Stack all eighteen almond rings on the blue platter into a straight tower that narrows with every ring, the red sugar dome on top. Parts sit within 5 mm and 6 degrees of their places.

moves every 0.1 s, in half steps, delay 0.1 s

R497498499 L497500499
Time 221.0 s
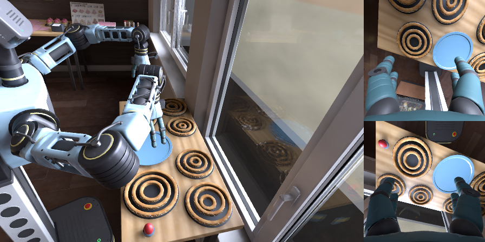C536 R477621397500600500444500583112t519434631i519566631m481566631r481434631e465578322 L455616491500600500555500417112t519566631i519434631m481434631r481566631e379573501

B503502495
B512508482
R499500503 L499500503 B523515465
B533521449
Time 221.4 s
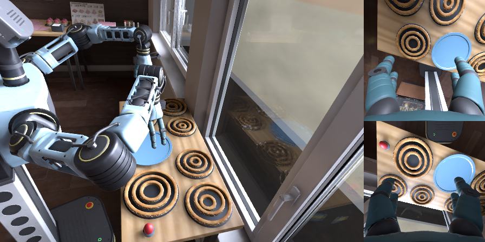C536 R479620395500600500449500586112t519434631i519566631m481566631r481434631e464578322 L462615490500600500551500414112t519566631i519434631m481434631r481566631e388573505

B540524439
B543526435
B543525436
B538523442
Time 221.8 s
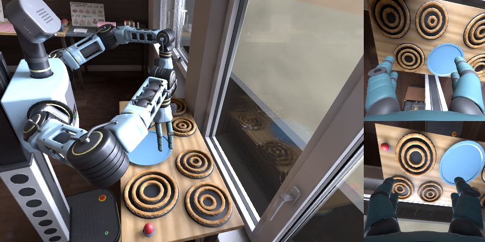C536 R488621393500600500466500594112t519434631i519566631m481566631r481434631e458578322 L490616490500600500534500406112t519566631i519434631m481434631r481566631e419573516

B530518454
B520513469
B509506486
hold
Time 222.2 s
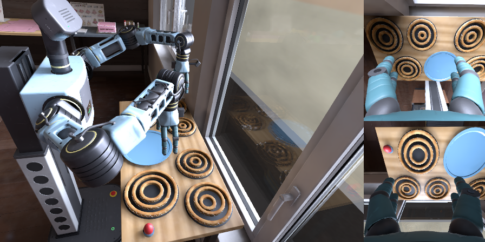C536 R492621390500600500476500597112t519434631i519566631m481566631r481434631e455578323 L504616486499600500524500403112t519566631i519434631m481434631r481566631e436573520

hold
hold
hold
hold
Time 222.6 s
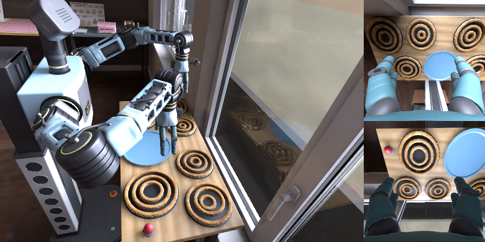C536 R491621389500600500476500597112t519434631i519566631m481566631r481434631e455578323 L502616485500600500524500403112t519566631i519434631m481434631r481566631e435573520

hold
hold
hold
R497518486500496500500t500511500i500490500m500490500r500510500 L479512512500498500500t500489500i500511500m500511500r500489500
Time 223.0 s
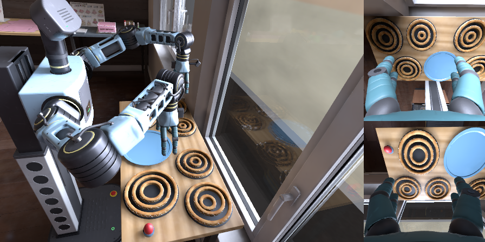C536 R492621389500600500475500597112t519434631i519566631m481566631r481434631e456578323 L503616486500600500524500403112t519566631i519434631m481434631r481566631e435573520

R500540470500494500500t500512500i500488500m500488500r500512500 L460526525500496500500t500488500i500512500m500512500r500488500
R502566451500490500500t500511500i500489500m500489500r500511500 L435544539500494500500t500489500i500511500m500511500r500489500
R501584436500488500500t500510499i500490499m500490499r500510499 L416556550500492500500t500489500i500511500m500511500r500489500
R499598424500486500500t500511500i500489500m500489500r500511500 L401566558500492500500t500489500i500511500m500511500r500489500
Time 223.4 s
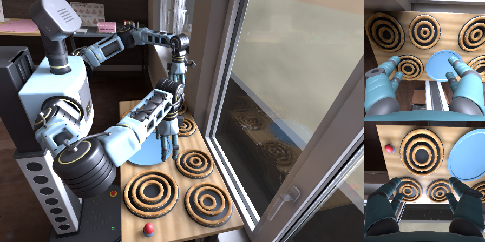C536 R492628384500600500472500596091t519447631i519554632m481554632r481446632e454582320 L496621490500600500526500404092t519553631i519446631m481446631r481554631e431574526

R500604420499486498500t500511500i500489500m500489500r500511500 L396570561500490500500t500489500i500511500m500511500r500489500
R501608417497484499500t500512500i500489500m500489500r500511500 L393572563498490501500t500489500i500511500m500511500r500489500
R502608419497484499500t500511500i500489500m500489500r500511500 L393572563499488503500t500489500i500511500m500511500r500489500
R501610423498484501500t500512500i500489500m500489500r500511500 L393572563499488503500t500489500i500511500m500511500r500489500
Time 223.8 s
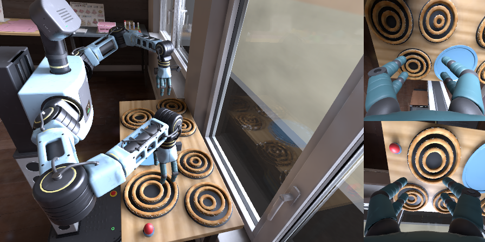C536 R493648369500600500462499593060t519463631i519540631m481540631r481460631e443595310 L477634501501600500533500405061t519537631i519460632m481460632r481540632e413582544

R502608427499484498500t500512500i500489500m500489500r500511500 L395572562501488502500t500488500i500511500m500511500r500489500
R501602441499486498500t500512500i500488500m500488500r500512500 L395572562501488502500t500488500i500512500m500512500r500488500
R499592456499486498500t500511500i500488500m500488500r500512500 L395572562501488502500t500488499i500512499m500512499r500488499
R500576475499490498500t500506500i500489500m500489500r500511500 L393574563501488502500t500494499i500511499m500511499r500489499
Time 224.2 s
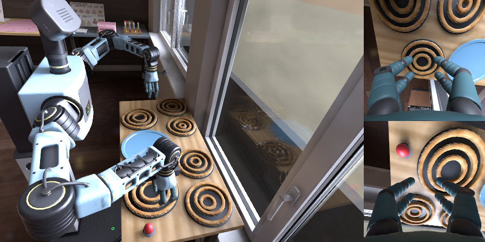C536 R493666358500600501454499589033t519478631i519527632m481527632r481473632e437600307 L460647512501600500539500408033t519523631i519474632m481474632r481527632e394591552

R500560487499492498500t500503500i500494500m500494500r500506500 L395574564501490502500t500496500i500506500m500506500r500494500
R499536496t500503499i500496499m500496499r500504499 L398576561501490502500t500500501i500502500m500502500r500498500
Rt500501500 L405578556501490502500t500495499i500507498m500507498r500494498
Ri500498500m500498500r500502500 L420580545500490500500t500499500i500501500m500501500r500499500
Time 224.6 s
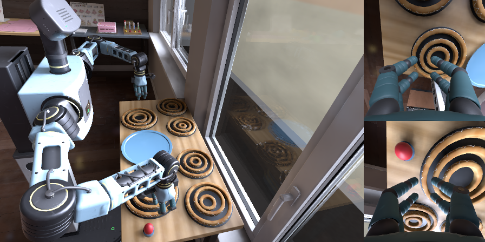C536 R493674357500600500451500587022t519482631i519520631m481520631r481480631e437601307 L443660523500600500545500411023t519519631i519480631m481480631r481520631e373601553

Ri500499500m500499500r500501500 L440578534500492500500i500501500m500501500r500499500
L463568521
L481556511503496501500
L492536503
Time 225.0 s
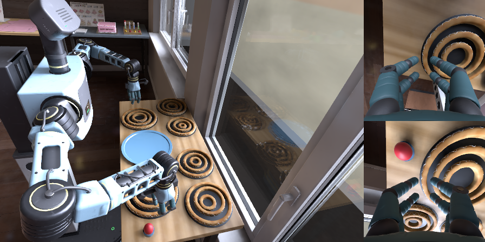C536 R493674357500600500451500587022t519481631i519519631m481519631r481481631e437601307 L436672527500600500548500412021t519518631i519481631m481481631r481519631e364604551

hold
hold
hold
hold
L498500501
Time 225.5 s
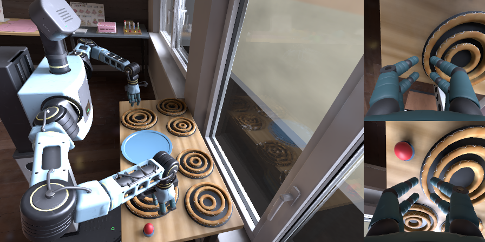C536 R493674357501600500451500587022t519481631i519519631m481519631r481481631e437601307 L436674527500600501549500413021t519518631i519481631m481481631r481519631e365604551

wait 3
R497518497
R497536497
R499548496
R499546498
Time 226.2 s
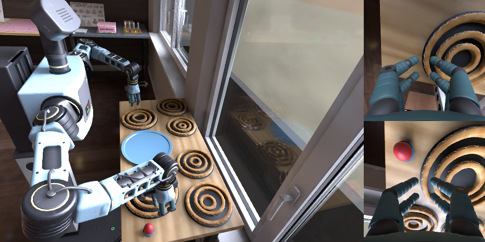C536 R493676356500600500451500587022t519481631i519519631m481519631r481481631e438601307 L436674527500600501549500413021t519518631i519481631m481481631r481519631e365604551

R497538499500500500500
R497528499
R497518499
R498508501
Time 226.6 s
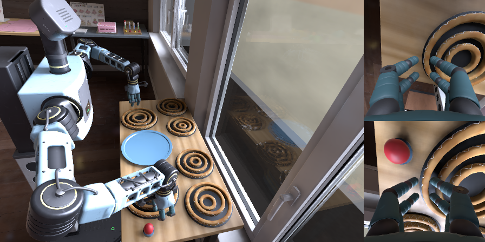C536 R493683356500600500451500587022t519481631i519519631m481519631r481481631e440602308 L436674527500600501549500413021t519518631i519481631m481481631r481519631e365604551

hold
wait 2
R499500498t500506500i500496501m500496501r500505500
R499498498i500496500
Rt500506500i500495500m500499500r500505500
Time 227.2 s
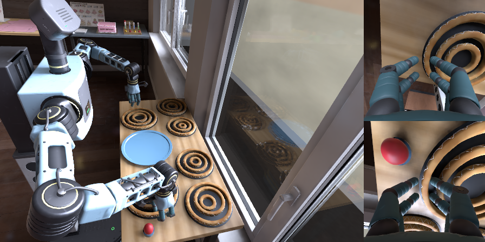C536 R493684356500600501451500587019t519483631i519518631m481518631r481482631e440602308 L436674527500600501549500413021t519518631i519481631m481481631r481519631e365604551

R499498498t500506500i500495500m500501500r500505500
Rt500504500i500499500r500505500
Rt500500499r500505500
Rt500503499i500497499m500498500r500501500
Rt500507497i500490496m500492497r500506497
Rt500511496i500484494m500486495r500512494
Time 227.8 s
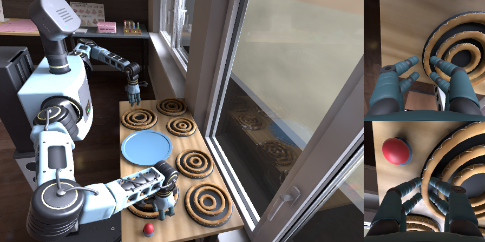C536 R493684356500600500451500587011t519489631i519516632m481517631r481488632e440602308 L436674527500600501549500413021t519518631i519481631m481481631r481519631e365604551

Rt500512495i500481492m500483493r500516492
Rr500515493
R498496501
R498482501
R498464501
R498442501
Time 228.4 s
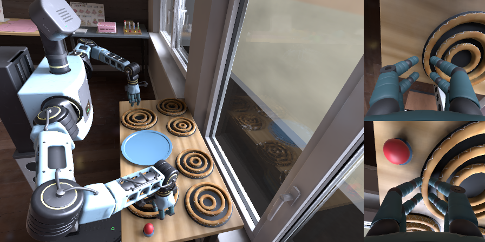C536 R493683356500600500451500587008t519490631i519515631m481515631r481490630e440602308 L436674527500600501549500413021t519518631i519481631m481481631r481519631e365604551

R498428501
R498428501
R497436499
R497458499
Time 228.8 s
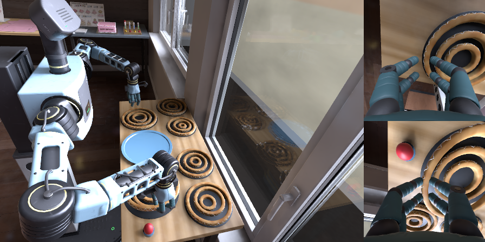C536 R493672356501600500451500587008t519491630i519515632m481515631r481491630e437601307 L436674527500600501549500413021t519518631i519481631m481481631r481519631e365604551

hold
hold
hold
Rm500483493r500512495
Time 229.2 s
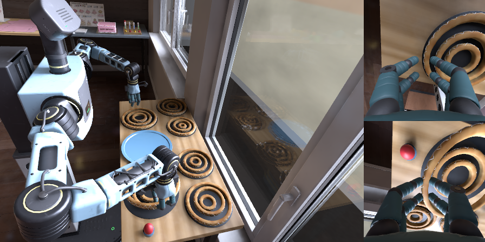C536 R493668356500600500451500587008t519491630i519515632m481515631r481491630e436601306 L436674527500600501549500413021t519518631i519481631m481481631r481519631e365604551

hold
R495498517
R489498542
R483498578
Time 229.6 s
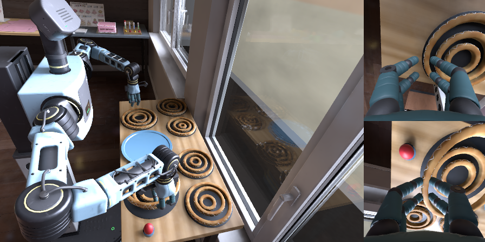C536 R493668357500600500451500587008t519491630i519515632m481515631r481491630e436601306 L436674527500600501549501413021t519518631i519481631m481481631r481519631e365604551

R476498608
R471498629503500501500e583474550
R467498636e591470561
R466498641e596470575
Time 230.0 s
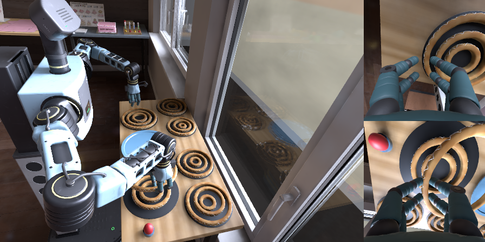C536 R489668378500600500451500587008t519491630i519515632m481515631r481491630e450597314 L436674527500600501549501413021t519518631i519481631m481481631r481519631e365604551

R464498641e597474589 Le497508499
R464498641t500509497i500480491e592480599
R464498641503500503500e585484610
R467502636e574488616
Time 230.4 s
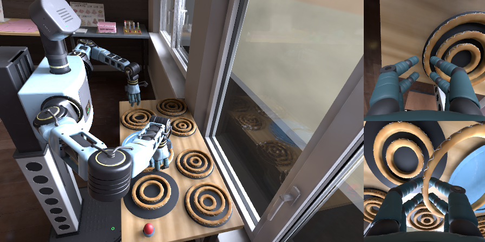C536 R484668402500600500451500587008t519491631i519515632m481515631r481491630e466593330 L436674527500600501549501413021t519518631i519481631m481481631r481519631e364605551

R468506628
R475520604
R481540572
R490554539
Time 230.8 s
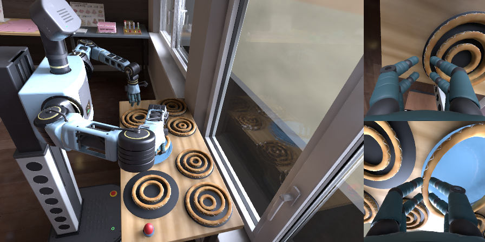C536 R480671421499600500451499587008t519491631i519515632m481515631r481491630e476593347 L436674528500600500549500413021t519518631i519481631m481481631r481519631e364605551

R496558514
R500552500504500499500
R501542496
R501528496t500509496i500479490
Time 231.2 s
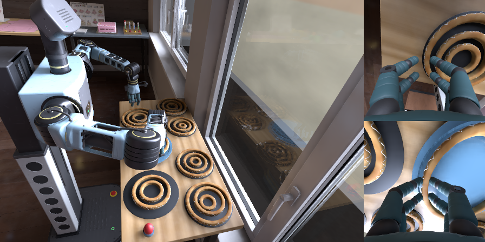C536 R479680423499600501451498587008t519491631i519515632m481515631r481490630e477598350 L436674527500600500549500413021t519518631i519481631m481481631r481519631e364605551

hold
Ri500481491
hold
hold
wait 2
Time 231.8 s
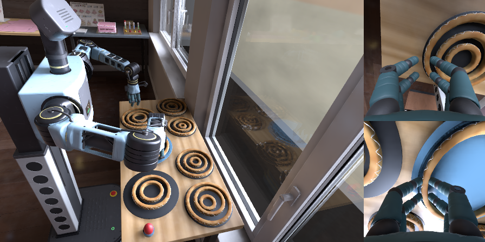C536 R480682423499600502451498587008t519491631i519514631m481514631r481490631e477599350 L436674527500600500549500413021t519518631i519481631m481481631r481519631e364605551

Rt500505498i500490496m500492497r500507497 L498516494
Rt500499500i500501500m500501500r500500499 L497534491
Rt500498500i500502500m500502500r500498500 L497546491
R499500498t500496500i500504500m500504500r500496500 L497546492
Rt500490500i500507500m500507500r500492500 L496538495
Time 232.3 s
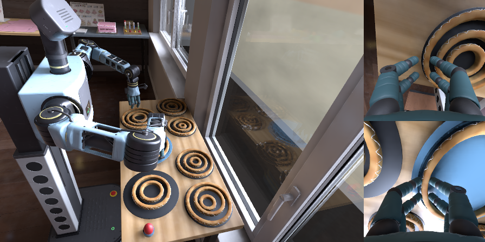C536 R480682422499600502451498587011t519489631i519516632m481516631r481488631e477599350 L435679527500600500549501413021t519518631i519481631m481481631r481519631e366605552

Ri500505500m500505500 L497528497
Rt500495500i500501500m500501500 L499516498499500498500
Rt500498500
hold
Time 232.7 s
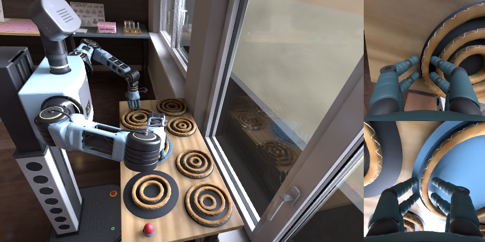C536 R480682422499600502451498587025t519480631i519521632m481521631r481481631e477599350 L435684526500600500549500413021t519518631i519481631m481481631r481519631e368604552

Lr500500501
Rt500501500 Lt500501500
hold
R497490499 L497500499t500495500i500504500m500504500r500501500
R497472499 L497498499t500495500
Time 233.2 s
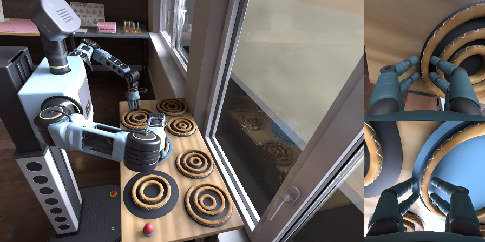C536 R480682422499600502451498587024t519480631i519520631m481520631r481480631e477599350 L435684526500600500548500413021t519519631i519481631m481481631r481518631e367604552

R506452487e493472481 Lt500495500i500504500m500504500
R520436467500504500500 Lt500501500i500504500m500504500
R538440444500510500500 Lt500501500i500504500m500504500
R553456420500518500500 Li500504500m500504500
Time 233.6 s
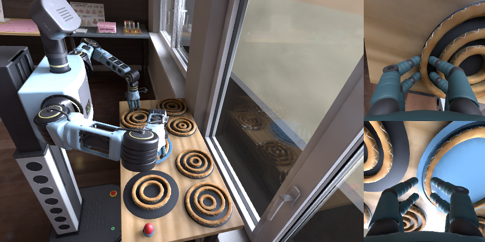C536 R482673418499600502453498588023t519481631i519520631m481520631r481480631e475594345 L435684526500600500549500413013t519515631i519486631m481487631r481519631e368603552

R565474406498526501500 Li500499500m500505500
R568488398498532501500 Lt500497499i500503499m500503499r500496499
R570496395498538501500 Lt500493497i500509496m500507496r500490497
R570498395497542499500 Lt500491497i500511496m500509496r500489497
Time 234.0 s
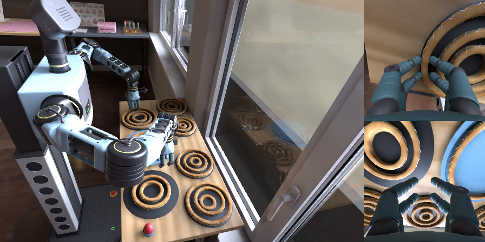C536 R492670404499600502466498594023t519481631i519520631m481520631r481480631e470594335 L435684526500600500548500413012t519515631i519488631m481489631r481518631e368603552

R571500395497544499500e465504453 Lm500509496r500491497
R571500395497546499500e467502459 Li500510496m500509496
R571502395497548499500e472502467 Lm500510496
R570502395497550499500e476506472 Li500511496r500491497
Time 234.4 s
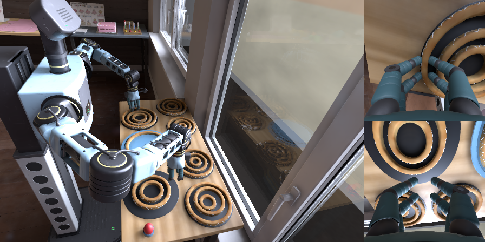C536 R506670384499600501495499600023t519481631i519520631m481520631r481480631e462595324 L435684526500600500548500413009t519514631i519488630m481489630r481516630e367604552

R570502395497550499500e483502482 Li500511495
R570502397497548499500 Lt500492497
R569504400497546499500 L497490499m500511495
R565504406497544499500 L497474499i500512495r500490496
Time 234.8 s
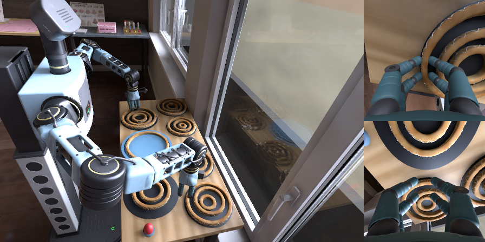C536 R516670369499600501520499598023t519481631i519520631m481520631r481480631e459596322 L435684526500600500548500413009t519514631i519489630m481489630r481515630e367604552

R557506415497540499500 L500454500
R548506426499538498500 L500436500
R537508443499532498500 L500428500t500491496m500512495r500488495
R527512461497526499500 L497432499t500490496i500512495m500511495
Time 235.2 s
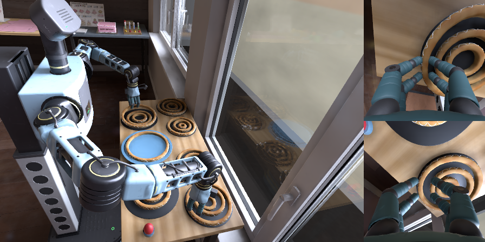C536 R526672355499600501542500591023t519481631i519520631m481520631r481480631e459597322 L435676526501600500549500413009t519514631i519490630m481490630r481516630e365605551

R516512478497518499500 L497448499
L497470499
hold
hold
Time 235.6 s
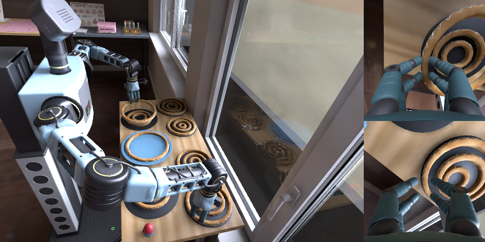C536 R529673351500600500551500586023t519481631i519520631m481520631r481480631e461598323 L435668526500600500548500413008t519514631i519490630m481491629r481516630e363605551

L498498501
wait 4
Lm500510496
hold
L497498499
hold
hold
L506494475
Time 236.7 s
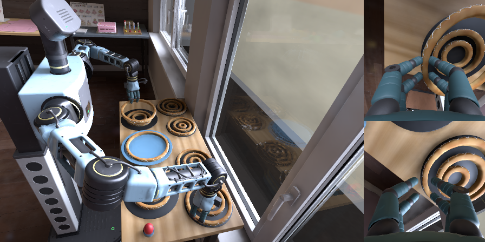C536 R529673351500600500551500586023t519481631i519520631m481520631r481480631e460598323 L435668526500600500549500413008t519514631i519490630m481490630r481516630e363605551

L517490445
L529488412
L538486389
L541488376
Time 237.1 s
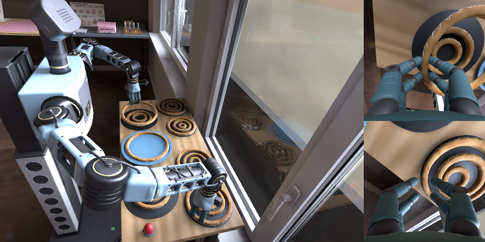C536 R529673351500600500551500586023t519481631i519520631m481520631r481480631e460598323 L439667517500600501549501413008t519514631i519490630m481490630r481516630e370603553

L543492369e652458498
L543494367
L543496367
L543498369i500511496m500509497r500487495
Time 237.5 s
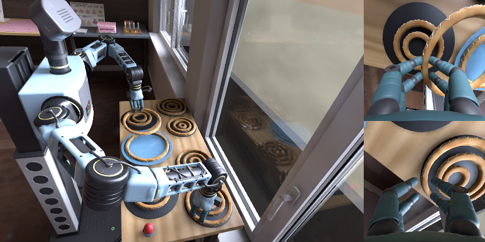C536 R529673351500600500551500586023t519481631i519520631m481520631r481480631e460598323 L446666495500600501548501413008t519514631i519490630m481490630r481516630e395596553

L542502371
L538506379
L534514391e610498426
L525530419
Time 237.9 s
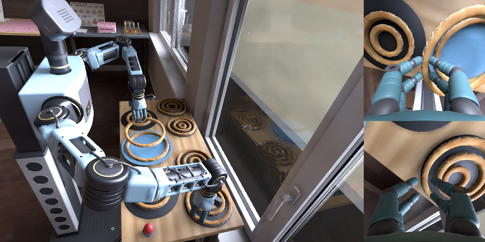C536 R529674351500600500551500586023t519481631i519520631m481520631r481480631e460598322 L453666474500600502548502413008t518514631i519490630m481490630r481516630e420593542

L516546450
L505554477
L500554494
L496544501
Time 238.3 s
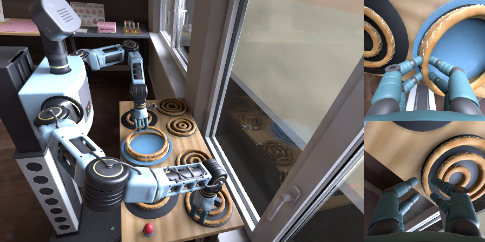C536 R529674351500600500551500586023t519481631i519520631m481520631r481480631e460598322 L456675465500600501548501413008t518514631i519490630m481490630r481515630e431596534

L497532503497500499500
L497518503
hold
hold
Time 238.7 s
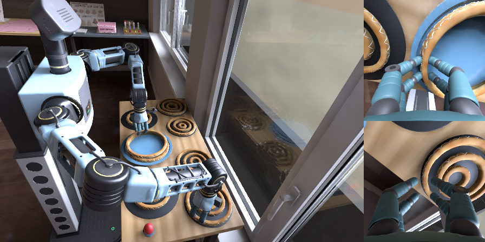C536 R529674351500600500551500586023t519481631i519520631m481520631r481480631e460598322 L456679466500600500548500413008t518513630i519489631m481489631r481515630e431599534

Li500512494m500511495
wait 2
L498500501t500495498i500506498m500506498r500494498
Lt500501500i500500501m500499500r500499500
Lt500502500i500498500m500498500r500502500
Lt500504500i500496500m500496500r500504500
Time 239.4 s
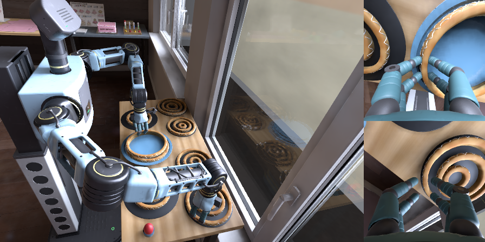C536 R529674351500600500551500586023t519481631i519520631m481520631r481480631e460598323 L456679466500600500548500413010t518514631i519488631m481489631r481515630e431599534

Lt500504500m500496500r500504500
Li500495500m500495500
Li500496500m500495500r500501500
Lt500501500
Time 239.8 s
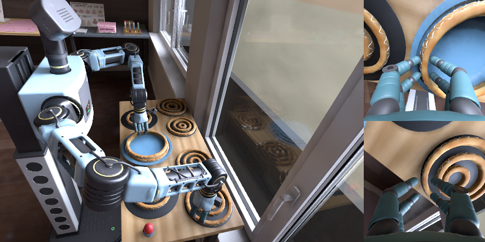C536 R529674351500600500551500586023t519481631i519520631m481520631r481480631e460598323 L456679466500600500548500413018t518518631i519484631m481484631r481519631e431599534

L497486503i500498500
L497464503
L502446525500498500500i500499500
L510440560500496500500
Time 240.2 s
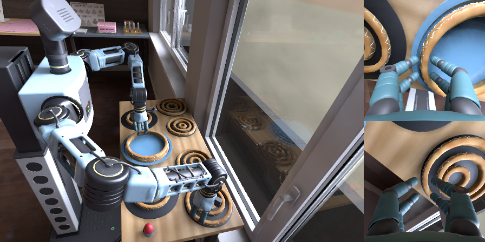C536 R529674351500600500551500586023t519481631i519520631m481520631r481480631e460598323 L456676466500600500548500413022t518519631i519481631m481481631r481519631e430597535

L519452597500492500500
L524468625500488500500e412484558
L524484638500484500500
L526494643502482499500
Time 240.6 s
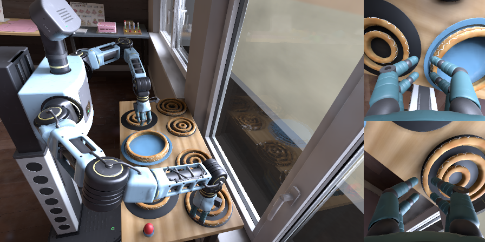C536 R529674351500600500551500586023t519481631i519520631m481520631r481480631e460598323 L459669479500600499552499415023t518519631i519480631m481481631r481519630e420594543

L527498645503478501500
L527502645503476501500
L527502645502474499500
L527504645502474499500
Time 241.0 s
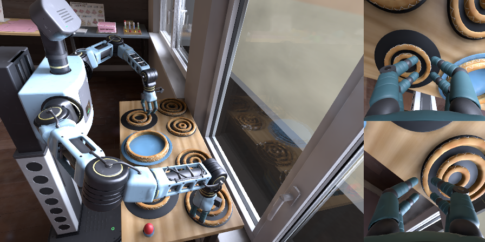C536 R529673351500600500551500586023t519481631i519520631m481520631r481480631e460598322 L464668503500600499562500421023t518519631i519480631m481481631r481519630e406595550

L527504645502472499500
L527506645502472499500e480502505
L526508643502474499500e494502502
L525508639502476499500e502500499
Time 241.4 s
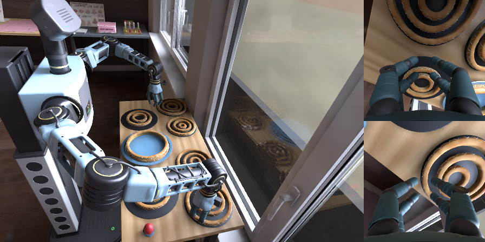C536 R529673351500600500551500586023t519481631i519520631m481520631r481480631e460598323 L470669530500600499575499433023t518519631i519480631m481481631r481519630e398597552

L524508629502476499500
L522510613504478499500
L518514587504480499500
L512518559504484499500
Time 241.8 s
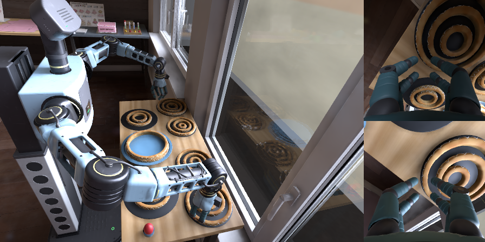C536 R529673351500600500551500586023t519481631i519520631m481520631r481480631e460598322 L474671550500600499583499444023t518519631i519480631m481481631r481519630e399597552

L505518534
L501512516
L500504506502498499500
hold
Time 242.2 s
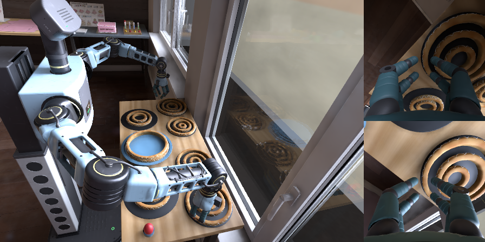C536 R529673351500600500551500586023t519481631i519520631m481520631r481480631e460598322 L475673557500600500586500448023t518519631i519480631m481481631r481519630e401598551

L497500499
hold
L497504499i500501500m500501500
L499520498t500497499i500506498m500506498r500495499
L501538497t500501500i500501500m500500501r500501500
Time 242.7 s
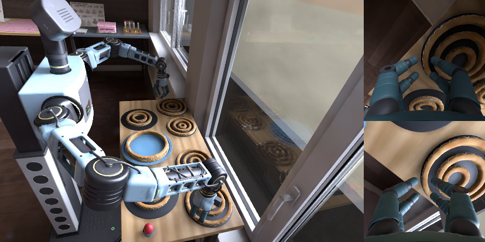C536 R529673351500600500551500586023t519481631i519520631m481520631r481480631e460598322 L475674557500600500586500449022t518519631i519481631m481481631r481519630e401598551

L499548498t500497499i500504499m500504499r500496499
L499548498500500500500t500501501i500498501m500498501r500502501
L497540499r500501501
L497530499
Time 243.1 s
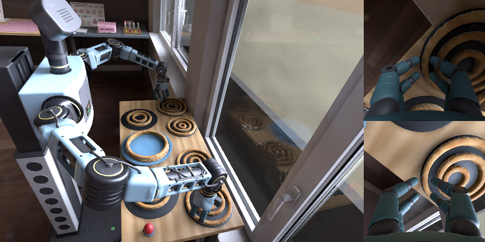C536 R529673351500600500551500586023t519481631i519520631m481520631r481480631e460598322 L476682556500600500586500449019t518518631i519483630m481483631r481518630e403600551

hold
hold
hold
Lt500495500i500505500m500505500
hold
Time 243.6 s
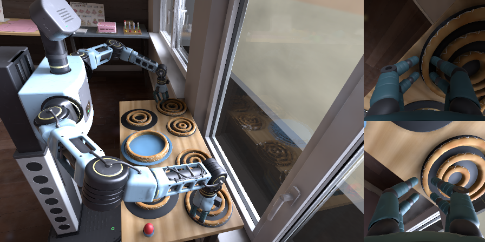C536 R529673351500600500551500586023t519481631i519520631m481520631r481480631e460598322 L476684556500600500586500449021t519519631i519482631m481482631r481518631e404602551

L498500501t500495500i500505500m500505500
L498500501t500495500i500505500m500505500
Lt500499500i500505500m500505500
Lt500498499i500503499m500503499r500497499
Lt500494497i500508496m500508496r500492497
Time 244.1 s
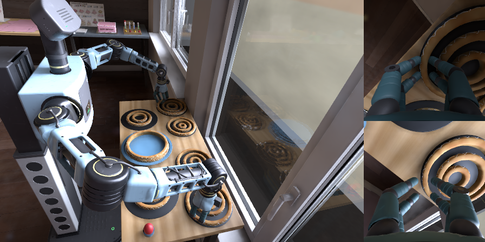C536 R529673351500600500551500586023t519481631i519520631m481520631r481480631e460598323 L476684556500600500586500449012t518515632i519488632m481488632r481518631e404602550

Lt500490496i500512494m500512494r500487495
Lt500489496i500513494m500513494r500487496
Lm500512495r500489496
hold
L497496499
L497482499
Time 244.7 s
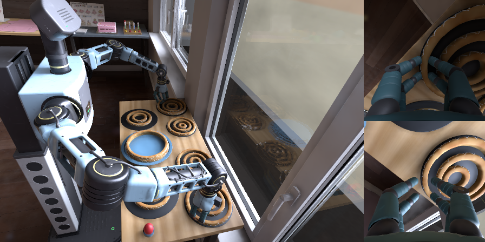C536 R529673351500600500551500586023t519481631i519520631m481520631r481480631e460598322 L476684556500600500586500449009t518513631i519489631m481489630r481515630e404602551

L497464499
L498444501
L498430501
L499430498
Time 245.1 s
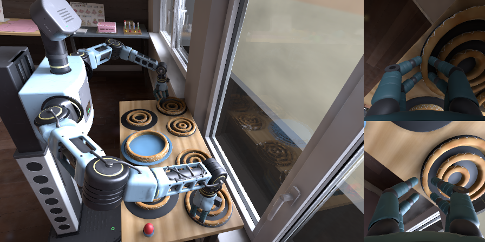C536 R529673351500600500551500586023t519481631i519520631m481520631r481480631e460598322 L476680556500600500586500449009t518514631i519489630m481490630r481515630e403600551

L499436498
L497458499
hold
hold
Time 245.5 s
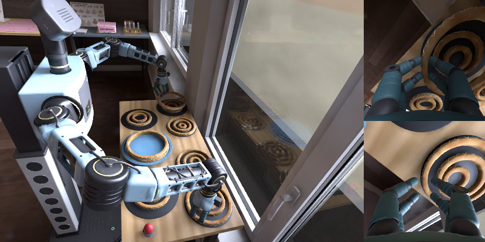C536 R529673351500600500551500586023t519481631i519520631m481520631r481480631e460598322 L476670556500600500586500449009t518514631i519489630m481490630r481515630e400598551

hold
hold
L492494471e500492500
L484490442
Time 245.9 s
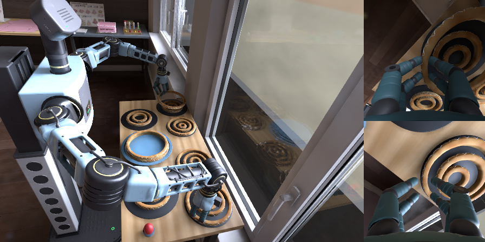C536 R529673351500600500551500586023t519481631i519520631m481520631r481480631e460598322 L475669556500600500586500449009t518514631i519489630m481490630r481515630e400597552

L474486407i500511496m500510496r500488496
L466484385
L463482369
L461482363
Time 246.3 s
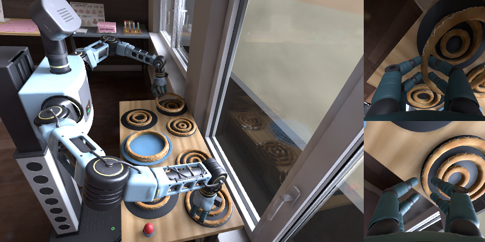C536 R529673351500600500551500586023t519481631i519520631m481520631r481480631e460598323 L471667541500600501586500449009t518514631i519489630m481490630r481515631e397596552

L460484361
L460486359e518490496
L460488359e533482491
L460490359e546482486
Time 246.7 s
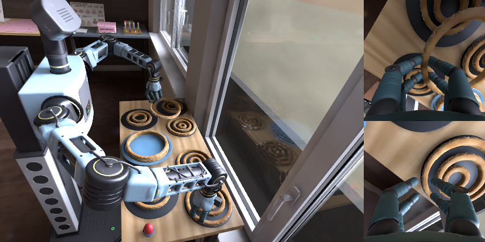C536 R529673351500600500551500586023t519481631i519520631m481520631r481480631e460598323 L465664518500600501586500449009t518514631i519489630m481490630r481515631e399595552

L460492359
L460496359
L462498359m500509496r500488494
L462498359
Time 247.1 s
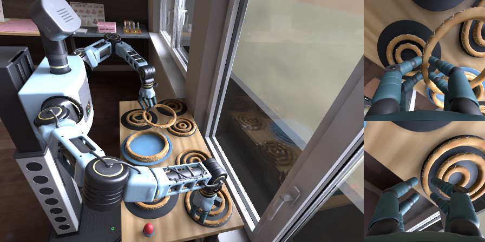C536 R529673351500600500551500586023t519481631i519520631m481520631r481480631e460598323 L459663498500600501586500449009t518514631i519489630m481490630r481515631e406593550

L462500361
L463500363e600488435
L464504371e596488429
L466510383
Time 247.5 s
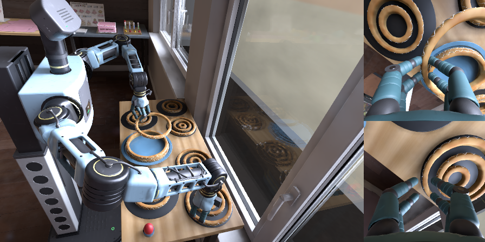C536 R529673351500600500551500586023t519481631i519520631m481520631r481480631e460598323 L453663475500600502586501449009t518514631i519489630m481490630r481515630e421591541

L472524408
L479540433
L487550462
L490552484
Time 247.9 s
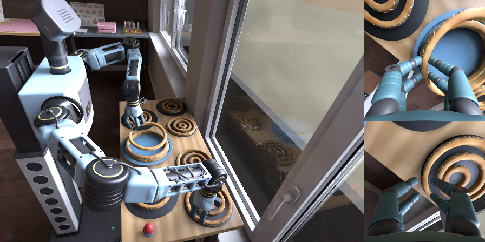C536 R529674351500600500551500586023t519481631i519520631m481520631r481480631e460598322 L449667458500600501586501449009t518514631i519489630m481490630r481515630e434591529

L492544496
L494534502497500499500
hold
L496508501
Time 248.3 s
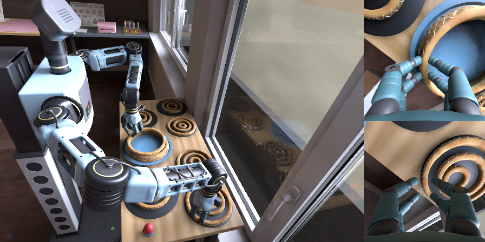C536 R529673351500600500551500586023t519481631i519520631m481520631r481480631e460598322 L448675456500600501586500449009t518513631i519489631m481489630r481514630e437596527

hold
hold
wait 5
R496518501 Lt500495498i500506497m500505498r500495498
R494536500 Lt500499500i500499500m500501500r500501500
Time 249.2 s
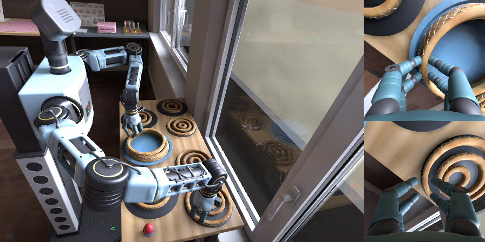C536 R529674351500600500551500586023t519481631i519520631m481520631r481480631e460598322 L447676456500600500586500449009t518513631i519488631m481489630r481514629e437596527

R494548500 Lt500502500i500498500m500498500r500502500
R496548499 L499500503t500504500i500496500m500496500r500504500
R498540501 Lt500505500i500496500m500496500r500504500
R498530501 Li500495500m500495500r500502500
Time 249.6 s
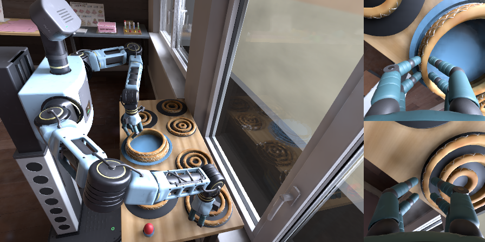C536 R528682351499600500551500586023t519481631i519520631m481520631r481480631e462601324 L448676456500600500586500449015t518516631i519485631m481486631r481517630e437596528

R496516501 Lm500496500r500500501
R496506501 Lt500501500m500497500r500500501
Lt500501500m500498500r500501501
Li500499500
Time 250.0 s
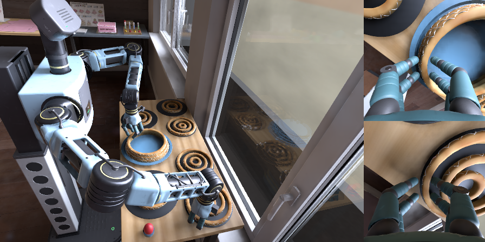C536 R528684351500600500551500586023t519481631i519520631m481520631r481480631e462601324 L447676456500600500586500449022t518519631i519481631m481482631r481518630e437596528

Lm500499500
hold
Rt500506500i500495500m500495500r500504501 L498486501
R498498501 L499464503
Rt500506500i500495500m500495500r500504500 L515446518
R497498499t500506500i500495500m500495500r500506500 L540440543
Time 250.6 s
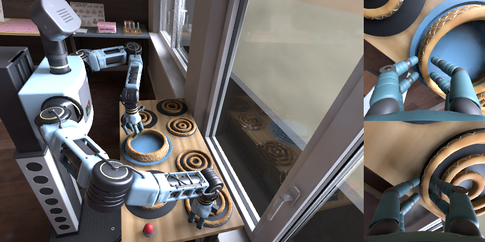C536 R528684351500600500551500586016t519485631i519517631m481517631r481483631e462602324 L447674456500600500586500449024t518520631i519480631m481480631r481519631e436595528

Rt500501500i500495500m500499500r500506500 L567450570
Ri500499500r500505500 L587468591e455484541
Rt500502499i500498499m500498499r500501499 L596484600
Rt500507497i500492497m500492497r500505497 L600494605
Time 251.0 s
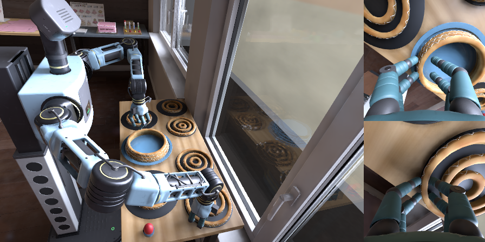C536 R528684351500600500551500586013t519487632i519516632m481516632r481487632e462601324 L457665465500600500586500449024t518520631i519480631m481480631r481519631e430592535

Rt500510496i500487495m500488495r500510495 L600502605
Rt500511496i500484494m500485494r500514494 L600506605
Rr500513495 L599510603
Rr500512495 L597514602
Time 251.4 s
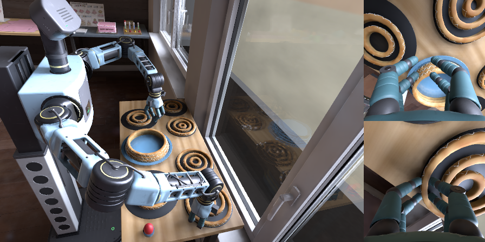C536 R528684351500600500551500586010t519489631i519514631m481515631r481489630e462601324 L477665485499600499586500449024t518520631i519480631m481480631r481519631e425593539

R498490501 L587520593
R498474501 L576526579
R498454501 L556530559
R496436501 L533534535
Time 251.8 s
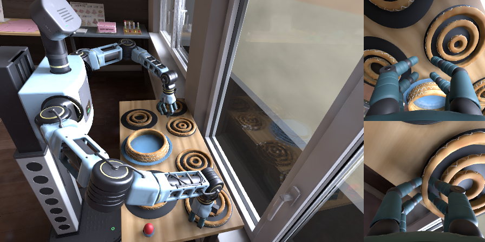C536 R528683351500600500551500586009t519489631i519514631m481514631r481489630e462601324 L490668498499600499586500449024t518520631i519480631m481480631r481519631e427595538

R496430501 L514530516
R496432501e492476494 L503520508
R498448501i500483493r500511496 Le505500496
R498468501e501488502
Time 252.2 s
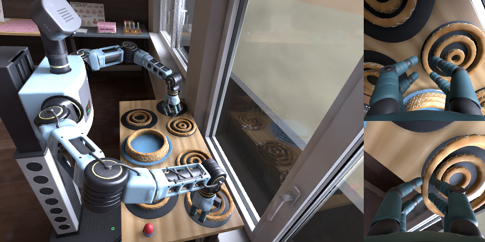C536 R528672351500600500551500586009t519490631i519515632m481515631r481490630e460598322 L495673502500600500586500449024t518520631i519480631m481480631r481519631e429598536

hold
hold
hold
hold
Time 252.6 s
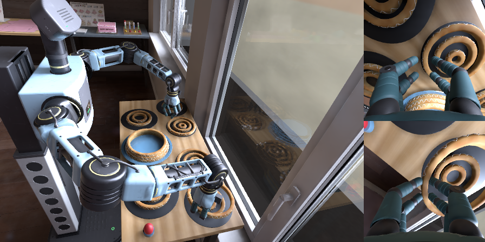C536 R528669351500600500551501586009t519490631i519515632m481515631r481490630e459596322 L495673503500600500586500449024t518520631i519480631m481480631r481519631e428598536

hold
hold
R497498503
hold
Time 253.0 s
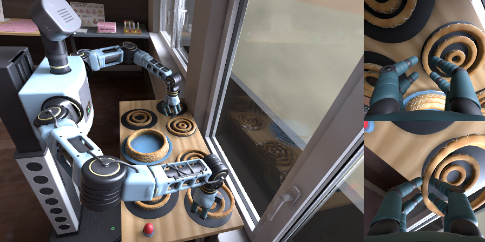C536 R528669351500600500551501586009t519490631i519515632m481515631r481490630e459596322 L495673503500600500586500449024t518520631i519480631m481480631r481519631e428598536

hold
hold
R477492521
R456486543502500499500
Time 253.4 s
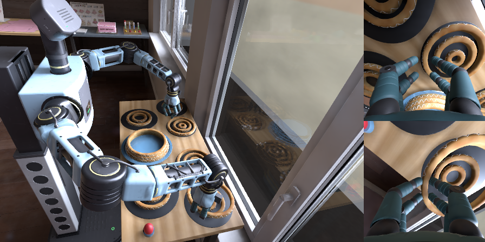C536 R528669351500600499551501586009t519490631i519515632m481515631r481490630e459596322 L495673503500600500586500449024t518520631i519480631m481480631r481519631e428598536

R431478569
R413474585
R404472597
R399472601e495486498
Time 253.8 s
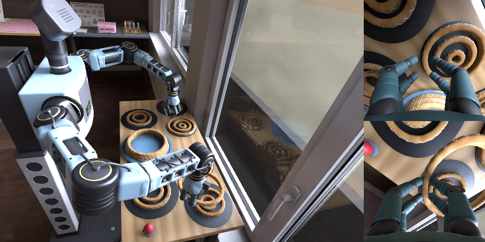C536 R517666362500600500551500586009t519490631i519515632m481515631r481490630e456596319 L495673503500600500586500449024t518520631i519480631m481480631r481519631e428598536

R399474601 Le503496497
R398476601
R398480601
R396484604
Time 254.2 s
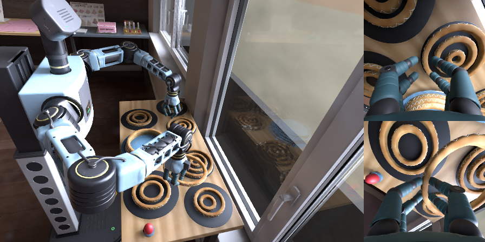C536 R499661382501600500551500586009t519490631i519515632m481515631r481490630e456593319 L495673503500600500586500449024t518520631i519480631m481480631r481519631e429598536

R396488604
R396492604
R396494604t500508497i500483492m500485494r500510496e550478565
R396496604
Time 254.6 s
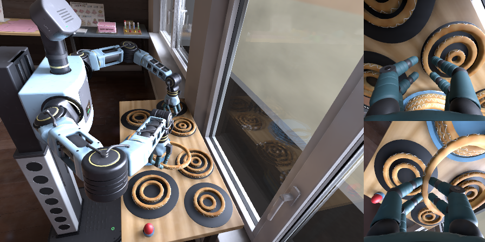C536 R484660397500600499551500586009t519490631i519515632m481515631r481490630e461591324 L495673503500600500586500449024t518520631i519480631m481480631r481519631e429598536

R398498603
R399500601
R406504596
R414510587
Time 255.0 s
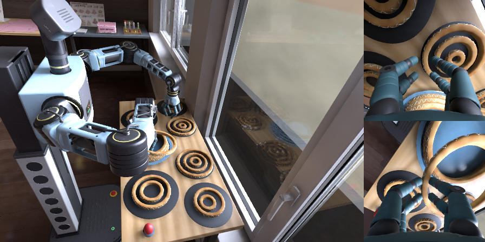C536 R468660414500600499551500586009t519490631i519515632m481515631r481490630e470588338 L495673503500600500586500449024t518520631i519480631m481480631r481519631e429598536

R429524569
R447538550e522512577
R467548528502500499500e515514550
R483550512
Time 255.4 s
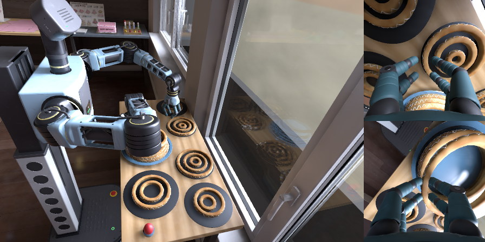C536 R457664426500600499551501586009t519490631i519515632m481515631r481490630e477588354 L495673503500600500586500449024t518520631i519480631m481480631r481519631e429597536

R492544501
R495534498 L499498498
R497520497
hold
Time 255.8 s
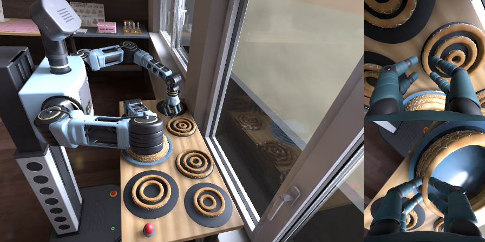C536 R456672426500600500551500586009t519489631i519514631m481514631r481489631e478591358 L495673503500600500586500449024t518520631i519480631m481480631r481519631e429597536

hold
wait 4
R499500496
hold
hold
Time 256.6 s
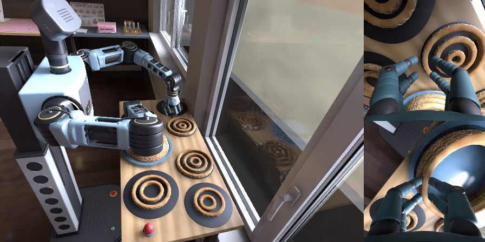C536 R456672426500600500551500586009t519489631i519514631m481514631r481489631e478592357 L495673503500600500586500449024t518520631i519480631m481480631r481519631e429598536

hold
Rt500506498i500487495m500490496r500508497
Rt500502499i500496498m500496499r500503499
Rt500499500i500501500m500501500r500499500
Rt500497500i500503500m500503500r500497500
Rt500495500i500505500m500505500r500495500
Rt500492500i500507500m500507500r500493500
Rt500494500i500503500m500503500
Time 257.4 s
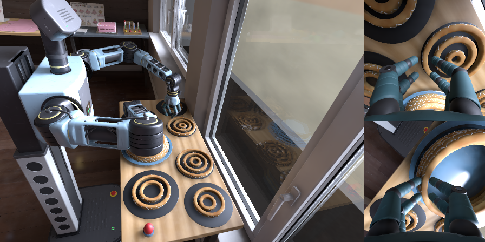C536 R456672426500600500551500586018t519484631i519518631m481518631r481485631e478592357 L495673503500600500586500449024t518520631i519480631m481480631r481519631e429598536

hold
R499496498
R499480498
R503460497t500501500
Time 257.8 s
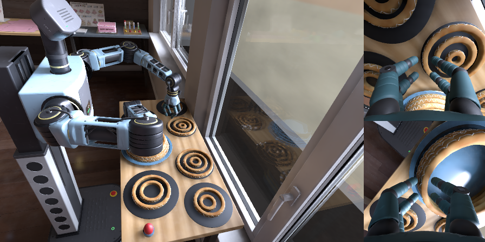C536 R456672426500600500551500586025t519480632i519521631m481520631r481480631e478592357 L495673503500600500586500449024t518520631i519480631m481480631r481519631e429598536

R526446491
R557442480
R589454469
R607472461
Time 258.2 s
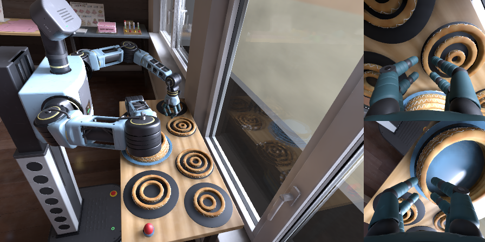C536 R460665425501600500551500586024t519480631i519521631m481520631r481480631e477588353 L495673503500600500586500449024t518520631i519480631m481480631r481519631e429598536

R616488457e482502449
R620498456e486506458
R622502455e490510470
R622506455e493510481
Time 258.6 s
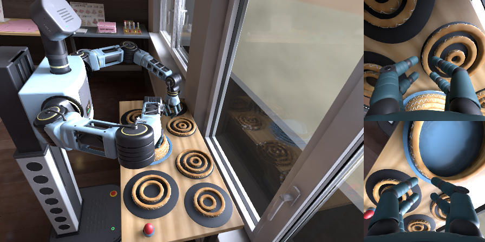C536 R479661418500600500551500586024t519481631i519521631m481520631r481480631e473588343 L495673503500600500586500449024t518520631i519480631m481480631r481519631e429597536

R622512455e497510492
R621516458
R615522460499500498500
R606526463
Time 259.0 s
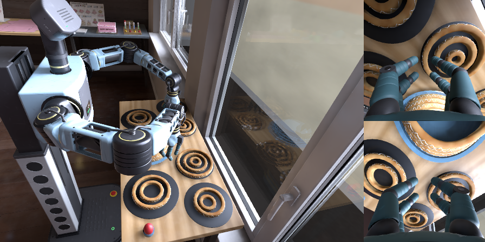C536 R499663411499600500551500586024t519481631i519521631m481520631r481480631e472590341 L495674503500600500586500449024t518520631i519480631m481480631r481519631e429598536

R586536468
R564542476
R537544485
R517538494
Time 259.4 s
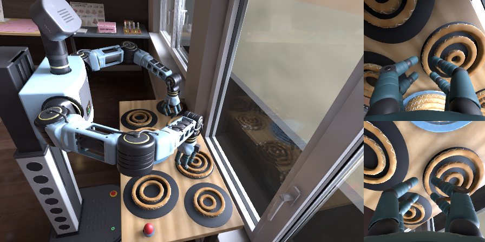C536 R515668405499600500551500586024t519481631i519521631m481520631r481480631e474594343 L495673503500600500586500449024t518520631i519480631m481480631r481519631e429598536

R504524499
hold
R498504501
hold
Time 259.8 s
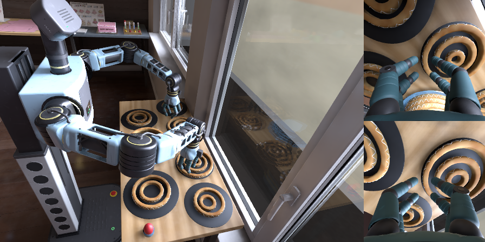C536 R518673404500600500551500586024t519481631i519521631m481520631r481480631e475597344 L495673503500600500586500449024t518520631i519480631m481480631r481519631e429598536

hold
hold
R496518501i500499500m500499500r500501500
R496538501
R496550501e508520516
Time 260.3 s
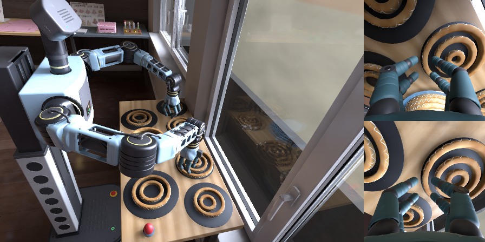C536 R518674404500600500551500586024t519481631i519520631m481520631r481480631e475597344 L495673503500600500586500449024t518520631i519480631m481480631r481519631e429598536

R497550499e505516515
R497540499
R497530499
R497516499
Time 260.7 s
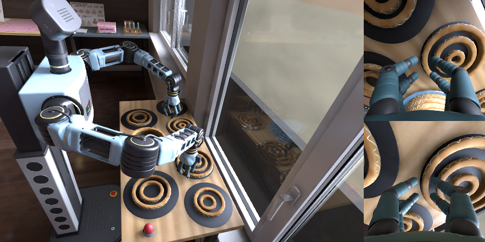C536 R517683405500600500551500586023t519481631i519520631m481520631r481481631e476600346 L495674503500600500586500449024t518520631i519480631m481480631r481519631e429597536

hold
R497502499
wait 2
R497500499t500506500i500495500m500495500r500505500
R497498499
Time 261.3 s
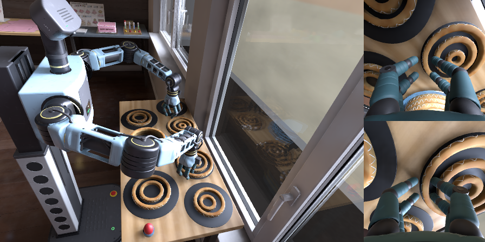C536 R517684405500600500551500586023t519481631i519519631m481519631r481481631e476601346 L495673503500600500586500449024t518520631i519480631m481480631r481519631e429597536

Rt500506500i500495500m500495500r500505500
Rt500506500i500494500m500494500r500505500
Rt500504500i500499500m500499500r500505500
Rt500503499i500496499m500496499r500503499
Rt500506497i500490496m500491496r500508497
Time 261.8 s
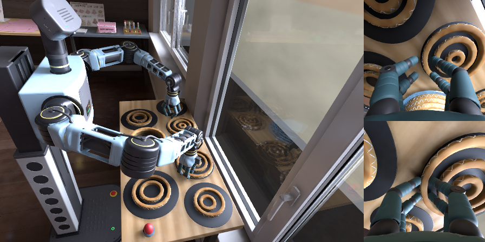C536 R517684404500600500551500586011t519488631i519515631m481515631r481487631e476600346 L495673503500600500586500449024t518520631i519480631m481480631r481519631e429597536

Rt500508496i500485494m500485494r500512495
Rt500509496i500485494m500485494r500513495
Rm500486494r500512494
hold
R498496501
R498482501m500487495
R498464501
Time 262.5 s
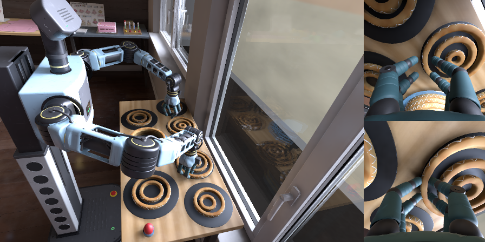C536 R517684405500600500551500586009t519489631i519514631m481513631r481487631e476600346 L495673503500600500586500449024t518520631i519480631m481480631r481519631e429597536

R497446499
R498434501
R498432501
R498440501
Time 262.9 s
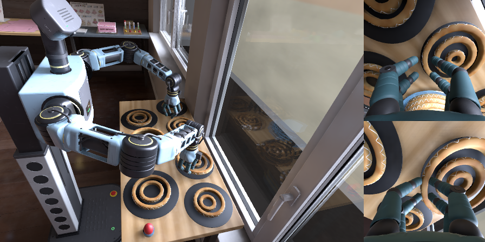C536 R517674405500600500551500586009t519489631i519515631m481514631r481488630e475597344 L495673503500600500586500449024t518520631i519480631m481480631r481519631e429597536

R497460499
hold
hold
hold
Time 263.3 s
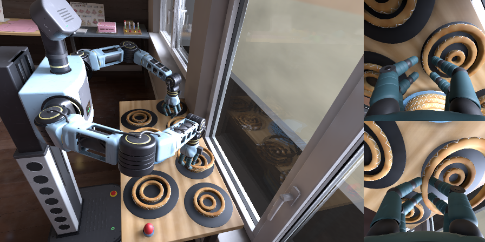C536 R517669404500600500551500586009t519489631i519515631m481514631r481488630e474595343 L495673503500600500586500449024t518520631i519480631m481480631r481519631e429597536

hold
R477482508
R455464516t499507497i500485493m500486494r500510496e496480495
R425446528e492472490
R401442537e490464491
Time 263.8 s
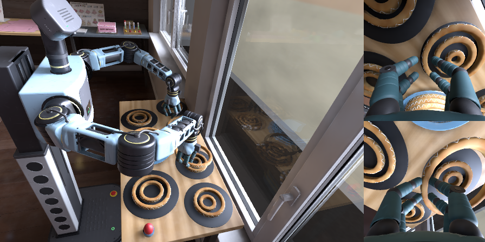C536 R513666406500600500551500586009t519489631i519515631m481514631r481488630e474594343 L495673503500600500586500449024t518520631i519480631m481480631r481519631e429597536

R383448541
R373462544
R370476547
R367486548
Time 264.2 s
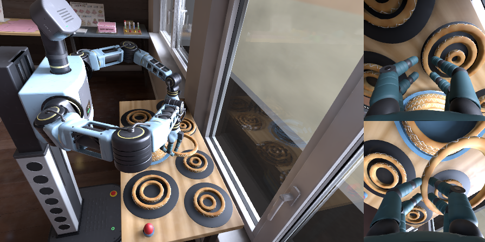C536 R494658413501600500551500586009t518489631i519514631m481514631r481488630e472588341 L495673503500600500586500449024t518520631i519480631m481480631r481519631e429597536

R367492548
R368498548e515486548
R378504545e516486552
R389510539e515490556
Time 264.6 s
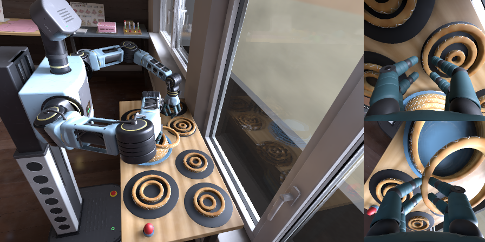C536 R473657422501600499551500586009t518489631i519514631m481514631r481488630e474586346 L495673503500600500586500449024t518520631i519480631m481480631r481519631e429598536

R409522531
R432534524
R458546513
R478548503
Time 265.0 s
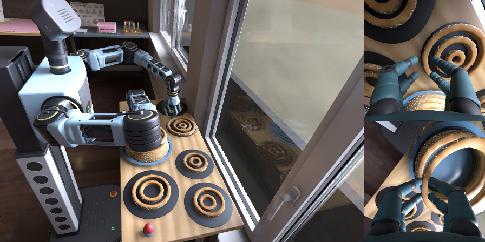C536 R458662427501600499551500586009t518489631i519514631m481514631r481488630e477586357 L495673503500600500586500449024t518520631i519480631m481480631r481519631e429598536

R489542500
R495532498
R497520497
hold
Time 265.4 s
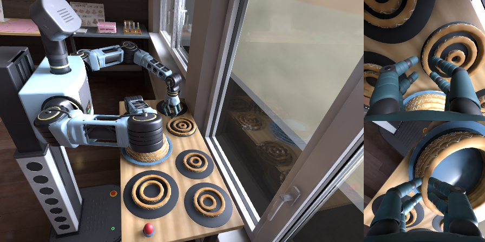C536 R457668427500600500551500586009t518489631i519514631m481514631r481488630e478589358 L495673503500600500586500449024t518520631i519480631m481480631r481519631e429598536

hold
hold
hold
Rt500504498i500493497m500493497r500505498 L497518499
Rt500501500i500501500m500501500r500501500 L497538499
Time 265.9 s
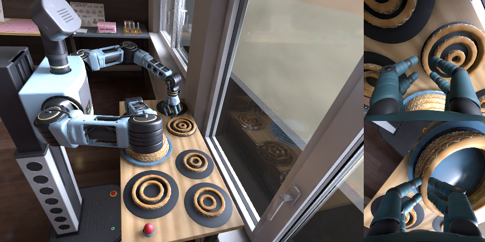C536 R457669427500600500551500586009t518488631i519514631m481513631r481487630e478590358 L495674503500600500586500449024t518520631i519480631m481480631r481519631e429598536

Rt500498500i500502500m500502500r500498500 L497550499
Rt500496500i500504500m500504500r500496500 L499550498
Rt500493500i500505500m500505500r500494500 L497540499
Rt500494500 L497530499
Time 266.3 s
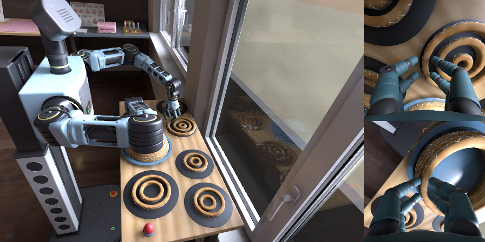C536 R457669427500600500551500586016t518485631i519517631m481517631r481484631e478590358 L495682503500600500586500449024t518520631i519480631m481480631r481519631e430601535

Ri500502500 L497518499
Rm500501500
hold
hold
hold
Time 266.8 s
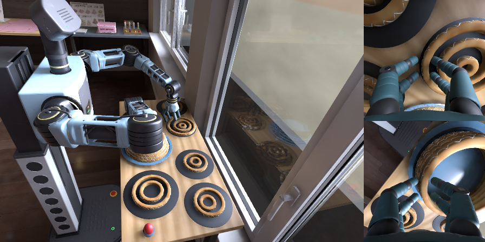C536 R457669427500600500551500586024t518480631i519520631m481520631r481480631e478590358 L495684503501600500586499449023t518519631i519480631m481480631r481519631e430603535

L497504499
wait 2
R500478500 L497502499t500496500i500505500m500505500r500496500
R502456493 L497498499
R512442466500496500500 Lt500496500i500505500
R523442431500492500500e469474409 Lt500501500i500505500m500505500r500496500
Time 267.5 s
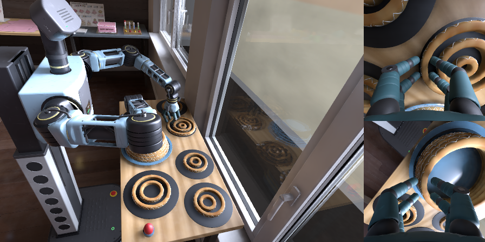C536 R457665427500600500551500586024t518480631i519520631m481520631r481480631e478588357 L495684503501600500586499449017t518517631i519484631m481484631r481516631e430603535

R533456400500488500500e452486375 Li500505500m500505500r500496500
R541474380498484501500e438504363 Li500505500r500496500
R549492373498478501500e424524361 Lt500499500i500501500m500501500r500499500
R555502373498474501500e414530373 Lt500496499i500505498m500506498r500494498
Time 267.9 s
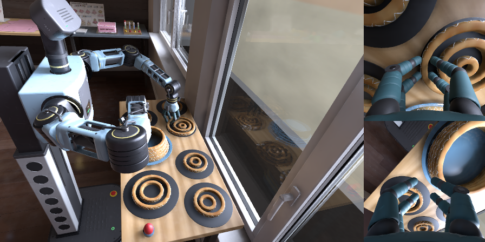C536 R463658410500600501545499589024t518480631i519520631m481520631r481480631e470586339 L495684503500600500586500449014t518518631i519488632m481487631r481515631e430602535

R553508373498472501500 Lt500493498i500510496m500510496r500490496
R548514371498472501500 Lt500492497i500513494m500513494r500487494
R539520368497470499500
R532526366497470499500 L498496501i500511495
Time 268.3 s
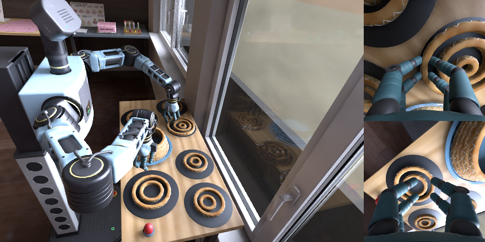C536 R473659386500600501528499596024t518480631i519520631m481520631r481480631e449594314 L495684503500600500586500449010t518515630i519489631m481488631r481514631e430603535

R531532371497470499500 L498482501r500488495
R533538381497472499500 L498466501
R529546401496474499500 L498448501
R524550424496476499500 L498436501
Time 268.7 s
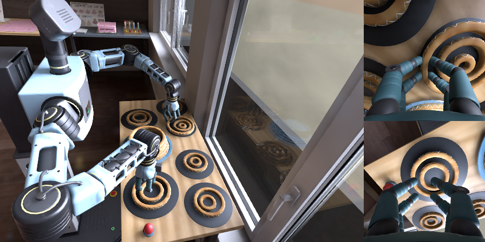C536 R478664368500600502513498599024t518480631i519520631m481520631r481480631e435601306 L495681502500600500586500449010t518515630i519490630m481489630r481514631e430602535

R513548453497480499500 L498434501
R507542477497486499500 L498442501e498468501
R501528491497492499500 L498460501e498478501
hold
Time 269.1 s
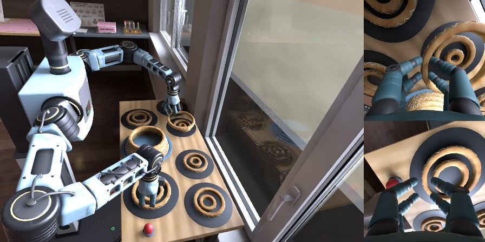C536 R481672361500600500502500600024t518480631i519520631m481520631r481480631e430603304 L495671502500600500586500449009t518515630i519490630m481489630r481514631e428597536

hold
hold
hold
hold
hold
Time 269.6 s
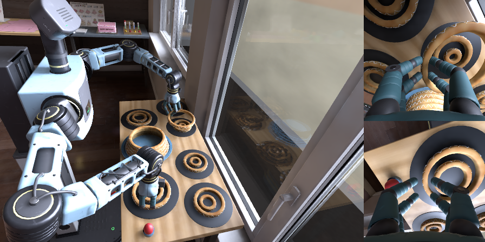C536 R481673360500600500502500600024t518480631i519520631m481520631r481480631e431603305 L495670502500600500586500449009t518515630i519490630m481489630r481514631e428596536

hold
R496498501
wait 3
L484480484
L469460466
L449440444i500509496m500510496r500487495
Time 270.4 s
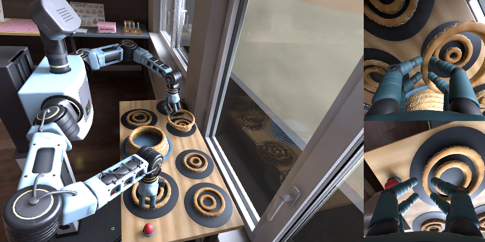C536 R481673361500600500502500600024t518480631i519520631m481520631r481480631e430603305 L494668501500600500586500449009t518515630i519490630m481489630r481514631e428595536

R498498501 L433434428
L419440414
L412452404
L408468399
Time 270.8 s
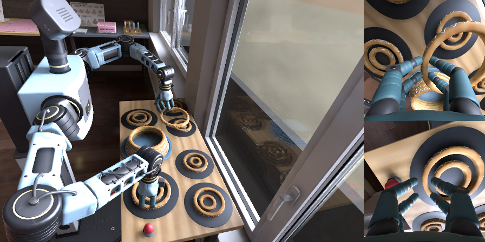C536 R480673361500600500502500600024t518480631i519520631m481520631r481480631e431603305 L483658489501600500586499449009t518515630i519490630m481489630r481514631e425591538

L404482396e512478485
L404492396
L405496397
L412502404
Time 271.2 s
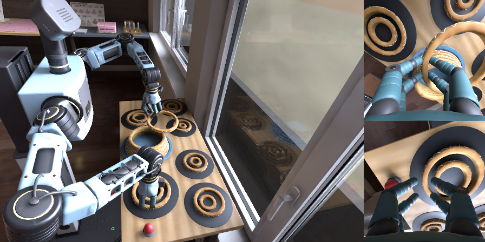C536 R481673361500600500502500600024t518480631i519520631m481520631r481480631e431603305 L467655472501600501586500449009t518515630i519490630m481489630r481514631e427587536

L419506412
L430516427
L444526441
L464538464
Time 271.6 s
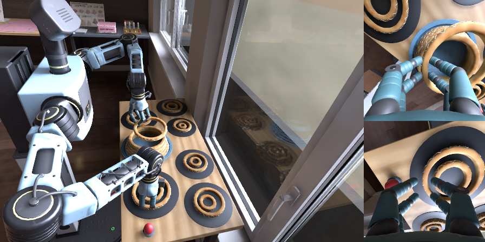C536 R481673361500600500502500600024t518480631i519520631m481520631r481480631e431603305 L454657456501600501586500449009t518515630i519490630m481489630r481514631e434586529

L479546482
L490542495
L494532500e505510496
L495518504
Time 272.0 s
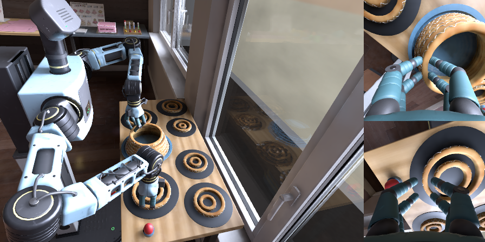C536 R481673361500600500502500600024t518480631i519520631m481520631r481480631e431603305 L451664454500600500586500449009t518515630i519490630m481489630r481514631e436589527

L496508501
hold
hold
hold
R498520501t500502499i500496499m500496499r500503499 L499500503t500497499i500505498m500505498r500493497
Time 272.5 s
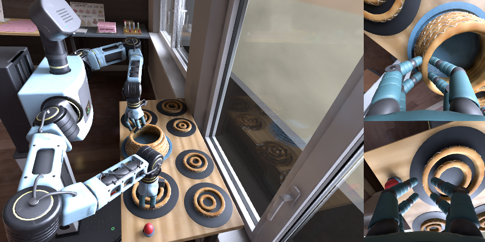C536 R481673361500600500502500600024t518480631i519520631m481520631r481480631e431603305 L451666454500600500586500449009t518515630i519490630m481489630r481514631e437589526

R498538501t500506498i500491497m500491497r500509497 Lt500501500i500501500m500501500r500501500
R498550501t500502499i500497499m500497499r500503499 Lt500502500i500498500m500498500r500502500
R496548501t500498501i500503501m500502501r500498501 Lt500504500i500496500m500496500r500504500
R496540501i500505502
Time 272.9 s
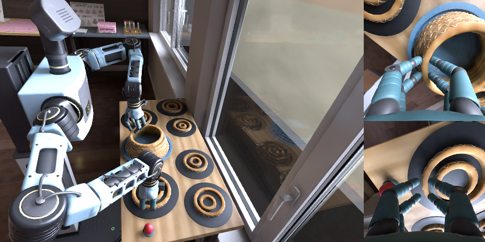C536 R481679361500600500502500600015t519484630i519515629m481515630r481485629e432603305 L451666454500600500586500449013t518517630i519488631m481487631r481516631e437589526

R496530501t500498501 Lt500501500i500495500m500495500r500503500
Li500495500m500496500
R498508501m500501500 Lt500500501m500496500
Li500497500r500501500
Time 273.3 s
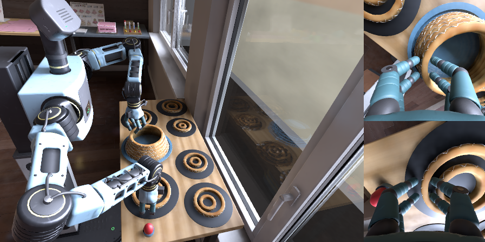C536 R480684361500600500502500600022t518481631i519519631m481518631r481481631e434603306 L451666454500600500586500449021t518519631i519482631m481481631r481519631e437589526

hold
Rm500502500 Lt500501500
hold
R497500499t500504500i500496500m500496500r500504500 L498488501
R497498499m500496500 L498468501
Rt500504500i500495500r500504500 L494450519500502500500
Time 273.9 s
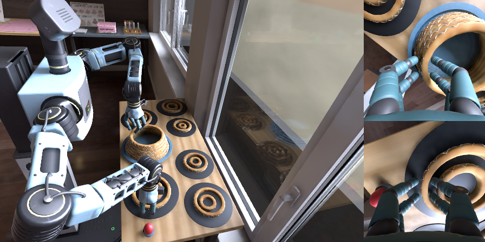C536 R480684361500600500502500600017t518484631i519517631m481517631r481484631e434603306 L451664454500600500586500449024t518520631i519481631m481480631r481519631e436588527

Rt500504500i500495500m500496500r500504500 L487440549500504500500
R498498501t500504500i500495500m500496500r500504500 L480448583500510500500
Rt500502500i500501500m500501500r500499500 L477464610500514500500
Rt500502499i500495498m500496498r500505498 L476484625501520502500
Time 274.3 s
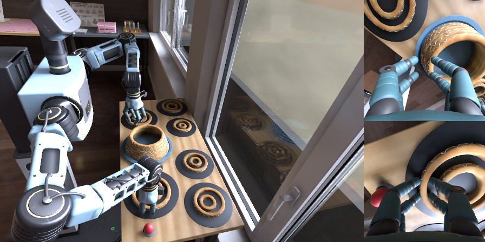C536 R480684360500600500502500600013t518486631i519515632m481515631r481485631e434603306 L449655466501600500583499445024t518520631i519481631m481480631r481519631e425586537

Rt500506497i500490496m500490496r500510496 L476498633501524502500
Rt500508496i500486494m500486494r500513494 L479508634503526501500e364530571
Rt500507497m500488495r500512495 L479516634502528499500e363534552
L476524633502530499500
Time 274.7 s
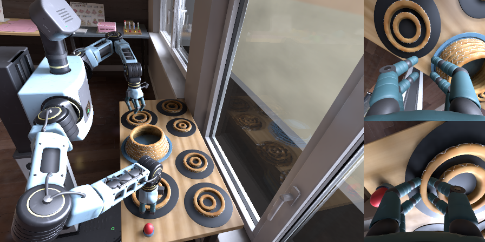C536 R480684361500600500502500600010t519487630i519514631m481514630r481487630e434603306 L446655485500600499576499435024t518520631i519481631m481480631r481519631e408589548

L471532629503530501500
R498490501 L466542622503530501500
R498476501 L465548614503530501500
R498458501 L469554600502528499500
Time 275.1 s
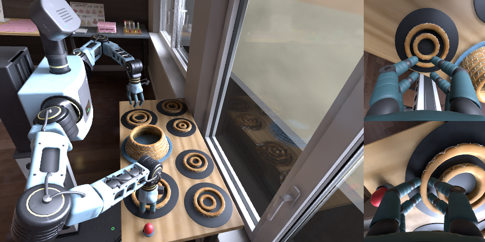C536 R480683361500600500502500600010t519487630i519514630m481514630r481487630e434603306 L442661506500600499564499423024t518520631i519481631m481480631r481519631e385597554

R498442501 L477556580502526499500
R500434500 L483556555502522499500
R500438500 L490548531503518501500
R500452500 L496536512502512499500
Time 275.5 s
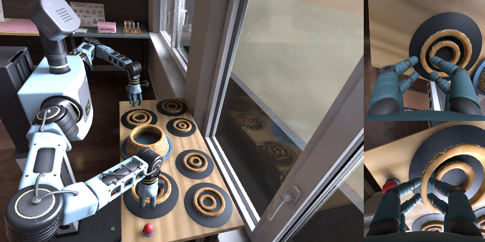C536 R480673361500600500502500600010t519488630i519514630m481514630r481487630e431603305 L439671519500600499551499414024t518520631i519481631m481480631r481519631e372602553

L497520503502506499500
R497488499
hold
hold
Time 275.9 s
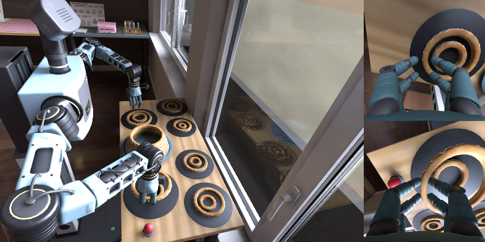C536 R480670361500600499502501600010t519488630i519514630m481514630r481488630e430603304 L439673519500600500549500413024t518520631i519481631m481480631r481519631e372602553

hold
R495478521 Lm500501500r500499500
R490458544 Lt500496499i500505499m500506499r500494499
R484436575 Lt501500500i500499500m500500501r500499500
R478426596 Lt500497499i500505499m500504499r500496499
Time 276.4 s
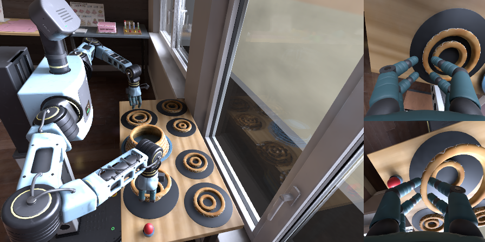C536 R480665365500600499502501600010t519488630i519514630m481514630r481488630e434601306 L439673519500600500549500413020t518518630i519482630m481483631r481517631e372602553

R474428615 Lt500500501i500499501m500499501r500502501
R471440624e604448561 Lm500499500
R468458634503498501500e610442578
R468474638 Lr500501500
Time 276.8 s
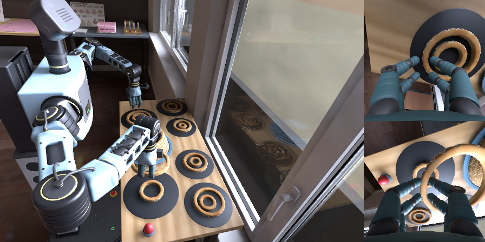C536 R476655381500600499502501600010t519488630i519514630m481514630r481488630e446596312 L439673519500600500549500413020t519518631i519482631m481483631r481517631e372602553

R466486641
R466494641
R468500634
R471504622e564478622
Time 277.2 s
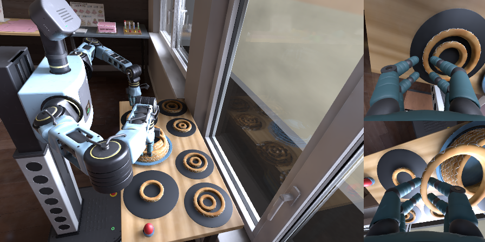C536 R472652404500600499501501600010t519488630i519514630m481514630r481488630e465587329 L439674519500600500549500413021t519518631i519482631m481482631r481518631e372602553

R474512607e548486613
R478520588
R484534558 L499498498
R492544530
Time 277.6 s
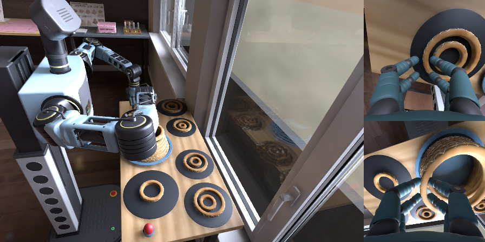C536 R468654423500600499501501600010t519488630i519514630m481514630r481488630e475585349 L439674520500600500549500413021t519518631i519482631m481482631r481518631e372602553

R497544510
R500534500
R499520496
hold
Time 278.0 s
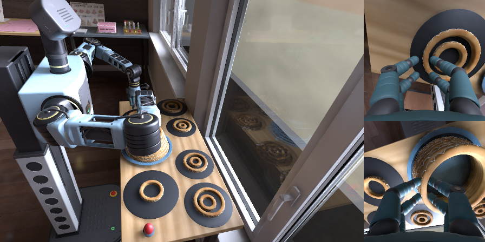C536 R467661427499600500501500600010t519488630i519514630m481514630r481488630e477588354 L439673520500600500549500413021t519518631i519482631m481482631r481518631e372602553

hold
hold
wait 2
R499500496 L499498496
R501500496
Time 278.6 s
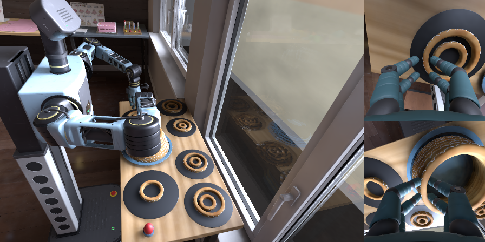C536 R467662427500600500501500600010t519488630i519513630m481514630r481488630e477588353 L439673520500600500549500413021t519518631i519482631m481482631r481518631e372602553

L499498496
hold
hold
Rt500504499i500491497m500491497r500508498 L499518496
Rt500502499i500497499m500497499r500503499 L500538494
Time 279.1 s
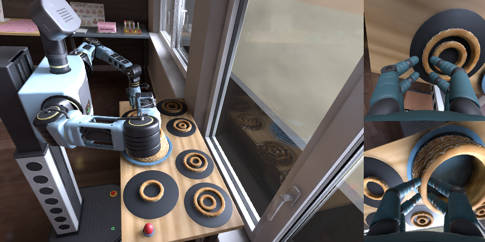C536 R467662427500600500501500600010t519488630i519513630m481514630r481488630e477588353 L439673519500600500549500413021t519518631i519482631m481482631r481518631e372602553

Rt500499500i500501500m500501500r500499500 L500550494
Rt500497500i500503500m500503500r500497500 L499550496
Rt500496500i500504500m500504500r500496500 L497540499
L497530499
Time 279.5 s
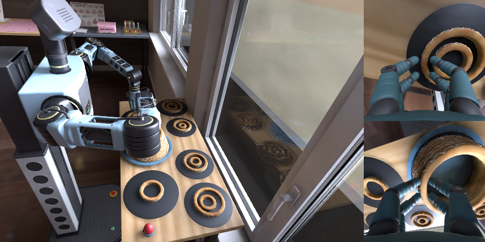C536 R467662427500600500501500600014t519486630i519515631m481515631r481486631e477588353 L439681519500600500549500413021t519518631i519482631m481482631r481518631e375602553

Rt500497500r500497500
Ri500502500 L499508498
Rt500498500m500501500r500498500
hold
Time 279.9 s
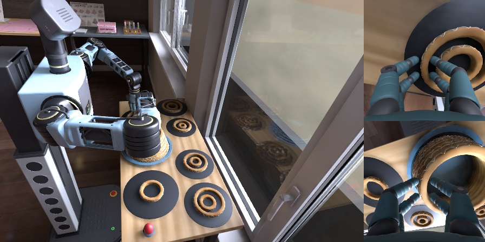C536 R467662427500600500501500600021t519482630i519519631m481518631r481482631e477588353 L439684519500600500549500413020t519518631i519481631m481482631r481518631e376603553

Lt500501500
Rm500501500
R499488498 L497500499t500495500i500505500m500505500r500495500
R499466498t500499500 L499498498
R514448487 Lt500495500i500505500m500505500r500495500
R540440463 Lt500495500i500505500m500505500r500495500
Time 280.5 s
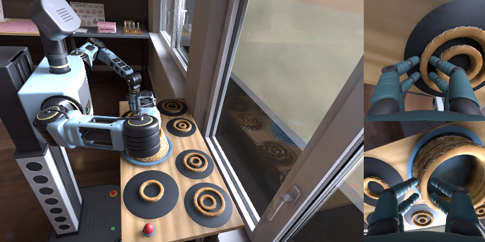C536 R467659427500600500501500600023t519480630i519519631m481520631r481481631e476587352 L439684519500600500549500413014t519514631i519485631m481485631r481515631e376603553

R566448441500498500500e473486435 L497498499t500499500i500501500m500501500r500499500
R587466421500494500500e467496425 Lt500496498i500506498m500506498r500495498
R599484413500490500500e466504425 Lt500493496i500511495m500511495r500490495
R603498407499486498500 Lt500491496i500514494m500514494r500486494
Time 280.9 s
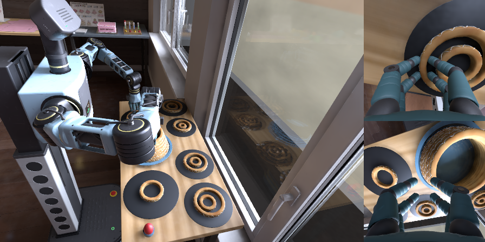C536 R478651417500600501499499600024t519480630i519519631m481520631r481481631e471586340 L439684519500600500549500413011t519513631i519486631m481486631r481513631e376603553

R605506406497484499500 Lr500487495
R605512406497482499500 Lm500512495r500488495
R605518406497480499500
R603522407499478498500
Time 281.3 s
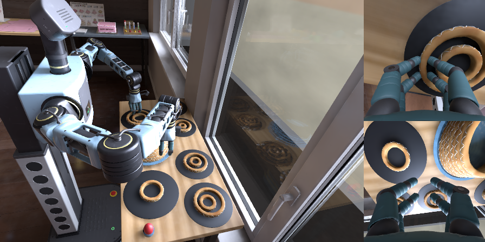C536 R494652404499600501491499600024t519480630i519519631m481520631r481481631e467588332 L439684519500600500549500413009t519512630i519487631m481487631r481512631e376603553

R603526407499478498500
R603530407499478498500e497514492
R604530409499478498500
R604530409499478498500
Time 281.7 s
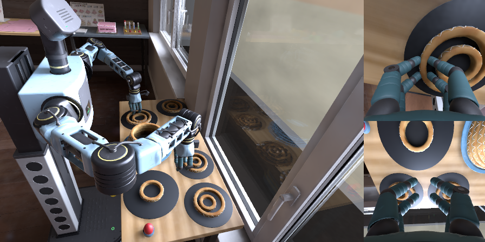C536 R511655389499600501479499598024t519480630i519519631m481520631r481481631e465592328 L439684519500600500549500413009t519512630i519487631m481487631r481512631e376603553

R604530409499478496500
R602532410497478497500
R601532412497478497500 L497490499
R598534415499480496500 L497476499
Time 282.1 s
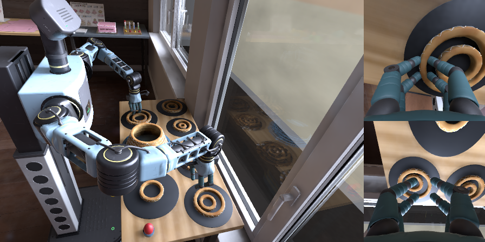C536 R529661373499600501467499594024t519480630i519519631m481520631r481481631e467595330 L439684519500600500549500413009t519512630i519487631m481487631r481512631e376603553

R586538426499482496500 L498458501
R569544438499482496500 L500442500
R547546458497484497500 L497436499
R526544476497488499500 L497440499
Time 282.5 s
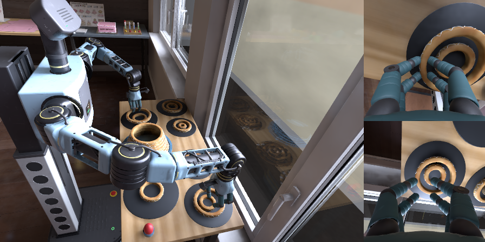C536 R545668359499600501455499589024t519480630i519519631m481520631r481481631e473601340 L439677519500600500549500413009t519512630i519487631m481487631r481512631e373602553

R511536490 L497454499
R503522497499496498500
hold
L498496501
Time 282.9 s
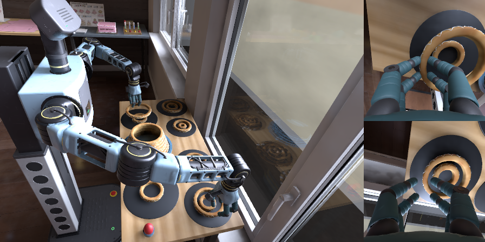C536 R548673357499600500452499588024t519480630i519519631m481520631r481481631e474603342 L439670519500600500549500413009t519512630i519487631m481487631r481512631e372602553

hold
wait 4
R496498501
L498500501
hold
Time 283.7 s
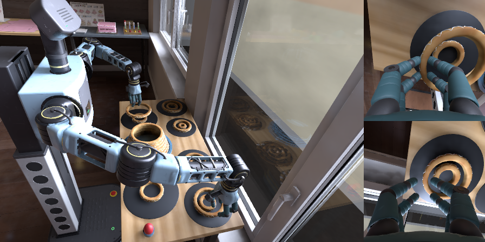C536 R548673357500600500451500587024t519480630i519519631m481520631r481481631e474603342 L439670519500600500549500413009t519512630i519487631m481487631r481512631e372602553

hold
hold
Ri500498500m500498500r500502500 L504476482
Rt500504499i500493498m500493498r500507498 L510452463
Rt500500501i500498500m500499500r500501500 L521428438
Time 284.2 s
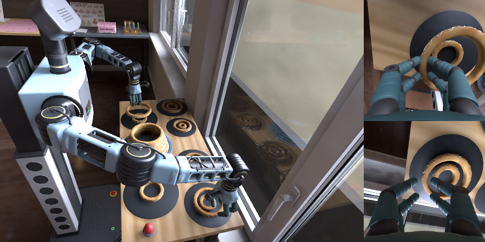C536 R548673358500600500451500587023t519480630i519519631m481519631r481482631e474603342 L439668518500600500549500413009t519512630i519487631m481487631r481512631e372602553

Rt500503499i500494498m500495498r500505498e503502503 L527416419e582462505
Rt500499501i500500501m500500501r500500501e502494506 L533418400e609448498
Rt500500501i500503501m500502501r500497501 L537426388e627438488
L540446378e638436476
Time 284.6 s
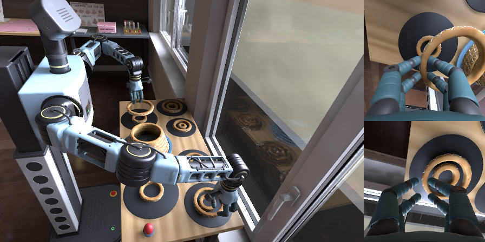C536 R548674358500600500451500587017t519481631i519515630m481515630r481485630e474603342 L444655504500600500549500413009t519512630i519487631m481487631r481512631e384597554

L542464371
L543480367
L543492367
L541500374
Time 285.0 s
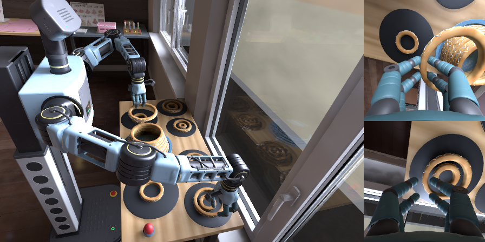C536 R548673358500600500451500587021t519481631i519518631m481518631r481482631e474602342 L452649483500600501549501413009t519512630i519487631m481487630r481512631e408586548

L538504383e609476418
L530512398e588486425
L526520415
L516532444
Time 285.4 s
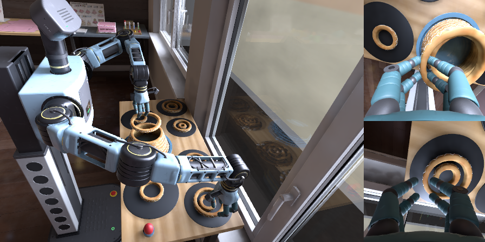C536 R548674357500600500451500587021t519481631i519518631m481518631r481482631e474602342 L458650464499600501549501413009t519512630i519487631m481488630r481512631e427582534

L508540470
L501542491
L498534501
hold
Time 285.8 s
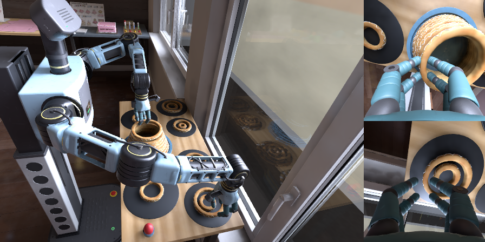C536 R548674357500600500451500587021t519481631i519518631m481518631r481482631e474602342 L459657458499600501549501413009t519512630i519487631m481488630r481512631e434584528

L498508501
hold
hold
hold
hold
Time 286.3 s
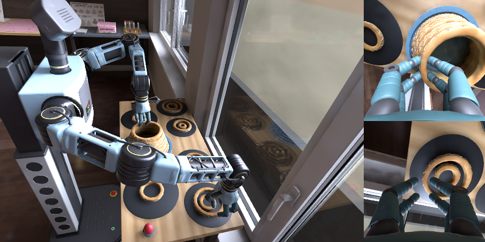C536 R548674357500600500451500587021t519481631i519518631m481518631r481482631e474602342 L460658458500600500549500413009t519512630i519487631m481487630r481512631e434585528

hold
L497500503
R496496501
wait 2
R496498501
hold
Lt500493497i500512495r500487494
Lt500497499i500506498m500506498r500493498
Lt500499500i500501500m500501500r500501500
Lt500502500i500498500m500498500r500502500
Lt500504500i500496500m500496500r500504500
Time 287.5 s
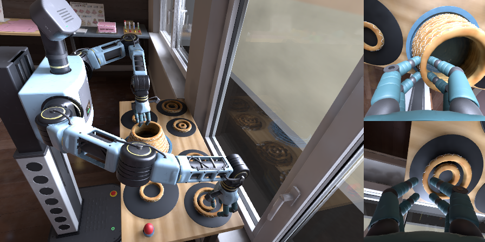C536 R548673357500600500451500587021t519481631i519518631m481518631r481482631e474602342 L459659458500600500549500413011t519513631i519486631m481487631r481514631e434585528

Lt500506500i500494500m500494500r500505500
Lr500505500
Li500497500
hold
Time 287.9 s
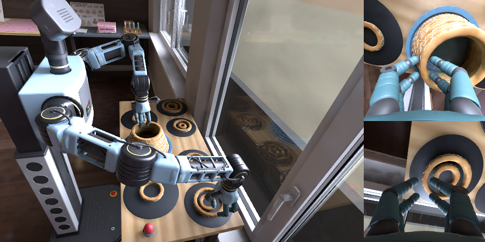C536 R548673357500600500451500587021t519481631i519518631m481518631r481482631e474602342 L459658458500600500549500413022t519519631i519481631m481481631r481519631e434585528

L498486501
L499466503
L503446522
L509438556500498500500
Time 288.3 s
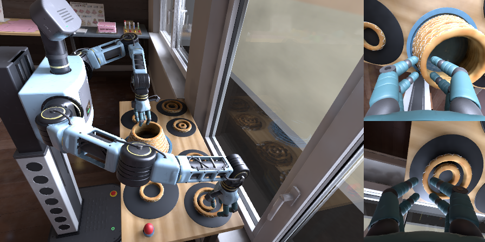C536 R548673357500600500451500587021t519481631i519518631m481518631r481482631e474602342 L460654459500600500549500413023t519520631i519480631m481480631r481520631e433584529

L518448593500496500500
L525468620500492500500
L528488634500486500500
L530504640502482499500e425518553
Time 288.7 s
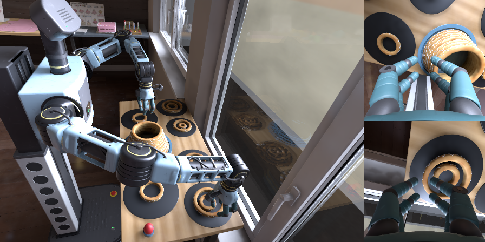C536 R547673358500600500451500587021t519481631i519518631m481518631r481482631e474602342 L464647476500600499552499415023t519520631i519480631m481480631r481520631e421584540

L530514640503480501500e431520545
L530522640503480501500e438522536
L530528640502478499500e447526529
L530534640502476499500e454528525
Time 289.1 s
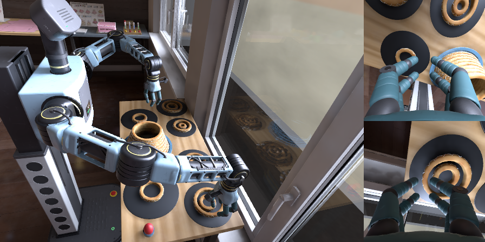C536 R547673358500600500451500587021t519481631i519518631m481518631r481482631e474602342 L469650497500600499561500420023t519520631i519480631m481480631r481520631e412587546

L529538638502476499500e462526519
L529540638502476499500e473522514
L528542636502476499500e486518507
L528542636504476499500
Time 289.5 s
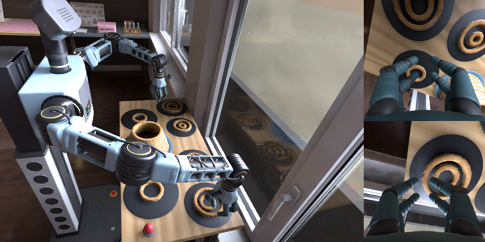C536 R547673358500600500451500587021t519481631i519518631m481518631r481482631e474602342 L475656520500600499571499430023t519520631i519480631m481480631r481520631e405591550

L530544634504476499500
L528544630504478499500
L523548615502478499500
L520552595502480499500
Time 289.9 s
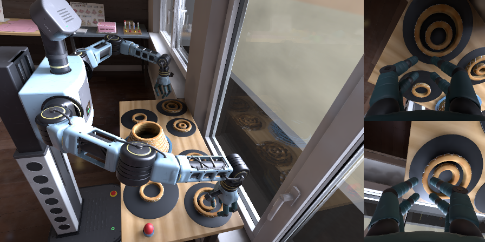C536 R547673358500600500451500587021t519481631i519518631m481518631r481482631e474602342 L480663542499600499580500440023t519520631i519480631m481480631r481520631e404594550

L512552566504484499500
L507548538504488499500
L501538516504492499500
L499522504
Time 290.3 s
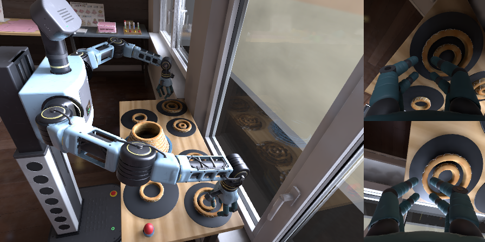C536 R548673358500600500451500587021t519481631i519518631m481518631r481482631e474602342 L482672552499600500585500448023t519520631i519480631m481480631r481520631e408598549

hold
hold
hold
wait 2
L499498498
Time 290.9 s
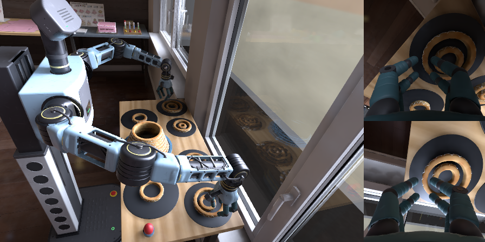C536 R547673358500600500451500587021t519481631i519518631m481518631r481482631e474602342 L482674553500600501586500448023t519520631i519480631m481480631r481520631e408598549

L499498496
hold
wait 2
L499518498
L499538496
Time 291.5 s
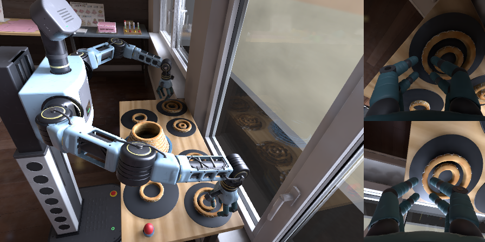C536 R547673358500600500451500587021t519481631i519518631m481518631r481482631e474602342 L483674552500600501586500448023t519520631i519480631m481480631r481520631e408598549

L499550496
L499548496
L497540499
L497530499
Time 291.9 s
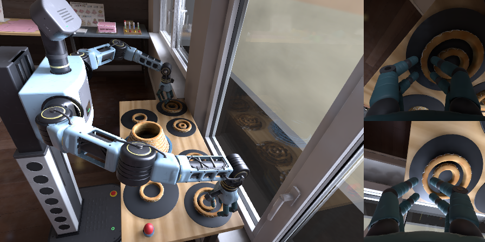C536 R548673358500600500451500587021t519481631i519518631m481518631r481482631e474602342 L483681552500600501586501448023t519520631i519480631m481480631r481520631e410601548

L497518499
hold
hold
hold
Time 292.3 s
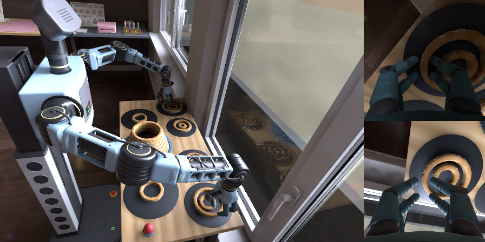C536 R547673358500600500451500587021t519481631i519518631m481518631r481482631e474602342 L483684552500600501586500448023t519519631i519480631m481480631r481519631e411602548

Lt500495500i500505500m500505500r500496500
L498498501
Lt500495500i500505500r500496500
Lt500495500i500505500m500505500r500495500
Lt500499500i500501500m500505500
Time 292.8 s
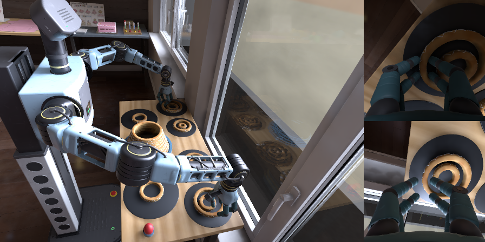C536 R547673358500600500451500587021t519481631i519518631m481518631r481482631e474602342 L483684552500600501586500448014t519514631i519485632m481485631r481515631e411602548

Lm500501500r500499500
Lt500496499i500507498m500505498r500495498
Lt500492497i500512496m500510496r500490496
Lt500491496i500514494m500513494r500487494
hold
Lm500512495r500488495
L497496499
L497484499
L497468499e499484503
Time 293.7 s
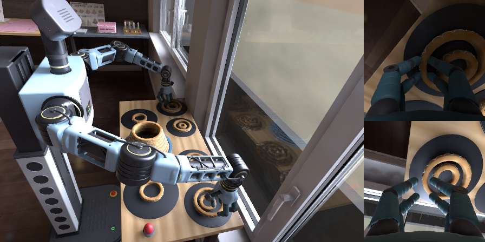C536 R548673358500600500451500587021t519481631i519518631m481518631r481482631e474602342 L483684552500600501586501448010t518513630i519487631m481487630r481514630e411602548

L499448498
L497436499
L497436499
L497444499
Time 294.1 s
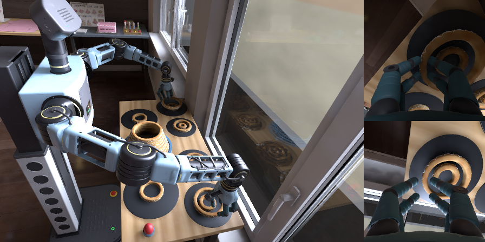C536 R547673358500600500451500587021t519481631i519518631m481518631r481482631e474602342 L483675552500600501586500448010t518513630i519487631m481487630r481514630e408598549

L498462501
hold
hold
hold
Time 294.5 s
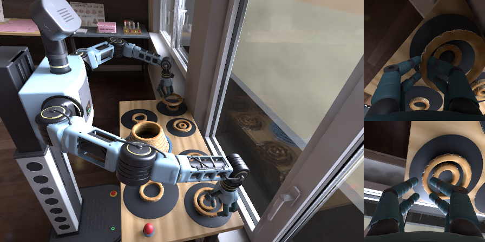C536 R548673358500600500451500587021t519481631i519518631m481518631r481482631e474602342 L483670552500600501586501448010t518513630i519487631m481487630r481514630e408597549

L499498498
hold
L495492485
L486482460
L480470431
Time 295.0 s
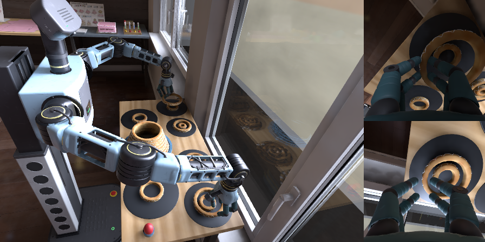C536 R548673358500600500451500587021t519481631i519518631m481518631r481482631e474602342 L482669550500600501586501448010t518513630i519487631m481487630r481514630e407596549

L472458402
L468450384498500501500
L463446375e492478501
L462446371e497478499
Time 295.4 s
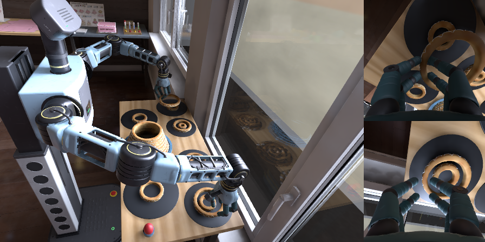C536 R547673358500600500451500587021t519481631i519518631m481518631r481482631e474602342 L477662532500600501586500448010t518513630i519487631m481487630r481514630e404594550

L461446370e507476495
L461448370e516476492
L463448369498500501500e529472486
L462452367
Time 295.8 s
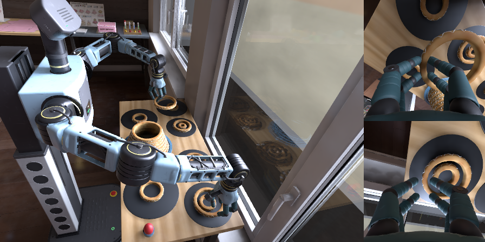C536 R547673358500600500451500587021t519481631i519518631m481518631r481482631e474602342 L471653511500600501586500448010t518513630i519487631m481487630r481514630e405590549

L462458365
L461466363
L461476363
L461484363e572470452
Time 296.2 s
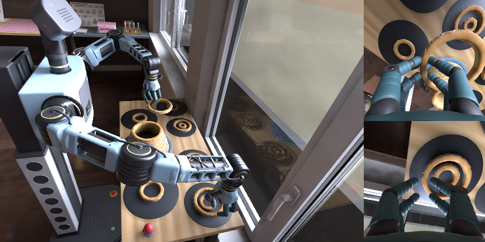C536 R547673358500600500451500587021t519481631i519518631m481518631r481482631e474602342 L466647491500600501586500449010t518513630i519487631m481487630r481514630e411586546

L461490363e577470441
L460496368e577472435
R496498501 L463502375e574478432
L466508389
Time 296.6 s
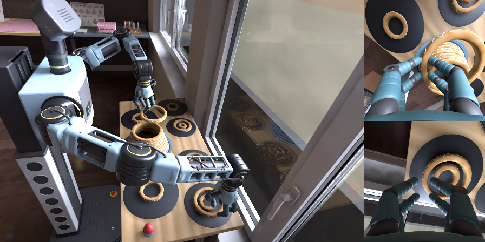C536 R548673357500600500451500587021t519481631i519518631m481518631r481482631e474602342 L460646469500600501586501449010t518513630i519487631m481487630r481514630e423581537

L471514404
L477524428
L484536455
L492540477
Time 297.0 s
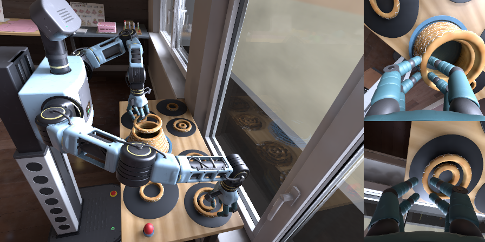C536 R547673358500600500451500587021t519481631i519518631m481518631r481482631e474602342 L455649454500600501586501449010t518513630i519487631m481487630r481514630e434579526

L494536494
L496524499
hold
hold
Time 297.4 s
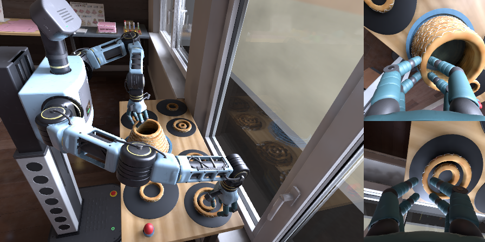C536 R547673358500600500451500587021t519481631i519518631m481518631r481482631e474602342 L455654452500600500586500449010t518513630i519487631m481487630r481514630e436581524

L498502501
hold
hold
hold
hold
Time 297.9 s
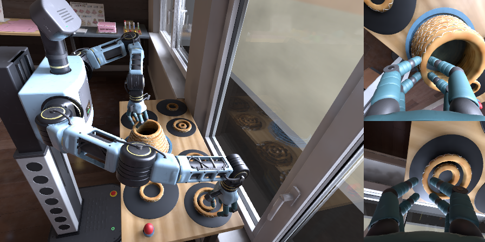C536 R547673358500600500451500587021t519481631i519518631m481518631r481482631e474602342 L455655452500600500586500449010t518513630i519487631m481487630r481514630e437582524

L497498503
hold
L497500503
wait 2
R498518501 Lt500496499i500506498m500506498r500494498
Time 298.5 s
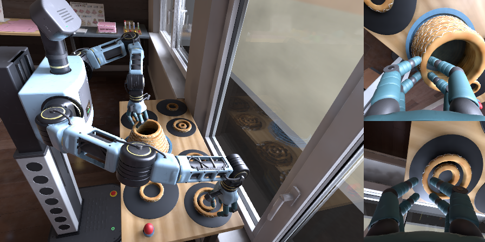C536 R547673358500600500451500587021t519481631i519518631m481518631r481482631e474602342 L455655452500600500586500449010t518513630i519487631m481487630r481514630e436582524

R499536503 Lt500501500i500501500m500501500r500501500
R497548503 Lt500502500i500498500m500498500r500502500
R497548503 Lt500504500i500496500m500496500r500504500
R497540503 Lm500496500
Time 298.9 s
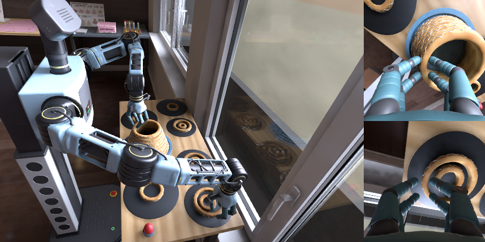C536 R548680358500600500451499587021t519481631i519518631m481518631r481482631e474606344 L455655452500600500586500449015t518516631i519485631m481485631r481517631e436582524

R496530501 Lt500503500i500497500
R498516501 Lt500502500i500498500m500497500
Lt500502500i500498500r500501500
hold
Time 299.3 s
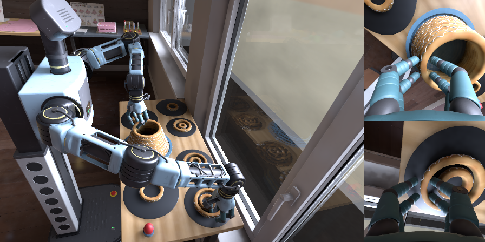C536 R548684358500600500451499587020t519481631i519518631m481518631r481482631e475608345 L455655452500600500586500449021t518519631i519482631m481482631r481519631e436582524

hold
Li500499500m500499500
hold
R496500501t500505500i500495500m500496500r500504500 L498486501t500512500i500487500m500487500r500513500
R496498501 L499464503t500524500i500476500m500476500r500525500
Rt500506500m500496500r500504500 L518446515t500533500i500466500m500466500r500534500
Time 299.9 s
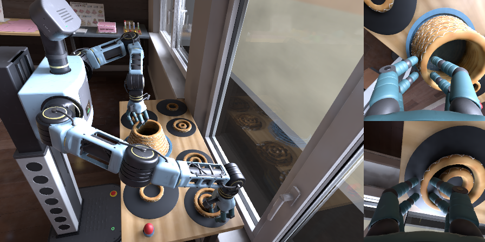C536 R548684358500600500451500587019t519482631i519517631m481517631r481482631e475608345 L455655452500600500586500449028t518522631i519478631m481478631r481522631e436582524

Rt500506500i500495500m500496500r500502500 L546438535t500534500i500465500m500465500r500535500
Rt500502499i500498499m500498499 L577450558i500474499m500474499r500526499
R497498503t500504498i500493497m500493498r500507498 L598470574t500512499e482500521
Rt500507496i500488494m500489495r500512495 L610492585m500494499r500506499e491512516
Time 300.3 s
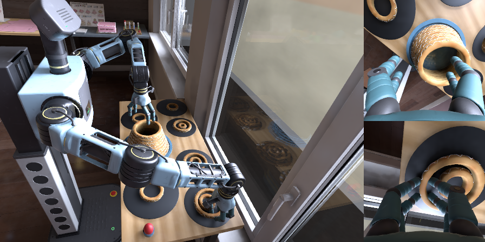C536 R548684358500600500451500587012t519486631i519515631m481515631r481484631e475608345 L463645458500600500586500448110t518563631i519438632m481438632r481562632e433580528

Rt500508497i500486495m500488495r500513495 L615510587e501520508
Rt500508497i500487495 L612528586
L610542585
Ri500488495 L607554583
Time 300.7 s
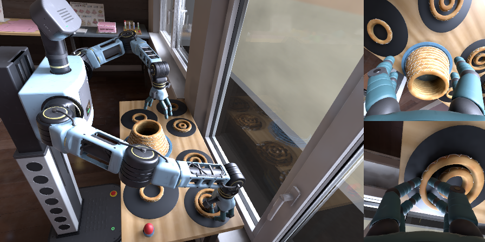C536 R548684358500600500451500587010t519487631i519513631m481513630r481486631e475608345 L480646470499600500586501449112t518565631i519434631m481434631r481566631e432582529

L605562582
R496490499 L601570577
R496476499 L595574573
R496458499 L584574564
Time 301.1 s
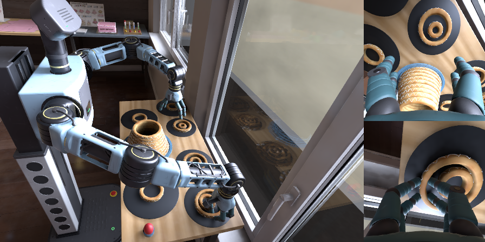C536 R548684358500600500451500587010t519487631i519513631m481513630r481486631e475608345 L499656483498600499586501449112t518565631i519434631m481434631r481566631e437589527

R496442501 L567572553
R496436501 L547566537
R496438501 L524556521
R496452501 L510542509
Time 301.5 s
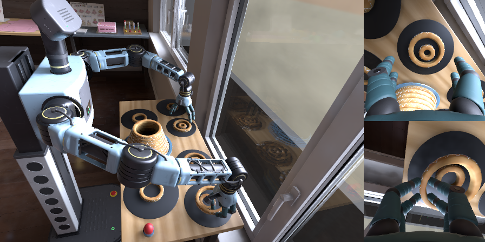C536 R548676358500600500451500587010t519487631i519513631m481513630r481486631e474604342 L511667492499600499586501449112t518565631i519434631m481434631r481566631e442597521

R496472501
R496486501
hold
hold
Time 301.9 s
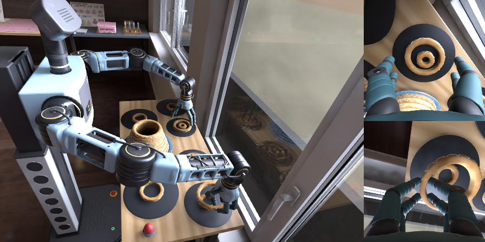C536 R548670358500600500451500587010t519487631i519513631m481513630r481486631e473602341 L513673493499600500586500449112t518565631i519434631m481434631r481566631e442600519

hold
R477486521e495484487
R457474540e486474473
R431458564e477468457
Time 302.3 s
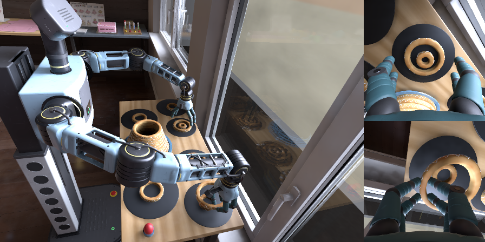C536 R545669361500600500451500587010t519487631i519513631m481513630r481486631e472599339 L513673493500600500586500449112t518565631i519434631m481434631r481566631e442600519

R416448580e475468460
R404442590e477470465
R402440595e481472475
R402440595e490472489
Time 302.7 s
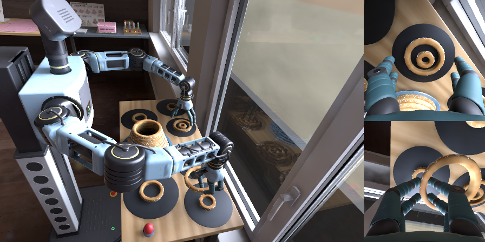C536 R533661373501600500451501587010t519487631i519513631m481513630r481486631e469595333 L513673493500600500586500449112t518565631i519434631m481434631r481566631e442600519

R402440595
R400440596
R400440596
R399446599
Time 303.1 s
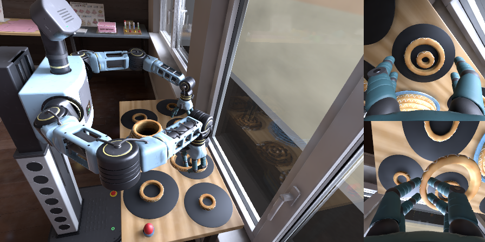C536 R517652389501600500451501587010t519487631i519513631m481513630r481486631e466591331 L513673493500600500586500449112t518565631i519434631m481434631r481566631e443600519

R399452599e516472535
R396462602e519470542
R394470603e522470552
R394480603e525474561
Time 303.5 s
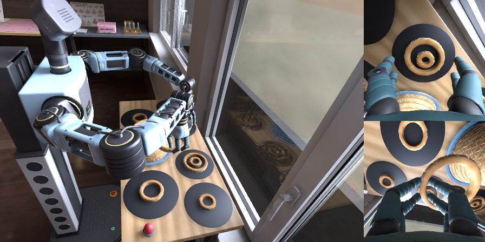C536 R499644408501600500451501587009t519488631i519513631m481513630r481486631e469585337 L513673493500600500586500449112t518565631i519434631m481434631r481566631e443600519

R396488602
R400494596501500502500
R408502589
R419508579
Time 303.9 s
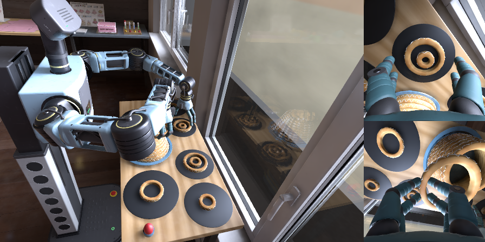C536 R485642422501600499451501587009t519488631i519513631m481513630r481486631e473582345 L513673493500600500586500449112t518565631i519434631m481434631r481566631e443600519

R430518567
R450530545e511502551
R471538525
R487538511
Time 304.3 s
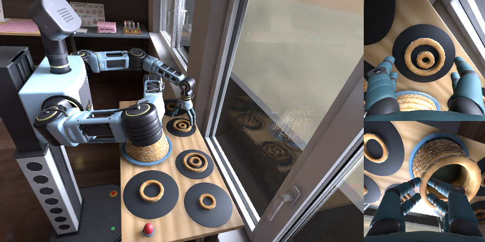C536 R474646433500600499451501587009t519488631i519513631m481513630r481486631e476581356 L513673494500600500586500449112t518565631i519434631m481434631r481566631e443600519

R494532502
R497520499
R497510499
hold
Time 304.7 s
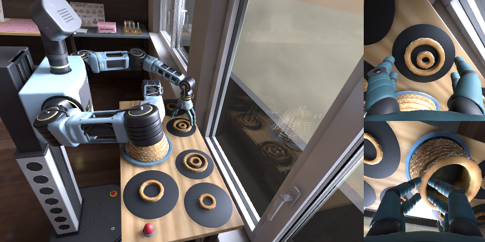C536 R473651433500600500451500587009t519487631i519513631m481513630r481486631e477583358 L513673493500600500586500449112t518565631i519434631m481434631r481566631e442600519

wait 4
R499500498
hold
hold
Rt500503499i500494498m500494498r500506498
Rt500501500i500501500m500501500r500501500
Rt500498500i500502500m500502500r500498500
Rt500496500i500504500m500504500r500496500
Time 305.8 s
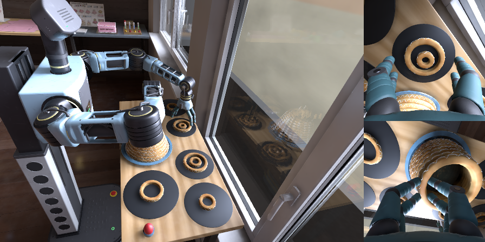C536 R474652433500600500451500587013t519486631i519515631m481515631r481485631e477583358 L513673493500600500586500449112t518565631i519434631m481434631r481566631e442600519

Rt500495500i500504500m500504500r500495500
Ri500503500m500503500r500497500
Rt500497500i500502500r500498500
hold
R499492498i500501500m500501500r500499500
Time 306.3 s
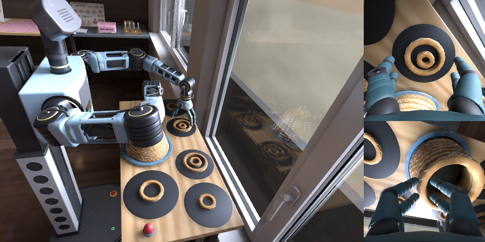C536 R474652433500600500451500587021t519481631i519519631m481519631r481481631e477583358 L513673493500600500586500449112t518565631i519434631m481434631r481566631e442600519

R497478499
R505460496500502500500
R518446490500504500500
R538444481500510500500
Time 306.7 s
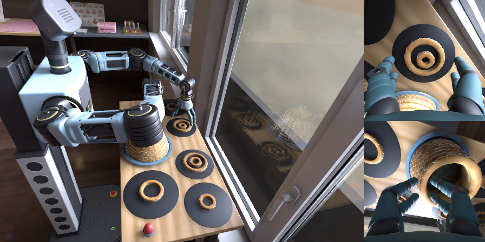C536 R474649433500600500451500587023t519481631i519519631m481520631r481480631e476582357 L513673493500600500586500449112t518565631i519434631m481434631r481566631e442600519

R562456472500518500500
R581474464500526500500e492496471
R591490458499532498500e493500475
R593504457499538498500
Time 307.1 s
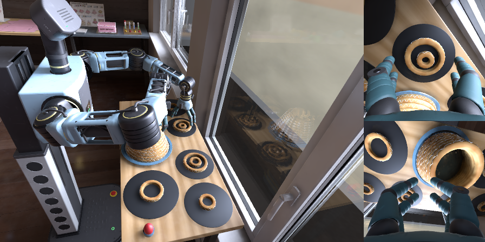C536 R485641428499600500462500592023t519481631i519519631m481520631r481480631e474581352 L513673493500600500586500449112t518565631i519434631m481434631r481566631e443600519

R591516458499542498500
R587530459499544498500
R586544460499546498500
R581556464499548498500
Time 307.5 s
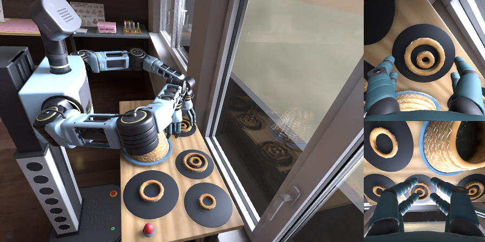C536 R499643422499600500481500598023t519481631i519519631m481520631r481480631e474583349 L513673493500600500586500449112t518565631i519434631m481434631r481566631e442600519

R573566466499550498500
R566572471499550498500e510530511
R560576473499548498500e509528514
R553576475499546498500
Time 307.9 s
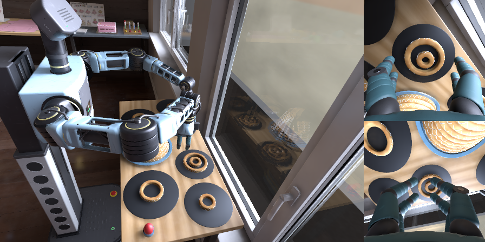C536 R513655415499600500513500599023t519481631i519519631m481520631r481480631e476589350 L513673493500600500586500449112t518565631i519434631m481434631r481566631e442600519

R545572478499544498500
R535564484499542498500
R522558490499538498500
R513548494499532498500
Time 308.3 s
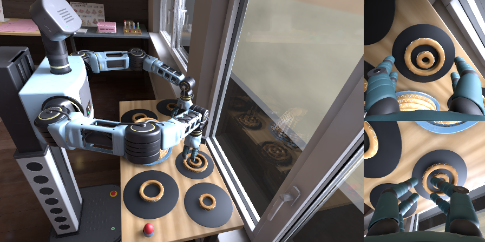C536 R520666412499600500535501594023t519481631i519519631m481520631r481480631e477593351 L513673493500600500586500449112t518565631i519434631m481434631r481566631e442600519

R503538497501524497500
R499524498501516497500
R498514501
R498504501500504500500
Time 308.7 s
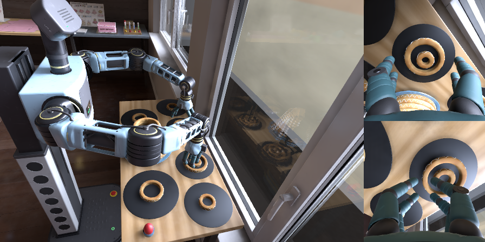C536 R522673411500600500550500587023t519481631i519519631m481520631r481480631e477596352 L513673493500600500586500449112t518565631i519434631m481434631r481566631e442600519

hold
hold
hold
R496518499
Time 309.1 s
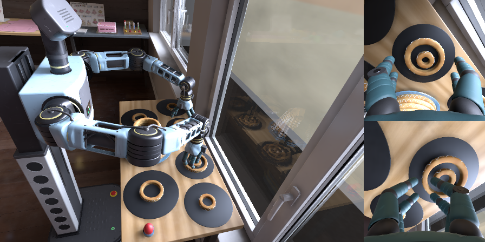C536 R522673411500600500551500586023t519481631i519519631m481520631r481480631e478596353 L513673493500600500586500449112t518565631i519434631m481434631r481566631e442600519

R496538501
R496550501
R498550501
R497540499e505516515
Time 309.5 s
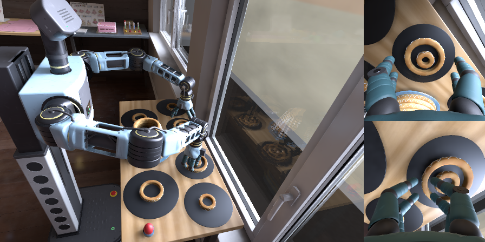C536 R522679412499600500551500586023t519481631i519520631m481520631r481480631e478599354 L513673493500600500586500449112t518565631i519434631m481434631r481566631e442600519

R497530499
R497516499
hold
hold
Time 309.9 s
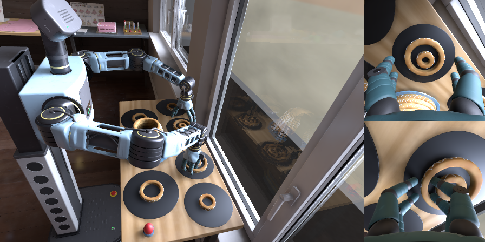C536 R522684412500600500551500586023t519481631i519519631m481520631r481480631e478601355 L513673493500600500586500449112t518565631i519434631m481434631r481566631e442600519

hold
Rt500505500i500496500m500496500r500505500
R498500501
Ri500495500m500496500
Rt500505500i500495500m500496500r500505500
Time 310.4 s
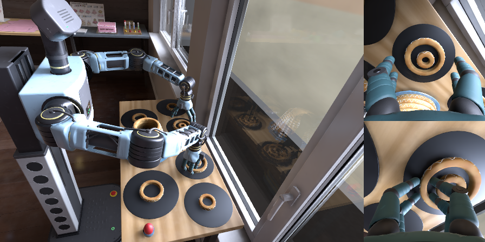C536 R522684412500600500551500586016t519485631i519517631m481517631r481484631e478601355 L513673493500600500586500449112t518565631i519434631m481434631r481566631e442601519

Rt500500501i500495500m500496500r500505500
Ri500501500m500501500r500505500
R497500499t500503499i500496499m500497499r500503499
Rt500507498i500491497m500491497r500507497
Rt500509496i500485494m500486494r500511494
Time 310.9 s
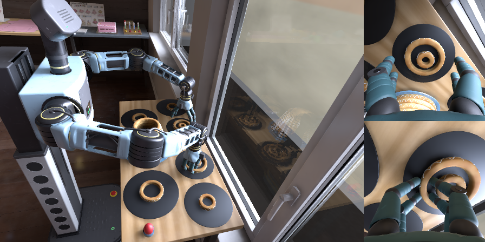C536 R522684412500600500551500586014t519486631i519516631m481516631r481487631e478601355 L513673493500600500586500449112t518565631i519434631m481434631r481566631e442601519

Rt500509496m500486495r500511495
hold
R497496499i500487495
R497484499m500488495
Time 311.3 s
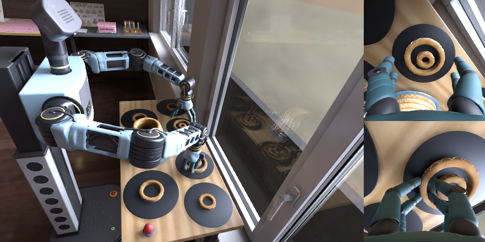C536 R522684412500600500551500586011t519487631i519515631m481514631r481488630e478601355 L513673493500600500586500449112t518565631i519434631m481434631r481566631e442600519

R498468501
R498450501
R498440501
R496440499
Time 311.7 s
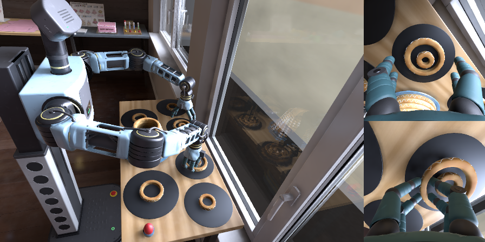C536 R522680412500600500551500586011t519487630i519515631m481514631r481488630e478599354 L513673493500600500586500449112t518565631i519434631m481434631r481566631e442600519

R498446501
R498464501
R497480499
R497492499
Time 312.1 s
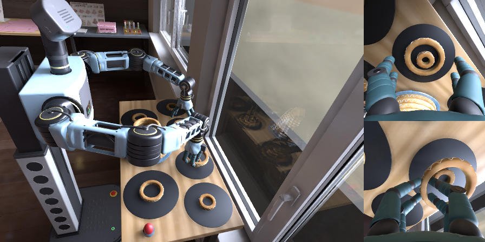C536 R522671412500600500551500586011t519487630i519515631m481514631r481488630e477595352 L513673493500600500586500449112t518565631i519434631m481434631r481566631e442600519

hold
hold
R483478506
R464456512e495472493
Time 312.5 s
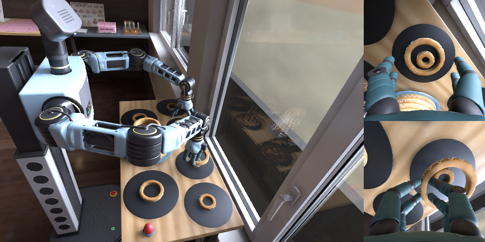C536 R522671412500600500551500586011t519488630i519515631m481514631r481488630e477595352 L513673493500600500586500449112t518565631i519434631m481434631r481566631e442600519

R443430520
R428412525
R419404528
R413402530
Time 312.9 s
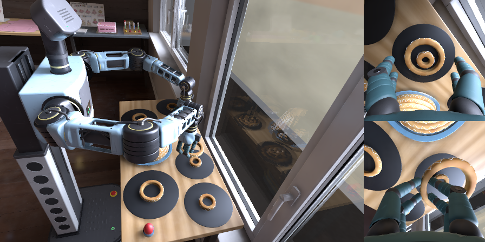C536 R513659415500600500551500586011t519488630i519515631m481514631r481488630e476590350 L513673493500600500586500449112t518565631i519434631m481434631r481566631e442600519

R406410533
R398420535e489454506
R389434539
R381450541
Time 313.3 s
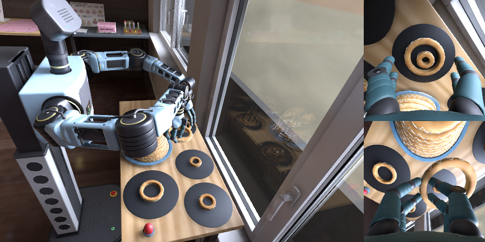C536 R498644421501600500551500586011t519488630i519515631m481514631r481488630e474583348 L513673493500600500586500449112t518565631i519434631m481434631r481566631e442600519

R377468543
R379484542
R387496539
R396502536e504482541
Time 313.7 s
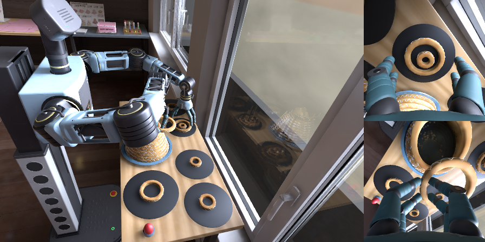C536 R478639428501600500551500586011t519488630i519515631m481514631r481488630e473577351 L513673493500600500586500449112t518565631i519434631m481434631r481566631e443600519

R407510532
R422518525
R445530517
R469536509
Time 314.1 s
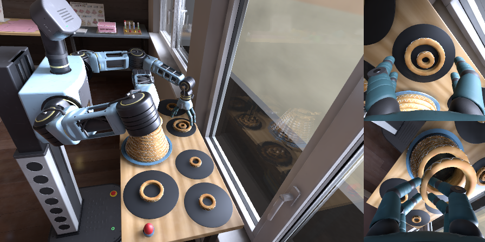C536 R462642434500600499551500586011t519488630i519515631m481514631r481488630e474574359 L513673494500600500586500449112t518565631i519434631m481434631r481566631e443600519

R486536503
R494528500
R497518499
hold
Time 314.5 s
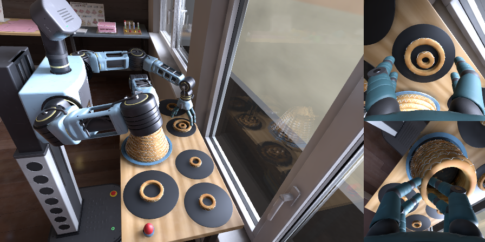C536 R461648434500600500551500586011t519488630i519515631m481514631r481488630e475577361 L513673493500600500586500449112t518565631i519434631m481434631r481566631e443600519

R497502499
hold
hold
Rt500503499i500493498m500494498r500505498 L497520499
Rt500501500i500501500m500501500r500501500 L497540497
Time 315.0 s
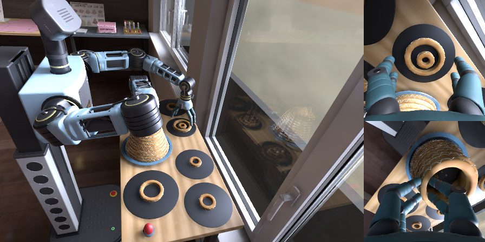C536 R461648434500600500551500586011t519487631i519515631m481514631r481488630e475577361 L513674493500600500586500449112t518565631i519434631m481434631r481566631e443601519

Rt500498500i500502500m500502500r500498500 L497550499
Rt500496500i500504500m500504500r500496500 L497548499
Rt500496500i500504500m500503500r500496500 L498540501
Rt500497500i500502500r500496500 L497530499
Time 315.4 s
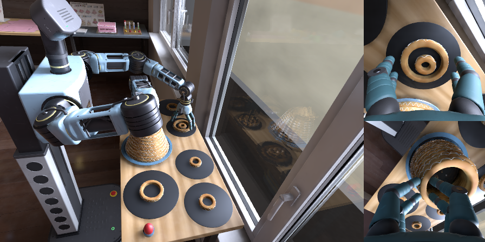C536 R461648434500600500551500586019t519484631i519519631m481518631r481485631e475577361 L513682493500600500586500449112t518565631i519434631m481434631r481566631e443605517

Rt500497500r500497500 L497518499
Rm500501500r500497500
Rm500501500
hold
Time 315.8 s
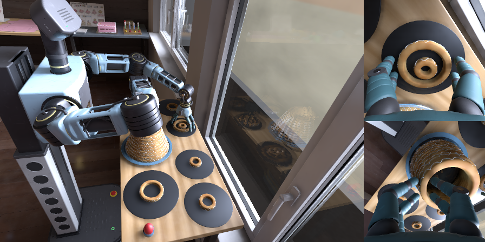C536 R461648434500600500551500586022t519481631i519519631m481519631r481481631e475577361 L513684493500600500586500448112t518565631i519434631m481434631r481566631e443606517

hold
hold
hold
L497498497
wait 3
R497478499t500494500i500506500m500506500r500494500 Lt500495500i500505500m500506500r500494500
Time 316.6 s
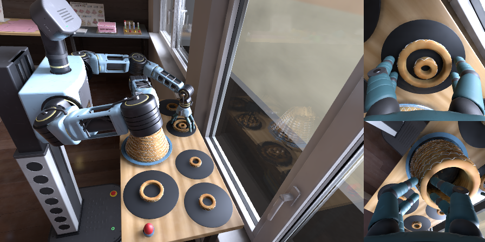C536 R461648434500600500551500586023t519481631i519519631m481519631r481481631e475577361 L513684493500600500586500449112t518565631i519434631m481434631r481566631e443606517

R500458494t500482500i500518500m500518500r500482500
R510442467t500471500i500529500m500529500r500471500e483478457 Lt500495500i500505500m500505500r500495500
R522440435t500469500i500535500m500535500r500465500 Lt500495500i500505500m500505500r500495500
R534456403t500476500 Lt500495500i500505500m500505500r500495500
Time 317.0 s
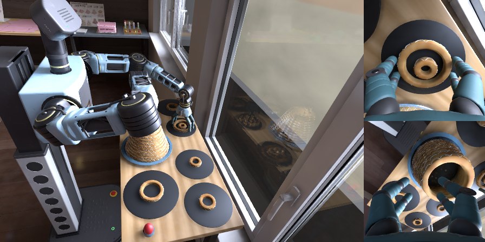C536 R462641431500600500551500586065t519458632i519540632m481540632r481460632e474575358 L513684493500600500586500449104t518560631i519440631m481440631r481560631e443606517

R540478384 Lt500495500i500505500m500505500r500495500
R544506377i500506499 Lt500498501i500504501m500504501r500496501
R543530375 Lt500495501i500509502m500510502r500491502
R541552380e444554393 L498498501t500491502i500515503m500516503r500485503
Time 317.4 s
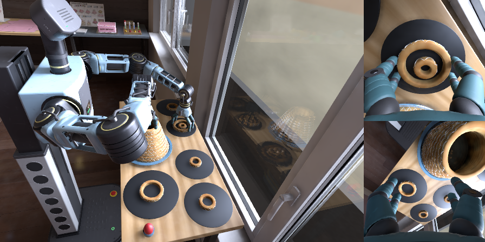C536 R470639410500600501551499586104t519440631i519560631m481560631r481440631e465580333 L513684493500600500586500449099t518557631i519442631m481442631r481557631e443606517

R537568388
R533580395497500499500
R532590402
R529594412 Lt500492501m500513502
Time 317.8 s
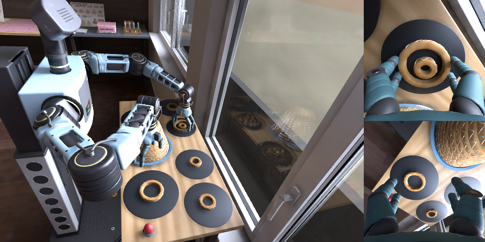C536 R475649394499600501551500586104t519440631i519560631m481560631r481440631e458587321 L513684493500600500586500449095t518556632i519444632m481445632r481556632e443606517

R526594421 L498494501
R520588436 L498474501
R515580450 L498452501
R507564470 L496434501
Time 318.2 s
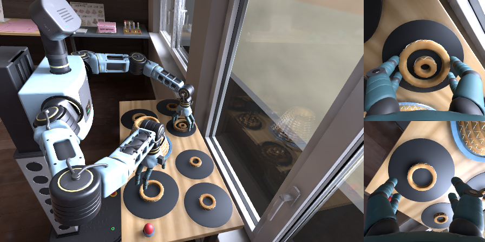C536 R480665382500600501551500586104t519440631i519560631m481560631r481440631e449596313 L513682493500600500586500449094t518555632i519445632m481445632r481555632e443606517

R502550487 L496430501
R499530496 L496448501
hold
hold
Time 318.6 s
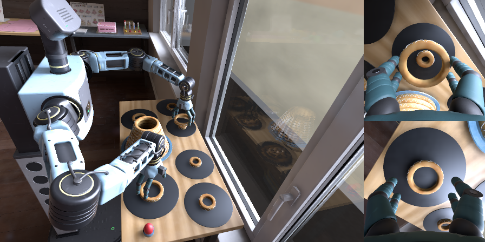C536 R481673379500600500551500586104t519440631i519560631m481560631r481440631e448598312 L513672493500600500586500449094t518555632i519445632m481445632r481555632e442600519

hold
hold
L498498501
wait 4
L485478488
L472456474e491466511
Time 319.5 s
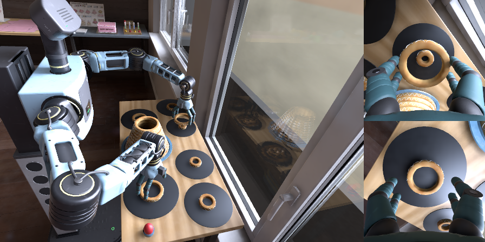C536 R481673379500600500551500586104t519440631i519560631m481560631r481440631e448599312 L513672493500600500586500449094t518554632i519445632m481445632r481555632e442600519

R496498501e503494503 L457428456e485450518
L446412447
L439400439
L435398436
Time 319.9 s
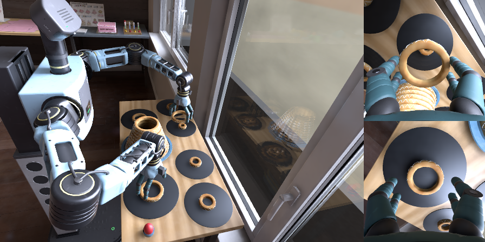C536 R481673379500600500551500586104t519440631i519560631m481560631r481440631e448598312 L506660486501600500586500449094t518554632i519445632m481445632r481555632e439591523

L433402430
L428408426
L422420417
L417436412
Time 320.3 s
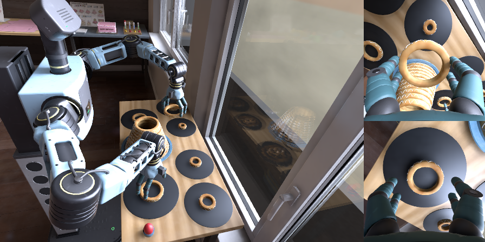C536 R481673379500600500551500586104t519440631i519560631m481560631r481440631e448598313 L497646475501600500586500449094t518554632i519445632m481445632r481555632e437584524

L411454408
L411472408
L415488413
L421498419e511482471
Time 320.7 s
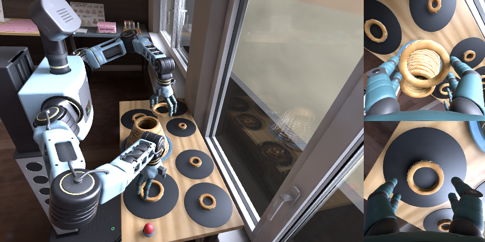C536 R481673379500600500551500586104t519440631i519560631m481560631r481440631e448598313 L483637461501600501586500449094t518554632i519445632m481445632r481555632e437578522

L431508429
L440516438
L455526456
L471534472
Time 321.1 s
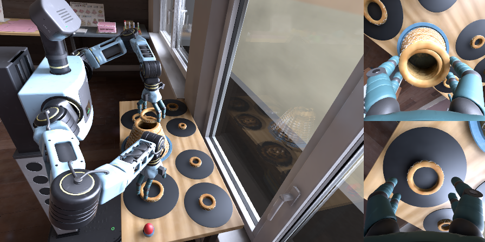C536 R481673379500600500551500586104t519440631i519560631m481560631r481440631e448598313 L471638448500600501586500449094t518554632i519445632m481445632r481555632e439576517

L483534487
L492528494
L496518499
hold
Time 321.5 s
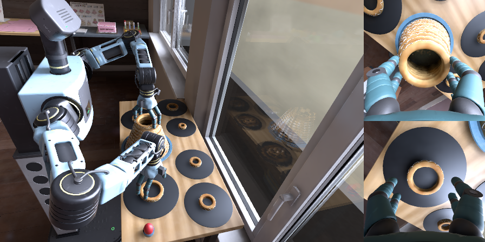C536 R481673379500600500551500586104t519440631i519560631m481560631r481440631e448598313 L467644444500600500586500449094t518554632i519445632m481445632r481555632e440578515

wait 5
L497500503
hold
hold
hold
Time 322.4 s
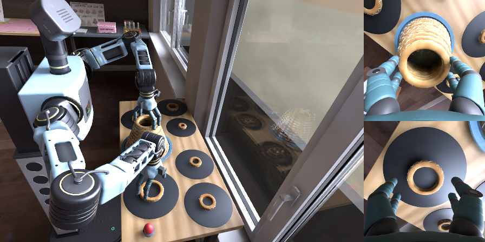C536 R481673379500600500551500586104t519440631i519560631m481560631r481440631e448598313 L467645444500600500586500449094t518554632i519445632m481445632r481555632e440578515

R499518503 Lt500494501i500509501m500509501r500491501
R498538505 Lt500498501i500503501m500503501r500497501
R498550505 Lt500501500i500499500m500499500r500501500
R497548503 Lt500503500i500497500m500497500r500503500
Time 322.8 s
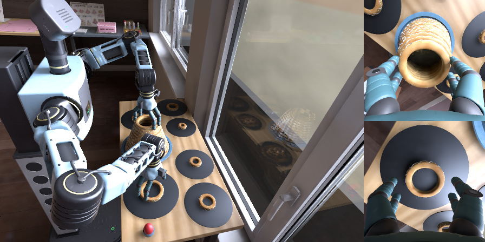C536 R481677379500600500551500586104t519440631i519560631m481560631r481440631e449598313 L467645444500600500586500449095t518555632i519444632m481444632r481556632e440578515

R496540501 Lt500505500i500495500m500495500r500505500
R498530501 Lt500510500i500491500m500491500r500509500
Lt500508500i500493500m500493500
R498506501 Lt500504499
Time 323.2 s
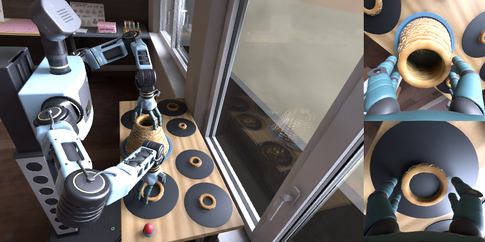C536 R481684379500600500551500586104t519440631i519560631m481560631r481440631e451600315 L467645444500600500586500449112t518565632i519435632m481436632r481564632e440578515

Li500499499r500501499
hold
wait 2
Rt500504500i500496500m500496500r500505500 L498478501
L496458508
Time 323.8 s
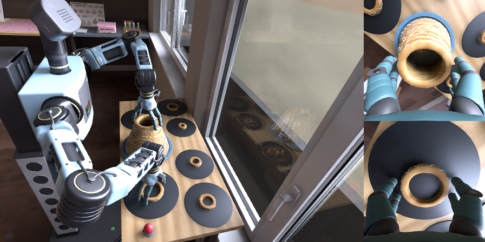C536 R481684379500600500551500586104t519440631i519560631m481560631r481440631e451600315 L467645444500600500586500449112t518565631i519435631m481434632r481565631e440578515

Rt500504500i500496500m500496500r500505500 L488444532
Rt500504500i500496500m500496500r500505500 L477442563
Rt500504500i500496500m500496500r500505500 L467456594
Rt500504500i500496500m500496500r500505500 L459472614
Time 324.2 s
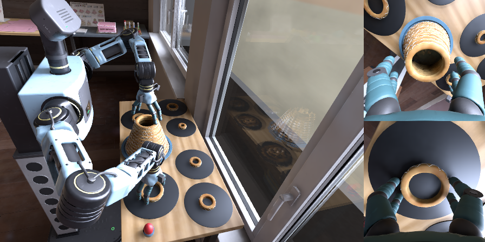C536 R481684379500600500551500586094t519445632i519555631m481555631r481446631e451600315 L466637449500600500586500449112t518565631i519434631m481434632r481565631e437576519

Rt500504500i500501500m500500499r500499500 L456492623e413510596
Rt499500500i500498500m500498500r500502500 L454508624
Rt500503500i500492501m500492501r500508501 L455526621
Rt500506501i500485502m500486502r500514502 L456544617
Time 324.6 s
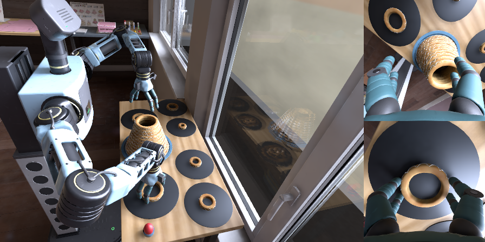C536 R481684379500600500551500586091t518448631i519554631m481554631r481447631e451600315 L459635471501600499586499449112t518565631i519434631m481434632r481565631e419578539

Rt500509501i500485502m500485502r500516502 L460562611
Ri500486501r500515501 L461576602
L464590593
L468598585
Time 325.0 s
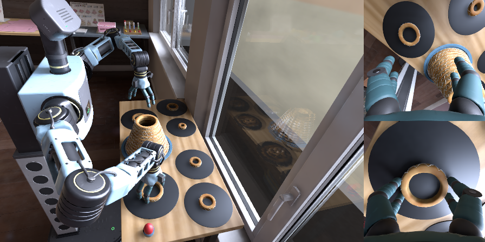C536 R481684379500600500551500586085t518450632i519551632m481550632r481449632e451600315 L453645489500600499586499449112t518565631i519434631m481434632r481565631e403588550

L471600576
R498496501 L474598566502498499500
R498476501 L478590552
R498452501 L482578538
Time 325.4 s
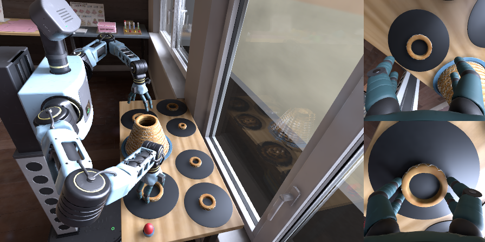C536 R481684379500600500551500586084t518450632i519551632m481550632r481450632e451600315 L450660500500600499586500449112t518565631i519434631m481434632r481565631e394595553

R498434501 L489562523e489510500
R497430499 L493546511e500504500
R499450498 L497526503
R499472498 L498512501
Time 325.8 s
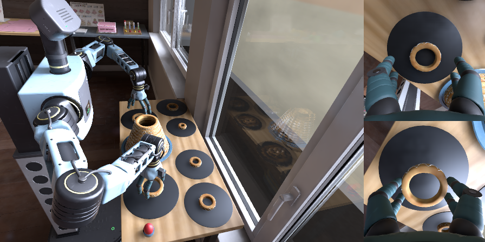C536 R481675380500600500551500586084t518450632i519550632m481550632r481450632e449599313 L448671505500600500586500449112t518565631i519434631m481434632r481565631e391598553

hold
hold
hold
R498500501
hold
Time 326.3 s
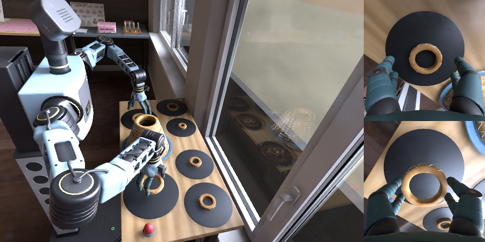C536 R481671380500600500551500586084t518450632i519550632m481550632r481450632e448598313 L447673505500600500586500449112t518565631i519434631m481434632r481565631e391598553

hold
L499498498
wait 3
R495478517 Lt500494500i500506500m500505499r500494500
R489454536 Lm500511499
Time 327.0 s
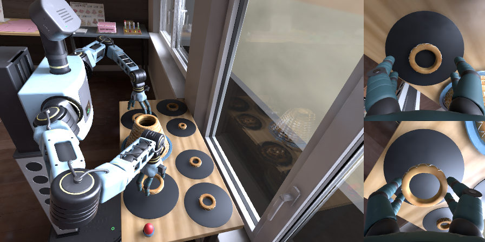C536 R481671380500600500551500586084t518450632i519550632m481550632r481450632e449598313 L448673505500600500586500449112t518565631i519435631m481435632r481565631e391598553

R484428558e538466531 Lt500495500i500505500r500495500
R483410574e549454542 Lt500495500i500505500m500504500r500495500
R480400583e554448553 Lt500497500i500503500r500498500
R480396588e553440562 Lt500495501i500506501m500506501r500494501
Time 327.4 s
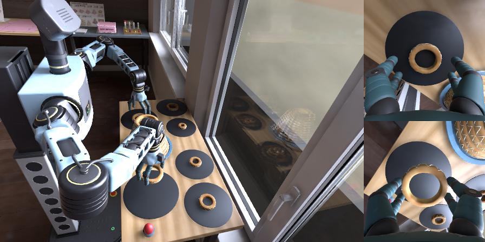C536 R479662388500600500551500586084t518450632i519550632m481550632r481450632e454594317 L448673505500600500586500449101t518558631i519441631m481444631r481558631e391598553

R477396593 Lt500498500i500502500m500501500r500498500
R477400597 Lt500496501i500505501m500505501r500495501
R475410604 Lt500501500i500499500m500499500r500501500
R473424611 Lt500501500i500500499r500501500
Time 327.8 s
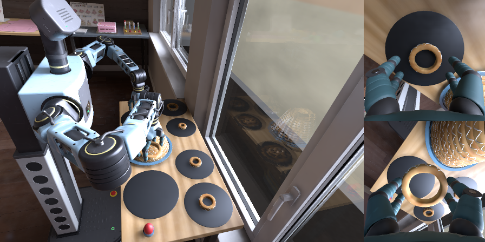C536 R476644403500600499551500586084t518450632i519550632m481550632r481450632e463583328 L448673505500600500586500449093t518554631i519445632m481447632r481554632e391598553

R472444620e541448613 Li500499499m500498499r500501499
R471464622e535456619
R472482620
R473496611 Lm500499500
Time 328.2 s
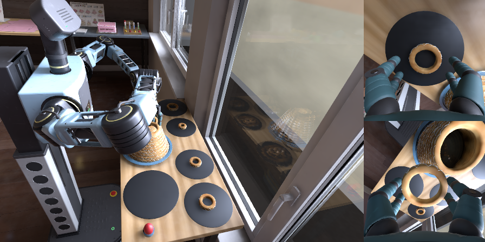C536 R472634422500600499551501586084t518450632i519550632m481550632r481450632e470574346 L448673505500600500586500449094t518555631i519445631m481446631r481555631e391598553

R477506597
R480516583
R485528560
R490536539
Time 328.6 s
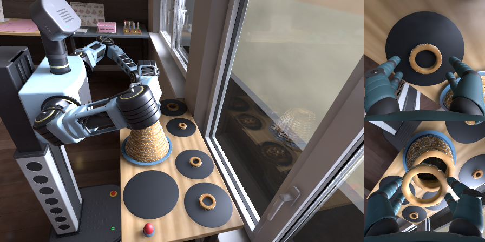C536 R468634440500600499551501586084t518450632i519550632m481550632r481450632e474572364 L448673505500600500586500449094t518555631i519445631m481445631r481555631e391598553

R496536518
R498530505e503506509
hold
R499508498t501507501i499488501m499489501r499513501
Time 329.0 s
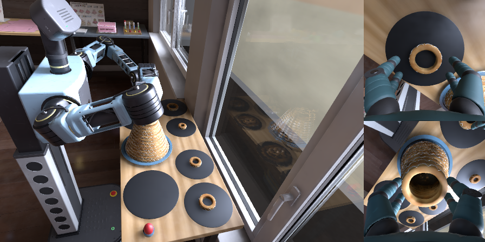C536 R467640445500600499551501586084t518450632i519550632m481550632r481450632e475574370 L448673505500600500586500449094t518555631i519445631m481445631r481555631e391598553

R499502498
hold
hold
hold
hold
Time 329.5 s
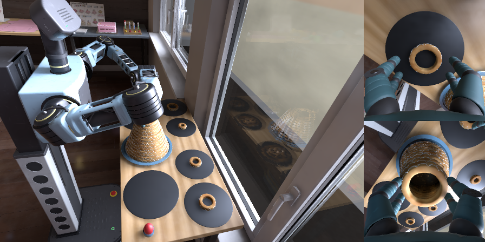C536 R467641445500600500551500586084t519450632i519551632m481550632r481450632e475574370 L448673505500600500586500449094t518555631i519445631m481445631r481555631e391598553

R499500496 L499498496
R500500494
hold
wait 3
Rt500503500i500494500m500494500r500506500 L497520492
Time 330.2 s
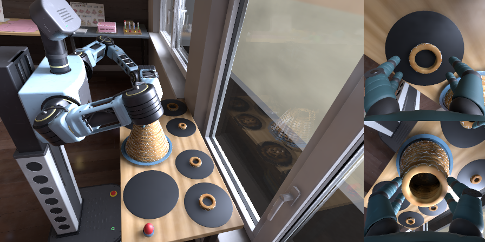C536 R467641444500600500551500586084t519450632i519551632m481550632r481450632e475574369 L448673505500600500586500449094t518555631i519445631m481445631r481555631e391598553

Rt500501500i500501500m500499500r500499500 L498538488
Rt500498500i500502500m500502500r500498500 L498550488
Rt500496500i500504500m500504500r500496500 L499548490
Rt500492500i500507500m500508500r500492500 L498540494500502500500
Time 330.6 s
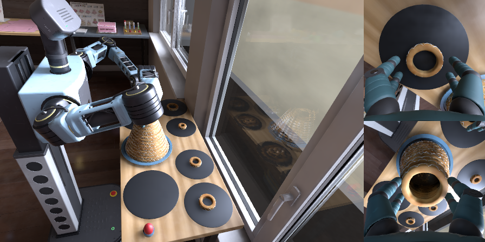C536 R467641444500600500551500586088t519449632i519553632m481552632r481448631e475574369 L448679504500600500586500449094t518555631i519445631m481445631r481555631e394599553

Rt500492500i500507500m500508500r500492500 L499530498
Rm500505500 L499518498
hold
hold
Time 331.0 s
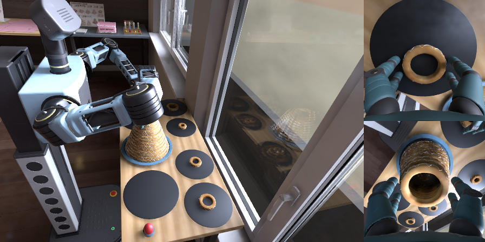C536 R467641445500600500551500586104t519440632i519560632m481560632r481440631e475574369 L448684504500600500586500449094t518555631i519445631m481445631r481555631e396601552

hold
R499476496t499500499m500500499 Lt500496500i500506500m500505500r500494500
R504454492
R527440469 Lt500496500i500506500r500494500
R554442441m500501500 Lt500496500i500506500m500505500r500494500
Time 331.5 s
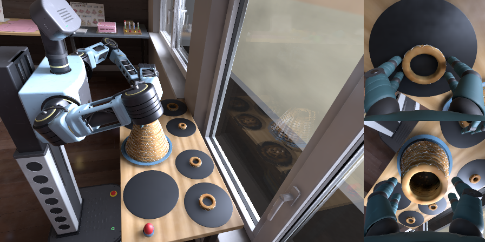C536 R468638444500600500551500586104t519440631i519561632m481560631r481439631e474573369 L448684504500600500586500449087t518552631i519449631m481448631r481551631e396601553

R576458414 Lt500496500i500506500m500505500r500494500
R590476401e487512409 Lt500496500i500506500m500505500r500494500
R595496395e486518412 Lt500496500i500500501m500505500r500500501
R597510394e484524417 Lt500501500m500505500
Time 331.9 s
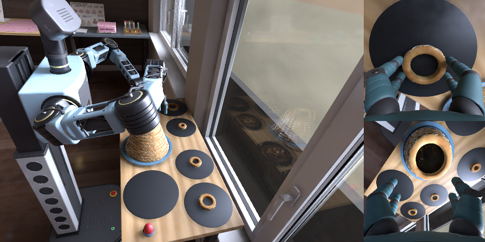C536 R479630433500600500551500586105t518440631i519561632m481561631r481439631e473574356 L448684503500600500586500449079t518548631i519453631m481453631r481547631e396601553

R597522394e485530425 L497500499t500498500i500507500r500494500
R595534395 L497500499t500495500i500512500m500509500r500487500
R594546398 Lt500490500i500517499m500513500r500482499
R592556400 Li500515500m500513500
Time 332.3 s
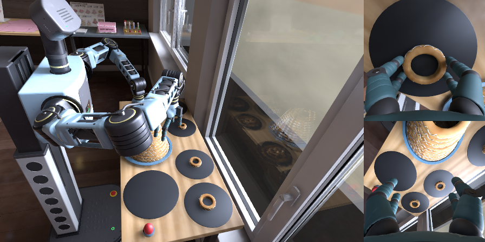C536 R495633416500600501551500586105t518440631i519561632m481561631r481439631e470578343 L448684503500600500586500449077t518547631i519454631m481455631r481547631e396601553

R589562403 Li500515500m500513500
R587568404e491536467
R585570405e494532477
R587570404e497530484
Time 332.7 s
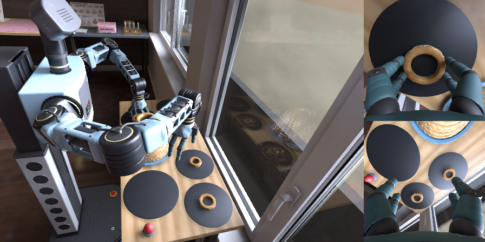C536 R512644397499600500551500586105t518440631i519561632m481561631r481439631e468586334 L448684503500600500586500449074t518545631i519455631m481456631r481545631e396601553

R587570404e502530493
R586572407
R583572410
R579572416 L497494499
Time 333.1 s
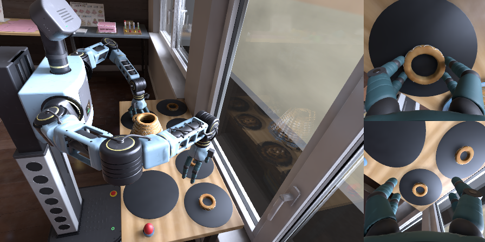C536 R525654384499600500551500586105t518440631i519561632m481561631r481439631e468590333 L448684503500600500586500449073t518545631i519456631m481456631r481544631e396601553

R564570429 L497474499
R549568445 L498452501
R530560464 L498434501
R515548482 L498432501
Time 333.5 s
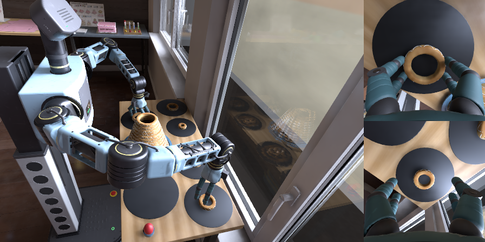C536 R537668370499600500551500586105t518440631i519561632m481561631r481439631e471597336 L448679503500600500586500449073t518545631i519456631m481456631r481544631e394600553

R504530494 L497450499
R499516498
L500490500
hold
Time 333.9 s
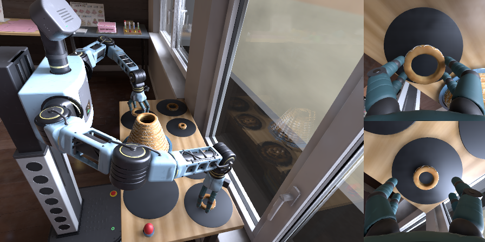C536 R539673369500600500551500586105t518440631i519561632m481561631r481439631e471599337 L448672503500600500586500449073t518545631i519456631m481456631r481544631e392598553

hold
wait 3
R496498501 L496500501
hold
hold
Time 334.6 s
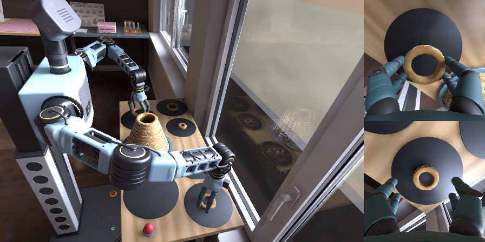C536 R539673369500600500551500586105t518440631i519561632m481561631r481439631e471599337 L448672503500600500586500449073t518545631i519456631m481456631r481544631e392598553

R498498501
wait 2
Rt500513500i500489500m500488500r500511500 L504478486
L510452469
Rt500512500i500490499m500489500r500510499 L516424448
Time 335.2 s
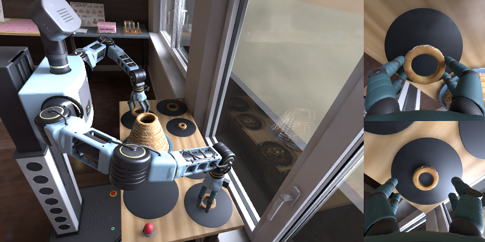C536 R539673369500600500551500586099t518443631i519559632m481559631r481442632e471599337 L448671503500600500586500449073t518545631i519456631m481456631r481544631e392598553

Ri500491499m500496500r500509499 L521406433e564452482
Rt500504500i500496500m500496500r500504500 L523396426
Rt500502500i500496500m500496500r500504500 L524390424
Rm500496500 L525390419
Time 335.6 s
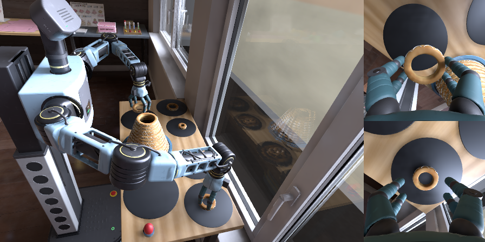C536 R539673369500600500551500586076t518455631i519547631m481549631r481453631e471599337 L451657493500600500586500449073t518545631i519456631m481456631r481544631e401592551

Rt500503500i500495500m500497500r500505500 L526394415
Rt500507500i500490500m500492500r500510500 L527402408
Rt500499500i500499500m500499500r500501500 L530414398
Rt500497500i500502500r500498500 L536434390e585446422
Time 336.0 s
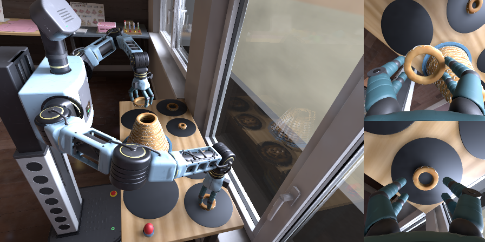C536 R539673369500600500551500586064t518460631i519540631m481542631r481460631e471599337 L456637477500600501586500449073t518545631i519456631m481456631r481544631e418579541

L537452386
Rr500497500 L535474388
L533492393
Ri500501500 L529508407
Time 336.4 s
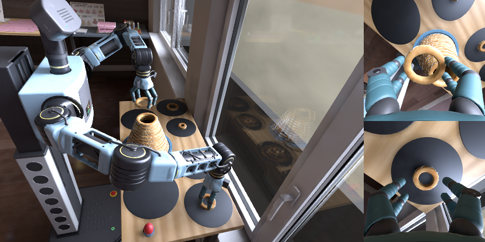C536 R539673369500600500551500586071t518456631i519543631m481544631r481457631e471599337 L462630461500600501586501449073t518545631i519456631m481456631r481544631e428574529

L526518421
L519528445
L511536464
L505536483
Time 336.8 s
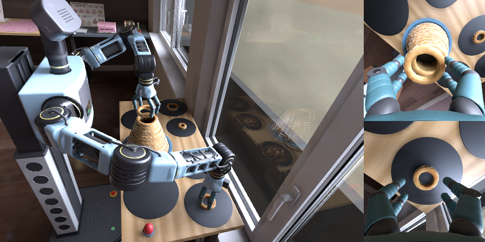C536 R539673369500600500551500586071t518456631i519544631m481544631r481456631e471599337 L467633446499600501586501449073t518545631i519456631m481456631r481544631e438574516

L500530494
L498518501
hold
hold
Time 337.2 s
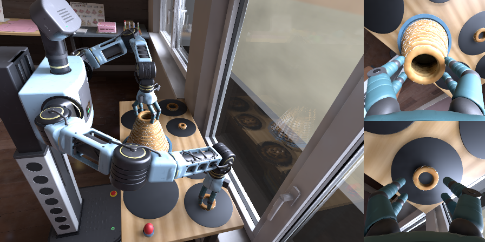C536 R539673369500600500551500586071t518456631i519544631m481544631r481456631e471599337 L467637444500600500586500449073t518545631i519456631m481456631r481544631e439575515

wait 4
L497498503
hold
hold
hold
Lt500495500i500511500m500509500r500489500
Lt500498500i500504500m500503500r500496500
Lt500501500i500499500m500499500r500501500
Lt500503500i500497500m500497500r500503500
Lt500505500i500495500m500495500r500505500
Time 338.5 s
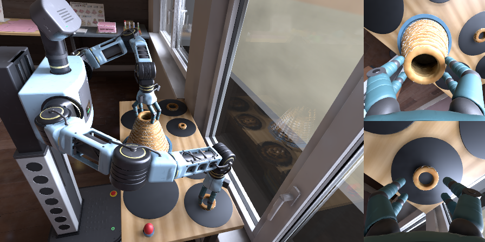C536 R539673369500600500551500586071t518456631i519544631m481544631r481456631e471599337 L467638444500600500586500449077t518547631i519453631m481454631r481546631e439575515

Lt500510500i500490500m500489500r500510500
Lt500507500i500492500m500491500r500508500
Li500495500r500505500
L498496501m500498500
L499476503
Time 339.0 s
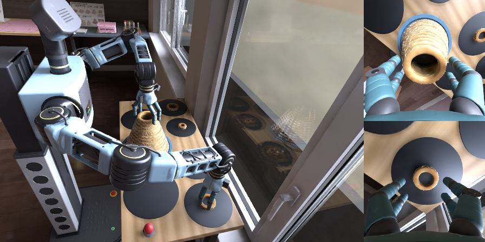C536 R539673369500600500551500586071t518456631i519544631m481544631r481456631e471599337 L467638444500600500586500449094t518555631i519445631m481445631r481555631e439575515

L499456509
L507442540
L518442576
L528458611e453500567
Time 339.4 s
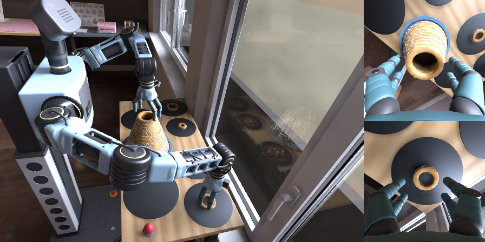C536 R539673369500600500551500586071t518456631i519544631m481544631r481456631e471599337 L468631448500600500586500448094t518555631i519445631m481445631r481555631e436573519

L533480631e449512573
L535502636e448520571
L535518638
L535532636
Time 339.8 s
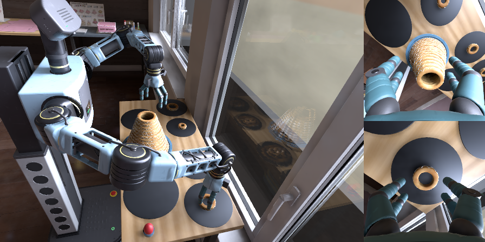C536 R539673369500600500551500586071t518456631i519544631m481544631r481456631e471599337 L473627466500600499586500449094t518555631i519445631m481445631r481555631e429575529

L534546634
L533556631
L532564629
L531570627
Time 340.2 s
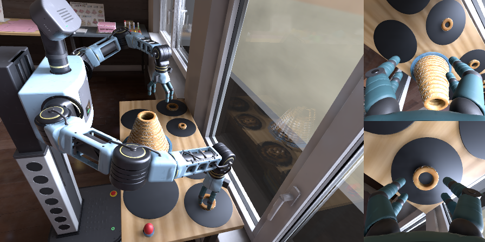C536 R539673369500600500551500586071t518456631i519544631m481544631r481456631e471599337 L480634488500600499586500449094t518555631i519445631m481445631r481555631e422581538

L531572625
L532572622
L532572622e488530513
L533574624e496524506
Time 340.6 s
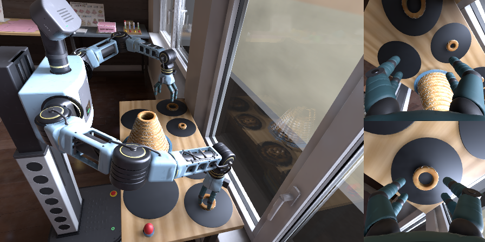C536 R539673369500600500551500586071t518456631i519544631m481544631r481456631e471599337 L486645508500600499586500449094t518555631i519445631m481445631r481555631e417588543

Re502496506 L530574623e505530502
L531574619e512534498
L528572611e519534493
L522572594
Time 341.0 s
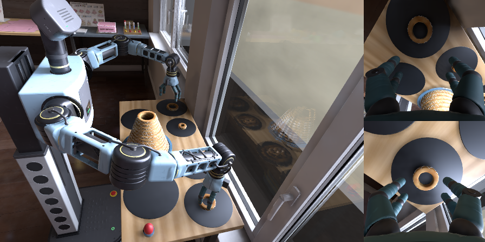C536 R539673369500600500551500586071t518456631i519544631m481544631r481456631e471599337 L492657529499600499586500449094t518555631i519445631m481445631r481555631e417593544

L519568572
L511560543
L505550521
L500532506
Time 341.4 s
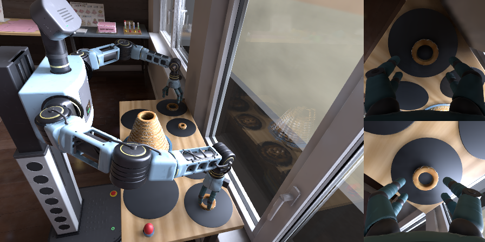C536 R539673369500600500551500586071t518456631i519544631m481544631r481456631e471598337 L496670542499600499586500449094t518555631i519445631m481445631r481555631e421599542

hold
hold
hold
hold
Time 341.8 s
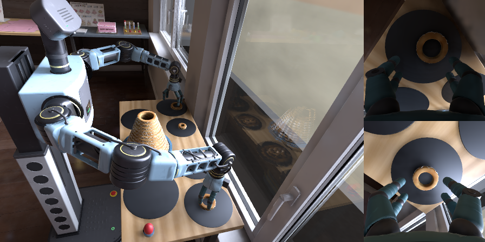C536 R539673369500600500551500586071t518456631i519544631m481544631r481456631e471598337 L496673543500600500586500449094t518555631i519445631m481445631r481555631e421600542

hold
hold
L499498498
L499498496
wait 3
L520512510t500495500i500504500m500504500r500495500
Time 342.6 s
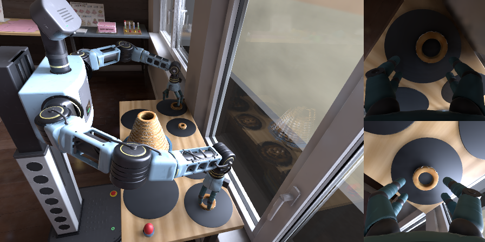C536 R539673369500600500551500586071t518456631i519544631m481544631r481456631e471598337 L496673543500600500586500449094t518555631i519445631m481445631r481555631e421600542

L540526518
L543542521i500504500m500504500
L534550513i500502500m500502500
L518548509t500495501i500507501m500507501r500492501
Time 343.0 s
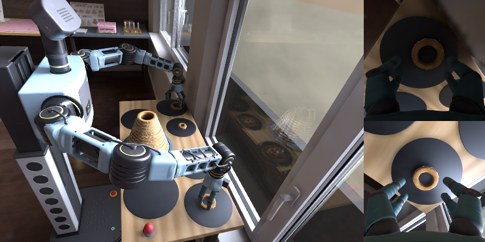C536 R539673369500600500551500586071t518456631i519544631m481544631r481456631e471598337 L501677545500600500586500449086t518550631i519448631m481448631r481551631e427603538

L506540504t500498500i500502500m500502500r500497500
L498524501t500495500i500507500m500507500r500492500
Lt500502499i500499499m500499499r500503499
Lr500504500
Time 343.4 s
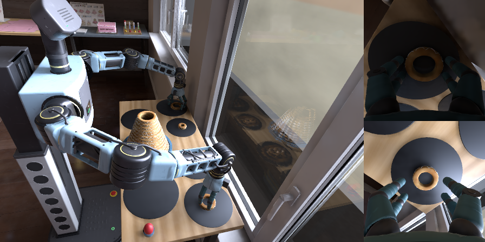C536 R539673369500600500551500586071t518456631i519544631m481544631r481456631e471598337 L503684546500600500586500449077t518546631i519454632m481453632r481545631e430607534

Lt500503500
Li500498500
hold
Lt500495500i500505500m500506500r500496500
Li500505500
Li500505500r500496500
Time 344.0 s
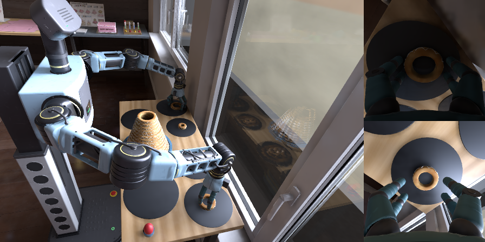C536 R539673369500600500551500586071t518456631i519544631m481544631r481456631e471598337 L503684546500600500586500449081t518548631i519452631m481452631r481549631e430607534

Lt500495500i500505500m500505500r500496500
Lt500495500i500505500m500505500r500496500
Lt500495500i500505500m500505500r500495500
Lt500501500i500499500m500501500r500495500
Li500499500r500495500
Lr500495500
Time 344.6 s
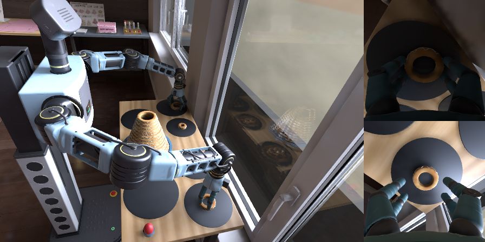C536 R539673369500600500551500586071t518456631i519544631m481544631r481456631e471598337 L503684546500600500586500449071t518543631i519457631m481458631r481541631e430607534

Lt500497500i500505500m500505500r500496500
Lt500493500i500511500m500511500r500491500
Lt500489500i500516499m500516499r500486499
L498486501
L498464501
L498442501t500492499r500487498
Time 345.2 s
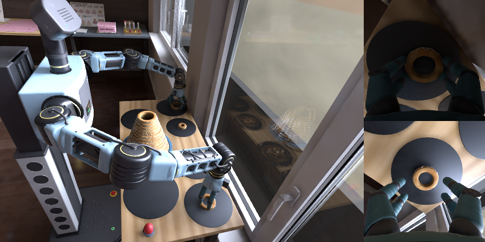C536 R539673369500600500551500586071t518456631i519544631m481544631r481456631e471598337 L503683546500600500586500449065t518541631i519460631m481461631r481538632e430606535

L497428499
L496436499
hold
L497482499
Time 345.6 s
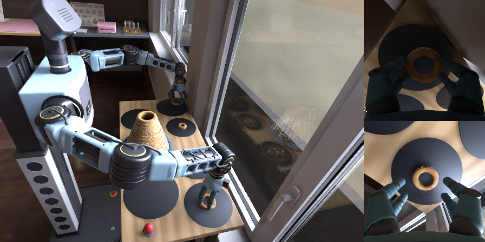C536 R539673369500600500551500586071t518456631i519544631m481544631r481456631e471598337 L503673546500600500586500448064t518540631i519460631m481461631r481537631e428601537

hold
hold
L490484476
L481468452
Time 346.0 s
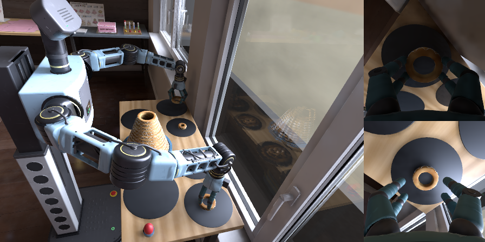C536 R539673369500600500551500586071t518456631i519544631m481544631r481456631e471598337 L503672546500600500586500449064t518540631i519460631m481461631r481537631e428601537

L471450421
L464438402e471458519
L459432389
L456430384
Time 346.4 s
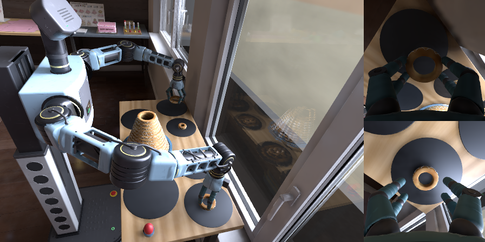C536 R539673369500600500551500586071t518456631i519544631m481544631r481456631e471598337 L500665535501600500586500449064t518540631i519460631m481461631r481537631e424597540

L456428384
L457428384
L457428384
L457428382
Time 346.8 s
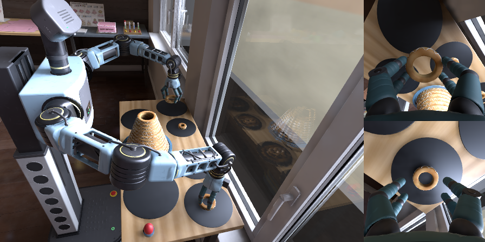C536 R539673369500600500551500586071t518456631i519544631m481544631r481456631e471599337 L493653516501600501586500449064t518540631i519460631m481461631r481537631e420590542

L457426382
L457428382
L457428382
L457430382
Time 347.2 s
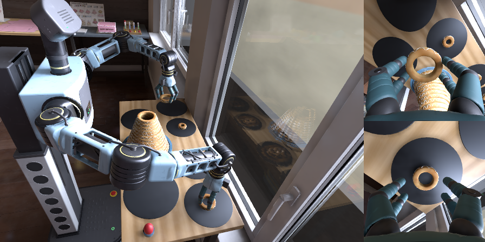C536 R539673369500600500551500586071t518456631i519544631m481544631r481456631e471599337 L486642497501600501586500449064t518540631i519460631m481461631r481537631e422585539

L456436380e532456459
L455442378
L454452374
L454464374
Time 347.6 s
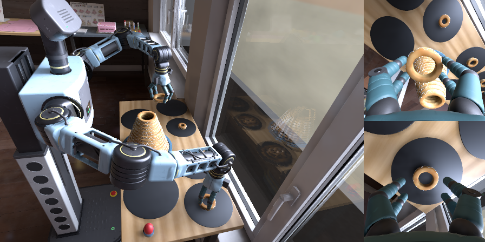C536 R539673369500600500551500586071t518456631i519544631m481544631r481456631e471598337 L478630474501600501586500449064t518540631i519460631m481461631r481537631e428576531

L456478380
L459492387
L464504402
L469516418
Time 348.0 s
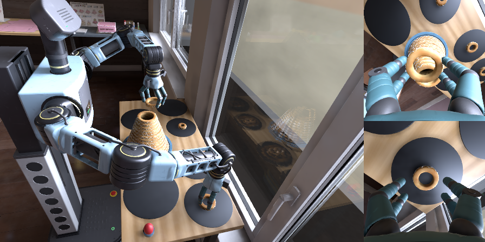C536 R539673369500600500551500586071t518456631i519544631m481544631r481456631e471598337 L472626457500600501586500449064t518540631i519460631m481461631r481537631e433573523

L475528439
L482536462
L489536481
L494530494498500501500
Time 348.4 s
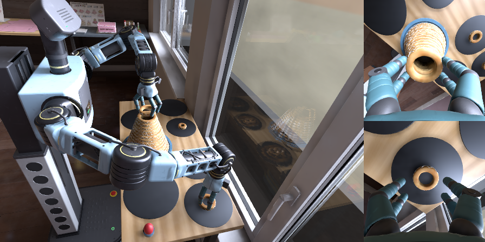C536 R539673369500600500551500586071t518456631i519544631m481544631r481456631e471598337 L468630445500600501586500449064t518540631i519460631m481461631r481537631e438572515

hold
L498508501
hold
hold
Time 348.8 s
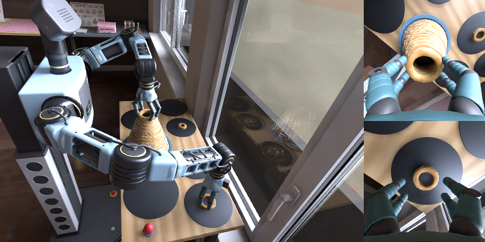C536 R539673369500600500551500586071t518456631i519544631m481544631r481456631e471598337 L467634444500600500586500449064t518540631i519460631m481461631r481537631e439574515

hold
hold
hold
L497498503
hold
hold
L497500503
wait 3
R497518503 Lt500497500i500507500m500507500r500494500
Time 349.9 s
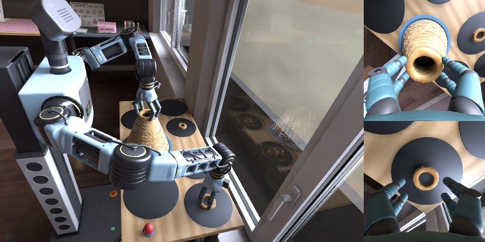C536 R539673369500600500551500586071t518456631i519544631m481544631r481456631e471598337 L467634444500600500586500449064t518540631i519460631m481461631r481537631e439574515

R496536508 Lt500499500i500499500m500499500r500499500
R496548508 Lt500502500i500498500m500498500r500502500
R496548506 Lt500504500i500496500m500496500r500504500
R497540503 Lt500510500i500491500m500491500r500512500
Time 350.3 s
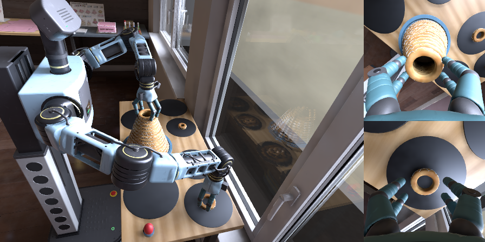C536 R539679370500600500551500586071t518456631i519544631m481544631r481456631e472601338 L467634444500600500586500449068t519541631i519457631m481459631r481539631e439574515

R496530501 Lt500510500i500490500m500490500r500512500
R496518501 Lt500505500i500495500m500494500r500508500
Li500499500r500503500
Lt500499500
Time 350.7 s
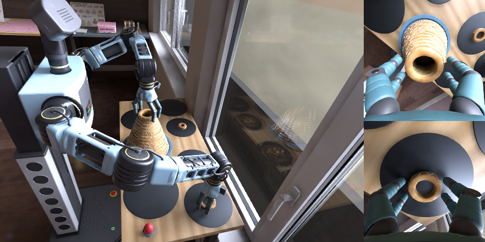C536 R538684370500600500551500586071t518456631i519544631m481544631r481456631e472604339 L467634444500600500586500449085t519550631i519450631m481450631r481550631e439574515

hold
Lr500499500
hold
hold
hold
R497496503
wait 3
R498498501t500505500i500496500m500496500r500505500 L498476501e495486498
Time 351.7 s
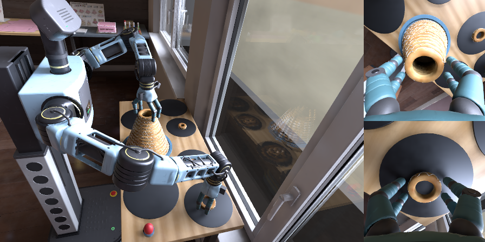C536 R538684370500600500551500586071t518456631i519544631m481544631r481456631e472604339 L467634444500600500586500449084t519550631i519450631m481450631r481549631e439574515

L502454506
Rt500505500i500495500m500495500 L522440528
Rt500505500i500495500m500495500r500505500 L547440556
Rt500505500i500495500m500495500r500505500 L571458581
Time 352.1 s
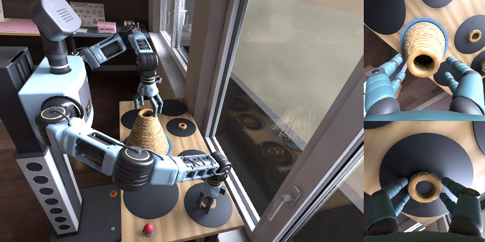C536 R538684370500600500551500586061t518462631i519539631m481539631r481461631e472604339 L471626448500600500586500449084t519550631i519450631m481450631r481549631e437571517

Rt500505500i500495500m500495500r500505500 L585480598
Rt501500500i500500499m500500499r500505500 L590508602
Rt500503500i500496500m500496500 L590532600
Rt500506499i500490499m500490499r500509499 L583556594
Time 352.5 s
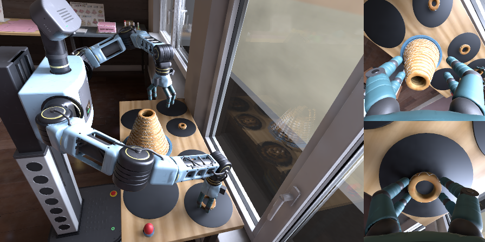C536 R538684370500600500551500586058t519464631i519538631m481538631r481464631e472604339 L484624462499600499586500449084t519550631i519450631m481450631r481549631e435574521

Rt500510499i500484498m500484498r500513498 L577576588
Rt500509499r500513498 L570594579
Rm500487498 L564604573
Ri500487498 L560612570
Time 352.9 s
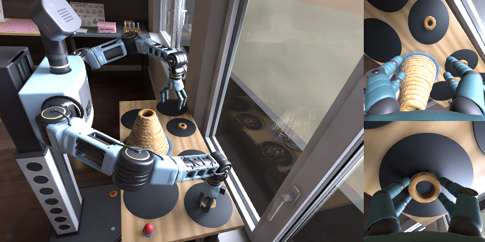C536 R538684370500600500551500586054t519465631i519535631m481535631r481465631e472604339 L497637476499600499586501449084t519550631i519450631m481450631r481549631e437581523

L557614567e518552492
L553612562
R496494501 L547610556
R496474501 L539600546
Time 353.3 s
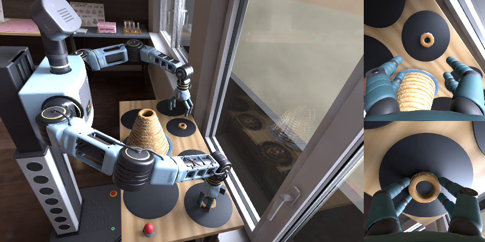C536 R538684370500600500551500586053t519466631i519535631m481535631r481466631e472603339 L508656486499600499586501449084t519550631i519450631m481450631r481549631e440590522

R498450501 L529588534
R498432501e497470492 L515570520
R497430499e496470495 L506554511
R496448499e499478498 L499534504
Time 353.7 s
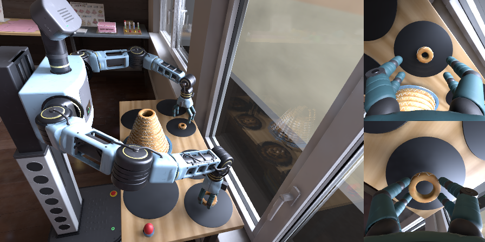C536 R538675370500600500551500586053t519466631i519535631m481535631r481466631e471599337 L513671492499600500586501449084t519550631i519450631m481450631r481549631e443599519

hold
R498488501500500500500 L498504501
hold
hold
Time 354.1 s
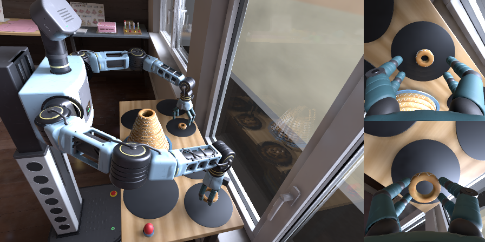C536 R538672370500600500551500586053t519466631i519535631m481535631r481466631e471598337 L513673492500600500586500449084t519550631i519450631m481450631r481549631e443600519

hold
hold
R481484517 Lt500493500i500505500m500505500r500495500
R464468536 Lt500487500i500512500m500511500r500489500
R443448556 Lt500488500m500511500r500489500
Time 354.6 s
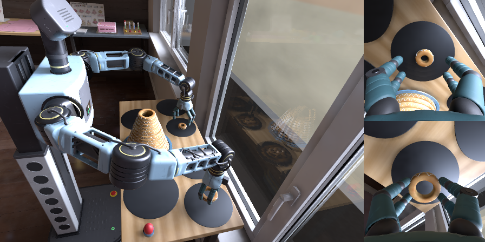C536 R537671371500600500551500586053t519466631i519535631m481535631r481466631e471597337 L513673492500600500586500449078t519546631i519452631m481453631r481547631e443600519

R429434571 Lt500489500i500511500m500511500r500489500
R420426581e490466491 Lt500495500i500505500m500505500r500495500
R417424584e492464496 Lt500496500i500505500m500505500r500495500
R415424585e498464505 Lt500499500i500501500m500501500r500499500
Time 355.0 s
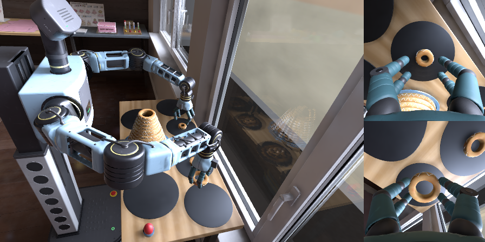C536 R525658385501600500551500586053t519466631i519535631m481535631r481466631e468591333 L513673492500600500586500449054t519534631i519464631m481464631r481536631e443600519

R413424585e500464511 Lt500496499i500506499m500506499r500494499
R414424587 Lt500499500i500503500m500503500r500497500
R414424587 Lt500497500i500505499m500505499r500495499
R416422586 Lt500501501i500501500m500501500r500499500
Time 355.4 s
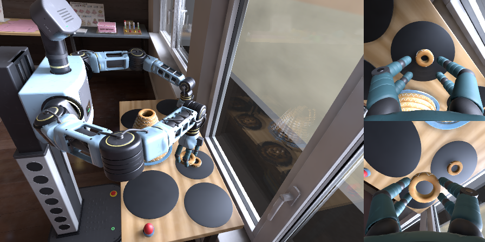C536 R512648397501600500551500586053t519466631i519535631m481535631r481466631e468587334 L513673492500600500586500449048t519531631i519467631m481467631r481532631e443600519

R415424585
R415424585e509456545 Lm500499500r500501500
R413426585
R412428588
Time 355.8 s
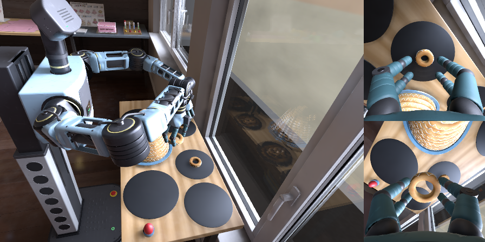C536 R499635411501600500551500586053t519466631i519535631m481535631r481466631e469581339 L513673492500600500586500449048t519532631i519468631m481468631r481532631e443600519

R411434590
R409446591
R409460591e507462576
R412474588e503466577
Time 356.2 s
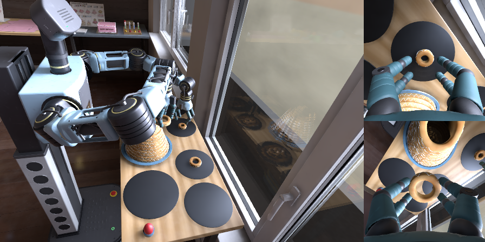C536 R483624428501600499551500586053t519466631i519535631m481535631r481466631e471572353 L513673492500600500586500449048t519532631i519468631m481468631r481532631e443600519

R417488584
R426504572
R439514561
R456526543
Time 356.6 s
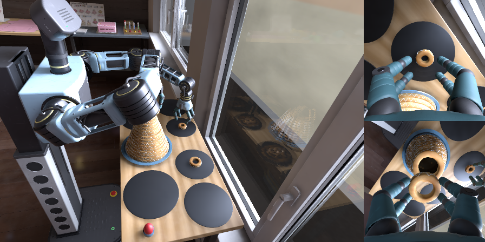C536 R471624441501600499551500586053t519466631i519535631m481535631r481466631e472568365 L513673492500600500586500449048t519532631i519468631m481468631r481532631e443600519

R471534527
R483536512
R491530505
R496518501
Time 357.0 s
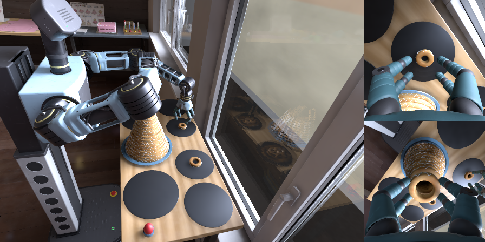C536 R467629445500600500551500586053t519466631i519535631m481535631r481466631e473569369 L513673492500600500586500449048t519532631i519468631m481468631r481532631e443600519

hold
R497502499
hold
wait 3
R499500496 L499498496
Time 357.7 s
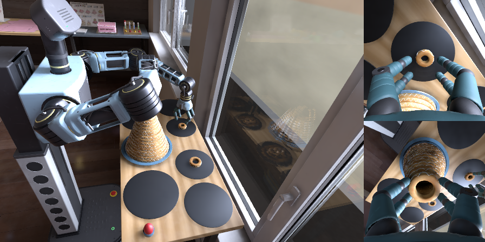C536 R467631445500600500551500586053t519466631i519535631m481535631r481466631e473570369 L513673492500600500586500449048t519532631i519468631m481468631r481532631e443600519

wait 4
Rt500504499i500494499m500494499r500506499
Rt500501500i500501500m500501500r500499500
Rt500498500i500502500m500502500r500498500
Rt500496500i500504500m500504500r500496500
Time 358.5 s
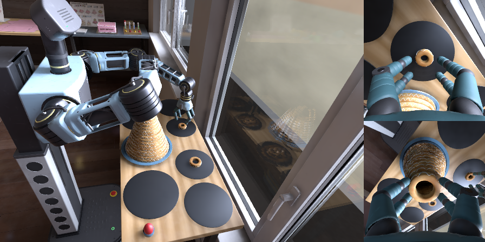C536 R467631445500600500551500586055t519465631i519536631m481536631r481465631e473570369 L513673492500600500586500449048t519532631i519468631m481468631r481532631e443600518

Rt500490500i500508500m500508500r500491500
Ri500508500m500508500
Rt500495500i500505500m500505500
Rr500498500
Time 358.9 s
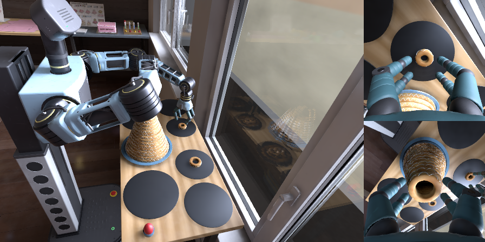C536 R467631445500600500551500586072t519456631i519544631m481544631r481456631e473570369 L513673492500600500586500449048t519532631i519468631m481468631r481532631e443600518

R499488498
R499466498e493484498
R518446492
R550438480
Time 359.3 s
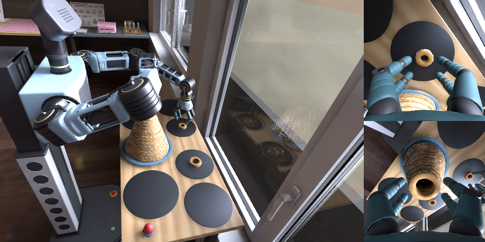C536 R468626444500600500551500586072t519456631i519544631m481544631r481456631e472568368 L513673492500600500586500449048t519532631i519468631m481468631r481532631e443600518

R584450469
R611474459
R622506455e509524471
R622536455e511532477
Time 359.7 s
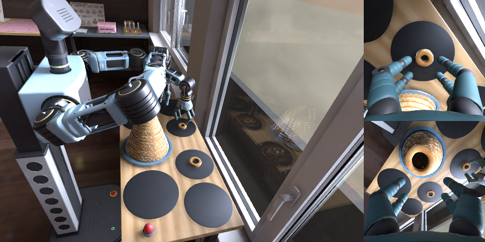C536 R482620440500600500551500586072t519456631i519544631m481544631r481456631e472569364 L513673492500600500586500449048t519532631i519468631m481468631r481532631e443600518

R616560457e514538485
R607582461
R598596464
R590606467
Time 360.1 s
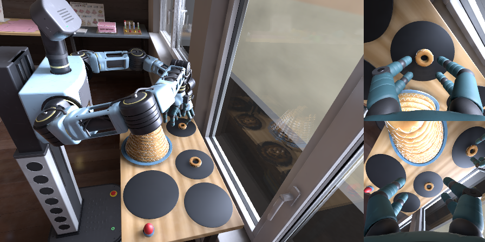C536 R501630433499600500551500586072t519456631i519544631m481544631r481456631e474575361 L513673492500600500586500449048t519532631i519468631m481468631r481532631e443600519

R586610468
R584612469e517558513
R581612470e515556520
R577612471e512556523
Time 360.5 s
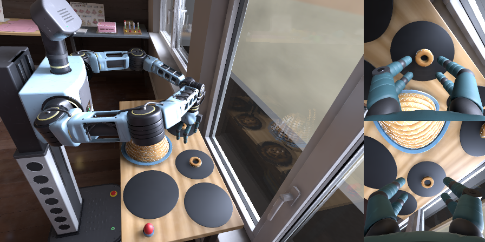C536 R516649427499600500551501586072t519456631i519544631m481544631r481456631e478585361 L513673492500600500586500449048t519532631i519468631m481468631r481532631e443600519

R565604475e512558528
R552594480e506550523
R536580488
R519562493
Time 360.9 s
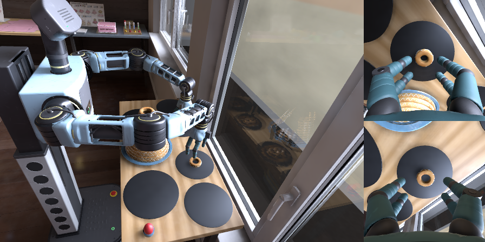C536 R527666423499600500551501586072t519456631i519544631m481544631r481456631e479594365 L513673492500600500586500449048t519532631i519468631m481468631r481532631e443600519

R506542498
hold
R497510499
hold
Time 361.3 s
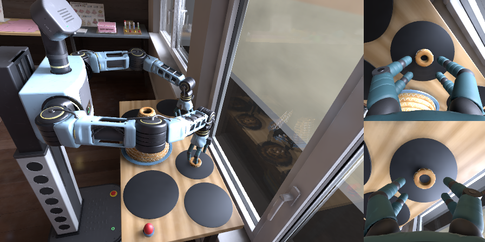C536 R529673423500600500551500586072t519456631i519544631m481544631r481456631e480598367 L513673492500600500586500449048t519532631i519468631m481468631r481532631e443600519

hold
hold
R496518499t500505500i500495500m500494500r500505500
R496538499
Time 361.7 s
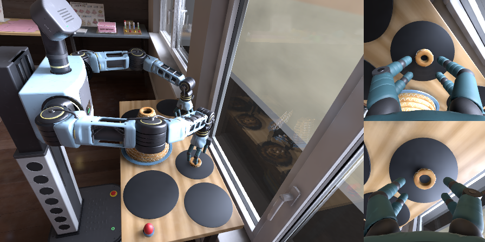C536 R529673423500600500551500586072t519456631i519544631m481544631r481456631e480598367 L513673492500600500586500449048t519532631i519468631m481468631r481532631e443600519

R496550499t500505500i500495500
R498548501t500503500i500495500m500495500r500505500
R497540499t500501500i500499500m500499500r500501500
R497530499i500499500r500501500
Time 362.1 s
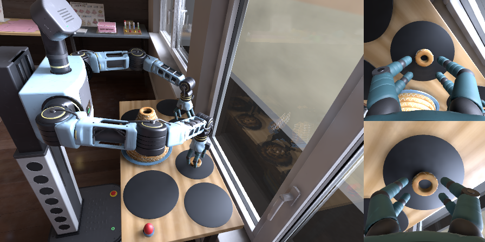C536 R529681423500600500551500586060t519462631i519538631m481538631r481462631e480602368 L513673492500600500586500449048t519532631i519468631m481468631r481532631e443600519

R496516499
hold
hold
R498500501
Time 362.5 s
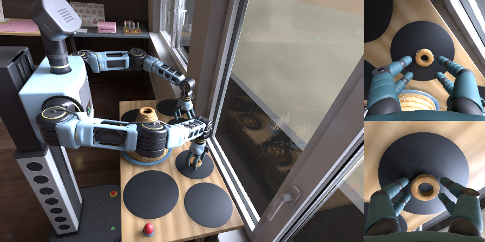C536 R529684423500600500551500586060t519462631i519538631m481538631r481462631e480604368 L513673492500600500586500449048t519532631i519468631m481468631r481532631e443600519

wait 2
Rt500505500i500495500m500495500r500505500
hold
Rt500505500i500495500m500495500r500505500
Rt500505500i500495500m500495500r500505500
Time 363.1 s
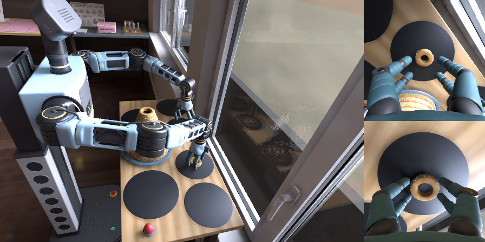C536 R529684423500600500551500586051t519467631i519534631m481533631r481467631e480604369 L513673492500600500586500449048t519532631i519468631m481468631r481532631e443600519

Rt500505500i500495500m500495500r500505500
Rt500505500i500495500m500495500r500505500
Rt500501500i500499500m500499500r500505500
Rt500503499i500495499m500496499r500505499
Rt500506499i500490498m500490498r500509498
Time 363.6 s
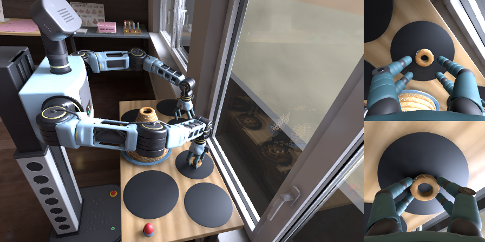C536 R529684423500600500551500586045t519470631i519531631m481531631r481470631e480604369 L513673492500600500586500449048t519532631i519468631m481468631r481532631e443600519

Rt500509498i500485497m500485497r500513497
R497486499
R497462499i500487497r500513497
R497440499m500488497
R496428499e500462494 Le503502497
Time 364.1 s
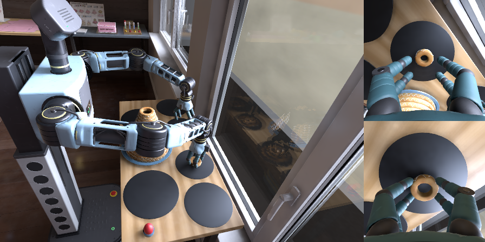C536 R529682423500600500551500586040t519472631i519529631m481528631r481471631e480603368 L513673492500600500586500449048t519532631i519468631m481468631r481532631e443600519

R497438499
R497460499
hold
hold
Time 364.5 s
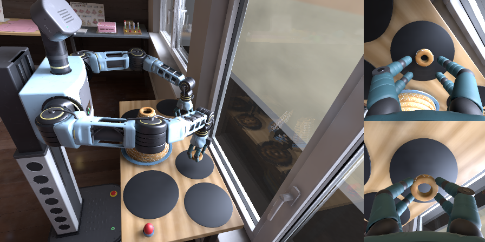C536 R529672423500600500551500586040t519472630i519528631m481528631r481471631e480598366 L513673492500600500586500449048t519532631i519468631m481468631r481532631e443600519

hold
hold
R482478504
R465456510
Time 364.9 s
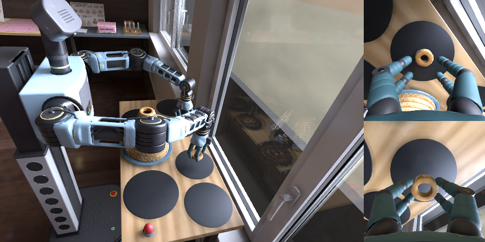C536 R529672423500600500551500586040t519472630i519528631m481528631r481471631e480598366 L513673492500600500586500449048t519532631i519468631m481468631r481532631e443600518

R445428519
R431412522
R424400524e492448484
R420394526e489444487
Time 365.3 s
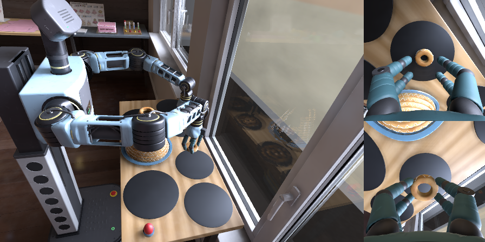C536 R520660426501600500551499586040t519472630i519528631m481528631r481471631e479592363 L513673492500600500586500449048t519532631i519468631m481468631r481532631e443600519

R418392526e489446491
R418392526e486446496
R418394526e486448503
R417394529e486450507
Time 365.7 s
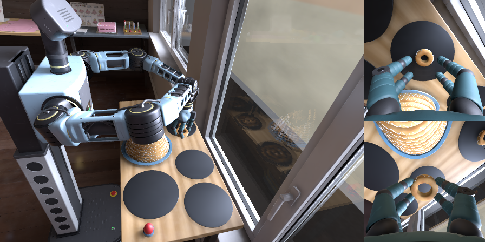C536 R505640431501600500551499586040t519472630i519528631m481528630r481471631e476580360 L513673492500600500586500449048t519532631i519468631m481468631r481532631e443600518

R413398530e485452512
R407404530e484454514
R401420532e483458519
R395436534e484462522
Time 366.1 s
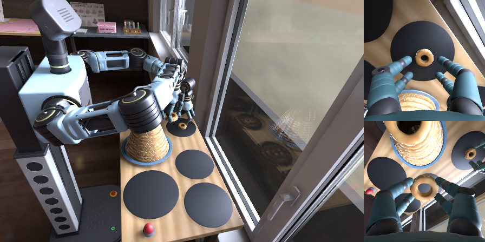C536 R491624436501600500551499586040t519472630i519528631m481528630r481471631e473572362 L513673492500600500586500449048t519532631i519468631m481468631r481532631e443600518

R395460534e488470525
R399480533e491476529
R411502529
R424514524
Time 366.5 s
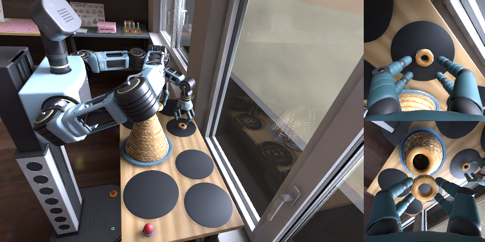C536 R476619442501600500551500586040t519472630i519528631m481528630r481471631e472568365 L513673492500600500586500449048t519532631i519468631m481468631r481532631e443600518

R446528516
R465536510
R482534504
R492528501
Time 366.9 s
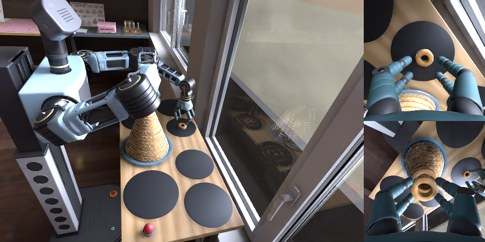C536 R467625445500600500551500586040t519472630i519528631m481528630r481471631e472568368 L513673492500600500586500449048t519532631i519468631m481468631r481532631e443600518

R496518499
hold
R497502499
hold
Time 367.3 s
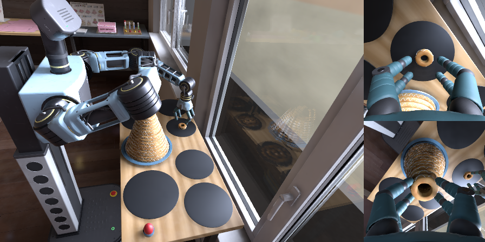C536 R467627445500600500551500586040t519472630i519528631m481528630r481471631e472569369 L513673492500600500586500449048t519532631i519468631m481468631r481532631e443600518

hold
Rt500503500i500494499m500495499r500506499 L497520499
Rt500499500i500499500m500499500r500499500 L497538499
Rt500498500i500502500m500502500r500498500 L497550499
Rt500496500i500504500m500504500r500496500 L497548499
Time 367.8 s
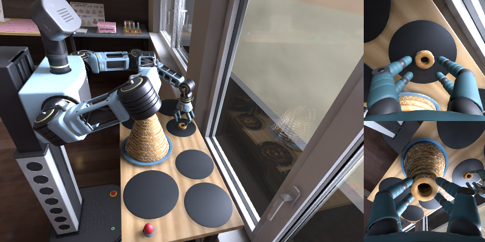C536 R467627445500600500551500586043t519470631i519529631m481529631r481469631e473569369 L513678492500600500586500449048t519532631i519468631m481468631r481532631e443602517

Rt500492500i500509500m500509500r500492500 L497540499
Rt500492500i500509500m500509500r500492500 L497530499
Rt500495500i500506500m500506500r500495500 L497518499
hold
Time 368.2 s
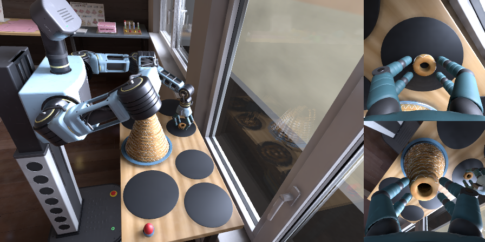C536 R467627445500600500551500586058t519463631i519537631m481537631r481463631e473569369 L513684492499600500586500449048t519532631i519468631m481468631r481532631e444605516

hold
hold
R497478499 Lt500494499i500505500m500505500r500495500
R499456492
R505440465e488480464 Lt500495500i500505500r500495500
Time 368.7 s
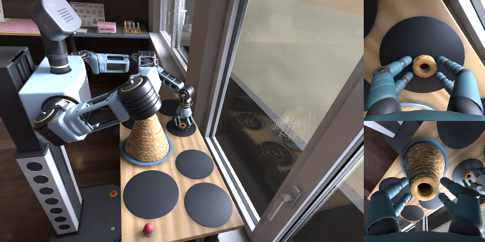C536 R467625445500600500551500586060t519462631i519538631m481538631r481462631e472568368 L513684492500600500586500449043t519529631i519470631m481470631r481530631e444606516

R509440429e485484431 Lt500496500i500505500m500505500r500495500
R515456395e482498398 Lt500496500i500505500m500505500r500495500
R517482373e480516380 Lt500495500i500505500r500495500
R519508364 Lt500501500i500499500m500505500r500501500
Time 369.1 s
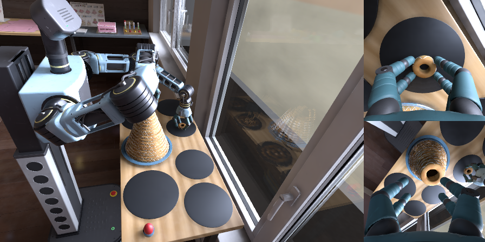C536 R469617436500600500551499586060t519462631i519538631m481538631r481462631e470566359 L513684492500600500586500449035t519525631i519474631m481474631r481526631e444606516

R519526364 Lt500498499i500505499m500504499r500496499
R518542369 Lt500495498i500510497m500508497r500491497
R517554371 Lt500493498r500489497
R516564374 Lm500507498
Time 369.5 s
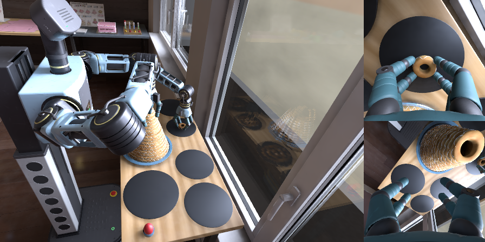C536 R472621411500600501551499586060t519462631i519538631m481538631r481462631e463576332 L513684492500600500586500449032t519524630i519476631m481477630r481524631e444606516

R517568378 Lr500491498
R515572378 Lt500495499
R516572380
R516572380
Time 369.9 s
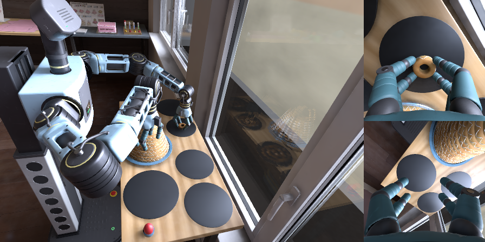C536 R475631393500600501551499586060t519462631i519538631m481538631r481462631e454586319 L513684492500600500586500449031t519523630i519476631m481477630r481523630e444606516

R516572380
R516574380
R516574380
R516572380
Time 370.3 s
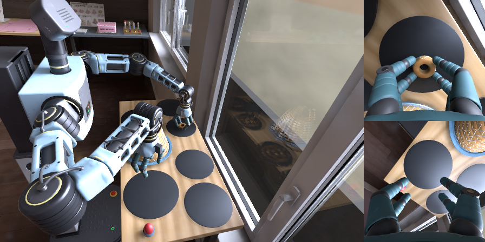C536 R478643373500600501551499586060t519462631i519538631m481538631r481462631e438597307 L513684492500600500586500449031t519523630i519476631m481477630r481523630e444606516

R516572380e412544480
R513574385
R512574394 L498496501
R510572412 L498476501
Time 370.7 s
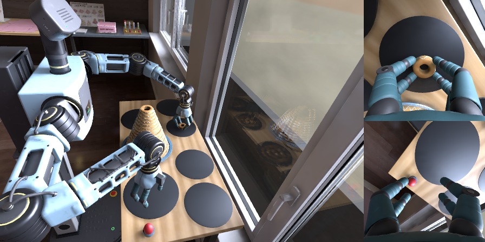C536 R481655353500600501551499586060t519462631i519538631m481538631r481462631e423605303 L513684492500600500586500449031t519523630i519476631m481477630r481523630e444606516

R506568432 L498452501
R503558459 L496432501
R499546479 L496430501
R498528494 L496448501
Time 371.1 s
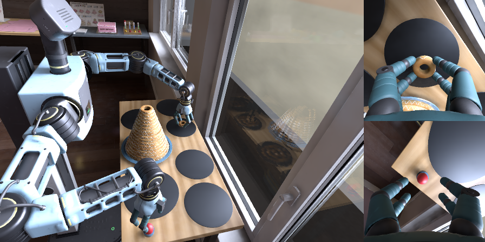C536 R483667340500600501551500586060t519462631i519538631m481538631r481462631e416607302 L513678492500600500586500449031t519523630i519476631m481477630r481523630e443603518

R497514499
hold
hold
hold
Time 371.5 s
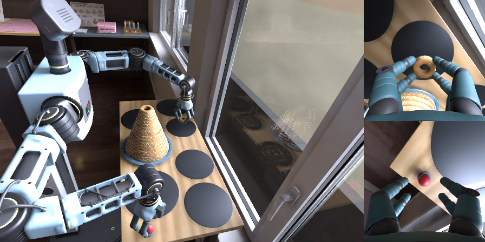C536 R483671339500600500551500586060t519462631i519538631m481538631r481462631e416607302 L513672492500600500586500449031t519523630i519476631m481477630r481523630e443600519

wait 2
R499498503 L499500503
hold
L497500503
R497498503
hold
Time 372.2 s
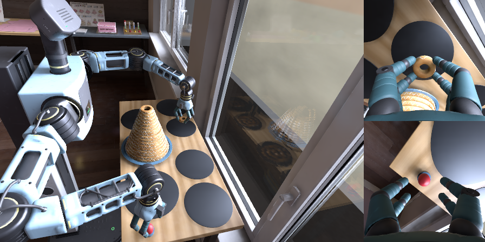C536 R483671339500600500551500586060t519462631i519538631m481538631r481462631e416606302 L513672492500600500586500449031t519523630i519476631m481477630r481523630e443600519

hold
hold
R498498501t500506500i500494500m500494500r500506500 L488478489
Rt500503500i500498500m500498500r500502500 L474454475
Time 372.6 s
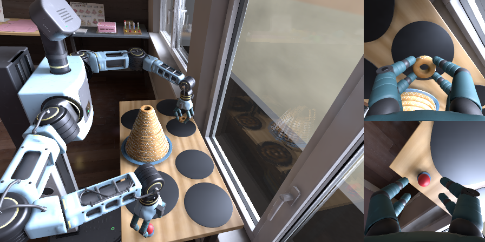C536 R483671339500600500551500586060t519462631i519538631m481538631r481462631e416606302 L513672492500600500586500449031t519523630i519476631m481477630r481523630e443600519

Rt500505500i500493500m500493500r500507500 L458426459
Rt500504500i500496500m500496500 L449408450i500510498m500508498
Rt500505500i500495500m500495500r500505500 L442398444t500494499i500511497m500510498r500490497
Rt500505500i500495500m500495500r500505500 L440394443500500500500i500512497m500511498r500489497
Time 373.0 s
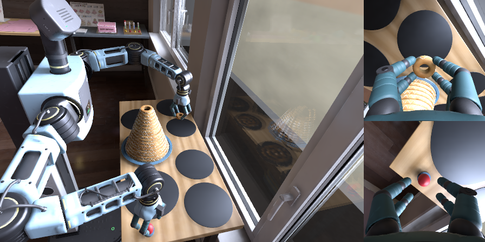C536 R483670339500600500551500586047t519469631i519532631m481532631r481469631e416606302 L505658484500600500586500449031t519523630i519476631m481477630r481523630e440592523

Rt500505500i500495500m500495500r500505500 L439392441t500493498i500513496m500511497r500488496
Ri500495500m500495500 L439392439r500488497
Rt500503499i500495499m500496499r500505499 L439390439e489442491
Rt500501500i500498500m500498500r500501500 L438392437
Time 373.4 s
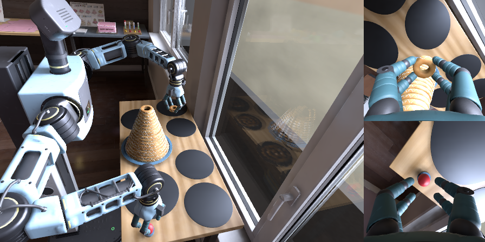C536 R483671339500600500551500586036t519474631i519526631m481526631r481474631e416606302 L495640474501600500586499449030t519522630i519477631m481478630r481523630e437582524

Rt500503500i500496500m500496500r500505499 L435394436
Rt500500501i500500501m500500501r500500501 L433398434
Ri500501500r500499500 L429408429
L426422426
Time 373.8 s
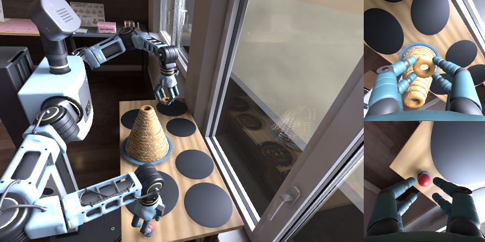C536 R483671339500600500551500586033t519475631i519524631m481525631r481476631e416606302 L486624464501600500586499449030t519522630i519477631m481478630r481523631e435575522

Ri500501500 L425446424
L426470426
L432494433
L442512444
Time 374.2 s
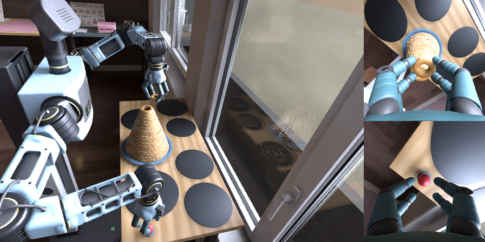C536 R483671339500600500551500586035t519474631i519526631m481526631r481474631e416606302 L474616452501600500586499449030t519522630i519477631m481478630r481523631e435569518

L458528459
L472536476
L485536488t500495499i500510497m500508498r500490497e505504496
L492528496t500496499i500508498m500506498r500492498
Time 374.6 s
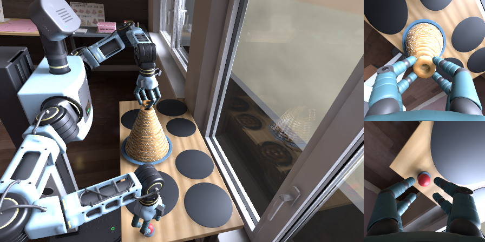C536 R483670339500600500551500586035t519474631i519526631m481526631r481474631e417606302 L468621445500600500586500449030t519522630i519477631m481477630r481523631e436569515

L496518501
hold
Lm500507498
hold
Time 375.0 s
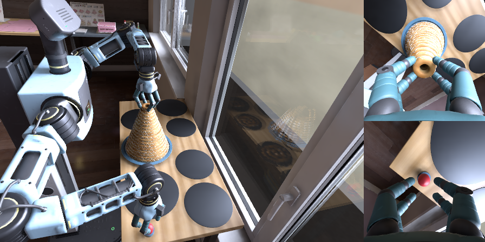C536 R483670339500600500551500586035t519474631i519526631m481526631r481474631e416606302 L467624444500600500586500449030t519523630i519476631m481477630r481523631e437569515

hold
R497518499 Lt500498499i500504499m500504499r500496499
R497538497 Lt500499500i500499500m500499500r500499500
R495550498 Lt500502500i500498500m500498500r500502500
R496548499 Lt500504500i500496500m500496500r500504500
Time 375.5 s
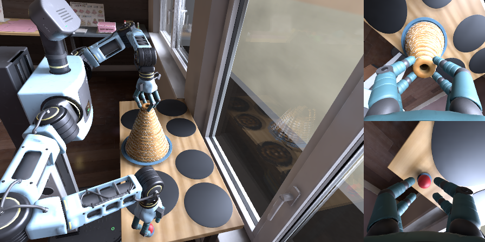C536 R483674339500600500551500586035t519474631i519526631m481526631r481474631e417606302 L467624445500600500586500449033t519523630i519475631m481476631r481524631e437569515

R496540501 Lt500508500i500493500m500493500r500508500
R498530501 Lt500508500i500493500m500493500r500508500
Li500496500r500505500
hold
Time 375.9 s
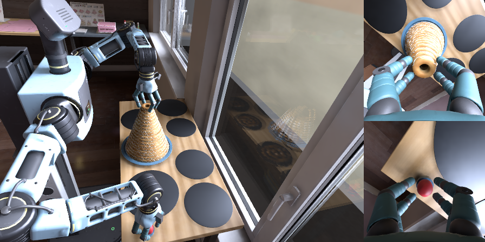C536 R483681339500600500551500586035t519474631i519526631m481526631r481474631e418606302 L467624445500600500586500449047t519531630i519468631m481469631r481531631e437569515

hold
hold
Rt500506500i500495500m500494500r500505500 L496476501
L496454508
Rt500506500i500495500m500494500 L490438539
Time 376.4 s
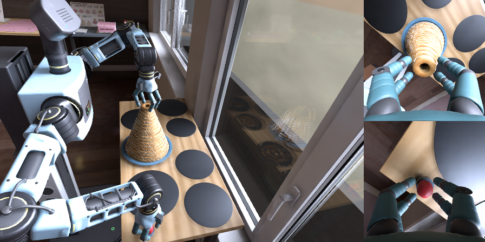C536 R483682339500600500551500586028t519479631i519523631m481522631r481477631e419605302 L467621445500600500586500449049t519533630i519468631m481468630r481532631e436568515

Rt500506500i500495500m500494500r500505500 L484438575
Rt500506500i500495500m500494500r500505500 L479460609
R497498503t500506500i500495500m500494500 L476482631
Rt500506500i500495500m500494500r500505500 L475506640
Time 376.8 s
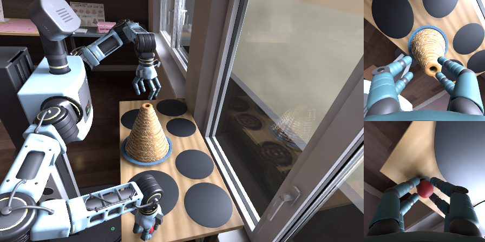C536 R483682339500600500551500586015t519486631i519517631m481515631r481482631e419605302 L465613460501600499586499449049t519533630i519468631m481468630r481532631e428569527

Rt500506500i500495500m500494500r500505500 L473520643
Rt500506499i500495500m500500499 L473528641e411544584
Rt500507499i500501500m500501499r500505500 L472536639
Rt499504499i500498499m500497499r500501500 L473542634
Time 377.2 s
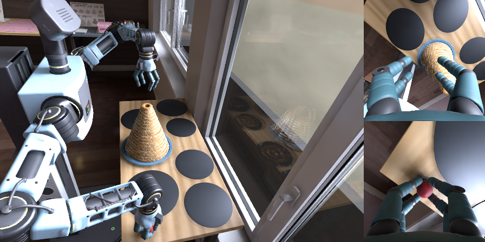C536 R483682339500600500551500586009t519490632i519515632m481515631r481487631e419606302 L461617483501600499586499449049t519533630i519468631m481468630r481532631e413576542

R498496501t499505497i500493497m500490497r500505498 L476548627
R498476501t499507496i500487495m500485495r500509496 L479552609
R498452501t500509495i500485494m500483493r500512494 L483554584
R498434501t500508497i500489496m500486495r500509496e485506499 L487552553
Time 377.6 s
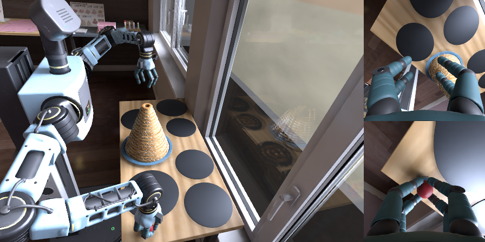C536 R483680339500600500551500586006t519491631i519513631m481513631r481489630e418606302 L459624501500600499586499449049t519533630i519468631m481468630r481532631e402583549

R500430500t499507498i500491497m500489496r500507498e489506500 L492544526
R500448500t499507497i500490496m500488495r500508497e494508500 L495530510
Rt499508496i500488495m500487494r500509496
Rt499509496m500486494r500510495
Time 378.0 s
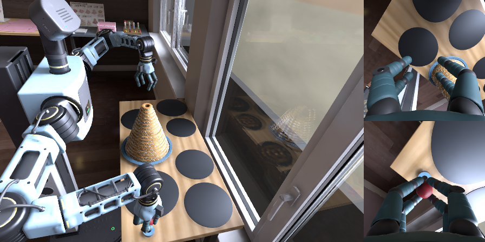C536 R483669339501600500551500586005t520491631i519512631m481511631r481489630e416607302 L458631506500600500586500449049t519533630i519468631m481468630r481532631e397588551

hold
Rr500510496
hold
R496490512
R492474532
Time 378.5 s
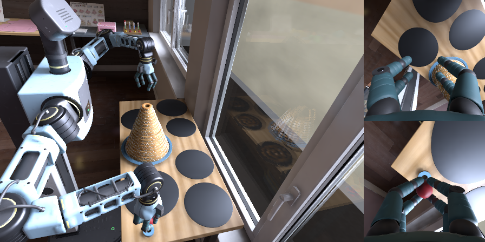C536 R483669339500600500551500586005t520492631i519512631m481511631r481489630e416607302 L458631506500600500586500449049t519533630i519468631m481468630r481532631e397588551

R489454559
R486436583
R484426599
R480420608
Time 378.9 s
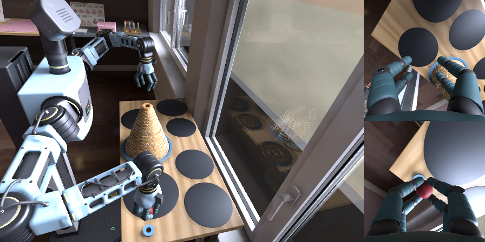C536 R482663347501600500551500586005t520492631i519512631m481511631r481489630e419606302 L458631506500600500586500449049t519533630i519468631m481468630r481532631e397588551

R479418611
R479416611
R479416611
R479416611
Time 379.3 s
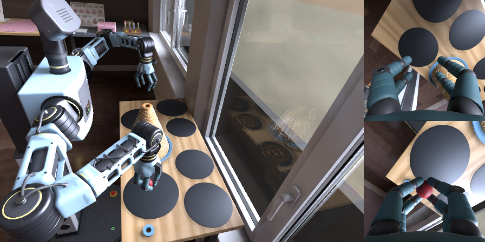C536 R479649365501600499551500586005t520492631i519512631m481511631r481489630e432601305 L458631506500600500586500449049t519533630i519468631m481468630r481532631e397588551

R479416611503500501500e590430553
R479416611
R481416610
R479416611
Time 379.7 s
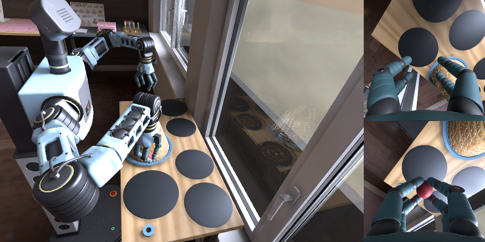C536 R476635384501600499551500586005t520492631i519512631m481511631r481489630e448590313 L458631506500600500586500449049t519533630i519468631m481468630r481532631e397588551

R480418613
R480418613
R479420615e547428604
R477426618e538430610
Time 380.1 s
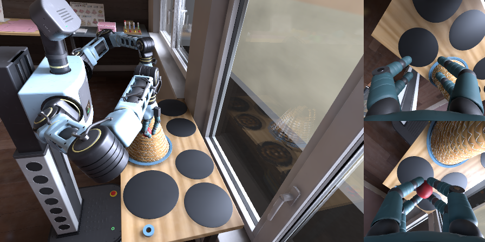C536 R473622402500600499551500586005t520492631i519512631m481511631r481489630e460577328 L458631506500600500586500449049t519533630i519468631m481468630r481532631e397588551

R479436622e532438616
R478450624e525448620
R477468622e520460618
R479486617e513472612
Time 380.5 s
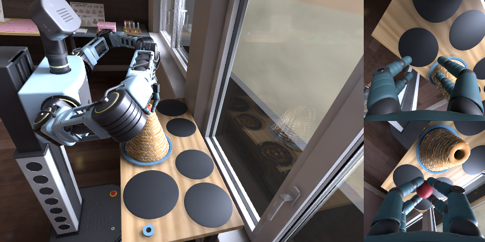C536 R470610425500600499551501586005t520492631i519512631m481511631r481489630e467564352 L458631506500600500586500449049t519533630i519468631m481468630r481532631e397588551

R480506602e511484598
R485524584
R489538559 L499498496
R493546534
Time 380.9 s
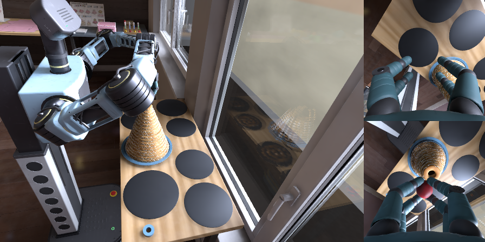C536 R467610440500600499551501586005t520492631i519512631m481511631r481489630e468562364 L458631506500600500586500449049t519533630i519468631m481468630r481532631e397588551

R497546516
R499538503
R499526498t499506498i500492497m500491496r500506498
hold
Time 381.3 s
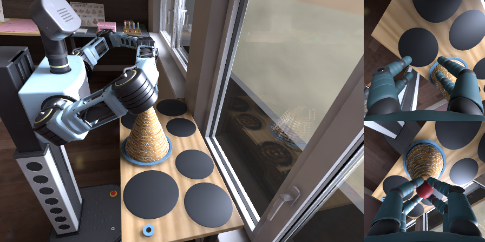C536 R467618445500600500551500586005t520492631i519512631m481511631r481489630e470565369 L458631506500600500586500449049t519533630i519468631m481468630r481532631e397588551

R497504499
hold
hold
hold
hold
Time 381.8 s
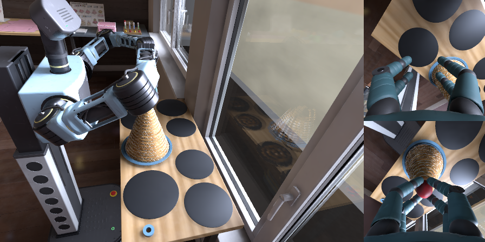C536 R467620445500600500551500586005t520491631i519513631m481511631r481489630e471565368 L458631506500600500586500449049t519533630i519468631m481468630r481532631e397588551

hold
R500500494
hold
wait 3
Rt499506497
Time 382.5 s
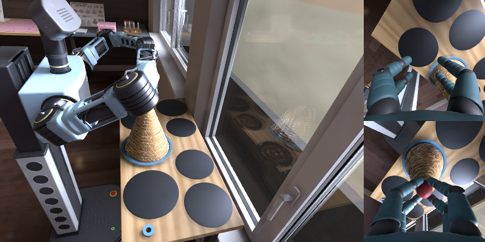C536 R467620445500600500551500586005t520491631i519513631m481511631r481489630e471566368 L458631506500600500586500449049t519533630i519468631m481468630r481532631e397588551

Rt499500499i500497499m500496498r500501499
Rt499491500i500506500m500507500r500492500
Rt499484500i500513500m500514500r500486501
Rt499485500i500514500m500515500r500486501
Rt499490500i500509500m500510500
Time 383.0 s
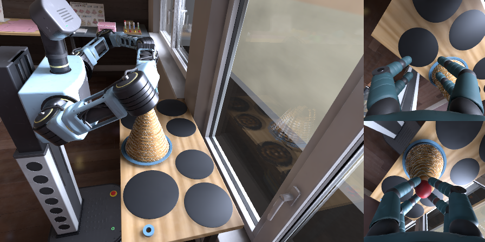C536 R467620445500600500551500586024t519480631i519520631m481519631r481480631e471566368 L458631506500600500586500449049t519533630i519468631m481468630r481532631e397588551

Rt500497500r500496500
Rm500501500
R499496498
R499478496
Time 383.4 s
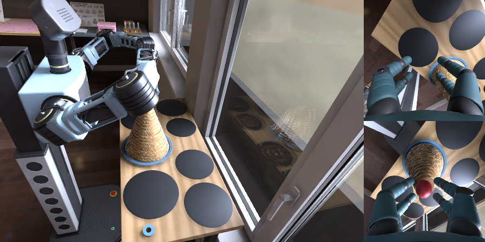C536 R467620445500600500551500586036t519474631i519526631m481526631r481474631e471566368 L458631506500600500586500449049t519533630i519468631m481468630r481532631e397588551

R499456496
R501428485e484476491
R508414468e481472477
R520426436e484484446
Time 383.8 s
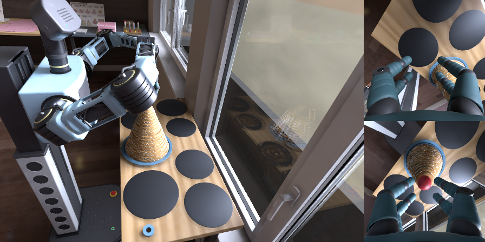C536 R467612444500600500551500586036t519474631i519526631m481526631r481474631e470564367 L458631506500600500586500449049t519533630i519468631m481468630r481532631e397588551

R533454406e489504419
R540488384e492522399
R544514377e490536393
R544530377e486544393
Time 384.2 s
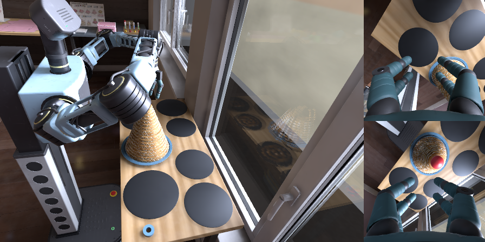C536 R474605426500600501551499586036t519474631i519526631m481526631r481474631e467564351 L458631506500600500586500449049t519533630i519468631m481468630r481532631e397588551

R543540379e481550397
R541546380e474554401
R539552381e469558405
R537556388e466558414
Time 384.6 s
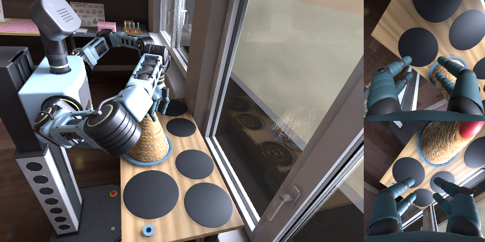C536 R481612406500600501551499586036t519474631i519526631m481526631r481474631e462573333 L458631506500600500586500449049t519533630i519468631m481468630r481532631e397588551

R534556397e464554426
R528558416
R520556436
R512552462
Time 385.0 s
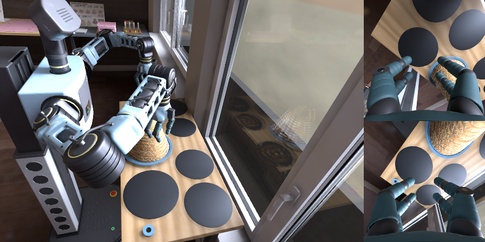C536 R486622391500600501551499586036t519474631i519526631m481526631r481474631e456582322 L458631506500600500586500449049t519533630i519468631m481468630r481532631e397588551

R504542482
R500528494
hold
hold
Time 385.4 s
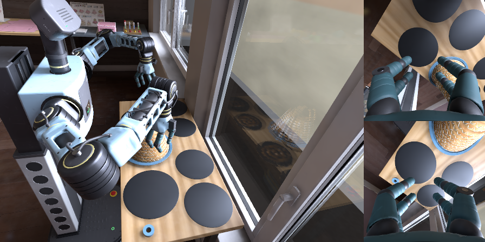C536 R487627389500600500551500586036t519474631i519526631m481526631r481474631e455585320 L458631506500600500586500449049t519533630i519468631m481468630r481532631e397588551

hold
hold
hold
hold
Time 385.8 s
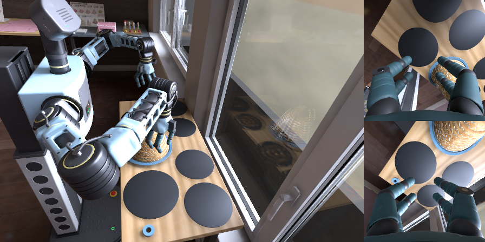C536 R487627389500600500551500586036t519474631i519526631m481526631r481474631e455585320 L458631506500600500586500449049t519533630i519468631m481468630r481532631e397588551

R498498501
hold
R498500501
R498500501
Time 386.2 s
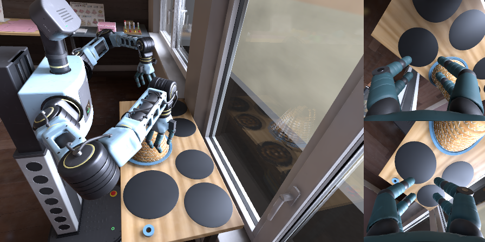C536 R487627389500600500551500586036t519474631i519526631m481526631r481474631e455585320 L458631506500600500586500449049t519533630i519468631m481468630r481532631e397588551

hold
hold
hold
hold
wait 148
done
